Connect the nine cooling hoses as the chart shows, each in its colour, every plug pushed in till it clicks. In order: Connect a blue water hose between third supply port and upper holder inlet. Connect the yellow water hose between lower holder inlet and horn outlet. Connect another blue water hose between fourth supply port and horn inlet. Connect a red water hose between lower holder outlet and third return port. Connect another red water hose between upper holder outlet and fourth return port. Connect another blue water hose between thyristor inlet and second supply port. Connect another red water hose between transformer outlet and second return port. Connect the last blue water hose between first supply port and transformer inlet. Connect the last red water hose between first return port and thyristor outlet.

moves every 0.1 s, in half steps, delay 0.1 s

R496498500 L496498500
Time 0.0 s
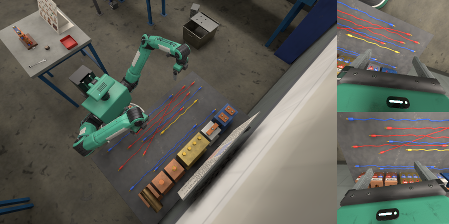C567 R458747330500600500557500582110e380735301 L520745426499600501558500582110e464731488

R496496500 L497496499
R497492499e504494498 L497490499e503492497
R497486499e504486498 L496484500e503484497
R496478500e502480499 L496476500e501478497
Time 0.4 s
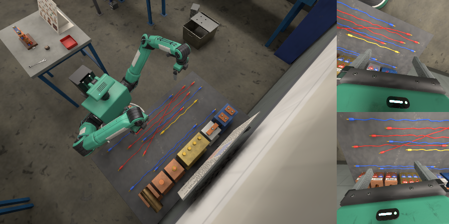C567 R458746330500600500557501582110e380733301 L520743426499600501558500582110e464730488

R496470500e502474499 L496470500e503474497
R497464499e504468498 L496464500e503466497
R497460499e504462498 L497460499e503460497
R496454500e503458501 L497452499e502458495
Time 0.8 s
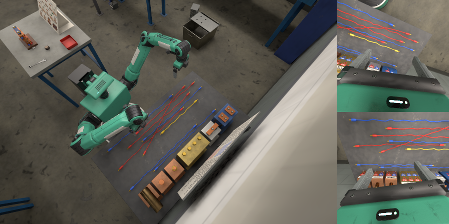C567 R458738330500600500557501582110e380726301 L520735426499600501558500582110e464722488

R496448500e504458505 L496446500e503456490
R496448500e507460506 L496446500e501456491
R498456501e505460502 L496454500e502458495
R497458499e504460500 L497458499e503458497
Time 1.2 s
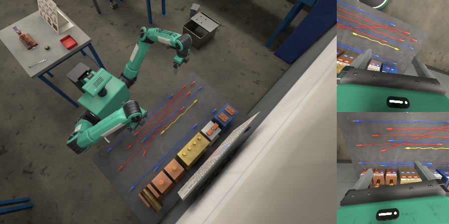C567 R458727330500600500557501582110e380716302 L520724426499600501558500582110e464713487

R496456500e502460499 L497458499e503458497
R496456500e502460499 L496456500e503460497
R496458500e503460501 L496456500e503460497
R497460499e504462498 L496458500e503460497
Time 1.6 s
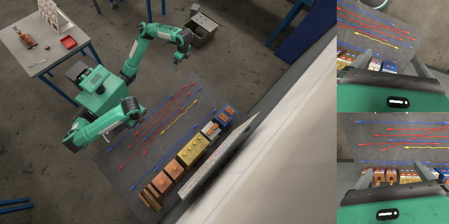C567 R458718330500600500557501582110e380707302 L520715426499600501558500582110e464703487

R497458499e504462498 L496458500e503458497
R496456500e504460500 L497454499e502458495
R496458500e503460501 L496456500e502458495
R496460500e502462499 L496460500e503460497
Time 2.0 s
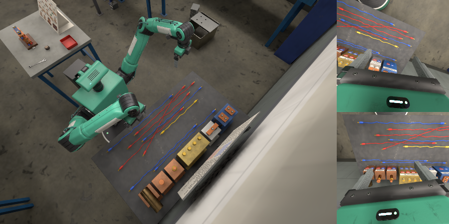C567 R458709330500600500557501582110e380698302 L520706426499600501558500582110e464694487

R496460500e504462498 L496460500e504460498
R497456499e504460500 L497456499e503460497
R497458499e504460500 L497456499e502458495
R496460500e502462499 L496458500e503460497
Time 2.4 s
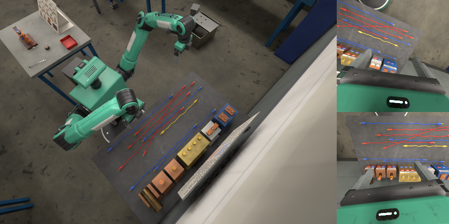C567 R458700330500600499557501582110e380688302 L521697426499600501558500582110e464685487

R496456500e504462500 L496456500e503460497
R496456500e504460500 L496456500e503458497
R496458500e504460500 L496456500e502458495
R496458500e502462499 L496458500e503460497
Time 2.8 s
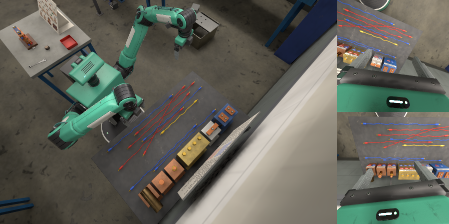C567 R458691330500600499557501582110e380679302 L520688426499600501558500582110e464676487

R496458500e504460500 L496456500e502460495
R496460500e504462498 L496458500e503460497
R496458500e504462500 L496458500e503460497
R496458500e504462500 L496458500e502460495
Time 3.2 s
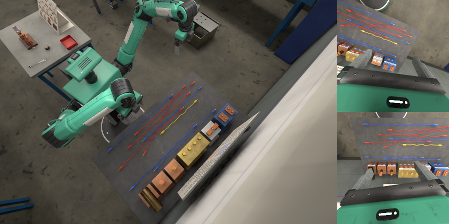C567 R458682330500600500557501582110e380670302 L520679426499600501558500582110e464667487

R496460500e502462499 L496460500e503460497
R496460500e504460500 L496458500e505460496
R496456500e504460500 L496454500e504458494
R496456500e504460500 L496456500e504458494
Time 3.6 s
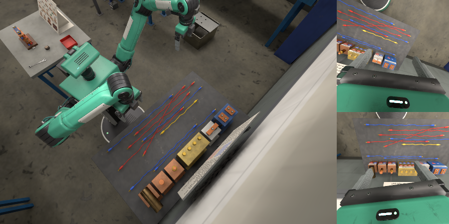C567 R458671330500600500557501582110e380661302 L520669426499600501558500582110e464658487

R497458499e504460500 L496458500e502460495
R497460499e504462500 L496458500e502460495
R496460500e504462498 L495458498e504460494
R496458500e504462498 L495458498e505460496
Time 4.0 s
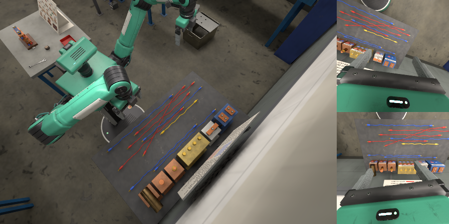C567 R458664330500600499557501582110e380652302 L520661426499600501558500582110e464649487

R496460500e503462497 L496460500e503460497
R496466500e500462496 L496464500e504460500
R496474500e500468494 L496472500e504466500
R496480500e501478497 L496480500e504476498
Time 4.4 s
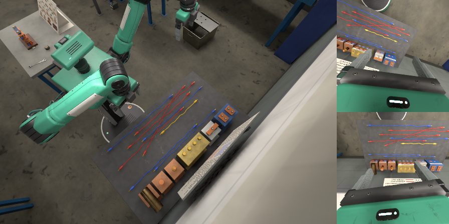C567 R458657330500600499557501582110e380644301 L520654426499600501558500582110e464641488

R495486498e502490499 L497486499e503488497
L497492499
hold
hold
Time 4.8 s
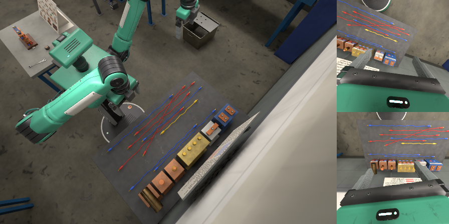C567 R458655330500600500557501582110e380642301 L521652426499600501558500582110e464639488

R496496500
hold
hold
L496496500 B503506496
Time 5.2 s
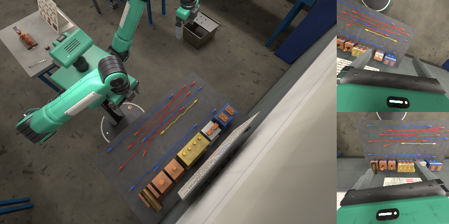C567 R458655330500600500557501582110e380642301 L520652426499600501558500582110e464639488

B509517490
B516529482
B522539476
B526547472
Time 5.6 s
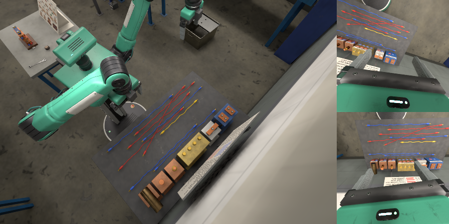C567 R464655330500600500561500579110e386642306 L531652423500600501562499579110e480639488

B529551469
B529551469
B527548471
B523541474
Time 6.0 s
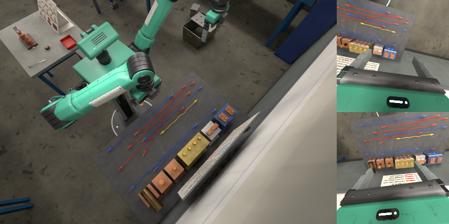C567 R482655333499600499568501573110e399642315 L558653420499600501569500573110e509639488

B519532479
B512521487
B505509495
hold
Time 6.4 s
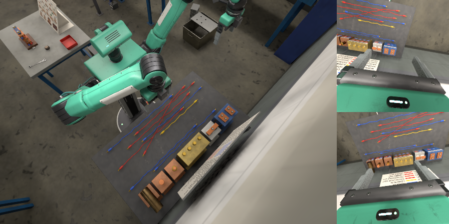C567 R488655332499600500572501570110e404642318 L568653415499600501572500570110e522639487

hold
hold
hold
hold
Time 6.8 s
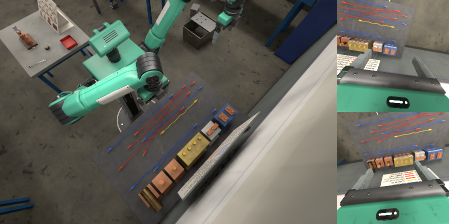C567 R486655332500600500572500570110e405642318 L565652416500600501572500570110e522639487

hold
hold
hold
hold
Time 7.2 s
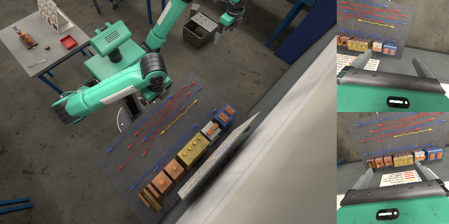C567 R487655332500600500572501570110e405642318 L566652416499600501572500570110e522639487

L496498500
hold
L499502498500498500500
R498500501 L498504494498496501500
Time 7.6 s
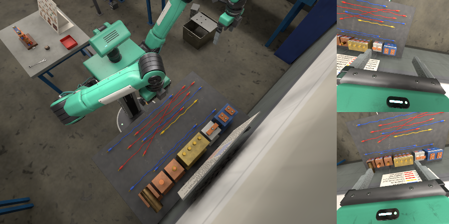C567 R488655332500600500572501570110e405642318 L567653415499600501571500570110e523639487

L494506490498494501500
L493508488498492501500e512506493
L491512484498492501500e516508491
L494516481499490503500e516508491
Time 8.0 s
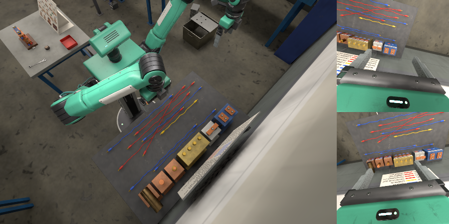C567 R487655333500600500572501570110e405642318 L566655413498600499568502574110e524640486

L495518478497488503500e516508491
L492520475495484504500e516510491
L489522474495482504500e518512491
L488524470495482504500e520512490
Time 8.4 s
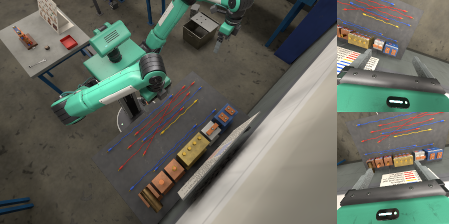C567 R487655333500600500572501570110e405642318 L565661406495600496557506582110e527642486

L487526469495480504500e522512491
L486530467496478506500e522516491
L486534467494476507500e524518490
L487538464495474509500e526522494
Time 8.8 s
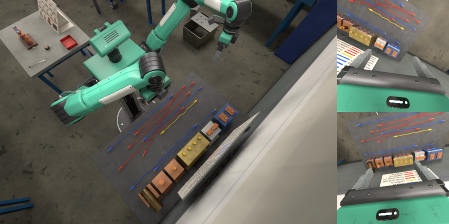C567 R487655333500600500572501570110e405642318 L563667400492599492544510589110e532645485

L488546466493470509500e532526498
L498562473491466510500e534536510
L514584488489466511500e538548525
L532600509488472507500e538556541
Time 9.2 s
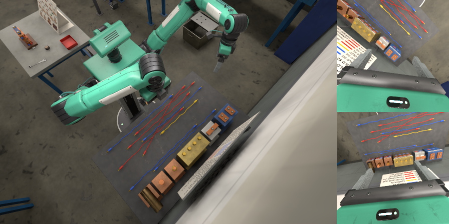C567 R487655332500600500572500570110e405642318 L564682394488598484519518597110e539653488

L543608526489480505500
L542612535490486502500
L536618535489490500500
L524624531487492501500e520572559
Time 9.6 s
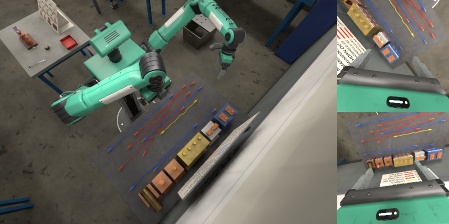C567 R488655333500600500572501570110e405642318 L574707401488596475507526596110e545668501

L513626527486494502500e515574557
L502628521483496501500e513582557
L491628515478496500500e508588557
L480626504472494501500e503594555
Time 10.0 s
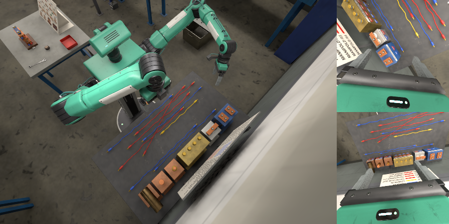C567 R487655333500600500572501570110e405642318 L575736405488592462503539592110e548686514

L470618491468494500500e499596550
L470602480462498492500e493598546
L487576469454506473500e488594539
L515536462455516447500e488584533
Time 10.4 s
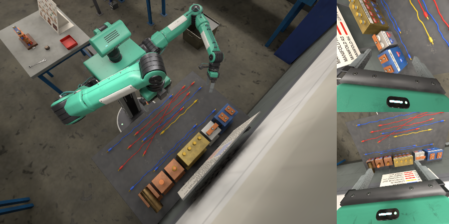C567 R487655333500600500572501570110e405642318 L571760401495577436507564577110e546708525

L536496461458522424500e489566520
L543468463462526414500e491550515
L535452464467528408500e490542508
Re507506501 L520442464467528403500e495546504
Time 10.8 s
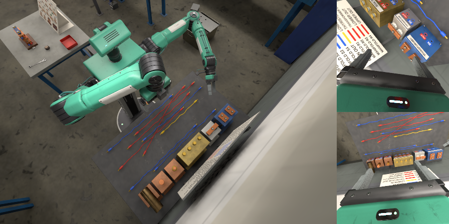C567 R487655332500600500572501570110e405642318 L579756393520549415560562550110e544722529

L498432464468530401500e497548497
L472428464468530401500e497548499
L450430467469530403500e499556492
L428430471468532401500e498558490
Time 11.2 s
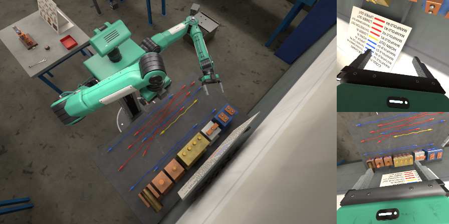C567 R487655333500600500572501570110e405642318 L573739383518506402598501518110e543733528

R496498500 L408436475465532400500e502552484
L379442478460536393500e505552481
L368454489458532398500e505552476
L359470499458532403500e506550472
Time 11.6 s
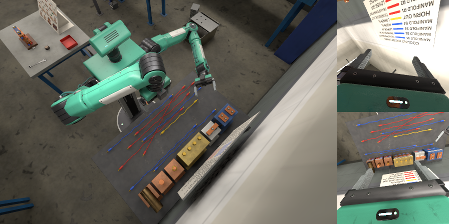C567 R487655332500600500572501570110e405642318 L551729380489477403580440505110e543744525

L351486507456534403500e509546468
L347502517455536406500e510544466
L348520525454538409500
L360538532452538409500
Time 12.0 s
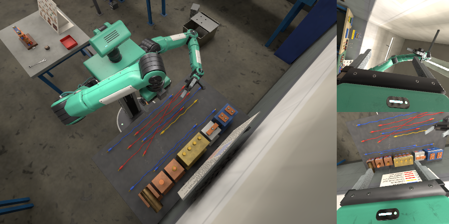C567 R487655333500600500572501570110e405643318 L519729383444470422524405519110e545754518

L377552533450536410500
L404564529450532410500e516522459
L434572518449526408500e519510462
L464576508448520409500e519502462
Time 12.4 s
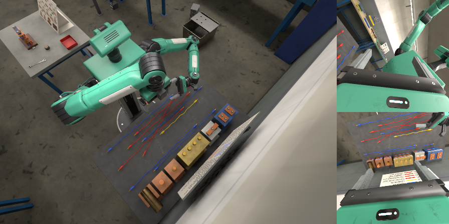C567 R487655333500600500572501570110e405642318 L497743389415495447470422555110e548759509

L489576500448520411500e519502466
L507574495449520413500e518498469
L521572489452522416500e518496469
L531568487458524418500e519494466
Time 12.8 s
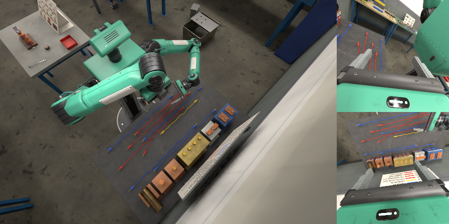C567 R487655333500600500572501570110e405642318 L498760388417533456448480583110e552759503

L541564485461528421500e518494469
L550556484466530421500e518492469
L558548483469528424500e515490472
L562540483475528428500e515490472
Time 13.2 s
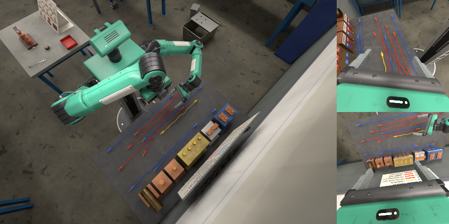C567 R487655332500600500572501570110e405642318 L510773385437566459472530591110e555757497

L567532483480530430500e515490472
L569522483483528433500
L569514483488526438500
L569508485491526441500
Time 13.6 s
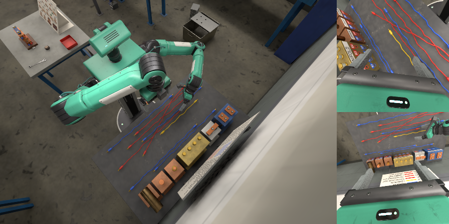C567 R487655333500600500572501570110e405642318 L528780380470586460517547587110e558755492

L566502486494526444500
L560496488496524448500
L554494489499520451500
L546492492501518456500
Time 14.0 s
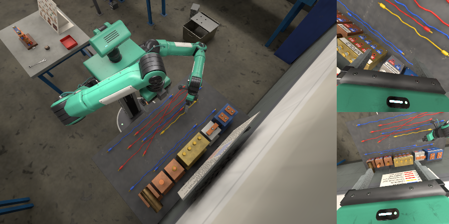C567 R487655333500600500572501570110e405642318 L541779378497592461549535580110e560752488

L538490493503518460500
L530490494506516463500
L519490494507512469500e506504472
L513490495506510474500e505506474
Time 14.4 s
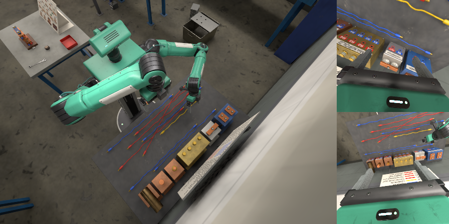C567 R487655333500600500572501570110e405642318 L547778377515592463564519575110e562751483

L510490498507508475500e505500476
L506492498506508478500e504500479
L504494498506506482500e503500481
L502492499504504488500
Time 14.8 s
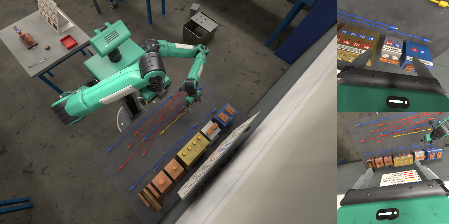C567 R487655333500600500572501570110e405642318 L550777376527590467570505571110e562751479

L499494498503504490500
L499496498501504493500
hold
L496498502502500499500
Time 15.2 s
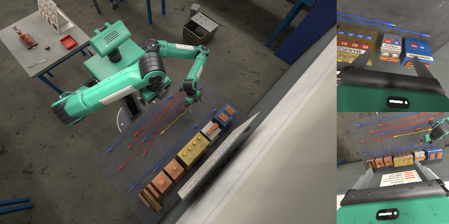C567 R487655332500600500572501570110e405642318 L550776376531589467572501569110e563750478

L496498502
hold
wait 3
L496496502
L494496500
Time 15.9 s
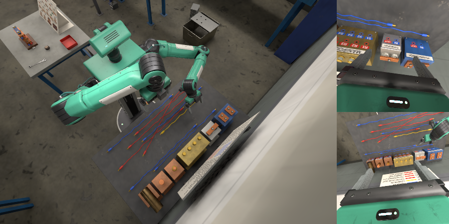C567 R487655333500600500572501570110e405642318 L550776376531589468572500569110e563750478

hold
hold
hold
R487524488499500498460e476496495 L495504498500500500460
R477552475497500497460e453500480 L494510496499500498460
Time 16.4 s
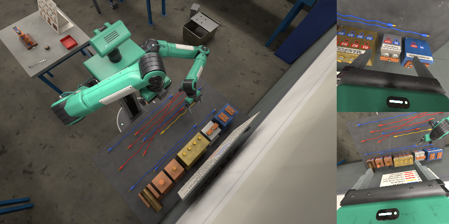C567 R487656332500600499571500570107e403642318 L550776376531589468572500569108e563751477

R466570464496500495460e447516461 L491512493499500498460
R463582457496500495460e447530450 L490516491500500500460
R464588454496500495470e446536448 L489520489500500500468
R465588458495500493500e450538451 L491522489
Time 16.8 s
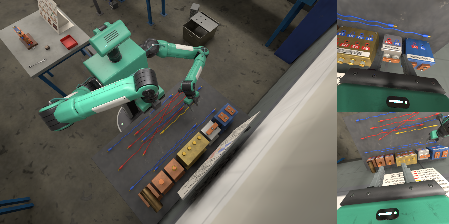C567 R481673324503600496572501570026e390647308 L549780374531589467572500569027e562753476

R466588460493500494500e449538456 L491524489
R464588459494500496500e453540459 L489526489
R464586459496500495500e454542461 L489526489
R464586459496500495500e455548460 L488528487
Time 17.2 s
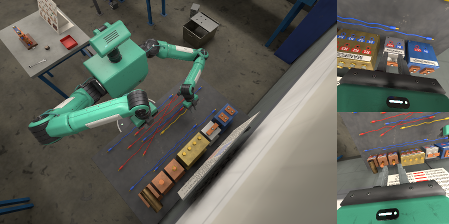C567 R474693314507599492572501570026e378656299 L547786372532589467572500569026e561756474

R465588458496500495500e459558458 L488526487
R465588458495500493500 L489528489
R465588458493500494500 L489528489
R464586459494500496500 L488526487
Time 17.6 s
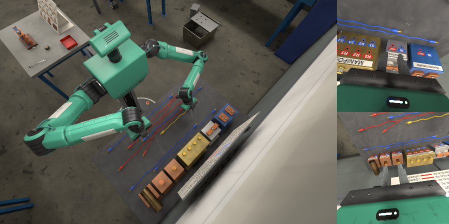C567 R467712304511599488572500570026e368668291 L545792369532589467572500569026e560760471

R466586460494500496500e459548478 L488526487
R466588460496502495500e458546483 L489528489
R466588460496502495500e459550484 L491528489
R465586458493500494500e460552486 L491528489
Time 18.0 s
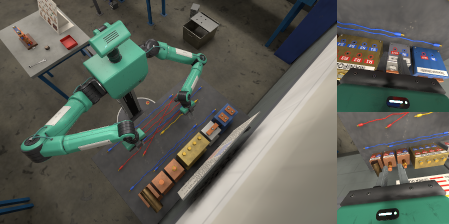C567 R459732295515598485572500569026e358679287 L543799366532589467572500569026e559763468

R465586458493500494500e461552488 L491528489e488522487
R466586460494500496500e461552490 L493528488
R466588460494500496500e462556492 L493528488
R466588460495500493500e460552497 L495528489
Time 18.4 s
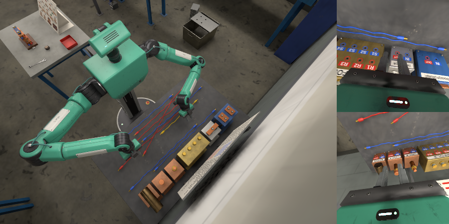C567 R452752285518596480572500570026e349691285 L541805363532589467572500569026e557768466

R466586460495500493500e463546500 L497528488
R464586461494500496500e465554499 L497528488
R466586460494500496500e470558500 L499528487
R466586460493500494500e467562503 L499528487
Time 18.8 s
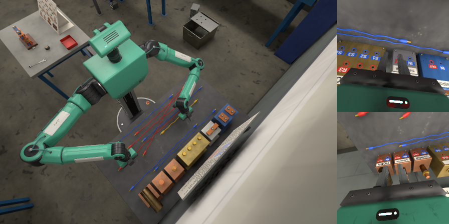C567 R445772275522595477572500570026e340703285 L541812359532589467572500569026e555771464

R465586458493500494500 L501528487
R465586458494502496500 L504528488
R466586460494500496500e483542505 L506526489
R468586459493500494500e481540506 L508524488
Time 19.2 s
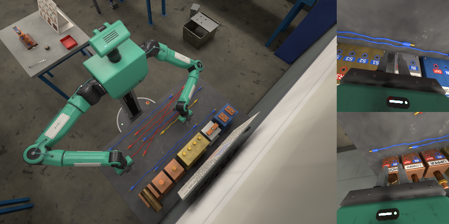C567 R438792266526593473572500569026e334714286 L541818356532589467572500569026e553773461

R473588459493500494500 L511522489
R481586458493500494500 L509518490
R495586457495500493500 L510514494
R508584456496500495500 L508512494
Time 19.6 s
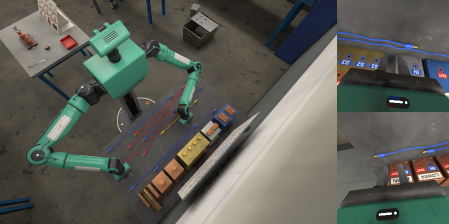C567 R433814254530590469572500570026e335720286 L543824353532589467572500569026e553774460

R517568463497500497500 L507512495
R524548473 L505508496
R516522487 L504502498
hold
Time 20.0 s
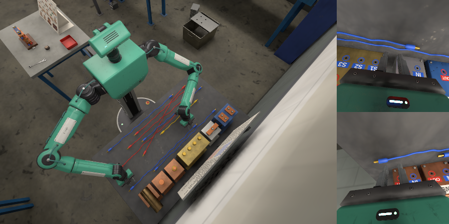C567 R437826248532589468572499570026e344724282 L545826352532589467572500569026e552775459

hold
hold
hold
hold
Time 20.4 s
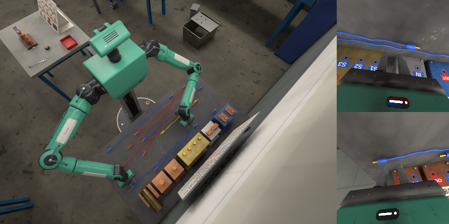C567 R437826248532589468572499570026e344724282 L545826352532589467572500569026e552775459

R502496504 L502500504
L502500506
R502496504
L501498502
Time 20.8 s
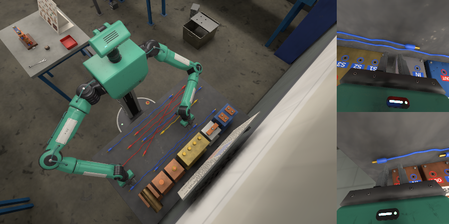C567 R437826248532589468572499570026e344724282 L545826352532589467572500569026e552775459

hold
hold
R517512493 L515518494
R533528484e553508482 L529538486
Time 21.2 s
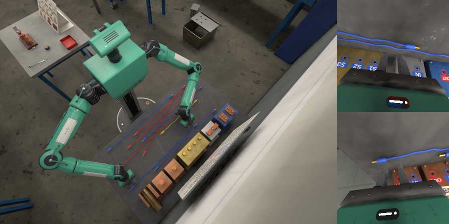C567 R437826248532589468572499570026e346725281 L546826352532589467572500569026e552775459

R537536485 L533548484
R530534488498500501500 L527546487
R515532494 L512538493
R503524501 L501526502
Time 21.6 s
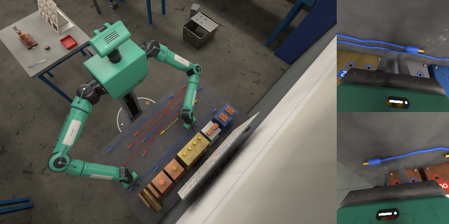C567 R445835244531589468572500570026e356728279 L552837348532589467572500569026e550777456

R485512517 L485512517
R474502530 L471506534
R463498541 L458506545
R456498546 L454506551
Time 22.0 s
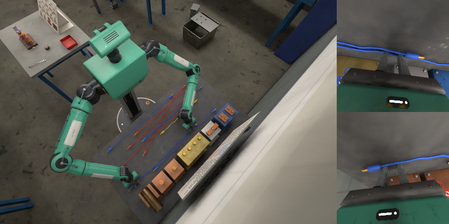C567 R441837248532589468572500570026e350729280 L548839352532589466572500569026e550778461

R454498547 L453506554e491512536
R457498548 L453506554
R459498547 L456506551
R463498541e460510519 L460506545
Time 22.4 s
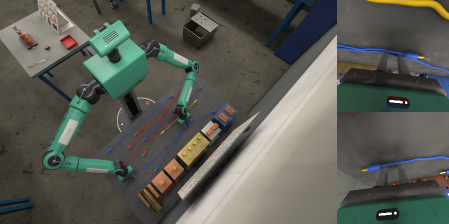C567 R431837258532589467572500570026e340730284 L538839362532588466572500569026e548780469

R478498524 L475506530
L489506515
hold
hold
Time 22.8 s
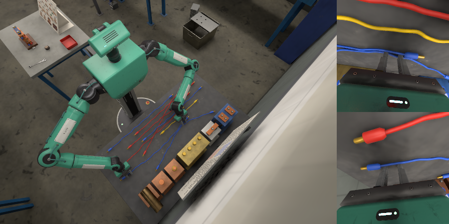C567 R427837262532589468572500570026e336730286 L534839366532588466572500569026e548780471

hold
hold
hold
R503468503 L500480504
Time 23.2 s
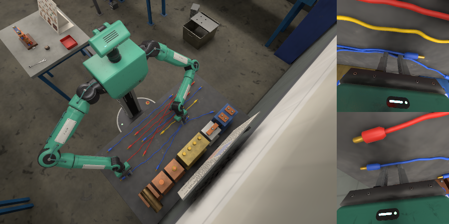C567 R427837262532589468572500570026e336730286 L534839366532589466572500569026e548780471

R510438504 L507452506
R535428516 L529432514
R563438528 L552434526
R586460540 L571454536
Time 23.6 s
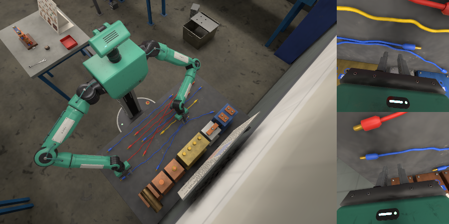C567 R432825264532589468572500570026e337727285 L538828368532589467572500569026e553773475

R595482547e588508466 L585476543
R598494549e597508467 L591488547
R596500549e603514473 L589494548
R594502550 L586496547
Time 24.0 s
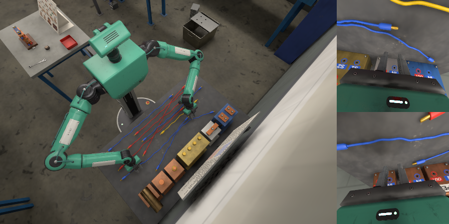C567 R453822274531589468572500570026e357729278 L557823377532589467572500569026e556763487

R595502547 L586498547
R596504545 L587500544500498500500
R592508540 L585504539
R576512523 L571510521
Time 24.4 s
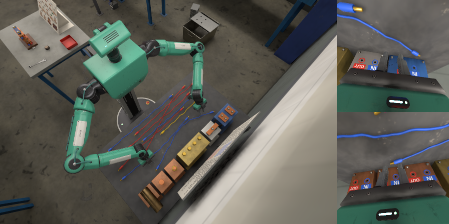C567 R477823285531589468572500570026e379734277 L578824388532589467572500570026e556755496

R554516506 L550512506
R526510500 L523506499
R504502500 L504500498499500498500
hold
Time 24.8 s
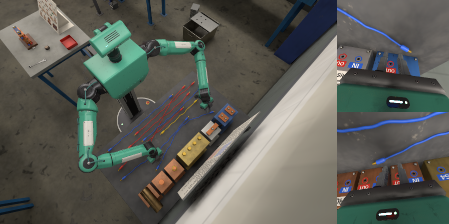C567 R485826286531589468572500570026e387737277 L586826388531589467572500570026e556755496

hold
hold
hold
R497500499 L497498499
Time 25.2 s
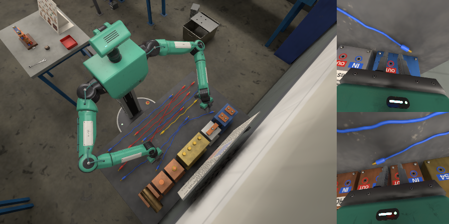C567 R485826286531589468572500570026e387737277 L586826388532589467572500570026e556755496

R495500498 L495498498
hold
hold
hold
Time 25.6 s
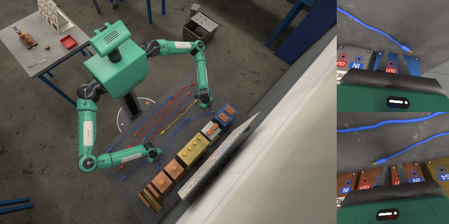C567 R484826285531589468572500570026e387737277 L585826388532589467572500570026e556755496

R512512493 L508516488
R525528483 L519536477
R527538480e533514506 L520544475
R520538485 L516542481
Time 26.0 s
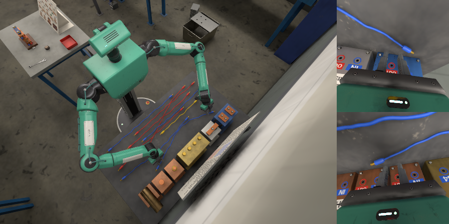C567 R488830283531589468572500570026e391739278 L588832385532589467572500570026e556759490

R508532493 L509534490
R498524501 L499524498
R485512515 L486512512
R471502529 L474502526
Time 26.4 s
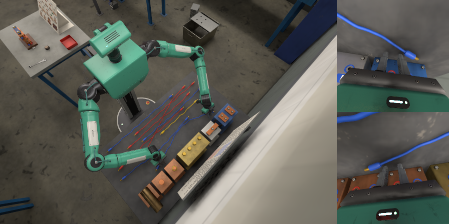C567 R489837282531589468572500570026e393742279 L589839383532589467572500570026e556762489

R459498538 L466498533
R455498544 L461498537
R455498544 L461498537
R462498539 L468498533
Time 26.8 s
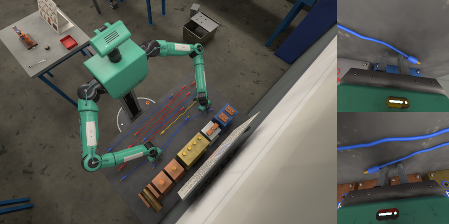C567 R480837292532589468572500570026e387743279 L581839391532589467572500570026e554760497

R477500522 L480500519
hold
L498498501
hold
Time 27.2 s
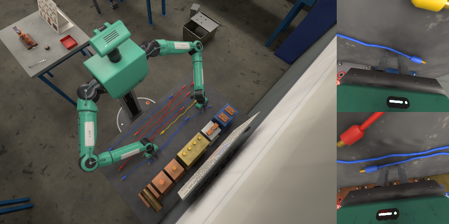C567 R478837294531589468572500570026e385744279 L579839394532589467572500570026e553759499

hold
hold
R496498502
R496498502 L497496503
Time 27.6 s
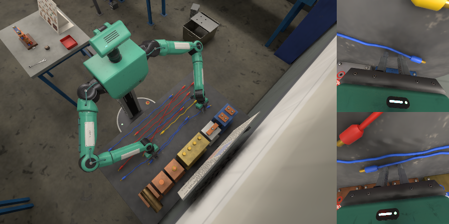C567 R477837294531589468572500570026e385744279 L579839394532589467572500570026e553759499

hold
L498498501
R498498501
hold
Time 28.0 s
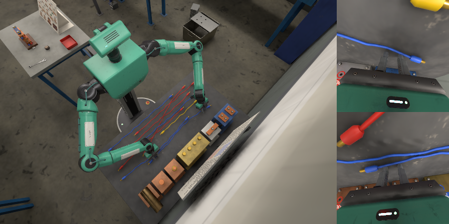C567 R477837294531589468572500570026e385744279 L579839394532589467572500570026e553759499

hold
hold
R498474501 L498474501
R496452500499504498500 L499454503500498500500
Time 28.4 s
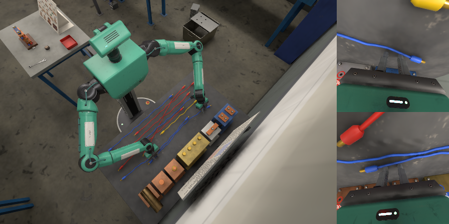C567 R478835294531589468572500570026e385743278 L579837394532589467572500570026e554758499

R492460497499518498500 L502460506500486500500
R491480495500530500500 L502478506500474500500
R493488494500534500500 L506486504500470500500
R493490494500536500500 L507490506500470500500
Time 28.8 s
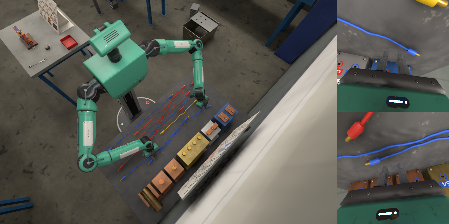C567 R476829293525589462584500555026e385742278 L580831395537589473560500580026e554757499

R490490496500536500500e520504502 L506490508500468500500
R487490495500534500500 L506488510500468500500
R487490495500534500500 L506488510500468500500
R488492492498536501500 L506490508500468500500
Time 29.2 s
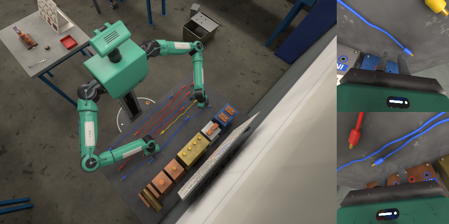C567 R474827292514589457595499530026e388743279 L582829397542589482538500592026e554759497

R488494492498536501500 L506492508500470500500
R487494495500536500500 L507494512500470500500
R487494495500534500500 L507494512500468500500
R486494493500534500500 L507494512500468500500
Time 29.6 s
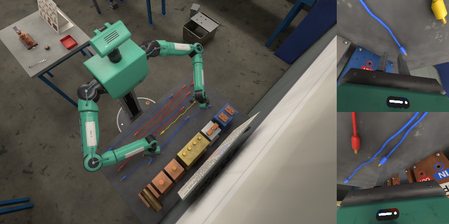C567 R472826290502589455600500503026e391745279 L584828399545589493515500599026e554762494

R484494493500536500500 L507494512500468500500
R485496495500536500500 L507496512500468500500
R487498495500534500500 L506496510500470500500
R487498495500534500500 L507496512502470499500
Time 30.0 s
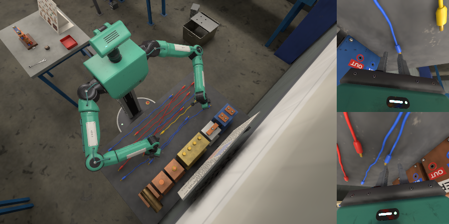C567 R469826289489589456597500476026e392747280 L586827401545589504491500600026e554764491

R484498493500536500500 L505496513502468499500
R485498495498536501500 L505498511500468500500
R485498495498534501500 L505498511500470500500
R485498495500534500500 L505498513500470500500
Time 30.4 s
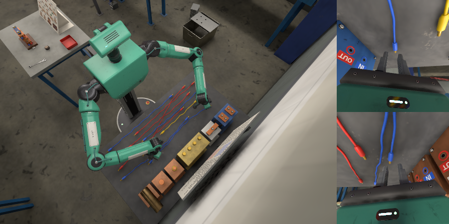C567 R466826288477589460587500451026e394749281 L588827404543589515467500595026e554766487

R484498493500530500500 L508498514500472500500
R484498492500524500500 L510498513500478500500
R489498494499514498500 L506498508499488498500
hold
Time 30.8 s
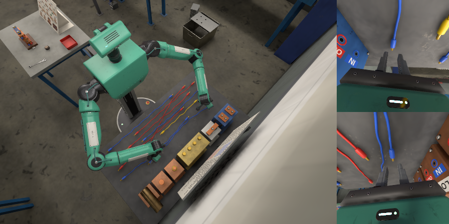C567 R464826286471589465577500436026e393750281 L590827406540589522452500588026e554767486

R498498501500500500500
hold
R498502501500500500495 L498500501
R504520505500504500500 L498518496500498500500
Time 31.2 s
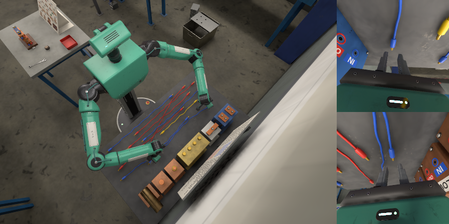C567 R464826286471589465577500436021e393750281 L590828406540589522452500588026e554767486

R507540508500506500500 L498538494500496500500e490526480
R507546506500506500500 L498544496500496500500
R501542502 L497538499
R497532503 L497528499
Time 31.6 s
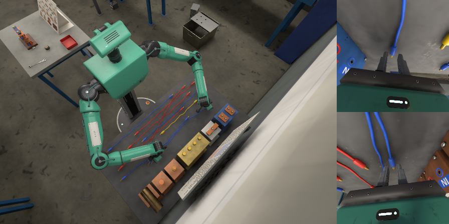C567 R465836287469589467574500433021e396755284 L590837406540589523450500587026e552772483

R496520502 L496520502
R498510501 L498510501
hold
hold
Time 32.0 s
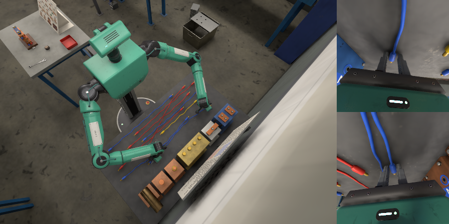C567 R465838287469589466574500433021e397757284 L589839406540589523450500587026e551773483

R498502501500500500479 L498500501500498500474
hold
hold
hold
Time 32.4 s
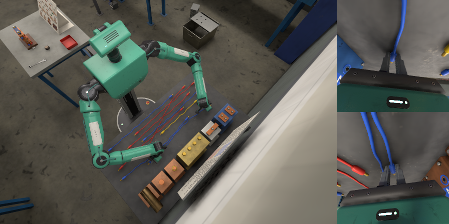C567 R465838287469589466574500433015e397757284 L589839406539589523450500586014e551773482

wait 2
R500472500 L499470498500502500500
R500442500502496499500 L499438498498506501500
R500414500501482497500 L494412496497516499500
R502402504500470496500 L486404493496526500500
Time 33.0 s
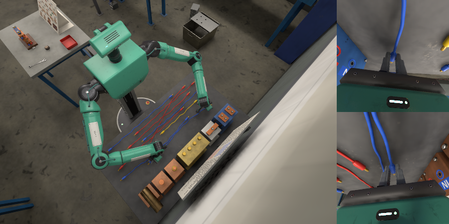C567 R466830287471589466576500435015e394751282 L590831405540589521453500588014e554768485

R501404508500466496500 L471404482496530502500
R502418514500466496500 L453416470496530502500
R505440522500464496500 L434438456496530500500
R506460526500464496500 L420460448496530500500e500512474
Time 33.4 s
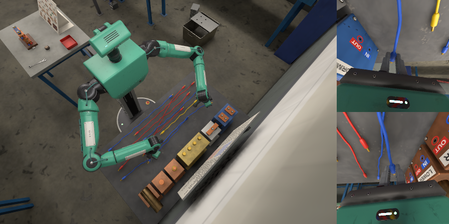C567 R466810289485590459590496457015e389741278 L582812400543590508474504597016e556762487

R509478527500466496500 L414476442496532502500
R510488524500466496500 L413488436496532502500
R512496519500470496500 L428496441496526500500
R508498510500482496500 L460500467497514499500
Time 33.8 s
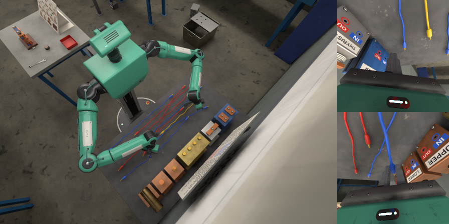C567 R469806295499590457598493483015e387739278 L564807386543590495498507600000e556766479

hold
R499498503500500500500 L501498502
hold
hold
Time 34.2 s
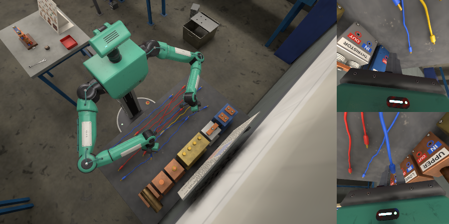C567 R470806295502590457599492488015e387739278 L561808384543590493501507600000e556767478

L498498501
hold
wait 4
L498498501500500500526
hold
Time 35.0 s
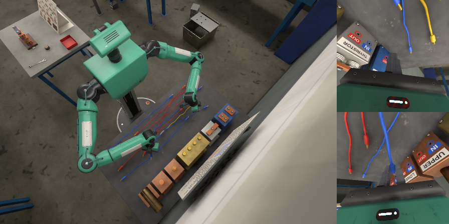C567 R470806295501590457599492487015e387739278 L561808383543590493501507600003e556767478

hold
hold
L506504508500496500500
L520516522502486499500
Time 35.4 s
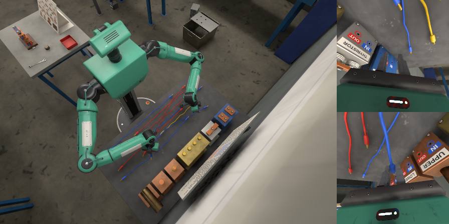C567 R470806295502590457599492487015e387739278 L562809385543590494499507600026e556767478

L531528535504476498500
L538536541504470500500
L542538543504468500500
L542538543504468500500
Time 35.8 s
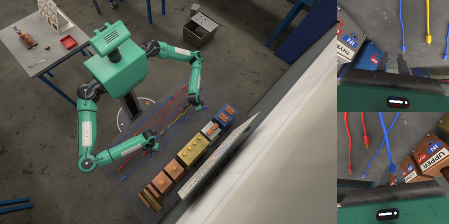C567 R470806295502590457599492487015e387739278 L571817393543590507476504597026e555768481

L542538543504468500500
L542536543504468498500
L539534542504472498500
L534530536504478498500
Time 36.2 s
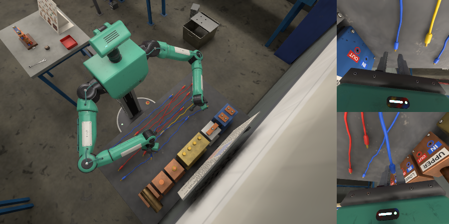C567 R470806295502590457599492487015e387739278 L579824402541589519457501590026e554769484

L523520525502486499500
L509508511502494499500
hold
L498498501500500500500
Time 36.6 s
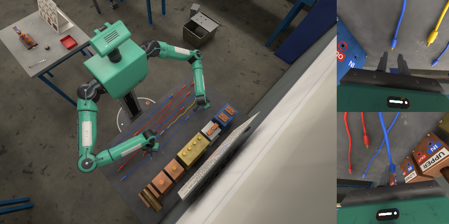C567 R470806295501590457599492487015e387739278 L583827405540589523451500587026e553769484

L498496501
hold
L497508499
L497528497500504500500
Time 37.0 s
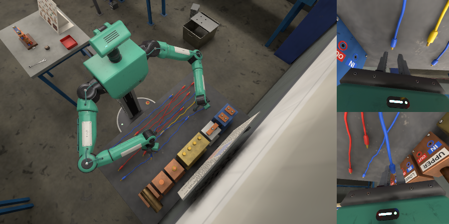C567 R470806295501590457599492487015e387739278 L583828405540589523451500587026e553769484

L494542496
L495542498500504500500e488522492
L497536499
L498526501
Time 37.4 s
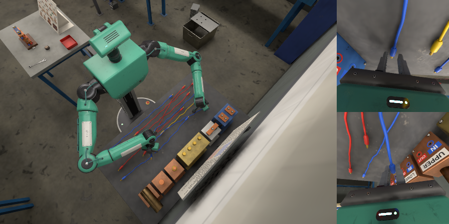C567 R470806295501590457599492487015e387739278 L582837404540589522453499588026e551773483

L498516501
L498506501
hold
L498500501500500500474
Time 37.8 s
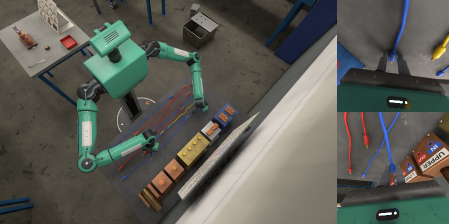C567 R470806295502590457599492487015e387739278 L582839404540589522453499589026e551773483

hold
hold
hold
hold
hold
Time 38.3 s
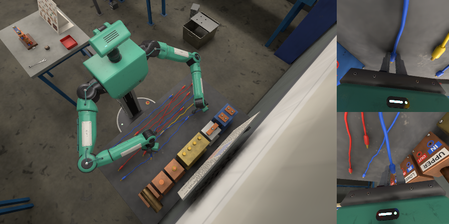C567 R470806295501590457599492487015e387739278 L582839404540589522453499588014e551774483

R498494501500498500500 L498470501497502499500
R498488501500496500500 L497436499497506499500
R499484503499488498500 L494410496497516499500
R502484506500480496500 L487398488496528502500
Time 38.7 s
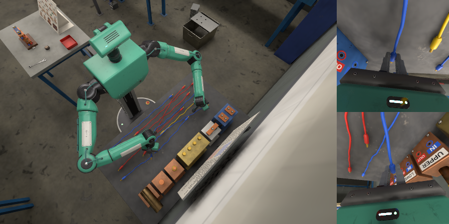C567 R470805295504590457599492492015e386738277 L582828403542589518459501591014e553769486

R503484507500478496500 L470400475496532502500
R505484511501478497500 L452414461496532500500
R506486515501478497500 L432440446496532500500
R507490517500476496500 L420464436494532502500e500518459
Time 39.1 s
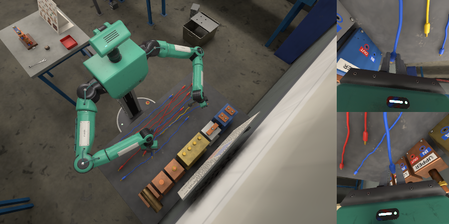C567 R472801298515590459599489511015e383736277 L570809393544590502486505599014e556763485

R511496515500476496500 L417482428494532502500e498528447
R513500512501478497500 L419492423496534500500e497528439
R519508509501478497500 L423500417496534500500e495530435
R524514505500476496500 L426506414494532500500
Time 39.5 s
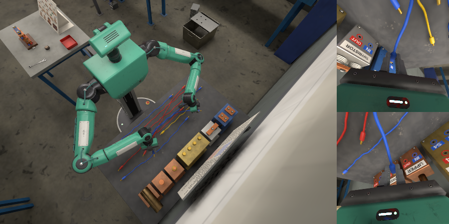C567 R476802300524590463595487528015e382735277 L553808375542590488511508599014e555769472

R525520503498476496500 L429512412494532500500
R526522500498478496500 L435514410494534500500
R528524499500478496500 L436516407494534502500
R530526499501478497500 L437518409494532502500e479522428
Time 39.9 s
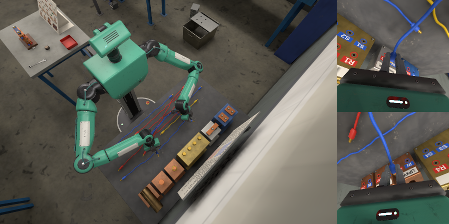C567 R481807300531589467589485543015e383737277 L540811357537590476533512594014e553774456

R530526499501476497500 L437518409494532500500e476522432
R530524499500476496500 L437518409494534500500e478516431
R530526499500478496500 L437520409494534500500e476512432
R531530496500478496500 L440524412494532500500e473510435
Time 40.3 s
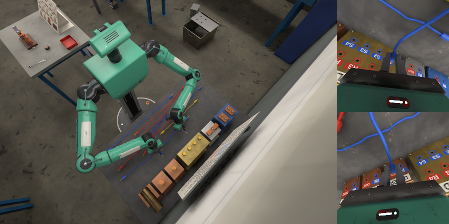C567 R489814299539588474578482559015e385740278 L525817334528589463558516580014e547778441

R535540490500478496500 L454532413494532500500e474508442
R534548484499480498500 L470544422494530502500
R533550480499488498500 L496548443496518502500
R526544479 L517544467
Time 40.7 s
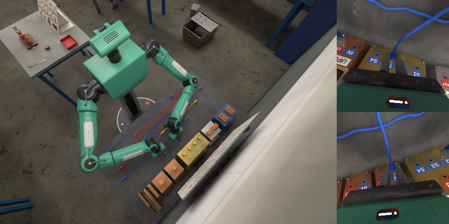C567 R496824295543588479571481568015e389743279 L520825320520588456570518569014e542779430

R514526488 L516526487
hold
hold
hold
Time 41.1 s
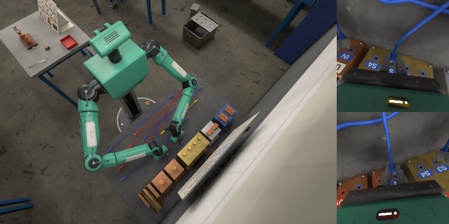C567 R498827294544587479571481568015e390745279 L522829318520587456570519568014e542780429

hold
hold
R501498502 L503500503
R501498502 L503500503
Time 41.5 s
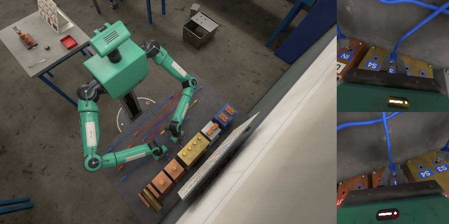C567 R498827294544588479571481568015e391745279 L522829318520587456570518569014e542780429

hold
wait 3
R501498502501498502500 L500498500
R504498498503498503500 L502498499
R507496497504500505500 L504498498
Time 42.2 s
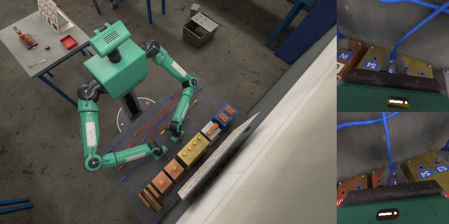C567 R498827293543588480570481569015e391745279 L523829317520587456570518569014e542780429

R507496497 L505498496
R507496495 L507498495
R507498495 L508498494
R508498494 L508496493
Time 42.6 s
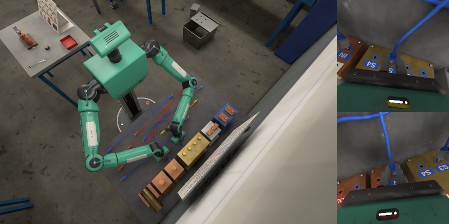C567 R500827292541589481571481568015e393744280 L524829316520588456570518569014e542779428

R508498493 L508498494
R506498493 L508498494
R508498493500500500500 L510498492
R511498489 L511498491
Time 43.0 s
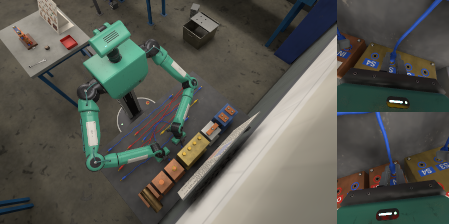C567 R501827291541589482571481568015e394744280 L525829315520588456570519569014e542778427

R511498489 L511498491
R509498490 L511498491
R513498488 L514498488
R515498485 L517498484
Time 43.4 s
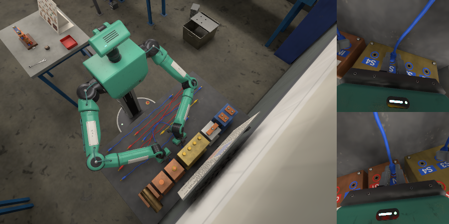C567 R502827290541590483571481568015e396744280 L526829314519588457570518569014e541778426

R517498482 L517498484
R515498485 L514498488
hold
hold
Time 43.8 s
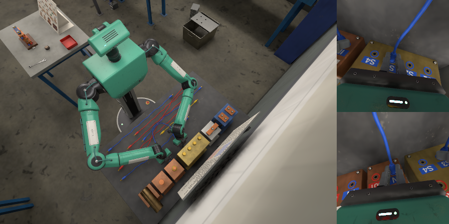C567 R503827289540590483571482568015e397744280 L527829313519588457570518569014e541777425

R505498496 L505498496
R499498503 L499498503
R498498505 L497498503
hold
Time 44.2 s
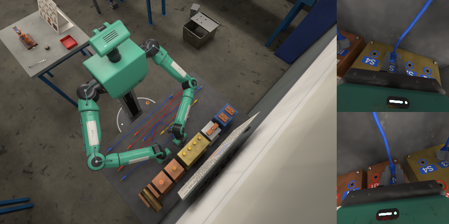C567 R503827289541589482571481568015e396744280 L527829313519588456570519569014e542778426

hold
R499498503500500500514 L499496503499500498515
R499498503500500500511 L499496503500500500511
L499498503
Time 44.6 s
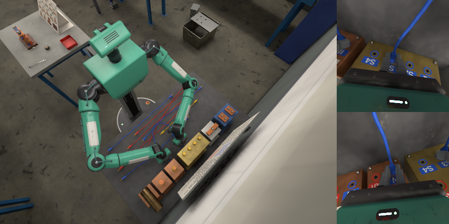C567 R503827289541589482571481568028e395744280 L527829313520588456570518569030e542778426

hold
R496494506 L498496505
R485482515 L488482522e501506513
R471468525500504500500 L480468541500494500500
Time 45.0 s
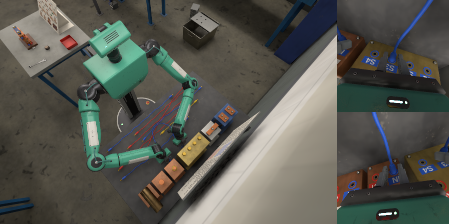C567 R503826290541589482571481568026e394743279 L526829314520588456570518569025e542778428

R467466531499516503500 L486464560500482500500
R474472530499528503500 L498468574502470499500
R480480530497534503500e519502503 L514478581504466500500
R481484534498536505500e528500504 L524486581506464500500
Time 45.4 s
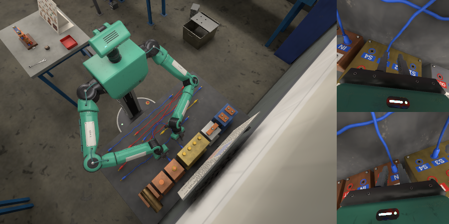C567 R495820296536590474582483554026e393742279 L525821330528588462556517581025e545779436

R485488538500534504500 L532492582506464500500
R489492541500534504500 L535496581504464500500
R490496543498534505500 L535498581504464500500
R491498542498534505500 L535500581504464500500e523480540
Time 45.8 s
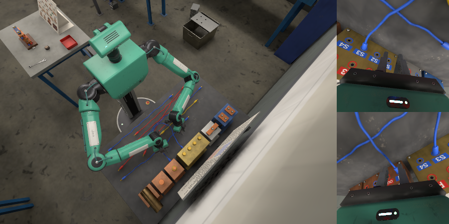C567 R493818304526591467593486534026e400744281 L531820345536589472535515592025e547780446

R491500542500534504500 L535500581506464500500e535460538
R493502542500534506500 L535500581506464500500e530462537
R493502542498534505500 L533502580504464500500e527464539
R492504544498534505500 L533504580505466502500e523468540
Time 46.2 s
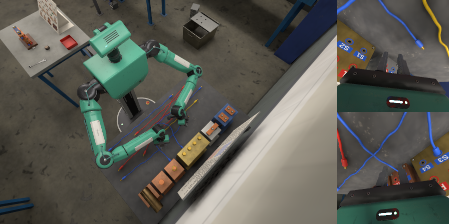C567 R492819314511591460599490505026e410749285 L540821365542590488505511599025e554772456

R490506545500534504500 L533504580505466502500e521466541
R491506542500534504500 L530506578504464500500e517470541
R491506542498534505500 L530508578506464500500
R491508542498534505500 L530508578506464500500
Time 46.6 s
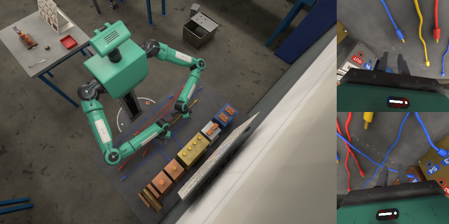C567 R490820322498591459598494482026e418755290 L546822380543590501482507598025e557766466

R492508544500534504500e538514525 L530510578504464500500
R492508544500534504500e544498523 L530510578504466500500
R491506542500534504500e543492521 L528508579504466500500
R490508543500534504500e541494522 L528510579504464500500
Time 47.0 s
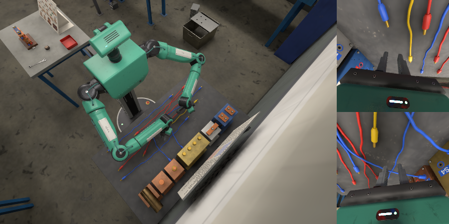C567 R489822332484590460590497457026e427756296 L554824397540590516456504590025e557764479

R490508543500534504500e540494523 L527510577506464500500
R492508544500534504500e538494523 L527508576506466500500
R493508542499530503500e535492522 L523506566504472500500
R493508540499524503500e532490519 L518506555502478499500
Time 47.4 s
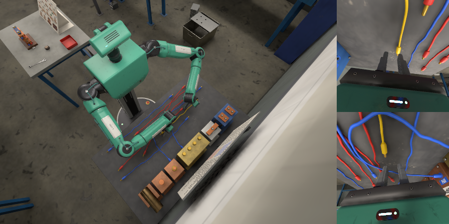C567 R487825341471589466576499435026e435754301 L560827415534589529434500575025e556761489

R495504524e520492511 L508502531502488499500
hold
R497500499500502500500 L497496499
hold
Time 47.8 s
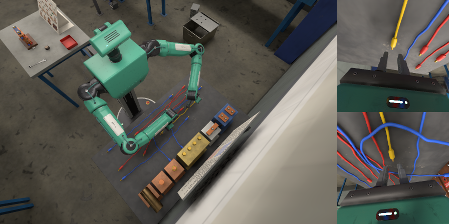C567 R487826346468589468571500429026e438753302 L562827420532589533429500570025e556760492

hold
hold
hold
R495498498 L496498500
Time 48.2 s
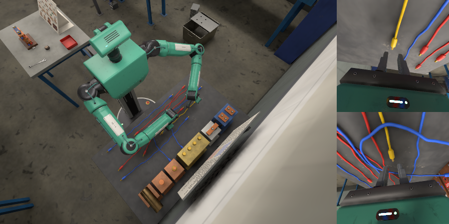C567 R487826346467589468570500429026e438754302 L562827420532589533429500570025e556760492

R493498499 L495498498
hold
hold
hold
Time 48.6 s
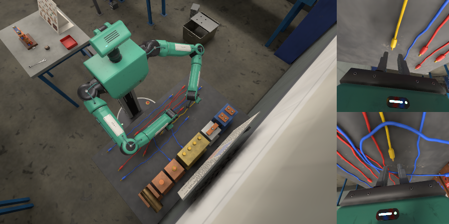C567 R486826346468589468570500429026e438754302 L562827420532589533429500570025e556760492

L497518499
L496538495500502500500
L496544495500504500500
L497540497
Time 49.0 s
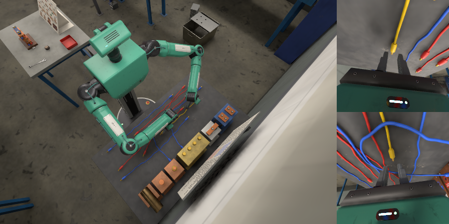C567 R486826346468589468570500429026e438754302 L562834419532589532430500571025e555763490

L498530501
L498520501
hold
L496500500
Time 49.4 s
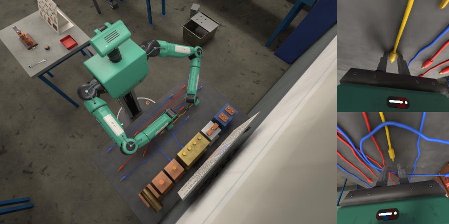C567 R486826346468589468570500429026e438754302 L562839419533589532430500571025e554764490

L496500500500500500475
hold
hold
hold
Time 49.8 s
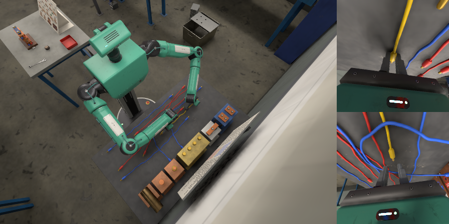C567 R486826346468589468570500429026e438754302 L561839419532589533430499571014e554764490

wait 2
R515498515e526486515 L514492514
R533498534e549472530 L529484529
R544498545e562462541 L541484542
R546498548e558472547 L543488547
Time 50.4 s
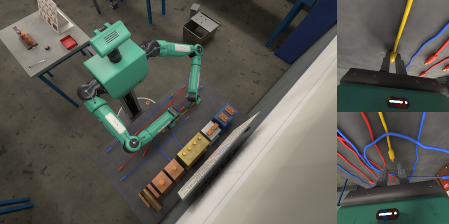C567 R493826352467589468570500429026e447748308 L567837425532589532430500571014e554760495

R547498546 L545490546
R545498546 L544494545
R545498546 L544496545
R547498546 L545496546
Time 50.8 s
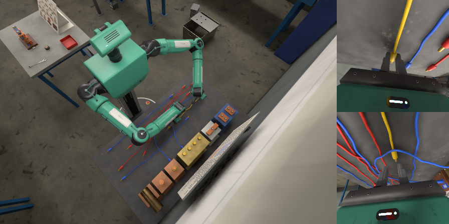C567 R504826362467589468570500429026e457748319 L578836435532589532430500571014e554753503

R546500548502502499500 L545496546
R546500548 L542496545
R540498540 L538496541
R531496533 L531496533
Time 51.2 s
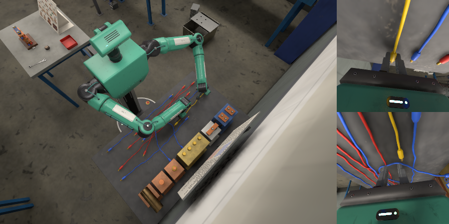C567 R514826372466589469569501428026e464749332 L588836445532589532430500571014e553748509

R517498519499500498500 L516496517
hold
hold
hold
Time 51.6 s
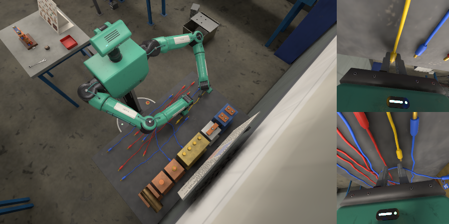C567 R517826375467589469569500428026e465749335 L590836447532589532430500571014e552746511

hold
L498498501
R505506491500496500500
R517522478500492500500
R521536476500490500500
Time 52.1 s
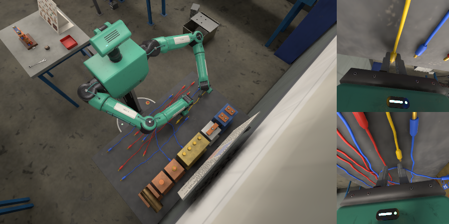C567 R518827373468589468571500430026e466750336 L590836447532589532430500571014e552746511

R514542486499492498500
R504540494499494498500
R497530499
R496518500
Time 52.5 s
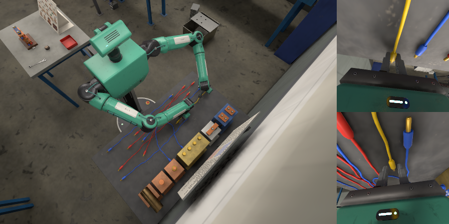C567 R521836370469589466574500433026e466754339 L590836447532589532430500571014e552746511

hold
R498500501
R497500499500500500474
hold
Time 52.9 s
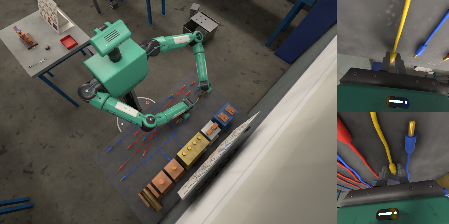C567 R521838370470589466575500433025e466754340 L590836447533589532430500571014e552746510

hold
hold
R496500502
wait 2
R496472500 L497468499500502500500
R494442496502496499500 L493440492500504500500
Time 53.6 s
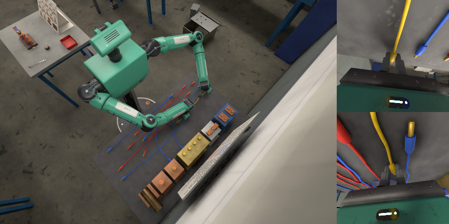C567 R521837370469589466575500433015e466753339 L590835447532589532430500572014e552745511

R484428476502488499500 L478430468497510499500
R472434458500482500500 L464434443496518500500
R466452443500480500500 L455452421496522500500
R462470438500480500500 L448472411496522500500
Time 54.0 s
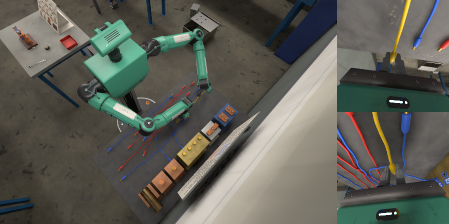C567 R517823364474589463581499442015e462743325 L585821438536590526438502578014e554744510

R458482435500480500500 L448484409496522500500
R458484435500478500500 L446488410496522500500
R459486437499478498500 L443490409496522500500
R459488437500480500500 L442490407496524500500
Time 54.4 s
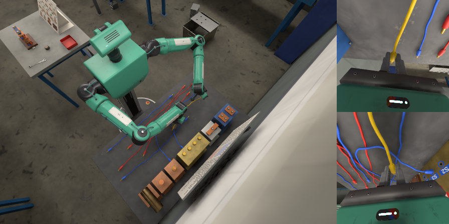C567 R509820349481589459590499456015e453737311 L574818418539590517452505588014e557752498

R458488435500480500500 L443490409496524500500
R458488435502480499500e444482443 L443490409496522500500
R458490435499478498500 L443492409496522500500
R456492436499478498500 L441492410496522500500
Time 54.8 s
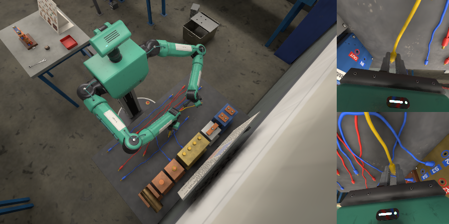C567 R500817335489590457596498471015e441732298 L562817397541591507468507595014e558760482

R456492436500480500500 L438494413496522500500
R456494436500480500500 L436496414496522500500
R457496438500478500500 L436496414494522500500
R455496438500478500500 L433498415494524500500
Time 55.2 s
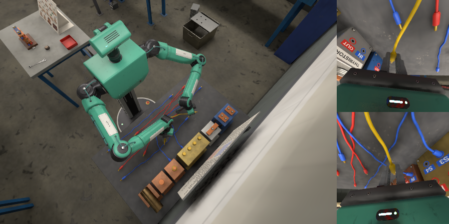C567 R491816320497590456599498487015e427727288 L549816378542591497484511598014e557766464

R455498438499480498500 L433500415496524500500
R455498438501480497500 L433500415496522500500
R453500439502480499500 L431500416496522500500
R455500437500480500500 L431500416494522500500
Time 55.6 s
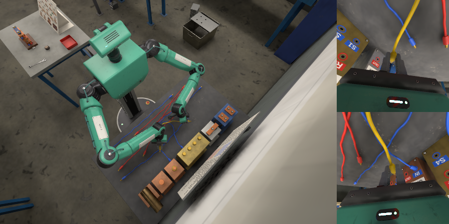C567 R482816307505590456600497504015e411723281 L535817359540591487502514599014e554770446

R455500438499478498500 L433500415494522500500
R456500440499478498500 L432500418496524500500
R456498440499478498500e425480485 L432500418496524500500e465510426
R456498440500478500500e422484489 L432500418494522500500
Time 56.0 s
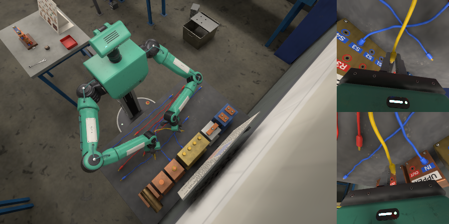C567 R471817291514589458597496522015e393719277 L518817337537590476521517596014e547772429

R457498442500480500500e412506491 L432500420494522500500
R456498440499480498500e410512496 L432498418494524500500
R453500439499478498500e418502501 L432500418494524500500
R454500441500478500500e417504504 L432500420496522500500
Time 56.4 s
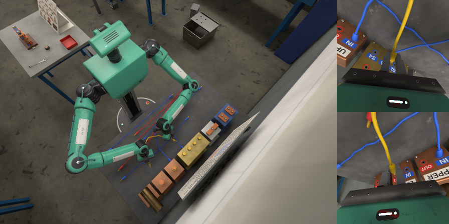C567 R463817279520589460593495536015e373719276 L505818321532589467536521591014e538772413

R459498441499480498500e419512509 L432498420496522500500e471498462
R457498442499480498500e427504513 L432500420494522502500
R458498444500478500500e435502511 L432500420496522500500
R457498442500478500500 L432498420496522500500
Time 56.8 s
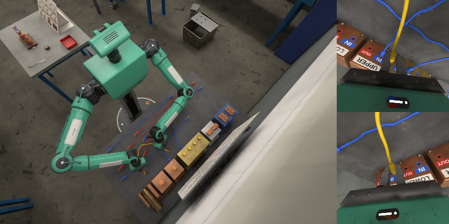C567 R453817265527589464586494551015e356720278 L490819302525588460550524583014e527771399

R456500440499480498500 L435500421494524500500
R460504441499480498500 L437504420494524500500
R472518442500480500500 L451518423494522500500
R488530444500482500500 L470530428496518500500
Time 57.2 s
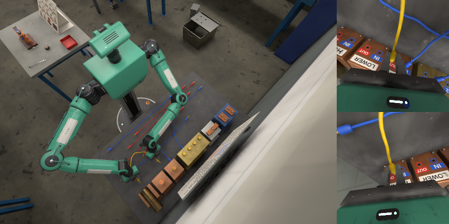C567 R444819251533589469577494564015e347720281 L476820283518586453564526572014e514768387

R507538458500488500500 L498540447496512502500
R517540473 L518540469
R515524489e518540497 L518526491
L507506501e487504499
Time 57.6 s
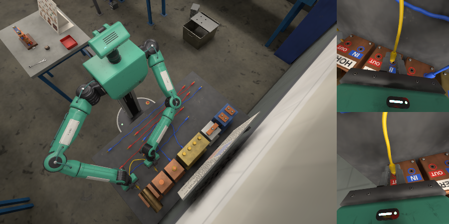C567 R446827242536589472572493570015e352725279 L475829272514586450569528567014e507767383

Le490506497
hold
hold
hold
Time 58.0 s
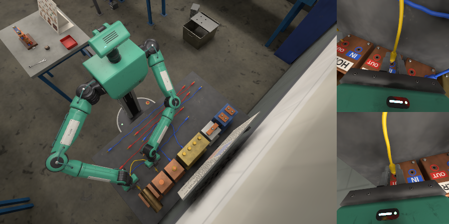C567 R446827242536589472572493569015e351726280 L475829273514585450569528567014e507768384

R503498503 L504498505
R504496505 L504498505
L504498505
hold
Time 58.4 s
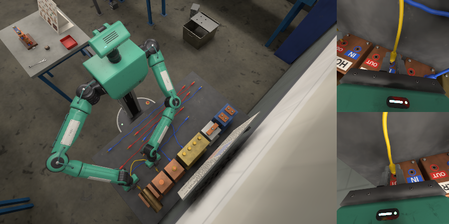C567 R446827242536589472572493569015e352726279 L476829273514585450569528567014e507768384

L499496503502500499500
L499496503
hold
R503498501 L503498501
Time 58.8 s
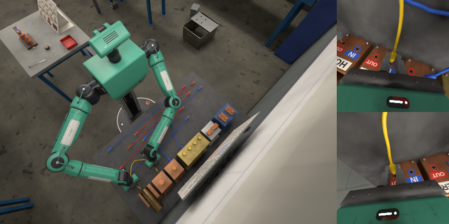C567 R446827242536589472572493569015e352726279 L476829273514586451569527567014e507768384

R504498498 L503498497
R506496498 L504498494
R507496497 L507498495
R508496494 L507496497
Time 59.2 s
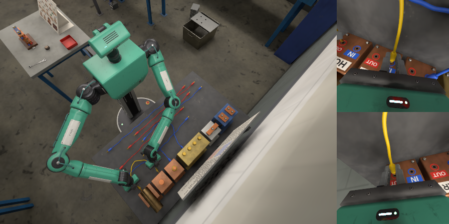C567 R448827241536589472572493569015e353726279 L477829271514586451569527567014e506767383

R508498494 L507496497
R508498494 L508496494
R510498492 L510496492
R510498492 L511496491
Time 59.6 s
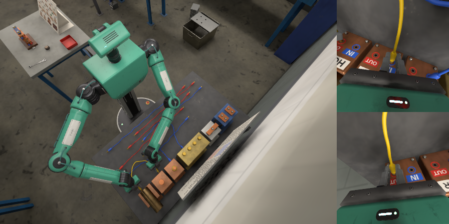C567 R449827240536589472572493569015e355726279 L479830270514586451569527567014e505766382

R510500492 L510496492
R510500492 L511494491
R511498491 L510494492497500499500
R513500488 L513496490
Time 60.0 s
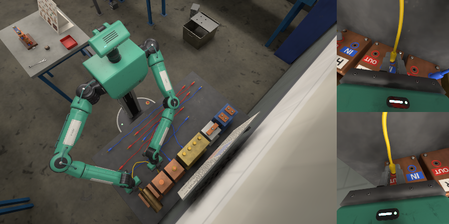C567 R450827239535589472572493569015e357726278 L480830269514586451569527567014e504766381

R515500485 L514496488
R517500484 L515496485
L515496485
R513498488
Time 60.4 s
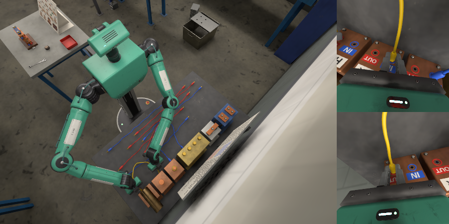C567 R451827238535590472572493569015e359727278 L481830268513587452569527567014e503765380

hold
hold
R506498498e502496499 L503496497
R500498504e492494501 L497496503
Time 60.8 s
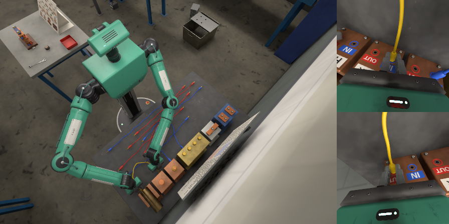C567 R451827238535590473572493569015e359726278 L481830268513587452569527567014e504765381

R498498505e492498501
L498494505
hold
hold
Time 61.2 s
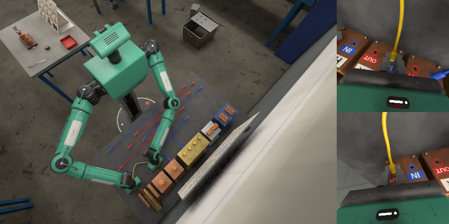C567 R451827238535589472572494569015e357726278 L481830268514586451569527567014e505767381

R502496504499500498514 L499496503497500499515
R500496504499500498511 L499496503497500499511
L500496504
hold
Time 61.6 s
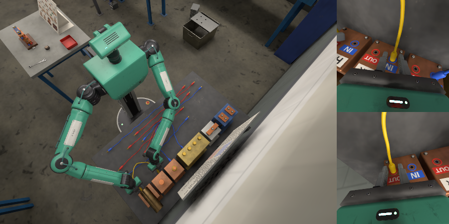C567 R451827238536589472572493569026e357726278 L481829268514585450569528567025e505767381

R500498504 L499496507
R492488512 L489480526500498500500
R482478520 L484464550502496499500
R477470529498506501500 L497460577503488501500
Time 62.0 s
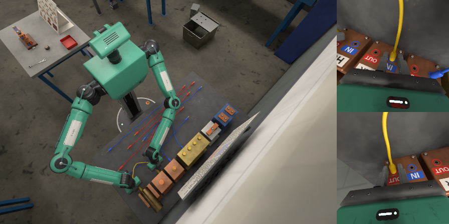C567 R449825240536589472572493569026e354725279 L479825273515586451568527568025e510767384

R477470538499512503500 L516466597504478500500
R483474544501518502500 L536480604504474500500e560518551
R489480546501522502500 L549490603505474502500e558520556
R492488549501524502500 L556496600507474501500e554518558
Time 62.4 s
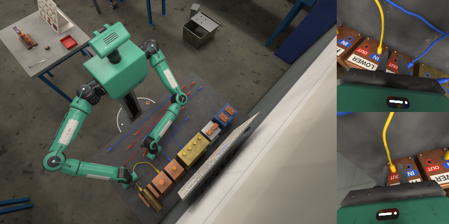C567 R445820248531589467580494560026e348724280 L485820294523587456555526580025e524770395

R495490552500522500500 L558496599506476500500e552514559
R498492553500522500500 L559498601506474500500e549514562
R500492552498524501500 L559498601506474500500e546512565
R504494552499524503500 L559498601506474500500
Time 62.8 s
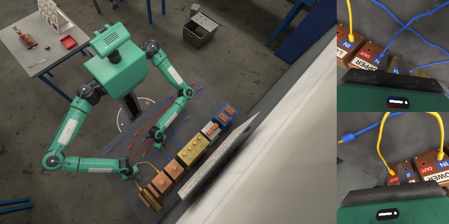C567 R444819258525589463588494547026e348725280 L496820313529588464541522588025e536773410

R504498552501522502500 L559500601506474500500
R504500552501522502500 L559500601504474500500e552482563
R504498552500522500500 L559500601504474500500e553476565
R504500552498524501500 L559498601506474500500e543484569
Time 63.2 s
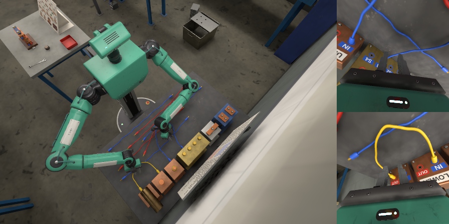C567 R445818269517590459595495530026e354727279 L509820334536589473524520595025e547771425

R505500554499524503500 L557500602507474501500e545470568
R505500554501522502500 L559502601507474501500e544466571
R504502552501522502500 L558502599506474500500e534482577
R505502554501522502500 L555504603506474500500
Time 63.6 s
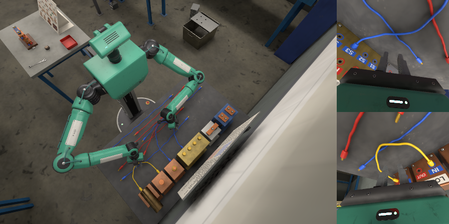C567 R446819280509590457599496513026e362730277 L521820356539591484505515599025e556766441

R504502552498524501500 L555504603506474500500
R505504554498524501500 L556506600504476500500
R505504554501522502500e553516498 L556508600504476500500
R504504552501522502500e551514498 L556506600506474500500
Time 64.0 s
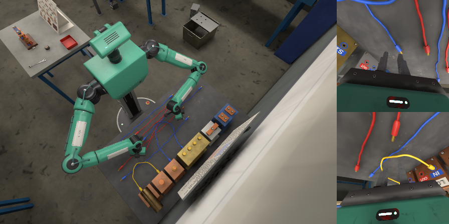C567 R447820292500590455600497495026e372734276 L533821378541591495486512598025e560763462

R502504553501522502500 L554506599506474500500
R502506553500524500500 L552508600504476500500
R502506553500524500500 L551506598504476500500
R504506552499522503500 L553506597506474500500
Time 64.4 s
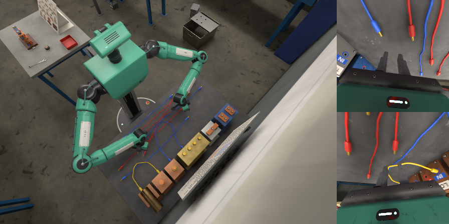C567 R448821303492590457597498477026e382739277 L545823400541591506468508594025e560757482

R502506553499522503500 L553506597506474500500
R502508553501522502500 L552506600504476500500
R502506553500524500500 L552506600504476500500
R502506553500524500500 L551506598506476500500
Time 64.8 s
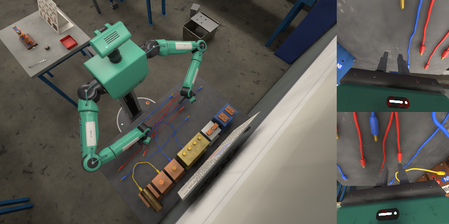C567 R449823315483589459592499461026e393746279 L557825422539591518450504587025e557748501

R504508552501522502500 L548506597506476500500
R503508550501522502500e549516514 L550506596504474500500
R501506549500522500500e553500513 L549504592504476500500
R502504542500516500500e546498511 L542502580504482498500
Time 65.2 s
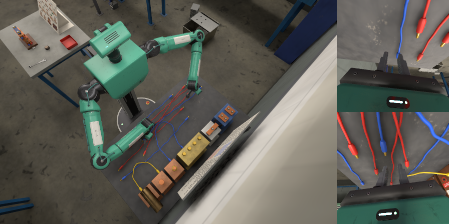C567 R450825326475589462583500445026e403749283 L569826443534590528435501576025e553739514

R500504532500510500500e537498511 L529502560502486499500
R499502518e521496504 L513500531
L501498508502498499500
hold
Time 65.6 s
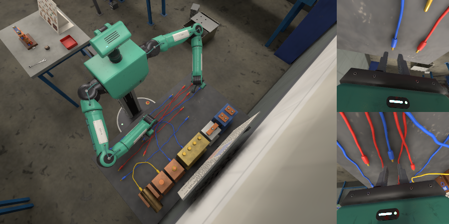C567 R450826332473589464580500440026e408749284 L574827454532589533429500570025e551736518

L497496499
hold
hold
R496498500 L496498500
R493500499 L493496499
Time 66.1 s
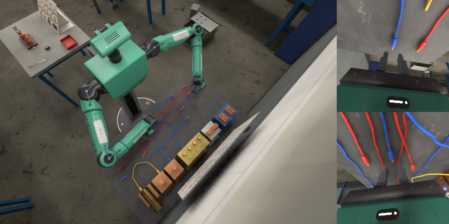C567 R450826332473589464580500440026e408749284 L574827454532589533429500570025e551736518

R495500498
hold
hold
R498502501500500500495 L498502501e503496492
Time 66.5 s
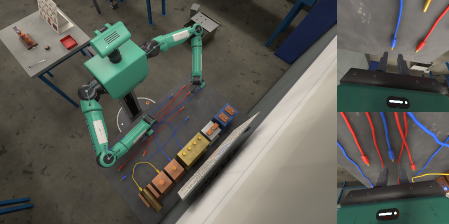C567 R450826332473589464580500440026e407749284 L574827454532589533429500570025e551736518

R499520503 L497520499
R500540506500498500500 L498540496
R498546505 L498546494
R498538501 L499540498
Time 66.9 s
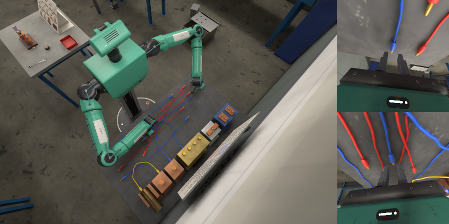C567 R450833333473589464580500440021e409752286 L574834453532589533429499570025e552739515

R498530501 L497530499
R496522502 L496520500
R496510502
L498502501
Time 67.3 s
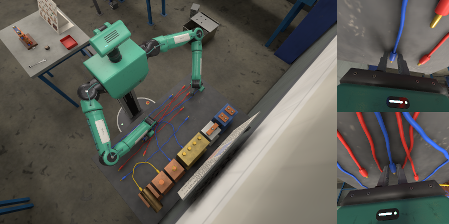C567 R450838333473589464580500440021e409755287 L574839453532589533429500570025e552741514

hold
R499500498500500500479 L498504501500500500474
hold
R498500501
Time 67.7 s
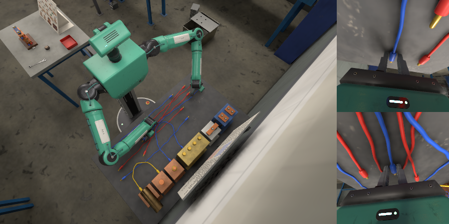C567 R450838333473589464580500440015e409755287 L574839454532589534429499570014e552741513

hold
hold
L502502499497500499500
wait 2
R497472499 L501474497
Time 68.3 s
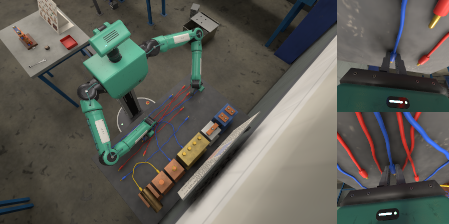C567 R450838333473589463580500440015e409755287 L574839453531589533428499570014e552741514

R500442496500496500500 L499446492499504498500
R504430479500486500500 L492430469500514500500
R507436460500478500500 L485430441500524500500
R512450445500476500500 L483444416500530500500
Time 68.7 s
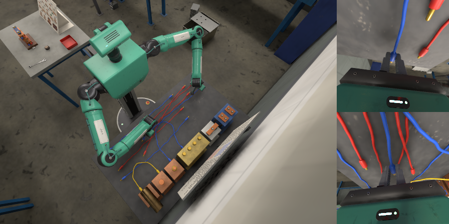C567 R452825328477589461586500448015e407745283 L573826446535589529436500577014e553738514

R515468437500474500500 L480462404502530499500
R517480435500474500500 L480476398502530499500
R517484435500474500500 L480480398500530500500
R515484436500474500500 L476482400499528498500e525528423
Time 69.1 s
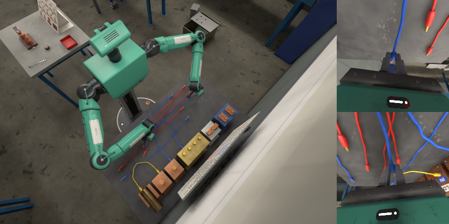C567 R455820316483589458593500464015e400736279 L570821427540589522453499588014e557745501

R513486436499474498500 L474482398499528498500
R509488438499474498500 L471484397500530500500
R508490441500474500500 L467486399498530501500
R503492445500474500500 L461490404497530499500
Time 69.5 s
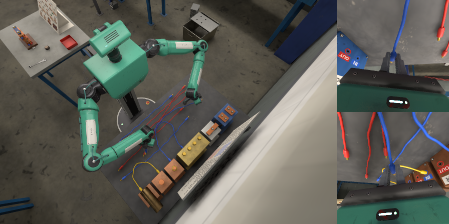C567 R458817302492589455599500484015e392729277 L564817404544589512474499597014e562751484

R500492446500474500500 L455492406499530498500
R495494450500474500500 L449496406500530500500
R492498454499474498500 L445498408500530500500
R489500457499474498500 L442500411500530500500
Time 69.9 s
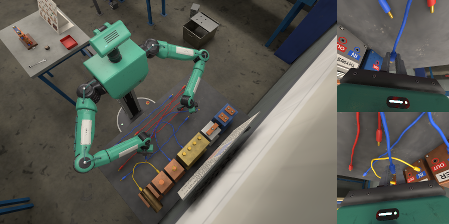C567 R459816290501589455600501504015e382726276 L554817383546589502497500600014e562756465

R488498460500474500500 L441500414500530500500
R486498460500474500500 L439500415498530501500
R486500460500474500500e457484500 L439502415498528501500
R486500460500474500500e462486503 L439502415500528500500
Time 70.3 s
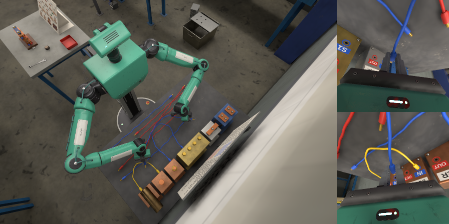C567 R456817279512589456596500526015e372723276 L540817361544589490522500598014e560759447

R488500460500474500500e462486503 L439502415500530500500
R487500462500474500500 L439500415498530501500
R487498462500476500500 L439502415498530501500
R487498462500476500500e459504506 L439502415499530498500e486500456
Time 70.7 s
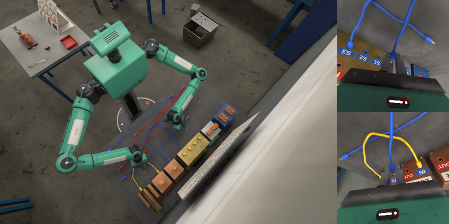C567 R454817271519589459590500543015e363720277 L528818344542589482541500591014e554760430

R488500460500474500500e456512509 L440502417499530498500e465502426
R488502460500474500500 L439502415500528500500e462500423
R490506461500474500500 L441506414500530500500e460500428
R500518459500474500500 L456520419500528500500e460504441
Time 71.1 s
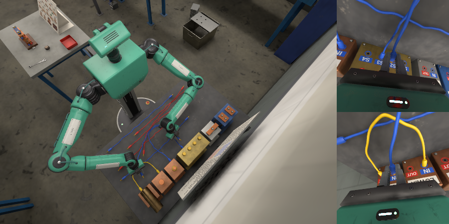C567 R451818262527589464580500560015e355721278 L515819324537589473560499580014e546760413

R509532459500478500500 L477534427498524501500
R517540467500488500500 L500542448498516501500
R522538476 L516540472
R515522489 L516524491
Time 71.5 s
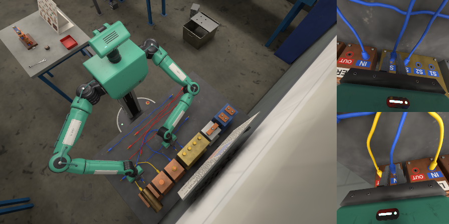C567 R454826253531589468572500570015e361724277 L511827310532589468572499570014e540762406

L507506501
R497496503
hold
hold
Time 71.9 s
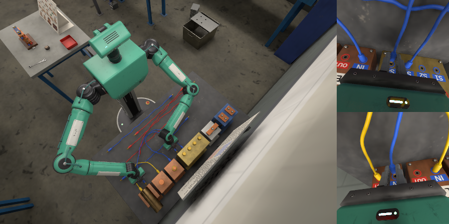C567 R455827252531589468572500569015e361724277 L513829309532589467572500570014e540762406

hold
R502498504
R502496504 L503500503
R502496504
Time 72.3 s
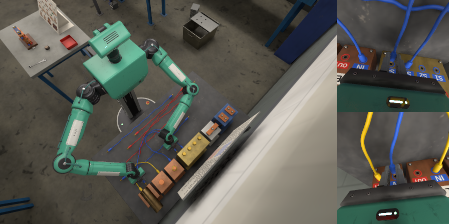C567 R455828252531589468572500569015e361724277 L513830309532589467572500570014e540762406

L502498504
hold
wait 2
R501498502 L501496502
R504498498 L504496498
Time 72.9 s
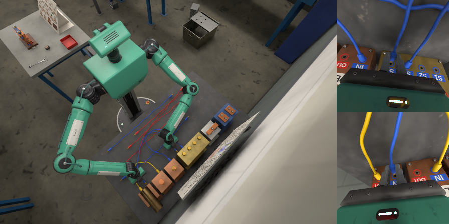C567 R455828252531589468572500569015e362724277 L513830309532589467572500570014e540762406

R507496495 L507496495
R508496494 L507496495
R509496496 L507498495
R507498497 L508498494
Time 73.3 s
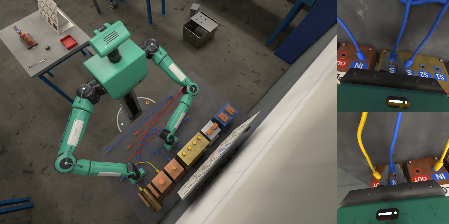C567 R457827250531589468572500569015e363724277 L515829307532589468572500570014e540762406

R507498495 L508498494
R508498493 L508498494
R509498490 L508498494
R509500490 L510498492
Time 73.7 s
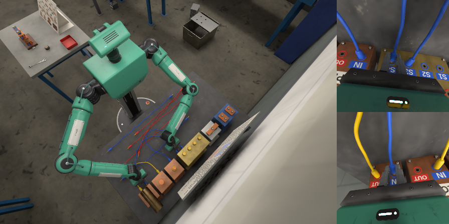C567 R458827249531589468572500570015e365724277 L516829306532589468572500570014e539761405

R511500489 L513498490
R510500492 L511498491
R511500489 L511498491
R514500486 L514498488
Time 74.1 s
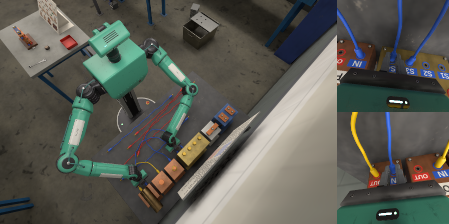C567 R459827248531590468572500569015e367724276 L517829305532589468572500570014e539761404

R515500485 L518498486
R517500482 L519498483
R515500485
hold
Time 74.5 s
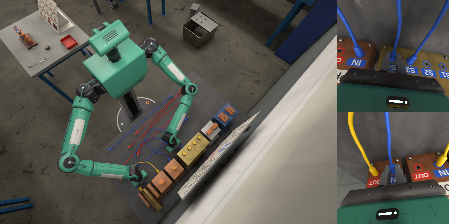C567 R460827247530590469572500569015e368725276 L518829304531590469572499570014e538761403

hold
R505498496 L507498497
R499498503 L500496504
R498498505 L498496505
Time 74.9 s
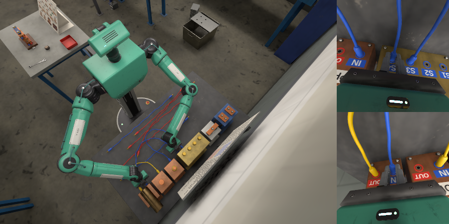C567 R460827247531590468572500569015e367724276 L518829304531589468572500570014e539761404

hold
hold
R500498504499500498514 L500496504499500498514
R500496504499500498511 L500496504499500498511
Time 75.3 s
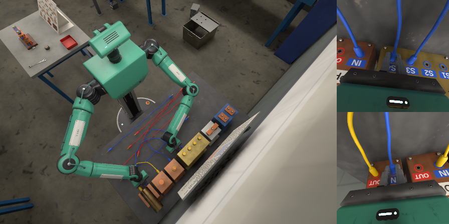C567 R460827247531589468572500569022e366725276 L518829304532589468572499570026e539761404

hold
hold
R500496504 L499496507
R492488512 L485480521500498500500
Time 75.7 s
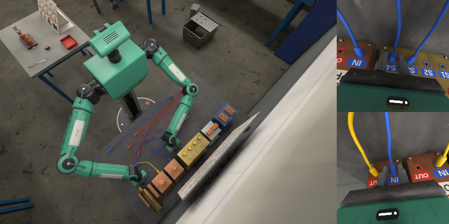C567 R460827247532589468572500569026e366725276 L518829304532589468572499570025e539761404

R482478520 L473464544500492500500
R475470528500506500500e479484502 L475460571498480501500e518504529
R472470533498514501500 L486466597498468501500e522514543
R478474535498520501500 L500478610501462502500
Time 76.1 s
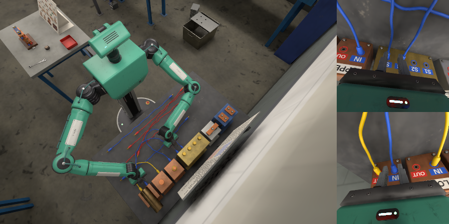C567 R455822252530589466575500566026e360722277 L513821319536589472561500579025e544761411

R480480536500524500500 L511490612501462502500
R483486537500524500500 L518498612500462500500
R482490540501524502500 L518500613502460499500e529496551
R483492544501526502500 L518500613502460499500e536472546
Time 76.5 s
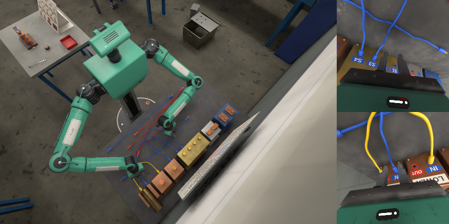C567 R451819260523589461586500551026e357722278 L516820343543589483536500593025e550762424

R486494545500526500500 L518498613500462500500e539456542
R489498546500524500500 L519500615501462502500e538460549
R490500545500524500500 L519502615501460502500e531470554
R490502545500524500500 L519504615503460501500e525478557
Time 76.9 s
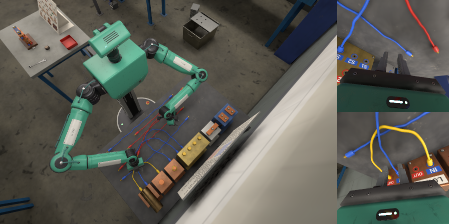C567 R448819270515589457594500533026e359724277 L520820367546589496508501600025e558754435

R489504546500524500500 L517506616503462501500e524476559
R488504544500524500500 L517508614500462500500e522478564
R490504543500524500500 L517510614500460500500e518488575
R489506546500524500500 L517510614501460502500
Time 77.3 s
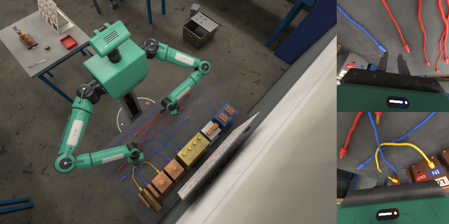C567 R445820279507589456599500515026e363727277 L523821392545589509479501598025e563750450

R489508546498524501500 L515512615503462501500
R488508544498524501500 L514512613502462499500
R490508543500526500500 L514510613500462500500
R488510544500526500500 L513510611500462500500
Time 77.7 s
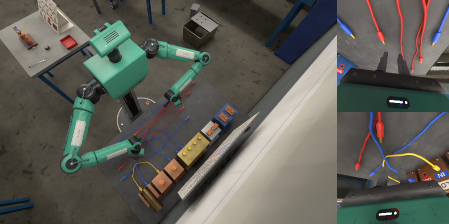C567 R443822288498589455600500496026e369731277 L527824417540589522452500588025e564750472

R489510546500524500500 L513510611500462500500
R488510544500524500500 L512510609500462500500
R487508542500524500500 L510510604500464500500
R488510539501518502500e527518502 L509508589501470502500
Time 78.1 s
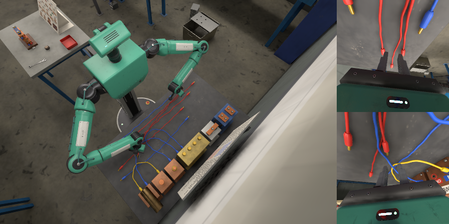C567 R440824298490589456597500477026e374736277 L530826440532589532429500570025e560745495

R492508533500512500500e522514502 L507506569501478502500
R495504519500508500500e515506500 L504502535
L500500511502498499500
R497500499
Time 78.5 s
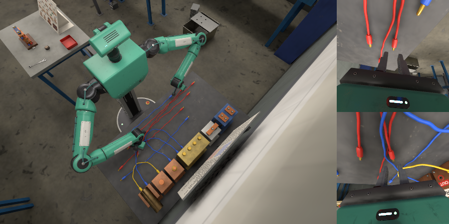C567 R440826303487589456596500471026e378738277 L531827450528589536422500563025e557741504

hold
hold
L496498502
hold
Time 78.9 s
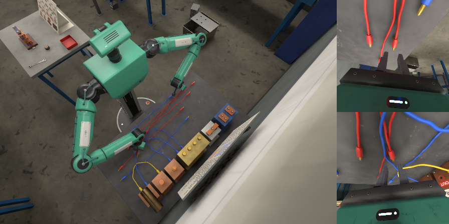C567 R439826303487589457596500471026e378738277 L531827450528589536422499563025e557742504

R496498500 L494498500
hold
L496498500
hold
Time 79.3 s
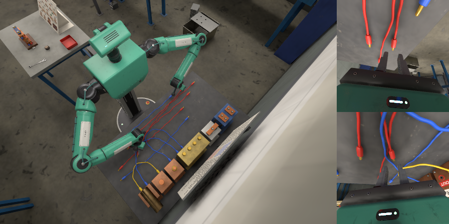C567 R439826302487589457596500471026e377738277 L530827450528589536422499563025e557742504

hold
R502516504500498500495 L500508500500498500495
R502534506500496500500 L500516500500496500500
R502538504500496500500 L500520500500494500500
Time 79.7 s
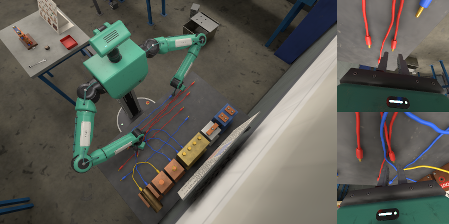C567 R440829303487589456596500473021e379740278 L530829450528589536421499562020e557743503

R501532502 L500520500500494500500
R498524501 L498520501500496500500
R500516500 L497520503499496498500
R510508498 L496518502
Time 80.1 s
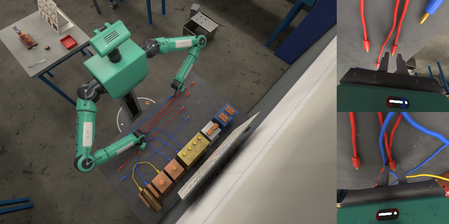C567 R440835303487589456596501473021e380743278 L530834450527589538419500559020e557745501

R522502495 L498516501498498501500
R526500494 L500516500
R521500494 L500514500500500500500
R512506497 L498510501
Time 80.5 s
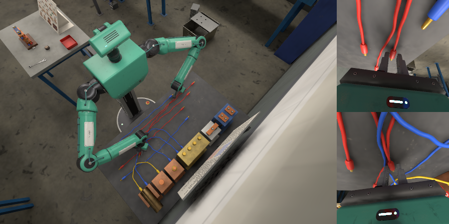C567 R445836302487589456596501473021e384744278 L530837450526589537418500558020e557747501

R502512499 L498508501
R498514501 L498506501
R499514498 L497506499
R501512497501500497479 L499504498500500500480
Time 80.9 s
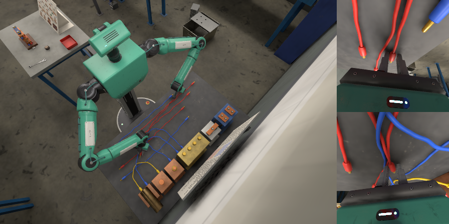C567 R445837302487589456596501473022e385744279 L530839450526589537419500558020e557747500

Le503498492
hold
hold
R501510497
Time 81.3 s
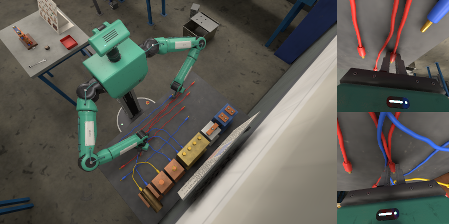C567 R445837302486589457596502473015e385744279 L530839450526589538418499558014e558747499

hold
hold
R501502497 L503496497
R503494497 L501488497
R511494495 L490488506
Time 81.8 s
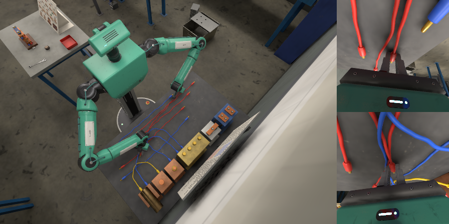C567 R446836302487589457596501473015e385744279 L530838450526589537419500558014e558746500

R516496496499500498514 L479492513500500500514
R510496498499500498506 L483496511500500500506
hold
hold
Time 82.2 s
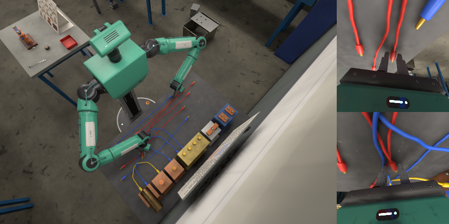C567 R448836301488589457596500473020e386744279 L528837451526589537419500558020e557746501

L498500501
R498506501 L498504501
R498510501 L498510501
R498510501 L498510501
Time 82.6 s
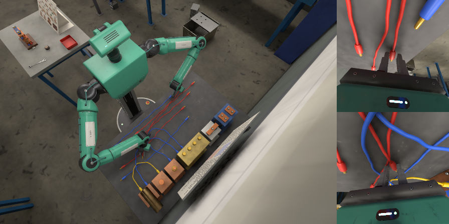C567 R448837301488589457596500473021e386744279 L528838451526589537418500558020e557747501

R498510501 L498506501
hold
R498510501500500500479 L500504500500500500480
hold
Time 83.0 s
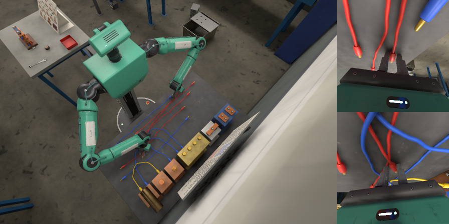C567 R448837301487589456596501473016e387745279 L527839452526589538419499558015e557747500

L501504497
R500510500
hold
hold
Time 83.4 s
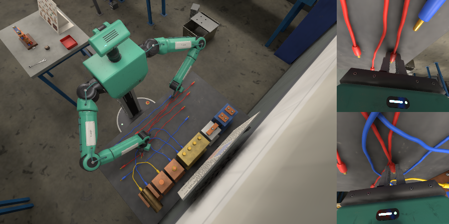C567 R448837301487589456596501473015e387745279 L527839452526589538418499558015e557747500

R500502500 L501496497
R502494499 L500488500
R510494498 L492488506
R516494496500500500514 L481492512500500500515
R512496497500500500506 L486496512500500500506
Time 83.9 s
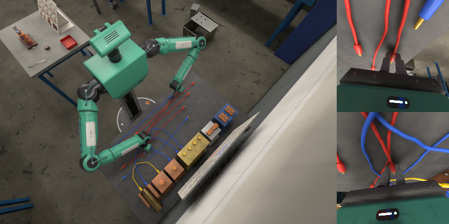C567 R450836300488589456596500473015e388744279 L527837452526589537419499558016e557747501

L493498505
L496500502
hold
R498504501 L498504501
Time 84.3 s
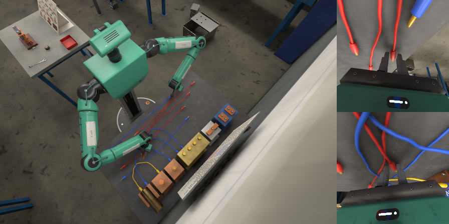C567 R451836300488589456596500473021e388744279 L525837453526589537419499558020e557747502

R498510501 L498510501
R498510501 L498510501
R498508501 L498508501
hold
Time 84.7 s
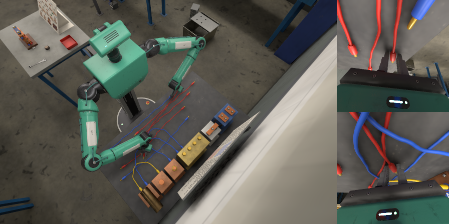C567 R451837300488589456596500473021e389745279 L525839453526589537418499558020e557748501

hold
R498504501500500500480 L498504501499500498480
hold
hold
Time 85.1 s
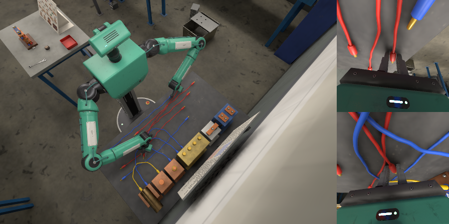C567 R451838300487589456596500473015e389745279 L525839453527589538419500558014e557748501

hold
hold
hold
R498472501502498499500 L503474497498502501500
R499442498502496499500 L504444490498506501500
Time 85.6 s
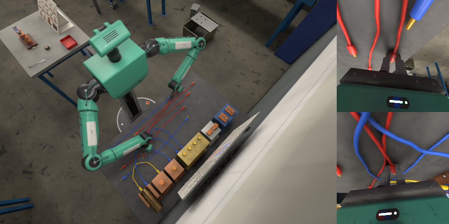C567 R451836300488589456597501474014e388744279 L526837453526589537419500558014e557747502

R501428493499488498500 L510430466500520500500
R503436490497482499500e487454490 L519434436501532497500
R505454485498478501500 L527450413501536497500
R508472482500478500500 L533468402500538500500e525498429
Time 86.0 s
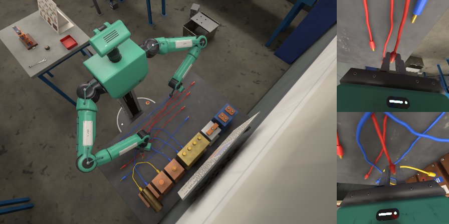C567 R453822297495589454599500489014e384735277 L531823437535589530435500576014e560744496

R508482482500478500500 L534480398500538500500e525496425
R506486482500478500500 L532482398499538498500
R504488483499478498500 L530484399499538498500
R507486484497478499500 L530484399500538500500
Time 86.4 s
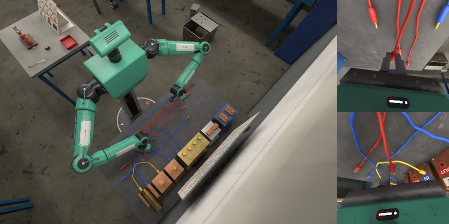C567 R454819293502589454600499503014e380731276 L538820417541589520457500590014e564744480

R507486484498478501500 L527484398500538500500
R508488482500478500500 L525484397499536498500
R507490480499478498500 L518482395497536499500
R506492478499478498500 L506480394498538501500
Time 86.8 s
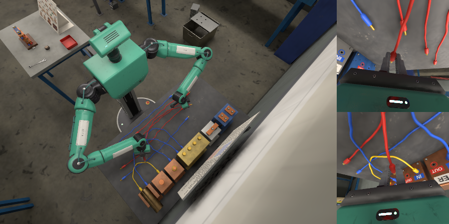C567 R456817289511588454597499522014e376728276 L544816391545589506487500599014e566742465

R505494476500478500500 L494478395500538500500
R506494474498478501500 L482478397499538498500
R508496473497478499500 L470476400499538498500e495484420
R506500474499478498500 L460476402498538501500
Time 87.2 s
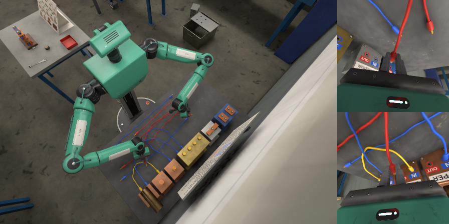C567 R458816283518588455593500537014e371725276 L540812371546589494513499599014e566739448

R506500472500478500500 L452476405500538500500
R506500472500478500500 L451476408500538500500
R508500473497478499500 L451474408500538500500
R508500471497478499500 L451474408498538501500
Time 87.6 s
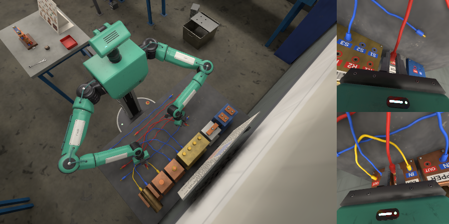C567 R460817276526587459585500552014e367724276 L530807349542589482541499591014e562737430

R506502472500478500500e494486500 L449478408498536501500
R508506471500478500500 L453482407500536500500
R517516467497478499500 L465496409500536500500
R522532465497480499500 L478514416498534501500
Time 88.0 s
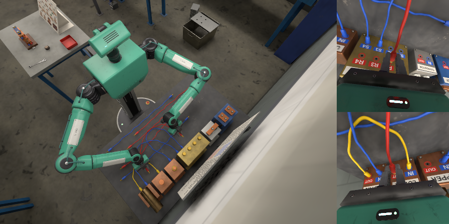C567 R462819269532587463575500566014e366722276 L520805328535589471565499576014e556734416

R526540470500488500500 L502530441498522501500
R525540477 L517540467
R515524489 L515528489
hold
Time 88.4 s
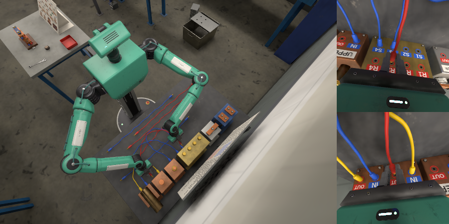C567 R467828263534587465572500570014e372726276 L522812318532589468572500570014e553737411

hold
hold
R501498502
hold
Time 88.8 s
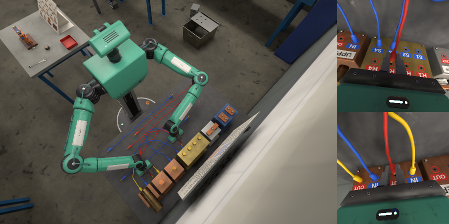C567 R467827263534587465572500570014e372726276 L522811318532589467572500570014e553737411

R503498503 L503500503
R503498503 L506500504
hold
hold
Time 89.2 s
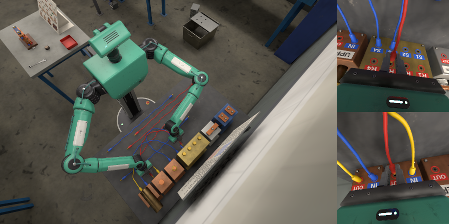C567 R468828263534587465572500570014e372726276 L523812318532589468572500570014e553737412

hold
R501498502 L500496500
R503496501 L503494497503500503500
R504494500501500502500 L504494494504500505500
R506496500 L505496496503500503500
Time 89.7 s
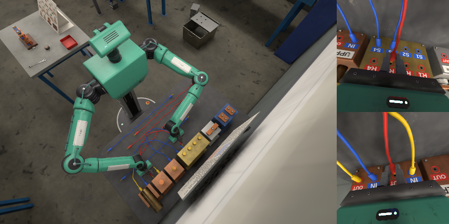C567 R468827263534587465572500570014e373726276 L523811317531590469572500570014e553737411

R506498498 L504498498
R504496498 L506498498
R504496498 L506496498
R505496496 L504496498
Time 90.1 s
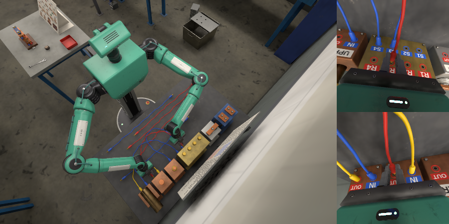C567 R469827262534587465572500570014e374726276 L524811316530591470572499570014e553737411

R506498498 L504498498
R506498498 L506498498
R506498498 L505498496
hold
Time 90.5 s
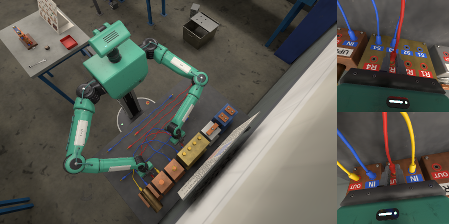C567 R470827261534587465572500569014e375726276 L525811315530591470572499570014e552737410

L502496499
hold
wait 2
R506498500 L504498498
R507498497 L507498495
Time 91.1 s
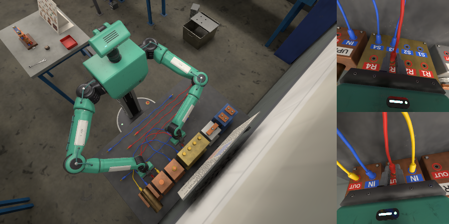C567 R470827261533588465572500569014e375726276 L525811315530591470572499570014e552737410

R510498494 L508498494
R512498493 L510496492
R512498493 L510496492
R511498491 L510496492
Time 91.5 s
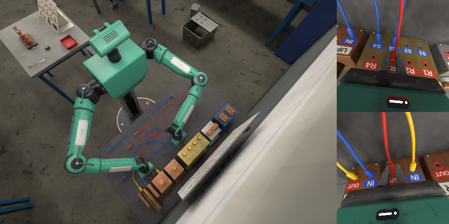C567 R471827260533588465572500569014e377725276 L526811314529591471572499570014e552737409

R514498488 L513498488
R518498486 L515498485
R519498483 L517498484
R517498484
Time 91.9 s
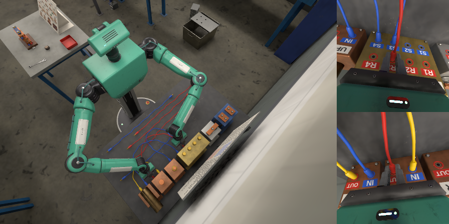C567 R472827259533588466572500569015e378726276 L528811313529591471572499570014e551737409

hold
hold
R507498497 L504496498
R500496504 L499496503
R498496505 L498496505
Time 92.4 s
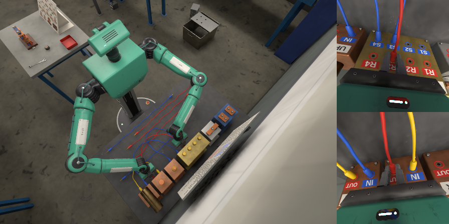C567 R472827259533588465572500569014e377726276 L528811313529591471572499570014e551737409

L498496505
hold
hold
R500496504499500498515 L499496503498500501514
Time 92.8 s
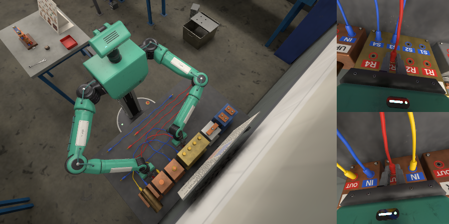C567 R472827259534587465572500569014e377726276 L528811313530591470572499570014e552737409

R500496504499500498512 L497496503498500501512
L498496505500500500500
hold
R491490510 L494490511
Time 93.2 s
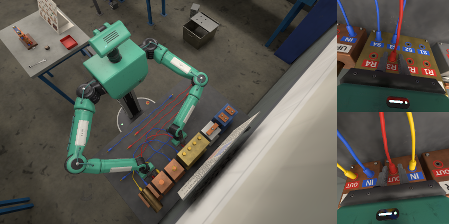C567 R472827259534587465572500569026e376726276 L527811313530591470572500570026e552737409

R478476524500502500500e485486500 L480474525500498500500
R467466531500512500500 L474464543500488500500
R466470527500526500500 L479466558500476500500
R465478521500534500500 L490474565499468498500
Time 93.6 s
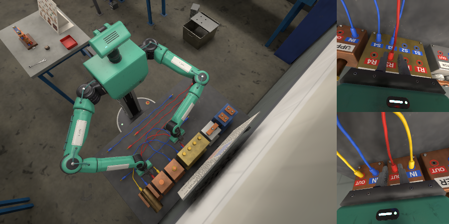C567 R466821264531587462579500562026e371723276 L523805321532591473565500576026e554734412

R465484519501536502500 L500482569499464498500
R463486515501536502500 L505490571500464500500
R460488514500536500500 L509494574500464500500
R458492513500536500500 L511498573500464500500
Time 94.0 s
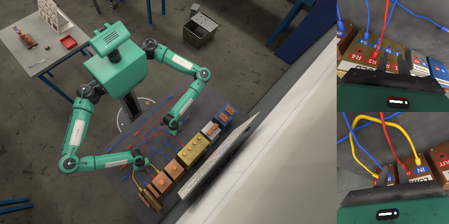C567 R458819267519588456592499538026e367724276 L523802336539590482542500591026e557734418

R455496512502536499500 L511502573500464500500
R456498509502536499500e496504502 L511506573502464499500
R456500509501536502500e500500500 L511510573502464499500
R456500509501536502500 L513512573500464500500
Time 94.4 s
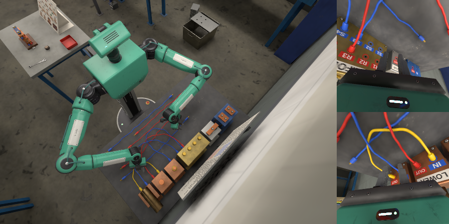C567 R448819269506588453599499511026e365725277 L526803352543590494516499599026e560736425

R455502512500538500500 L513516573500464500500
R455504512500536500500 L510520572502464499500
R455506512500536500500 L509524570501464497500
R454506510500536500500 L508528568499464498500
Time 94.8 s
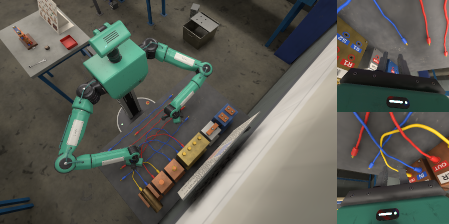C567 R437820271491588454598499480026e362727277 L528809369544589507485499599026e562741434

R457504511503536501500 L508528566500466500500
R457506511503536501500 L509530563500466500500e508502529
R455508512500536500500 L507532564500464500500e507498527
R455508512500536500500 L507532564500464500500e503512533
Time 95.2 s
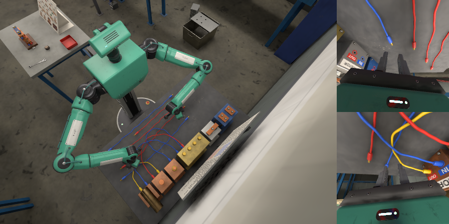C567 R428822273481589458590499457026e358729278 L530815381541589517462499593026e564743441

R458508513500536500500 L507532564500464500500
R458508513501536502500 L507534564500466500500
R458508513501536502500 L506534562500466500500
R458508513500534500500 L505530560499468498500
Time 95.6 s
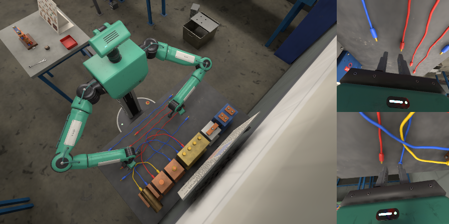C567 R418824275468589467572500431026e355730279 L531823397535589529436500577026e564748452

R458508513500530500500 L503528555499472498500
R468506511500522500500 L501520540500482500500
R485502506 L501508519500492500500
hold
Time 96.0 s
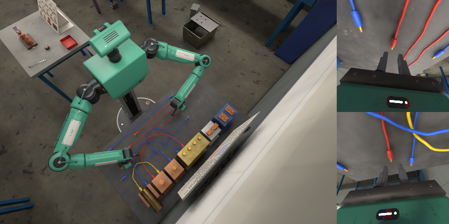C567 R412826277465589471563500422026e351731280 L532827403532589533428500569026e564750459

hold
hold
hold
hold
R497496503 L496498502
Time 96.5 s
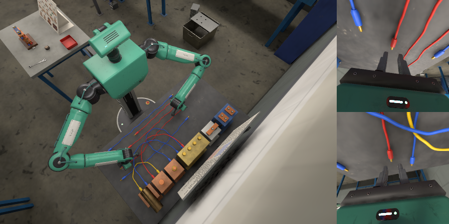C567 R412826277465589471563500422026e351731280 L532827403532589533428500569026e564750458

hold
hold
hold
R500520506500506500500e517504495 L502520499500504500500
R505542511500512500500 L503542497500508500500
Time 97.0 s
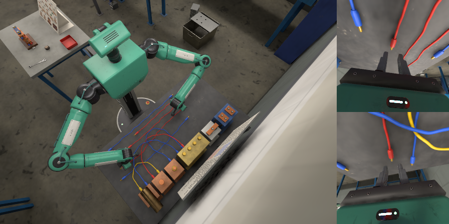C567 R412827277464589472562500421026e352731280 L532828403532589532429500570026e564751458

R504546509500510500500 L502548499500508500500
R502540504500506500500 L502542499500504500500
R499530503 L501530502
R499522503 L499520503
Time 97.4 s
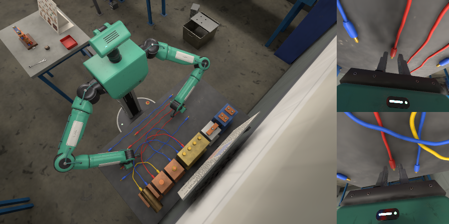C567 R413836278462589474557501418026e357736279 L532837402533589532431500573026e562755456

L498510501
R499502503
hold
R500500500500500500474 L498502501500500500474
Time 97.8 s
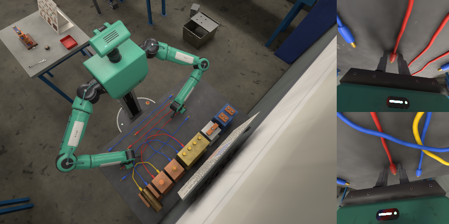C567 R413838278462589474557500418026e357737279 L532839402533589532431500573026e562755456

hold
hold
hold
hold
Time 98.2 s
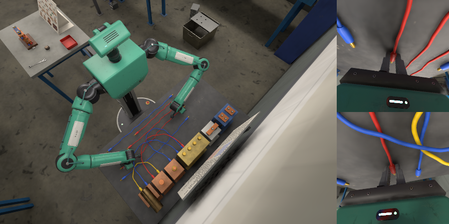C567 R413838278463589474557500418015e357737279 L532839403533589532431499573014e562756456

hold
R493470509 L496472506
R484442519 L486444514
R466432538 L468432533
R447436556 L453438549500500500500
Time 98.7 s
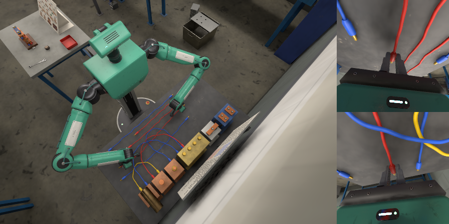C567 R409829282463589474557500418015e350733281 L528830405533589531431500573014e563752459

R437448567 L444452560e504486516
R431464574 L441464563e507478501
R429474575 L439474562e509472485
R433478575 L437478558e506476472
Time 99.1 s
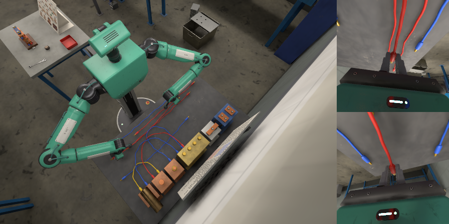C567 R395820297463589474557500418015e335729286 L516821418533589531432500573014e565748460

R454478573500498500500 L436470533500502500500e503478445
R483480565502492499500 L438460502500508500500e500470411
R521486535501480497500 L461462464500518500500e495458398
R554494504500468496500 L488468434498528501500e491442404
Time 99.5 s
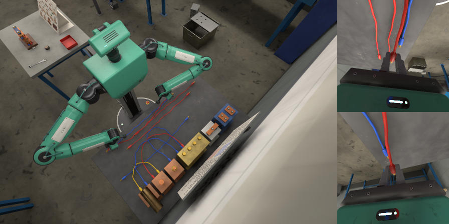C567 R391816310466590471564499423015e333730287 L504813419536589528437501578014e565741443

R571498488500464496500 L500474420496532502500e491430415
R574500485500464496500 L503476419496532500500
R572500486498462494500e558498478 L506474420496534500500
R572498486498462494500 L506476420494534500500
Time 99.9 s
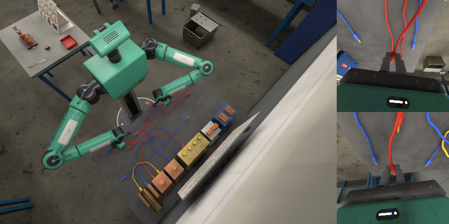C567 R406816306478590463583497444015e345730282 L505808401541590516458503591014e562729428

R574498485500464496500 L504478420494532500500
R575498482500464496500 L506480420494532500500
R575500482500462494500 L505484418494534500500
R574500485500462494500 L503486419496534500500
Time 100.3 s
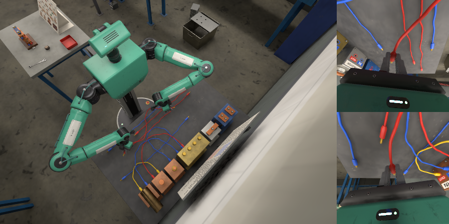C567 R423816302492591459595494469015e355730279 L506804382543590502483506598014e560723421

R575498487500464494500 L503486419496532500500
R576498484500464494500e542488491 L503488417494532500500e491490482
R576500484500462496500 L503492417494534500500e493498483
R576500486500462496500 L503496419496534500500
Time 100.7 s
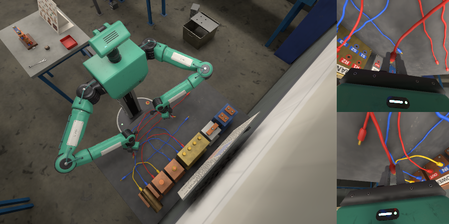C567 R440817298508591459599490497015e363728277 L507802363541590488508510599014e557720416

R575498489500464494500 L503496419496534500500
R575498487500464494500 L503496417494534500500
R575498487500464494500 L501496418494532500500
R575500489498462494500 L501498418494532500500
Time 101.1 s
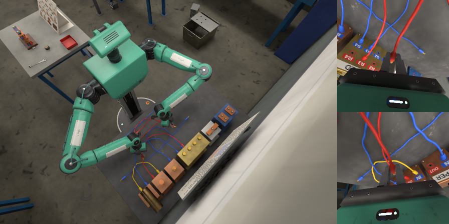C567 R456817295522590463596487524015e370727276 L507802344537590475532513594014e555718412

R575500489498462496500 L502498419494534500500
R575500489500464496500 L502498419494534500500
R575502489500464494500e540490499 L502500419494532500500
R572506486500464494500 L502504421496532500500
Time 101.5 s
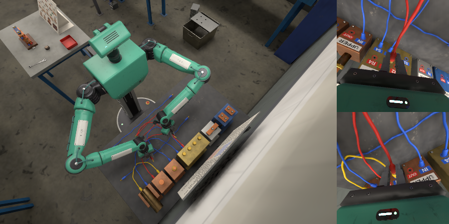C567 R475818291536589471583483554015e378725276 L508803323528588462557516580014e552718407

R567516483500464496500 L509516427496532500500
R561528479500468496500 L512528435494530502500
R547538478499480498500 L520538453496518502500
R530540479 L523540471
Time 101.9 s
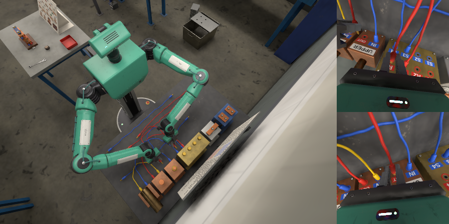C567 R488825286543588479570482569015e387726276 L512810310520588456570518569014e550722404

R513524488499500498500 L515526489
R502506499 L504506500
hold
hold
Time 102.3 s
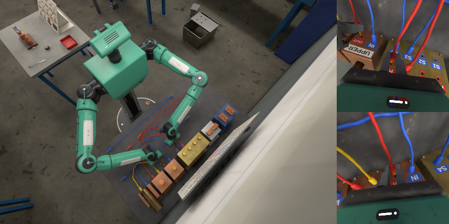C567 R489827285544587479570481568015e388729276 L513812309520587456570518569014e549724403

hold
hold
L502500504
R501498502 L502500504
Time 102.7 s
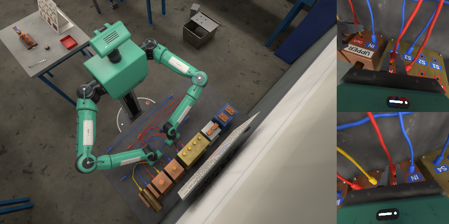C567 R489828285544588479571481568015e389729276 L513812309520587456570518569014e549724403

hold
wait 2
R501498502 L501498502
R503498501 L504496498501502502500
R506496500 L505494496503502503500
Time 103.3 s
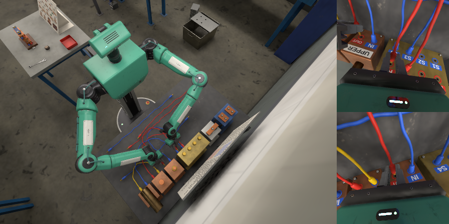C567 R489828284544588479571481568015e389729276 L513812309520588456570518569014e549724403

R507496497 L507494495503500503500
R507496495 L507496495
R507498495 L508498494
R507498495 L508498494
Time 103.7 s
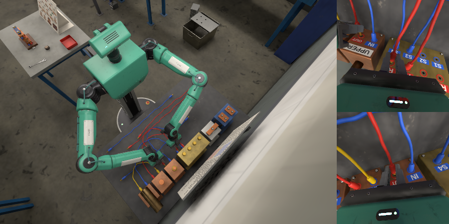C567 R490827283543588479571481568015e390728276 L515812307518589458570518569014e549724403

R507498497 L507498495
R508498494 L508498494
R510500492 L510498494
R510500492 L512498493
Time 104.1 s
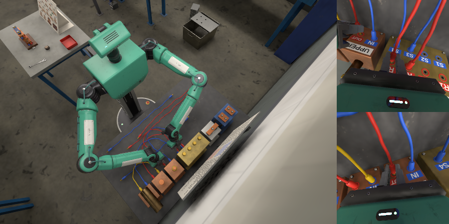C567 R492827282543588479571481568015e392728277 L516812306518589458570518569014e549724402

R510500492 L511498491
R510498492 L512498493
R511500491 L513498490
R514500488e516494502 L516498487
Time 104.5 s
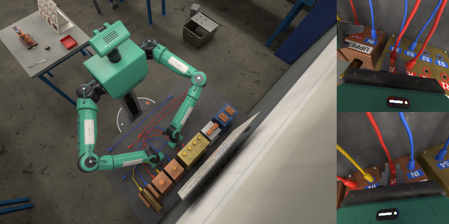C567 R493827281543588480571481568015e393728277 L517812305518589458571518568014e548725402

R515500485 L517498484
R519500483 L521498483
R517500484 L517498484
L516498487
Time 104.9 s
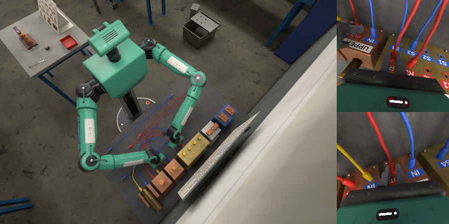C567 R494827280543588480571481568015e395727277 L518812304517589459570518569014e548725401

hold
hold
R505498496 L507498495
R500498504 L499498503
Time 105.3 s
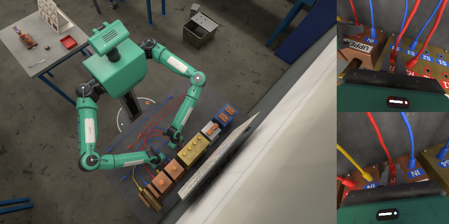C567 R494827280543588480571481568015e395727277 L518812304517589459570518569014e548725402

R498498505 L498496505
L500496504
hold
hold
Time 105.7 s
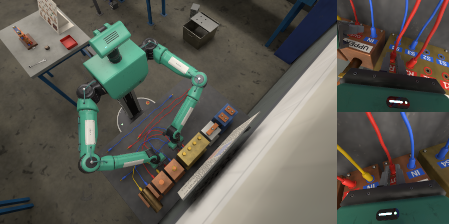C567 R494827280543588479571481568015e393727277 L518812304518589458570518569014e548724402

hold
hold
R497496508
hold
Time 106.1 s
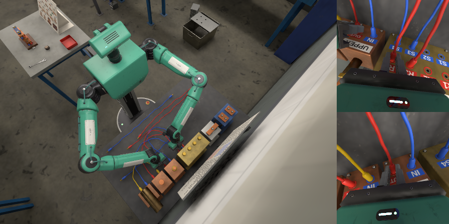C567 R494827280544588479571481568015e393727277 L518812304518589458570518569014e548724402

hold
R500496504
hold
hold
hold
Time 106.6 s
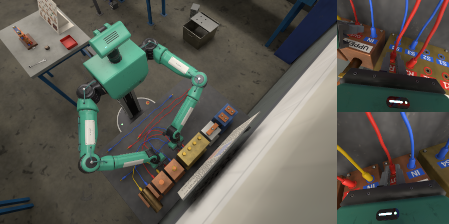C567 R494827280543588479571481568015e393727277 L518812304518589458570518569014e548724402

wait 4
R500498504500500500515 L498496505500500500514
R500498504500500500511 L498496505500500500511
hold
hold
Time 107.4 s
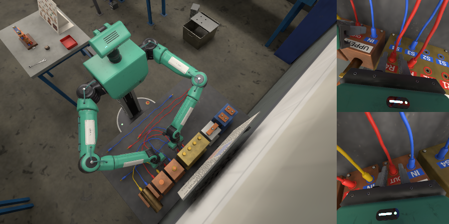C567 R494827280544588479571481568026e393727277 L517811304518589458570518569025e548724402

R495494504 L500496504
R479480517 L489482522500498500500
R461466527500506500500 L480466541500494500500
R449464523499518503500 L483464553502482499500
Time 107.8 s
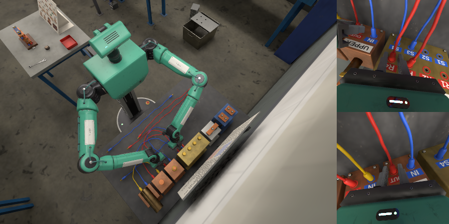C567 R491825282543588479571481568026e388726276 L516809307519589458570518570025e550722404

R444472510500530504500 L493470557504470498500
R443482498500534506500 L505480559504464500500
R442488491500534506500 L515486559504464500500
R443490487500534504500 L520492559504464500500
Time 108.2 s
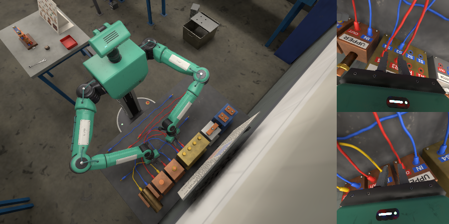C567 R478820283535589470585484551026e380725276 L515803319528590466552516584025e552718407

R441494483500534504500e474496500 L519496561504464498500
R440496479500534504500 L521498563506466498500
R440498479498536505500 L523502562506466500500
R440502479500536506500 L525508561504464500500
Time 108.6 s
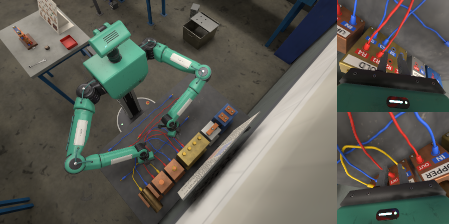C567 R465819278523590463595487527026e373725276 L520803332536590477529512595025e555718412

R441502477500534506500 L526512558504464500500
R443502478500534504500 L525516557504466500500
R442502479500534504500 L524518557506466500500
R442504479500534506500 L524520557506464498500
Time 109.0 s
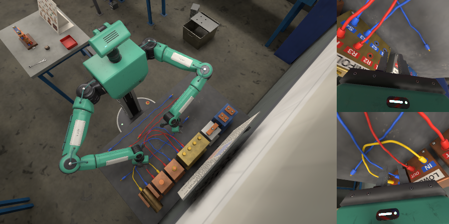C567 R452820273509591459600490500026e366726276 L525806344540591491502509600025e558721417

R442504479499534507500e486500502 L525524555504464498500
R443504478498534505500e486498502 L523528551504466500500e506518515
R443506478500536504500e484500502 L523528551504464500500
R442508479500536504500 L520528550504464498500
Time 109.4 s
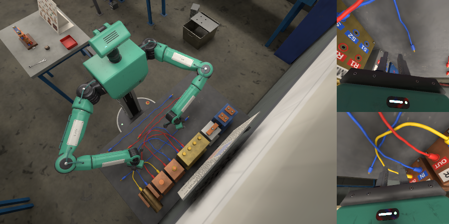C567 R439821267494591458596494474026e361725277 L531811356541591506475505597025e560724421

R442506479500534504500 L519532551504466500500
R442506480500534506500 L520532550504466500500
R444508480500534506500 L520532550506466500500
R444508480500534504500 L520532548506464500500
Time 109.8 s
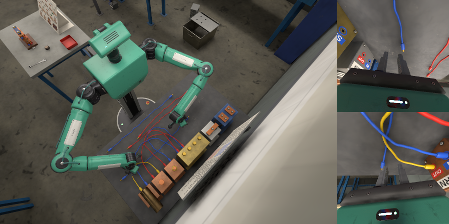C567 R425824262478590463585498447026e356727278 L536820368538590522447502585025e561730426

R444508480500532504500 L519532546504466498500
R449506480500528504500 L518528544502470499500
R457504485499524503500 L517524541502476499500
R475502493499512503500 L509514522502488499500
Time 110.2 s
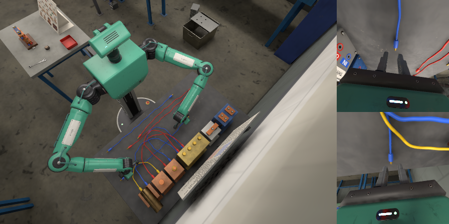C567 R415825257469590468572500431026e352727280 L539826376533589532431500572025e563735431

L503504507
hold
hold
R499496503
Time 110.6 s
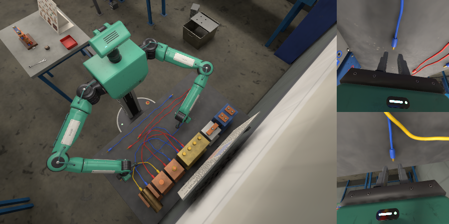C567 R413826256467589469570501429026e351728280 L540827377532589533428500570025e563735431

hold
L499498503
hold
L499498503
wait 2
R509518505500508500500 L498520501500496500500
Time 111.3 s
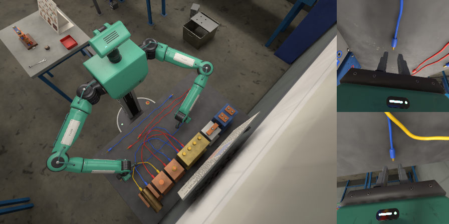C567 R413826256467589469570501429026e351727280 L540827378532589533428500570025e563735431

R514540507500514500500 L497542499500492500500
R511546506498512501500e540520492 L499548498500492500500
R503540503498508501500e533518495 L500540500
R499530503e523514497 L499530503
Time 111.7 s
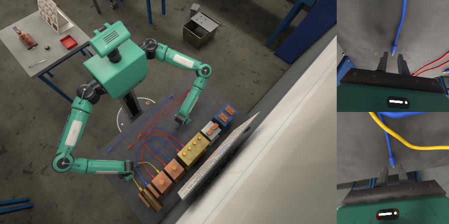C567 R415834257465589471564501423026e359732278 L540835377530589535425499566025e561741429

R498520505 L498522505498500501500
R500508504
L501502502
hold
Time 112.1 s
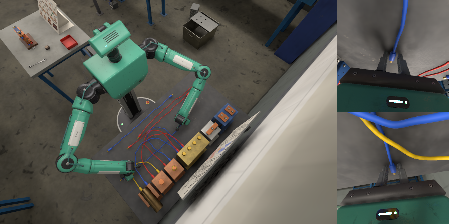C567 R415838257464589471563500423026e360733278 L539839377530589535425500566025e560743429

R501500502502500499474 L499500503500500500474
hold
hold
hold
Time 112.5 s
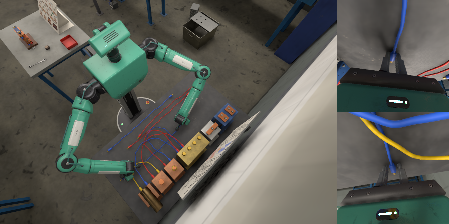C567 R415838257465589472563501423025e360733278 L539839377530589535425499566014e560743429

hold
hold
hold
hold
R494472511 L494472507
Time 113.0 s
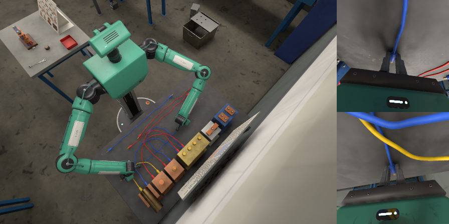C567 R415838257465589472563500423015e360733278 L539839377530589535425499566014e560743429

R487444521 L485444515
R468432539 L464434534
R451440559 L445442555
R439454568 L432456567e510482520
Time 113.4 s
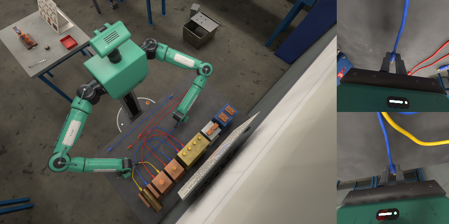C567 R407825267465589472564500423015e348727281 L530826386530589534425500566014e563737433

R433470573 L430472572e506492515
R431482574 L431482574
R429486575 L428488577
R428486577 L429490579
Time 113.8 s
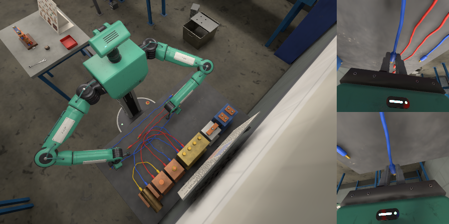C567 R394821281465589472564500423015e332726287 L516822399530589534425500566014e564737437

R430486578 L429488579
R434484581 L428486577
R447480582500498500500 L435484572e495520493
R487474579499492503500 L457480554500506500500e497508493
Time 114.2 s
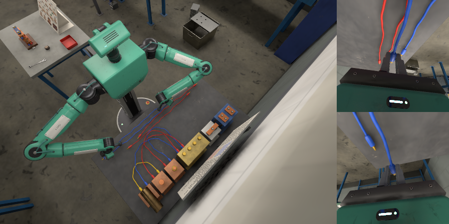C567 R380818298466589471564500423015e318725296 L501819416531589534425500566014e563742437

R534468568500486504500 L487476531498516501500e502490499
R574468548502478506500 L520478502496522502500
R596472528502472506500 L543480478496526500500
R605474518500472504500 L550482469496530500500
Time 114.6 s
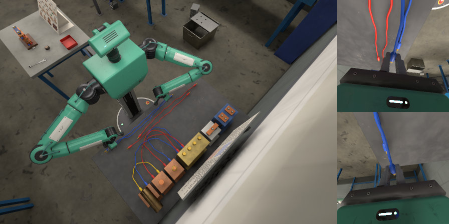C567 R393811309467588466576503435015e335728286 L503814417535590527436502577014e564737438

R604474516500472504500e634502447 L549482467496530500500
R602472517500470504500e630494458 L547480468493528499500
R602472517500470504500e629494471 L548480470493530499500
R602474517502472504500e621494483 L547480468496530500500
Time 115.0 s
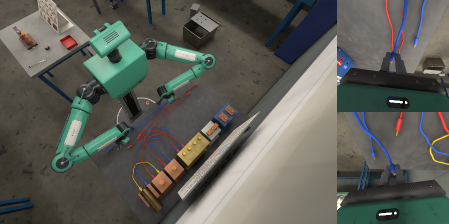C567 R415806312472587459588506453015e364728277 L514810409540590515456505590014e567727444

R604476516502470504500e615490490 L549482467496528500500
R604478516500470504500 L549486467494528500500
R604480516500470504500 L549490467494530500500
R604484516502470504500e606472511 L548494465495530498500
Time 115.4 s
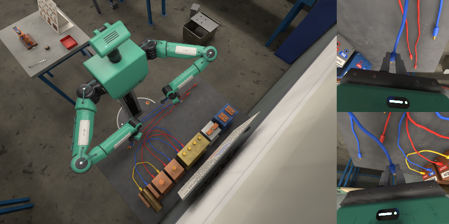C567 R439801315479586454596510474015e389726276 L525808401541591502477509597014e568720453

R604488516502472504500 L547500466495530498500
R606492515500472504500 L546506464496530500500
R604496516500470504500 L547510466494528500500e499488529
R604496516501470502500 L546512464494528500500e500498530
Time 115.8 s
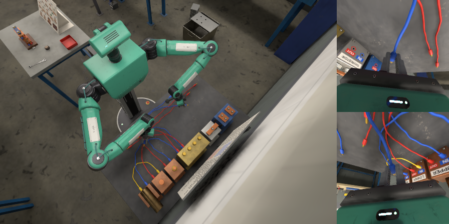C567 R462799318486586450599514496015e411722281 L536809393541591489499512599014e569716460

R602498517501470502500 L544512465496530500500e501518540
R604498516502470504500 L546512464493530499500
R605498518502470504500 L547514466493528499500
R604500516500470504500 L545514467496528500500
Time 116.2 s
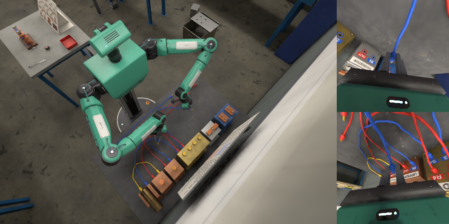C567 R489799323495586449596518521015e427721288 L548813384537590475524517596014e569718467

R603498514500470504500 L544512465496530500500e500516526
R603498514501470502500 L542512465494530500500e498520522
R604500516501470502500 L542512465494528500500e500508511
R602506517500470504500 L544514465495528498500
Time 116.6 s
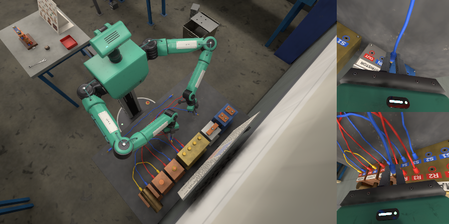C567 R510799326503586448589521539015e441721297 L557816377530589466542520589014e568720472

R599516514500470504500 L543518463495530498500
R584540509501470502500 L539524464496530500500
R565566506501470502500 L534526467496528500500
R538586497502472504500 L523528471494528500500e499526492
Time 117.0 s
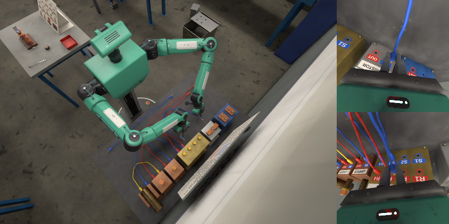C567 R529808328511586450577524559015e451726307 L567822370522587456561523576014e569721469

R515594494502474504500 L514530477496526500500
R504584494500484500500 L510528483497514499500
R499564492 L507522486
R498534494 L503512492
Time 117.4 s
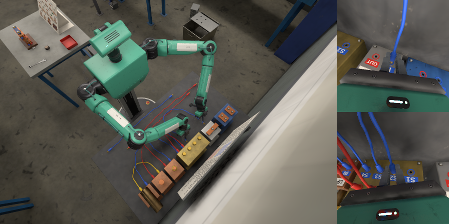C567 R532826327516586452569525567015e453736310 L570829365516586452569524568014e569725466

R496510500 L499502498500500500500
R496500500500500500500
R496498500
hold
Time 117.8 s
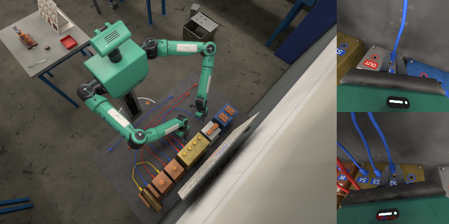C567 R532828327516586452569525568015e453737310 L570829365516586452569525568014e569726466

L497498499
R497498497 L497498497
R496498495 L495498498
L495498498
hold
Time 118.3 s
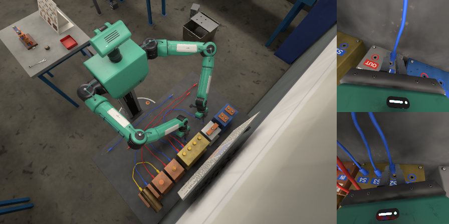C567 R532828326515586452569525567015e452737310 L570829364516586452569525568014e569726465

hold
hold
R497496499503500503500 L498496501
R499494498510502509500 L501496497
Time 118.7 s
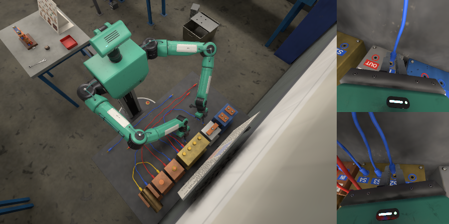C567 R532827326515587453569525568015e452737310 L570829364516586452569525568014e569726465

R501494497513504512500 L502496495
R503498497510504509500 L503496492
R504498494 L505496491
R503498492 L505498491
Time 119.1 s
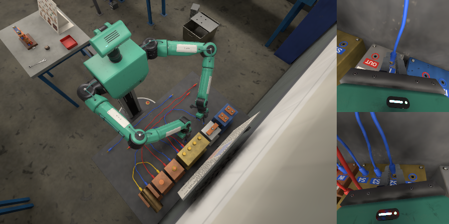C567 R533827325508591459569525568015e453737310 L572829363516586452569525568014e569725464

R503496492 L503498492
R505498491 L505496491
R506498489 L507496491
R506498489 L509496490e500508494
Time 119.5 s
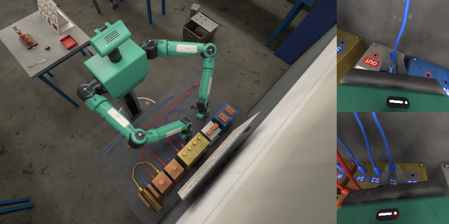C567 R535827324508591459569525568015e453737311 L573829361516587452569525568014e569725462

R508498488497500499500 L511496489e499514498
R508498488 L509496490e499512498
R508498488 L511496489
R511498485 L512496487
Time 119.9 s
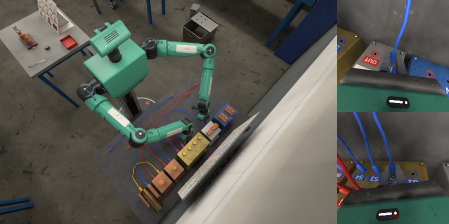C567 R536827323507591458569526568015e454738312 L574829360515587453569525568014e568727461

R514498481 L515496483
R515498479 L517496482
R515498479 L515496483
hold
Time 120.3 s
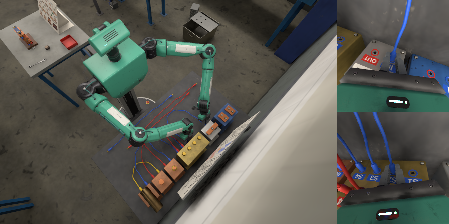C567 R537827322507591459569525568015e454739313 L575829359515587453569524568014e568727460

hold
hold
R502496495 L505496496
R496496502 L497496503
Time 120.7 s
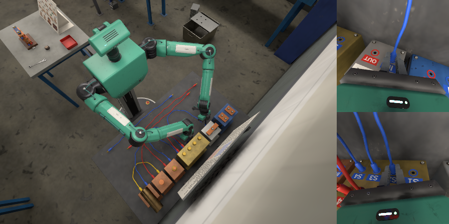C567 R537827322507591459569525568015e454738312 L575829359515587453569525568014e569727460

R494496502
L496496502
hold
hold
R496496502
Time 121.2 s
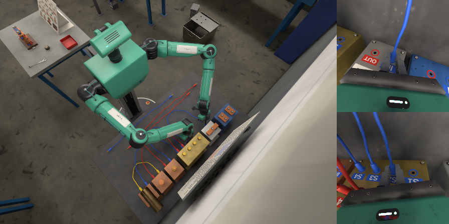C567 R537827322508590458569525568015e454738311 L575829359516586452569525568014e569727462

R496496502500500500514 L496496502499500498514
R496496502500500500511 L497496503499500498511
hold
hold
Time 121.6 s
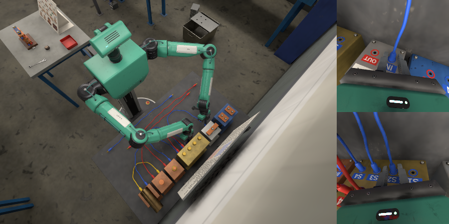C567 R537827322508590458569525568026e454738312 L575829360517586452570524568025e569727462

R495496504 L494496502
R486478519500502500500 L485482517500498500500
R476456536499506498500 L476468536500494500500
R467434546498518496500 L473466546503484501500
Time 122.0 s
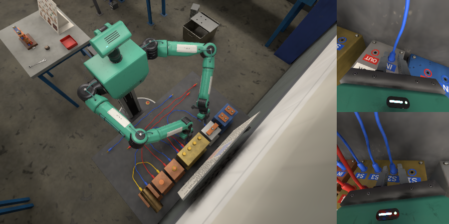C567 R534822326508590458570525566026e453734310 L573826364517586452568524569025e568726468

R463422546498530494500 L476474551506472500500
R453420532498536494500 L479482550506466500500
R442428517498538494500 L480486551506464500500
R423446497498538494500 L480488551506464500500e498498522
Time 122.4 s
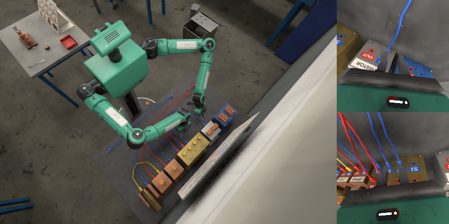C567 R524806333501589455586522546026e451726307 L568821375528588462549521584025e568727476

R405470485498538494500 L479490554506464500500e499496518
R395486476496538495500 L480494556506464500500
R394494474496538495500 L480498558506466500500
R396500473498538494500 L480500558507466501500
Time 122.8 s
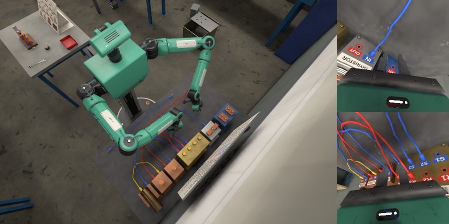C567 R503802329492588454596519520026e440723297 L564820387537590475525517595025e567727480

R397504475498538494500 L480500558507464501500
R395508476496538495500 L479502558506464500500
R396514478498538494500 L478504557506466500500
R397520480498538494500 L478504557506466500500
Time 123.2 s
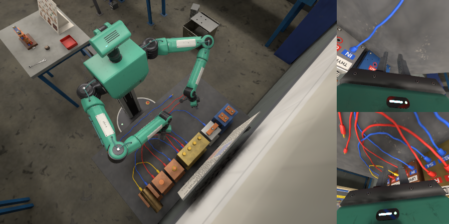C567 R481804324484588455599514492026e426725287 L560821400541591490499512599025e566729484

R397524482497538497500 L479504558506464500500
R399528485497538497500 L479506558506464500500e499506507
R401532486498538494500 L478508557506466500500e499504503
R401534486497536493500 L476508557506466500500
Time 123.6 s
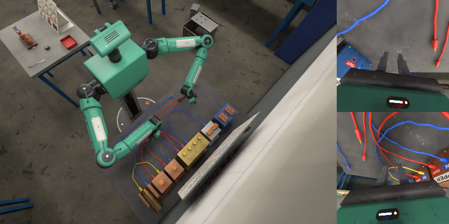C567 R459810320475588460593509464026e410730281 L556822413542591505472508596025e565731486

R400536489498536494500 L476508557507464501500
R403536490496536495500 L476508557507464501500
R403536490496538495500 L476508557506466500500
R403536490498538494500 L476510557506466500500
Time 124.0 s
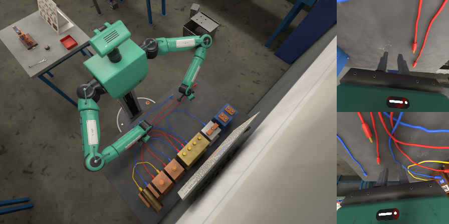C567 R438818317469588465579504439026e391736278 L551824426539590520447503585025e564733490

R407534489498534494500 L475510556504466500500
R418530490498528494500 L476510553504470500500
R438522495498520496500 L478508548504476500500
R466510497497510499500 L486504529504486500500
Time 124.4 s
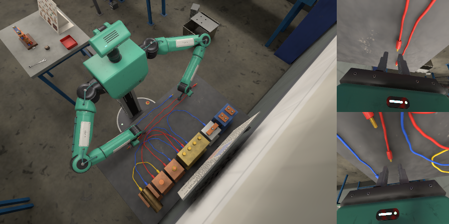C567 R421825315465589471564500423026e373739277 L546826437533589532430500571025e562735495

hold
hold
hold
hold
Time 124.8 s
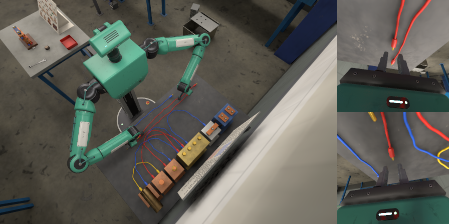C567 R420825315465589471563500423026e372739278 L546827438532589533428500570025e562735495

hold
R499500503 L497498503
R499500503 L500498504
hold
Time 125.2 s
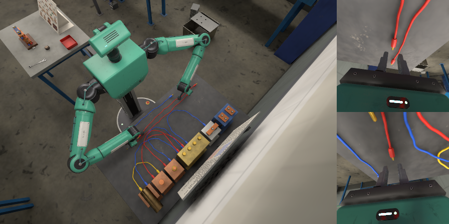C567 R420826315465589471563500423026e373739278 L545827439532589533428500570025e562735495

hold
hold
R507520506 L497520497500496500495e506506482
R512540508 L496542495500494500500e508516471
R510546504 L498546496500496500500e505520476
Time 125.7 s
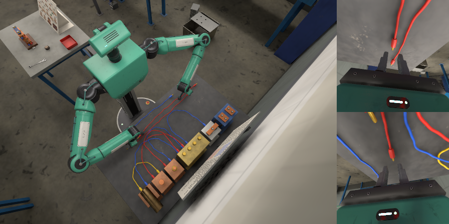C567 R421829316465589471563500423026e376742278 L545830438531589534427500568020e563736492

R503542503502502499500 L497540499e503518481
R499532503 L496530502500498500500
R496522502 L496522502
R498510501
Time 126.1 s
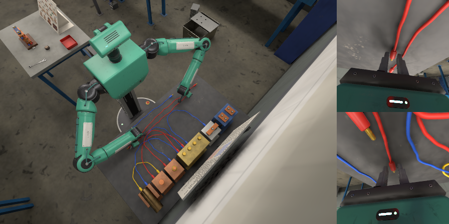C567 R422837316464589472563501422026e377746279 L545838438530589535426499567020e563740489

L498502501
hold
R500500500500500500474 L498502501498500501479
hold
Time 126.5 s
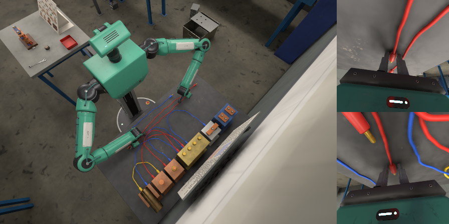C567 R422838316465589472563500422023e378746279 L545839438530589535426499567015e563740489

hold
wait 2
L502502499499500498500
hold
hold
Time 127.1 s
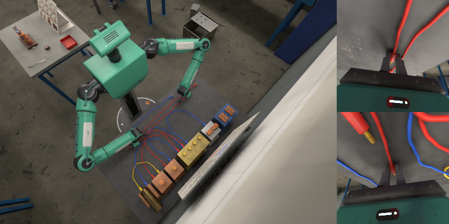C567 R422838316465589472563500422015e378746279 L545839438530589535426499567014e563740489

R501472502500498500500 L502474499497502499500
R504442500500494500500 L505446496497506499500
R522428495500482500500 L513434488500518500500
R540430492500470500500 L522438476502530499500
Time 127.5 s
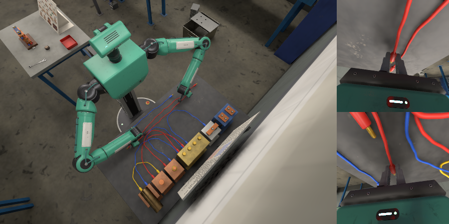C567 R423830316466589471566500425015e377741278 L546832437532589532428500570014e563736493

R558436489500466500500 L534450462502534499500
R569446485498464501500e550462495 L542464455502534499500
R577456483500464500500e556464499 L545474451500536500500
R580460484500464500500e552468500 L546478449499536498500
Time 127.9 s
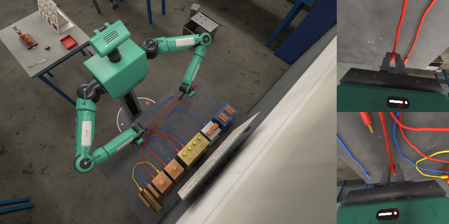C567 R439816313476589462585500448015e387733277 L556822427540589523452499588014e564731492

R578462485500464500500e548468502 L544480449499534498500
R579464487499464498500 L544482449500534500500
R582466490499464498500 L544484449500536500500
R584468494500464500500 L540486451499536498500e505484487
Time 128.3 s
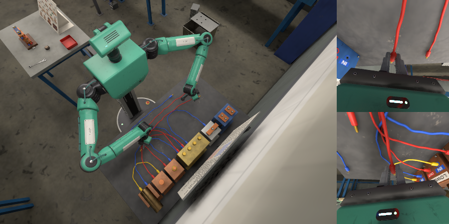C567 R455809310486589457595500470015e398726278 L565819417544589513473499596014e565728489

R585472502500464500500 L537488454499536498500
R587474507501464497500 L535490458500536500500
R586480514501464497500 L530494462500534500500
R584484522500464500500 L524496464497534499500
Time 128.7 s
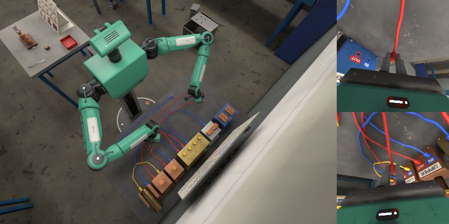C567 R475803311498589455600500497015e409722280 L574817407546589500501499600014e565726488

R583488529500464500500 L521498468499536498500
R583492533499464498500 L519500473500536500500
R582494536499464498500 L515502474500536500500
R581494538502464499500 L514502475500534500500
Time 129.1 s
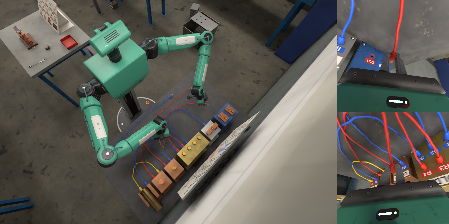C567 R494801317510589456597501525015e423721286 L579817400544589488528500596014e565725488

R581494538502464499500 L514502475500534500500
R580496536501464497500 L514502475500536500500e502490495
R580498536499464498500 L515504474499536498500e503488492
R579502535500464500500 L516508472499534498500
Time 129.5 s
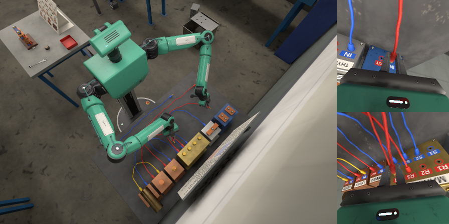C567 R513801325522589461587501550015e434721292 L583819394539589476553500585014e566723488

R576514523502466499500 L519520468500532500500
R568528509501470497500 L522532465500530500500
R549538493499482498500 L523540467500518500500
R527540480 L520538475500506500500
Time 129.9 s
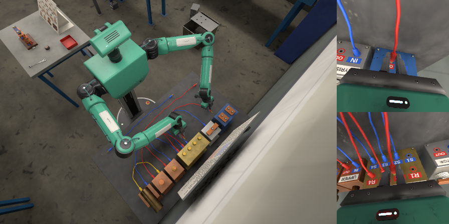C567 R530806329531589467572501569015e441725297 L589826386532589467571500570014e567725481

R508526484 L510522487
hold
L496496502
R496496502
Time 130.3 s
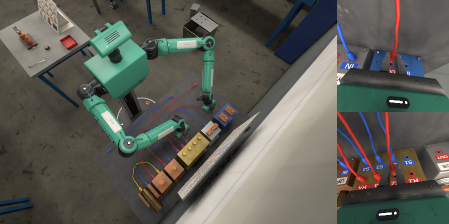C567 R532810327531589467572501570015e441727298 L590829384532589467572500570014e567726479

hold
R499500498503500501500
R498498496506498504500 L498498496
R500496496507498506500 L501496493
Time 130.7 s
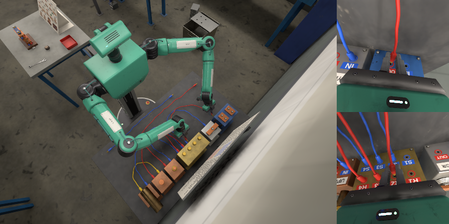C567 R532810327530590469571500570015e441727298 L591829384532589467572500570014e567726478

R502496495507500508500 L503496492
R504498494 L503498492
R503498492503500501500 L505498491
R503498492 L505496491
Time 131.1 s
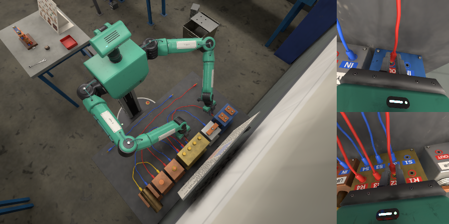C567 R533810326527592472571501570015e442727298 L592829383532589467572500570014e568726476

R505498491 L505496491
R505498491 L505496491
R507500491 L505498491
R509500490 L509498490
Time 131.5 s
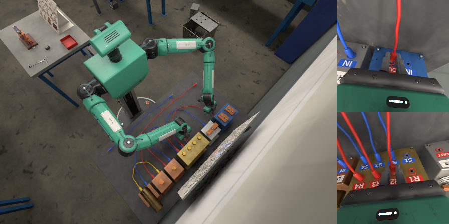C567 R535810324527592473571500570015e442727298 L593829381532589468571500570014e568726474

R508500488 L510498487
R508500488 L508498488
R510500487 L510498487
R513500484 L512498487
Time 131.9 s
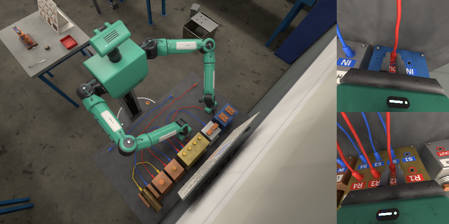C567 R536810323526593473571500570015e442728299 L594829380531589468571500570014e568727473

R516500481 L515498483
R518500480 L516498481
R518500480 L513498484
hold
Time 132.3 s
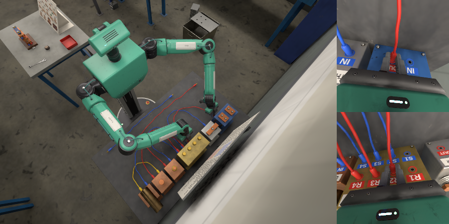C567 R537810322526593473571500570015e443728299 L595829379531590469571500570014e568727471

hold
R504498494 L504498494
R498498501 L497498499
R496498502 L496498500
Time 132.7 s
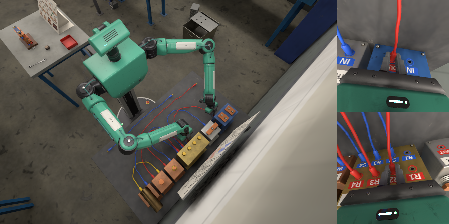C567 R537810322526593473571500570015e443728299 L595829379531590468572500570014e568727472

L496498500
hold
hold
R496498500500500500515 L497496499499500498514
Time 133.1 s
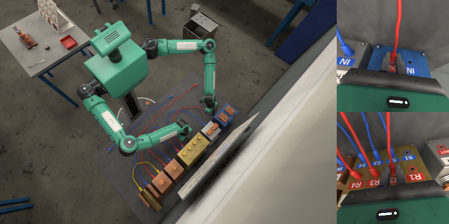C567 R537810322527592473571500570015e443728298 L595829379532589468571500570014e568727473

R496498502500500500511 L496496500499500498511
L496498500
L496498502
R488488507 L490490508
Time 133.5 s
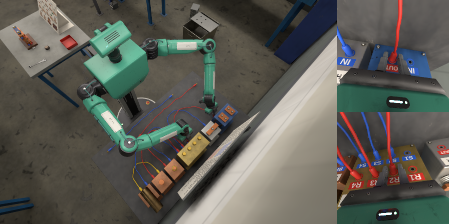C567 R537810322526592473571500570026e442727299 L595829379532589467571500570025e568727473

R474470521499502498500 L478476520
R449458528499510498500 L467468531500494500500e497484529
R420458522498520501500 L457468537500482500500e496488528
R402470510498528501500 L453472539500472500500
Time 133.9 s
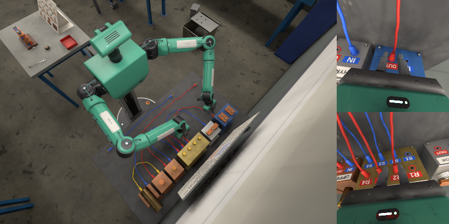C567 R526802327525592470577500564026e438722295 L589824385534589469567500574025e567724480

R394484496498530501500 L450480536500470500500
R391494488498530501500e450486468 L447488535500470500500
R393498486500532500500 L445490534500470500500
R392498484499532503500 L443492534500470500500
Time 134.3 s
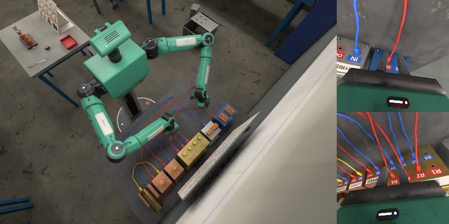C567 R504800325518592464589500545026e427719288 L578820393541589478548500588025e566725485

R389500483499532503500 L443496534500470500500
R392500484498530501500 L443498534500468500500
R392502484498530501500 L442498532501468502500e503508490
R390504485499532503500 L441500531501470502500e504506483
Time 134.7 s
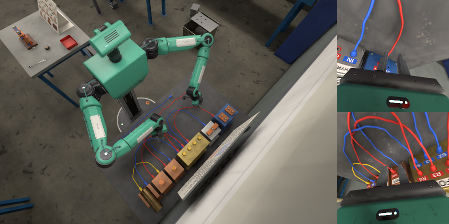C567 R477800321508591460598501521026e413719282 L564820401544589490523500597025e566728485

R390508485499532503500 L440500533500470500500
R393512486498530501500 L440502533500470500500
R393516486498530501500 L440502533500470500500
R393520486498532501500 L440504533500470500500
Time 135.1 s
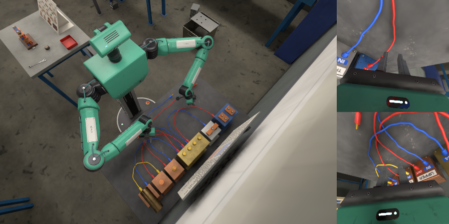C567 R457803318499591458600501500026e397722277 L552820408546589499503500600025e566731482

R393524488498532501500e427518491 L440504533500468500500
R396526489498530501500e426514494 L440506533500468500500
R398528488498530501500 L440506533500470500500
R398530488498530501500 L440508533501470502500
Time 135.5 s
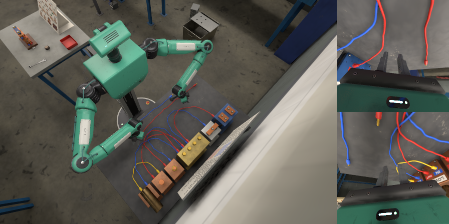C567 R432810315488590459597501474026e380726276 L538822416545589511476500597025e566737478

R398530488498530501500 L438508534501470502500
R396530489498530501500 L438508534500470500500e497530471
R399528490498530501500 L440508533500470500500
R397528490498530501500 L440510533500468500500
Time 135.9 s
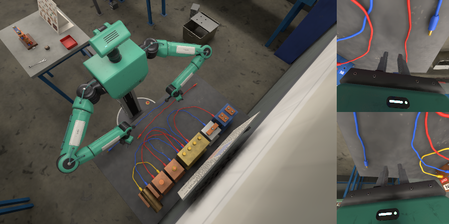C567 R409816312479590462588501453026e358729278 L525824423541589521454500589025e565744473

R399530490498530501500 L438510534500468500500
R399530492498530501500e393510540 L438510534501470502500
R399528492498530501500e393504546 L438508534501470502500
R410524491498526501500e407500547 L444508532500472500500e492530480
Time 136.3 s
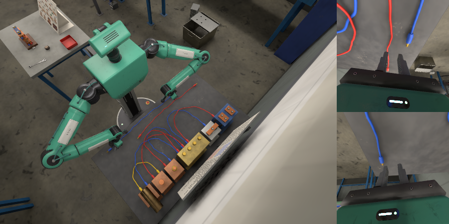C567 R390823310471590466577501436026e334731287 L513825429535589529437500577025e563753469

R428520493498520501500e430498540 L450508527500478500500e497516471
R453512496498512501500 L466506518501486502500e498506475
R482504499 L487502510e499500487
hold
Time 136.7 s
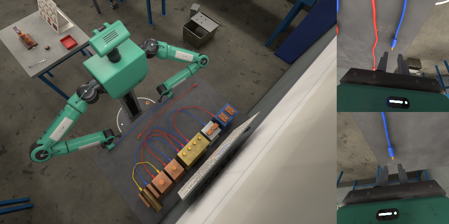C567 R379826308468589469570500428026e324730293 L505827433532589533428500570025e562755465

L501498502500500500500
hold
hold
L499500503
R502498504
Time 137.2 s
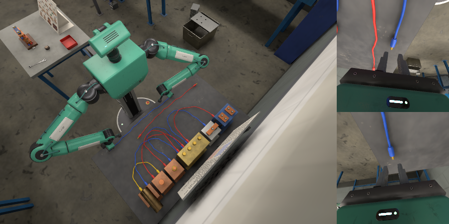C567 R379826308468589468570500429026e324730293 L505827433532589533428500570025e562755465

L502502504
hold
hold
hold
R508518510 L499520498500504500500
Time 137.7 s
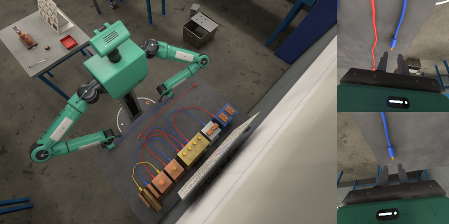C567 R379826309467589468570500429026e324730293 L506827433532589533428500570025e562755465

R518538517 L500540494500508500500
R515544511500498500500 L500544496500506500500
R507542506 L499540498498504501500
R500534504 L499530503
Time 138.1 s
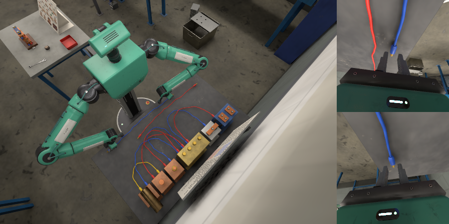C567 R382834310468589468570500429026e332736288 L506835432533589532431499573025e561759463

R497522503 L499520503
R499510503 L499510503500500500500
R501502502
hold
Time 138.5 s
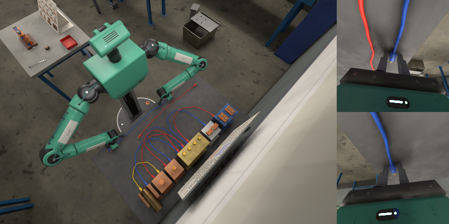C567 R382838311468589468570500429025e334738288 L506839432533589532432500573025e560760463

R501500502500500500475 L501502502500500500475
hold
hold
L502502499
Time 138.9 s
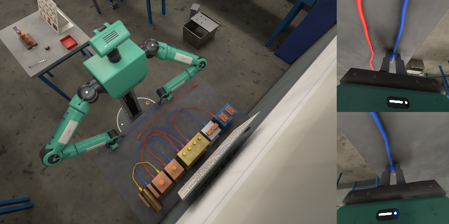C567 R382838311468589468570500429015e334738288 L505839432533589532432499573015e560760463

hold
hold
R501470502502498499500 L504472498497502499500
R507440501501496502500 L507444497497504499500
R531424496499488503500e502474495 L521432489500512500500
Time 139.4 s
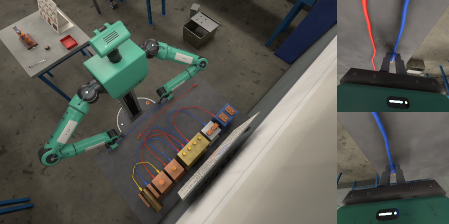C567 R383832310468589468572501430015e331735289 L506833432534589531433500574014e562757464

R556424490500480504500e531480481 L542436476502520499500
R578436485500476504500 L560452462500524500500
R592452482500474504500 L569470457500526500500
R598460481500474504500 L572480455499526498500
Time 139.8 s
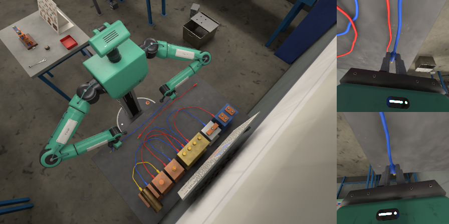C567 R399818307472588463583503444015e342732283 L518822424538589525447499585014e566745466

R598464481500476504500 L572486455499524498500
R599466483500476504500e594488472 L572486455499524498500e508456510
R601466482500474504500 L570486454500526500500
R601466482500474504500 L572486453500526500500
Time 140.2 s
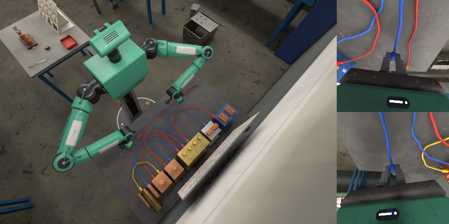C567 R424810302476587457593507463015e362730277 L536820412543589516466499594014e567736469

R599466483500474504500 L572486453499524498500
R600466485499476503500 L571484456499524498500
R601468487501476502500 L569486457500526500500
R602474495502474504500 L565490463500526500500
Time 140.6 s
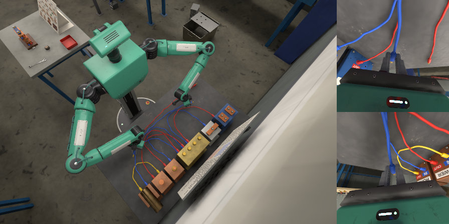C567 R444804299481587454597509479015e380727276 L550817403545589509482499598014e568730471

R604476505500474504500e593484505 L563490470499526498500
R602482517499474503500e595486511 L559494480499526498500
R600486528499474503500e596490517 L555496486498524501500e499478520
R598492538499476503500 L547498494498524501500e497484525
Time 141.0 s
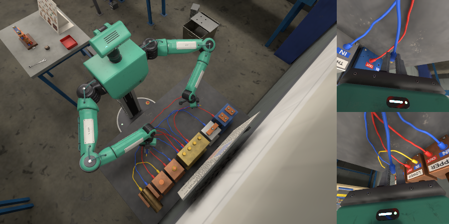C567 R467800302488586450599513498015e401724278 L564817398546589500502500600014e568726476

R595496543502476504500 L543498500499526498500
R594498546502474504500 L540502503499526498500
R593498548499474503500 L538500504500524500500
R593498548499474503500 L538500504500524500500
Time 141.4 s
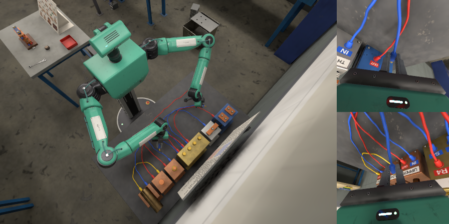C567 R489799312494586449597516517015e422724285 L574817398545589490521500598014e567724483

R593498548502474504500 L538500504500524500500
R593498548502474504500 L538502504500526500500
R591498547501474502500 L538500502499526498500
R591498547501476502500 L538500502499524498500
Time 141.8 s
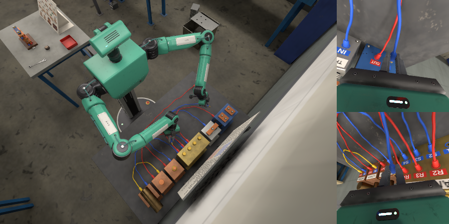C567 R510799323502586449591520536015e439724296 L583818398542589482540500592014e565723489

R591500549501476502500 L538500502500524500500
R593504546499474503500 L538502504502524499500
R590514545500474504500 L538506502502524499500
R578538537502474504500 L534514495500526500500
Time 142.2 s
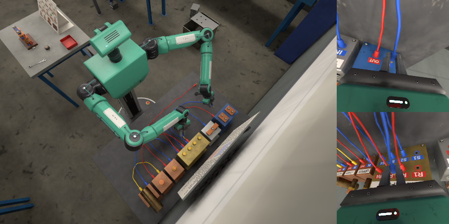C567 R533802335509586450581523554015e454726309 L593820399537589474558500581014e564722492

R562564524501474502500 L532520489500526500500
R536584509501476502500 L522526485500524500500
R514594497501478502500 L513530479499520498500e506518474
R503584490500486500500 L511528480499512498500e505522476
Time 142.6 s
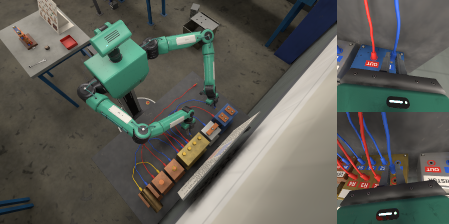C567 R541819337515586452571525566015e459736317 L598826396533589468570500571014e565724489

R500562494 L509522485500504500500
R498532496 L503510492
hold
R496498500 L498496501
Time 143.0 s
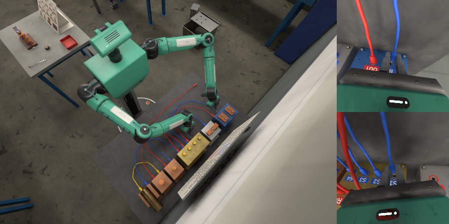C567 R542827336516586452569525568015e459741319 L600829394532589467572500570014e566726486

R496498500
hold
hold
R495498498 L496496500
R495498498 L495496498
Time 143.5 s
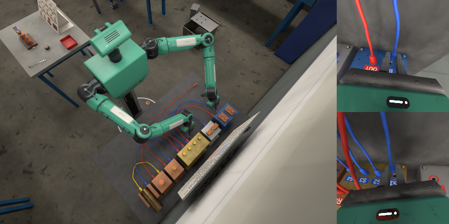C567 R541828336516586452569525568015e459741319 L600829394532589467571500570014e566726486

hold
hold
hold
R499498498 L499498498
R500496496 L502496495
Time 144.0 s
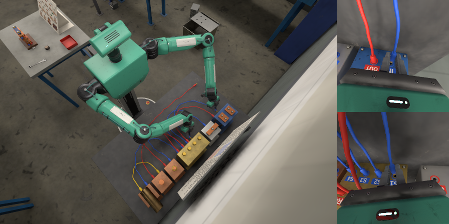C567 R541828336516586452570525568015e459741319 L600829393532589467571500570014e566726485

R502496495 L504496494
R506496493 L505496491
R506498493 L505498491
R505498491 L504498494
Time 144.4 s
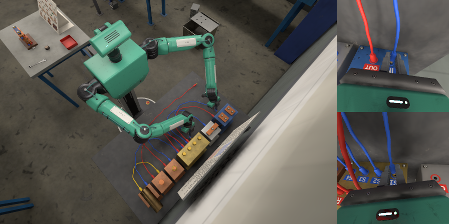C567 R543827334516586452569525568015e459741320 L602829391532589467572500570014e566726483

R503498492 L504496494
R504498490 L508496493
R506498489 L509496490
R506498489 L509496490
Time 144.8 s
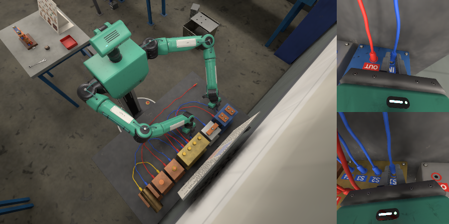C567 R544827333516587452569525568015e459741320 L603829390531589467572500570014e567726482

R508498488 L511496489
R508498488 L509496490
R509500485 L511496489
R511500485 L514496486
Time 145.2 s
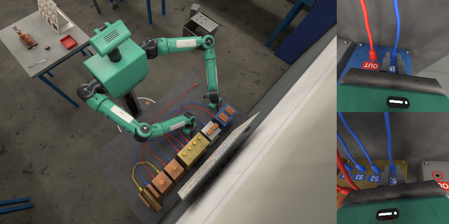C567 R545827332515587453569525568015e460742321 L604829389531589468572500570014e567726480

R514500481 L517496484
R515500479 L518496482
R512500482 L514496486
L514496486
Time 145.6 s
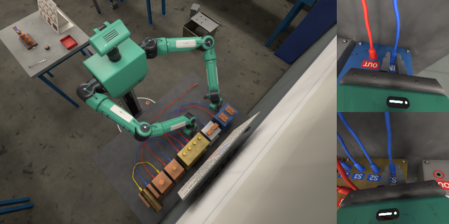C567 R546827331515587453569525568015e460742322 L605829388531590468572500570014e567727478

hold
hold
R503498492 L507496495
R498498501 L498496501
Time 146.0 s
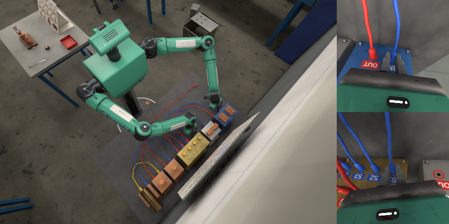C567 R546827331515587453569525568015e460742322 L605829388531590468572500570014e567727478

R496498502 L497494503
hold
hold
R496496502 B500500500
hold
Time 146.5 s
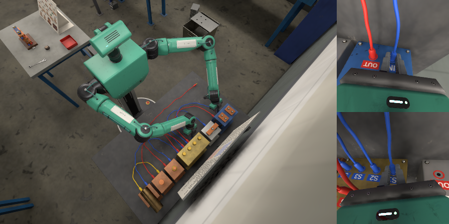C567 R546827331516586452570525568015e460741320 L605829388531589468572500570014e567726480

hold
hold
R496496502500500500514 L499494498499500498514
R496496502500500500511 L499494498499500498511
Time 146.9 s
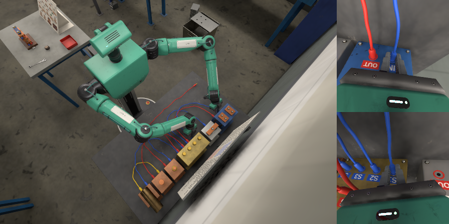C567 R546827331516587452570525568016e460741320 L605829388531589468572500570015e567726480

hold
L496498502
R496498502 L494498502
R486484514 L485484515500498500500
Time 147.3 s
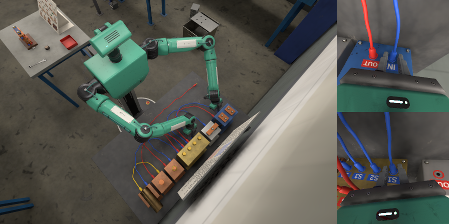C567 R546827331516587452570525568026e460741320 L605829388532589467572500570025e567726480

R476466531500502500500 L472468531500496500500
R467442546499514498500 L464464543500484500500
R460426551500526494500 L464470549500472500500
R456420540500532494500 L467476550500466500500
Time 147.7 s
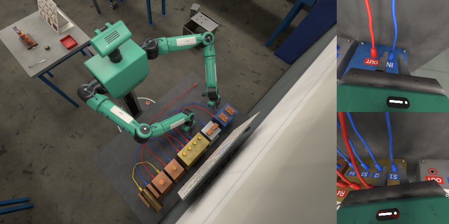C567 R541818339514586451574524563026e460734318 L599823395535589470565500576025e565724491

R450420525501534493500 L467484552500464500500
R428438510501536493500 L468488554500464500500
R408460497500536496500 L467492557500464500500
R396480489500534496500 L466496559500464500500
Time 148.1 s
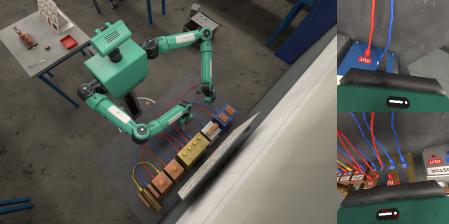C567 R528804343506586449589519542026e456728311 L593820407541589481542500591025e562725499

R393492486501534493500 L468498559500464500500
R393502486501534493500 L468500559500466500500e490498523
R393508486500534496500e457498459 L468502559500466500500e489500522
R393514486500536496500e459494463 L469504560500464500500e489504520
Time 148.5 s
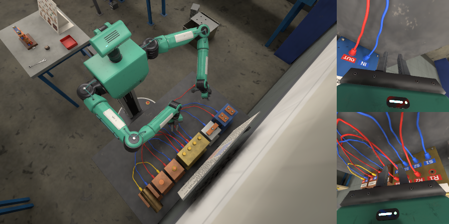C567 R505802341498586450597513519026e445728301 L586820420545589492517500599025e559725506

R394518489500536496500e455506464 L467506561500464500500e491502519
R393528492500536496500e462498470 L467506561500464500500
R396532493502534495500e460498471 L465506557501464502500
R399536496502534495500e456518473 L468508559501464502500
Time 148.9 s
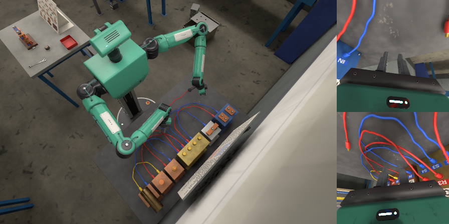C567 R483807338489587451599509492026e436727293 L579821434546589505489500599025e556725511

R398540499500534496500 L465508557500464500500
R400540498500534494500 L466508559500464500500
R402540499501534493500 L465510557500466500500
R402540499501534493500 L465510557500464500500
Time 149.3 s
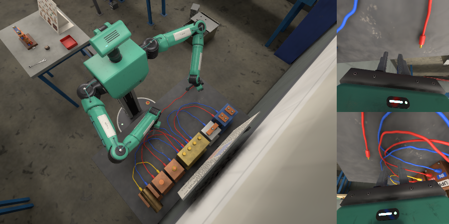C567 R461816338481588456594504467026e423735287 L572823447542589517462500593025e553726517

R404540498500532494500 L463510558500464500500
R418534499500526496500 L466510555500468500500
R435526501501520497500 L468510550503474501500
R461514501 L480506530501484502500
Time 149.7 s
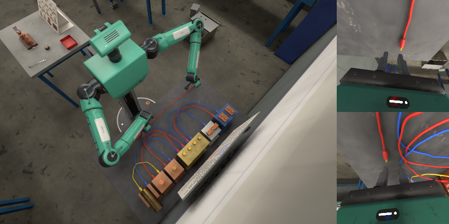C567 R441825337475589462584500446026e410742283 L564826460536589528438500579025e550726521

R485506500500504500500 L492500512
hold
R500498500
hold
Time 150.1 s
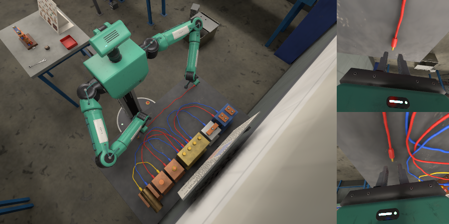C567 R439826337475589462583500444026e409743283 L563827462535589529436500577025e549725522

hold
R500520504500504500500 L495520498
R504540509500510500500 L494542496500498500500
R505546507500510500500 L497546497
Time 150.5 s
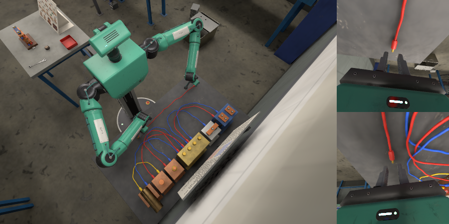C567 R440831338473589464580500441026e410747284 L563833461534589529436500577025e551727519

R501540502 L497538499
R496532502 L496528500
R496522502 L496518500
L496510502
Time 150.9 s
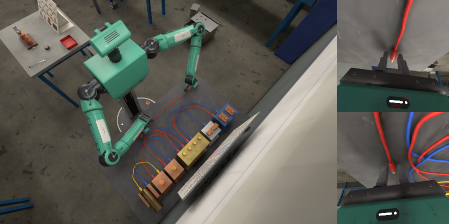C567 R440838339472589464580500440026e411751286 L562838461534589530436500577025e553730515

R498502501 Le506498489
R498500501
R498500501500502500474 L498498501500500500474
hold
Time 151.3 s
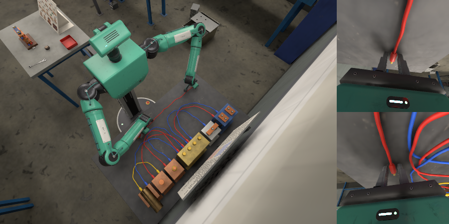C567 R440838339472589464579500439015e411751286 L562839461534589530436499577020e554729514

hold
hold
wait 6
R498472501500498500500 L497470499
R504442498501494497500 L500442494499504498500
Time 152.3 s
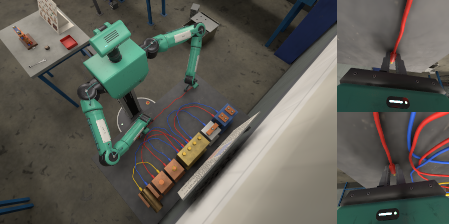C567 R441836339472589464580500440015e411750286 L562837461534589530436499577014e553728516

R521428494502484495500 L505434474496518500500
R541430485501472493500 L511438454494530500500
R558438478501468493500 L519450436494534500500
R570448476501466493500 L521464424492536501500
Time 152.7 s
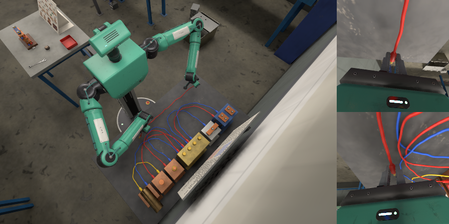C567 R449821336483591461589497455015e412738283 L565824452539590519451503587014e551725520

R576456475501466493500 L522476416492536501500
R578460474503466492500 L521480414492536501500
R580462474503466492500e513452501 L521480414492534501500
R579462476503468490500 L518482413492534501500e526496457
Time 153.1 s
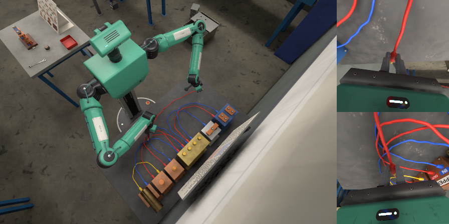C567 R467812330498592460598493480015e416728283 L571820433540592503476508597014e555726513

R581464482503466490500 L515484410492536501500e527494454
R585468485503466490500 L510486409492536501500
R585472491501468493500 L501490409492536501500
R586474499501466493500 L492490406492536501500
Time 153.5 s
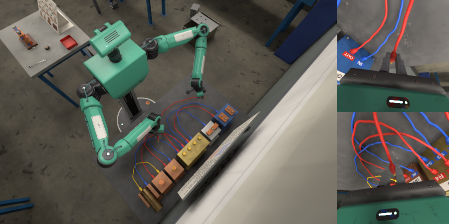C567 R486805327513592463599488505015e419721284 L574817413537592486504513599014e560725503

R585480508503466490500 L482494408493534503500
R586482514503466490500 L476496410492534501500
R584486522503466490500 L468498412492536501500e520500438
R583490529503466490500 L464500411492536501500
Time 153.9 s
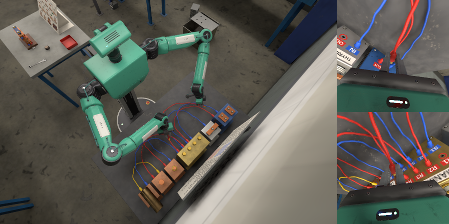C567 R508801331529591471592481533015e426719287 L568817390529591470533520592014e565726490

R582494531503466490500 L460502413492536501500
R582494531503468492500 L459504415492536501500
R581496529503468492500 L461504415492536501500
R579500528503466490500e536508524 L463508416493534503500
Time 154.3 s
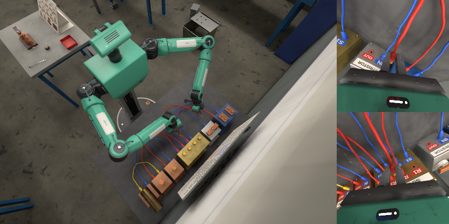C567 R525801337539590481582476552015e434720292 L561819373519589460554525581014e568728476

R574514517503468490500 L474520420493532503500
R565528506503472492500 L486532428494530500500
R546540492502482495500 L502540447496518500500e501514444
R527540480 L515538468498506501500
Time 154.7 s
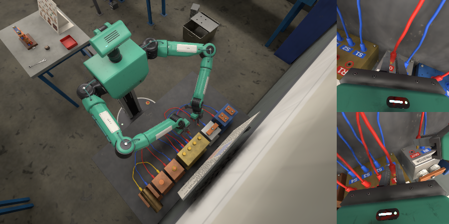C567 R540806338546588491568471567015e440725296 L559826357509588453568529567014e568730463

R509526485 L512522487
hold
hold
hold
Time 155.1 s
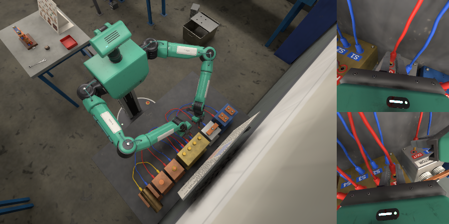C567 R541809337547588491568471567015e440727297 L561829356509588452569529567014e568732460

R497500499
L497500499
R499498498501500502500 L498500496503500501500
R502498495 L502498495
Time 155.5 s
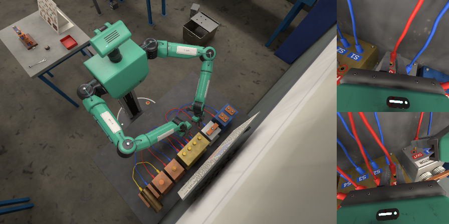C567 R542810336546588491568471567015e441727297 L561829355508588453568529567014e568732459

R504498494 L503498492503502501500
R503498492 L505498491
R503498492 L505496491
R505498491 L504498494
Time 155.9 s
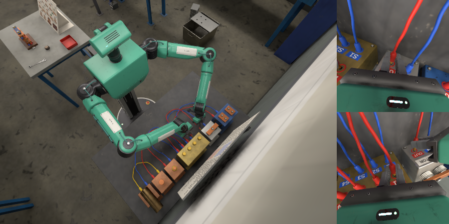C567 R543810334546588491568471567015e441727297 L562829353507589454569529567014e568731457

R506498493 L506498493
R503496492 L505498491
R505496491 L505496491500498500500
R506496489 L507496491
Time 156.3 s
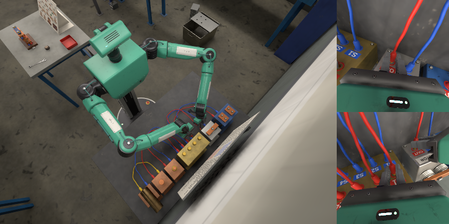C567 R544810333545589491569471567015e442728298 L564829352507589455568529567014e568731456

R508498488 L510498487
R510498487 L510498487
R508496488 L509496490
R511496485 L512498487
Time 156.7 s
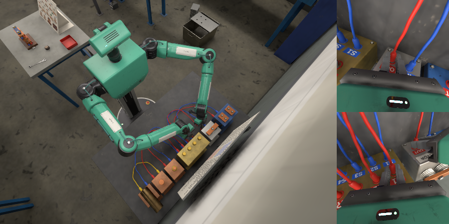C567 R545810332545589492569471567015e442728298 L565829351506589455568529567014e568731454

R515498483 L515498483
R514498481 L517498482
R514498481 L515498483
hold
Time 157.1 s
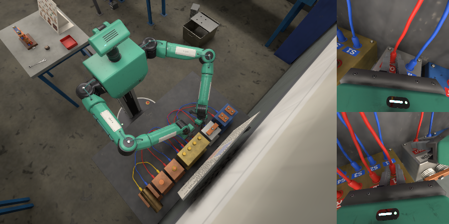C567 R546810332545589492569471567015e442729299 L565829350506589455568529567014e568731453

hold
hold
R502498495 L504498494
R495498504 L498498501
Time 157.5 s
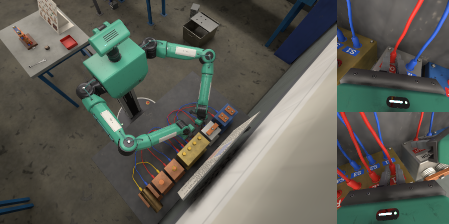C567 R546810331545589492569471567015e442728298 L565829350506589455568529567014e568731453

R493498505499500498500 L496498502
hold
L496498500
hold
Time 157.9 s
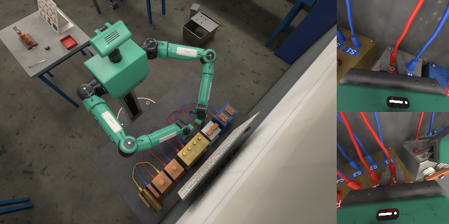C567 R546810331546588491568471567015e442728298 L565829350507589454568529567014e568731454

R494498502500500500514 L496498500500500500515
R494498502500500500511 L496498500500500500511
hold
hold
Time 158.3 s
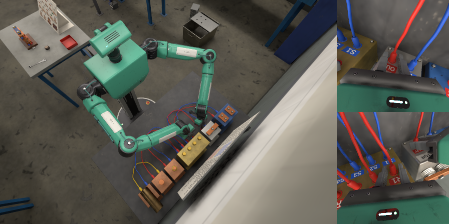C567 R546810332546588491568471567029e442728298 L565829350507589454568529567025e568731454

R494496502 L495494504
R482482509 L487480521
R466468518 L479460539e504476537
R448458526 L473442556500500496500e504470557
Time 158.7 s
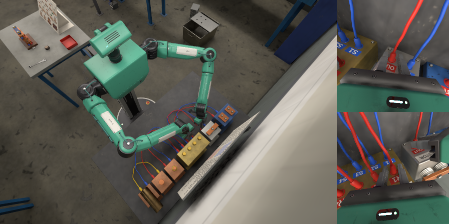C567 R543807333546588491568471567026e440725296 L563825355507589454568529567025e569728460

R436452528497500499540 L471430566498500490500e501470571
R430454524487502499540 L476426568499498481500e498470574
R430456520474502500540 L481424569498496475540e493476568
R431460517470504500540 L484424567499496470540
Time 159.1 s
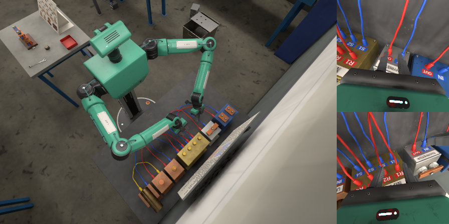C567 R528797339547586482569477569067e435717293 L558809369519586453571521568031e568722477

R431462515468504500540 L487422568499496470540
R429462516468504500523 L486422566499496470540
R431464515470504501500 L485424564499496470539
R440470512474504500500 L488434555498498475500
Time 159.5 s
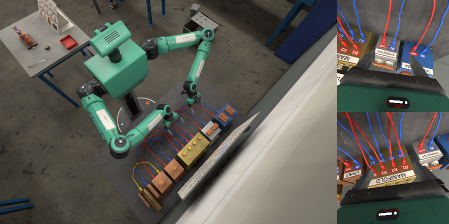C567 R513789342546579461571493571110e437708295 L556792384539579453572506569110e564719492

R454476508480502499500 L491450541499498481500
R474486504489502500500 L494474522
hold
L499498498
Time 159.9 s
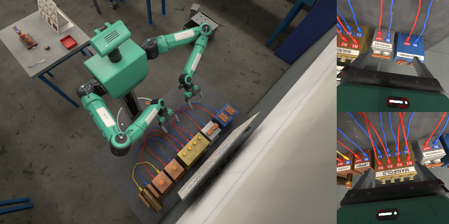C567 R507786343546575453572500570110e439705297 L555786390546575452572500570110e562718498

hold
hold
L494498502
hold
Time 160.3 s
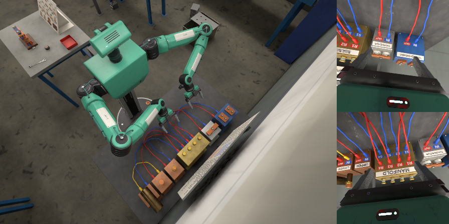C567 R507786343546575453572500570110e439705297 L555786389546575453572500570110e562718498

hold
hold
hold
hold
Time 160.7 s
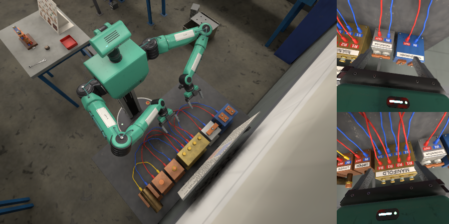C567 R508786343546575453572500570110e439705297 L555786389546575453572500570110e562718498

hold
hold
hold
hold
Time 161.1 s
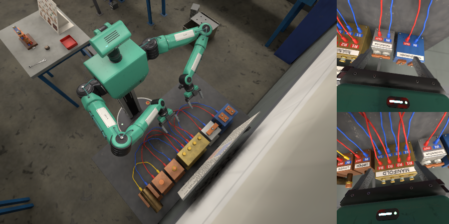C567 R507786343546575453572500570110e439705297 L555786389546575453572500570110e562718498

done
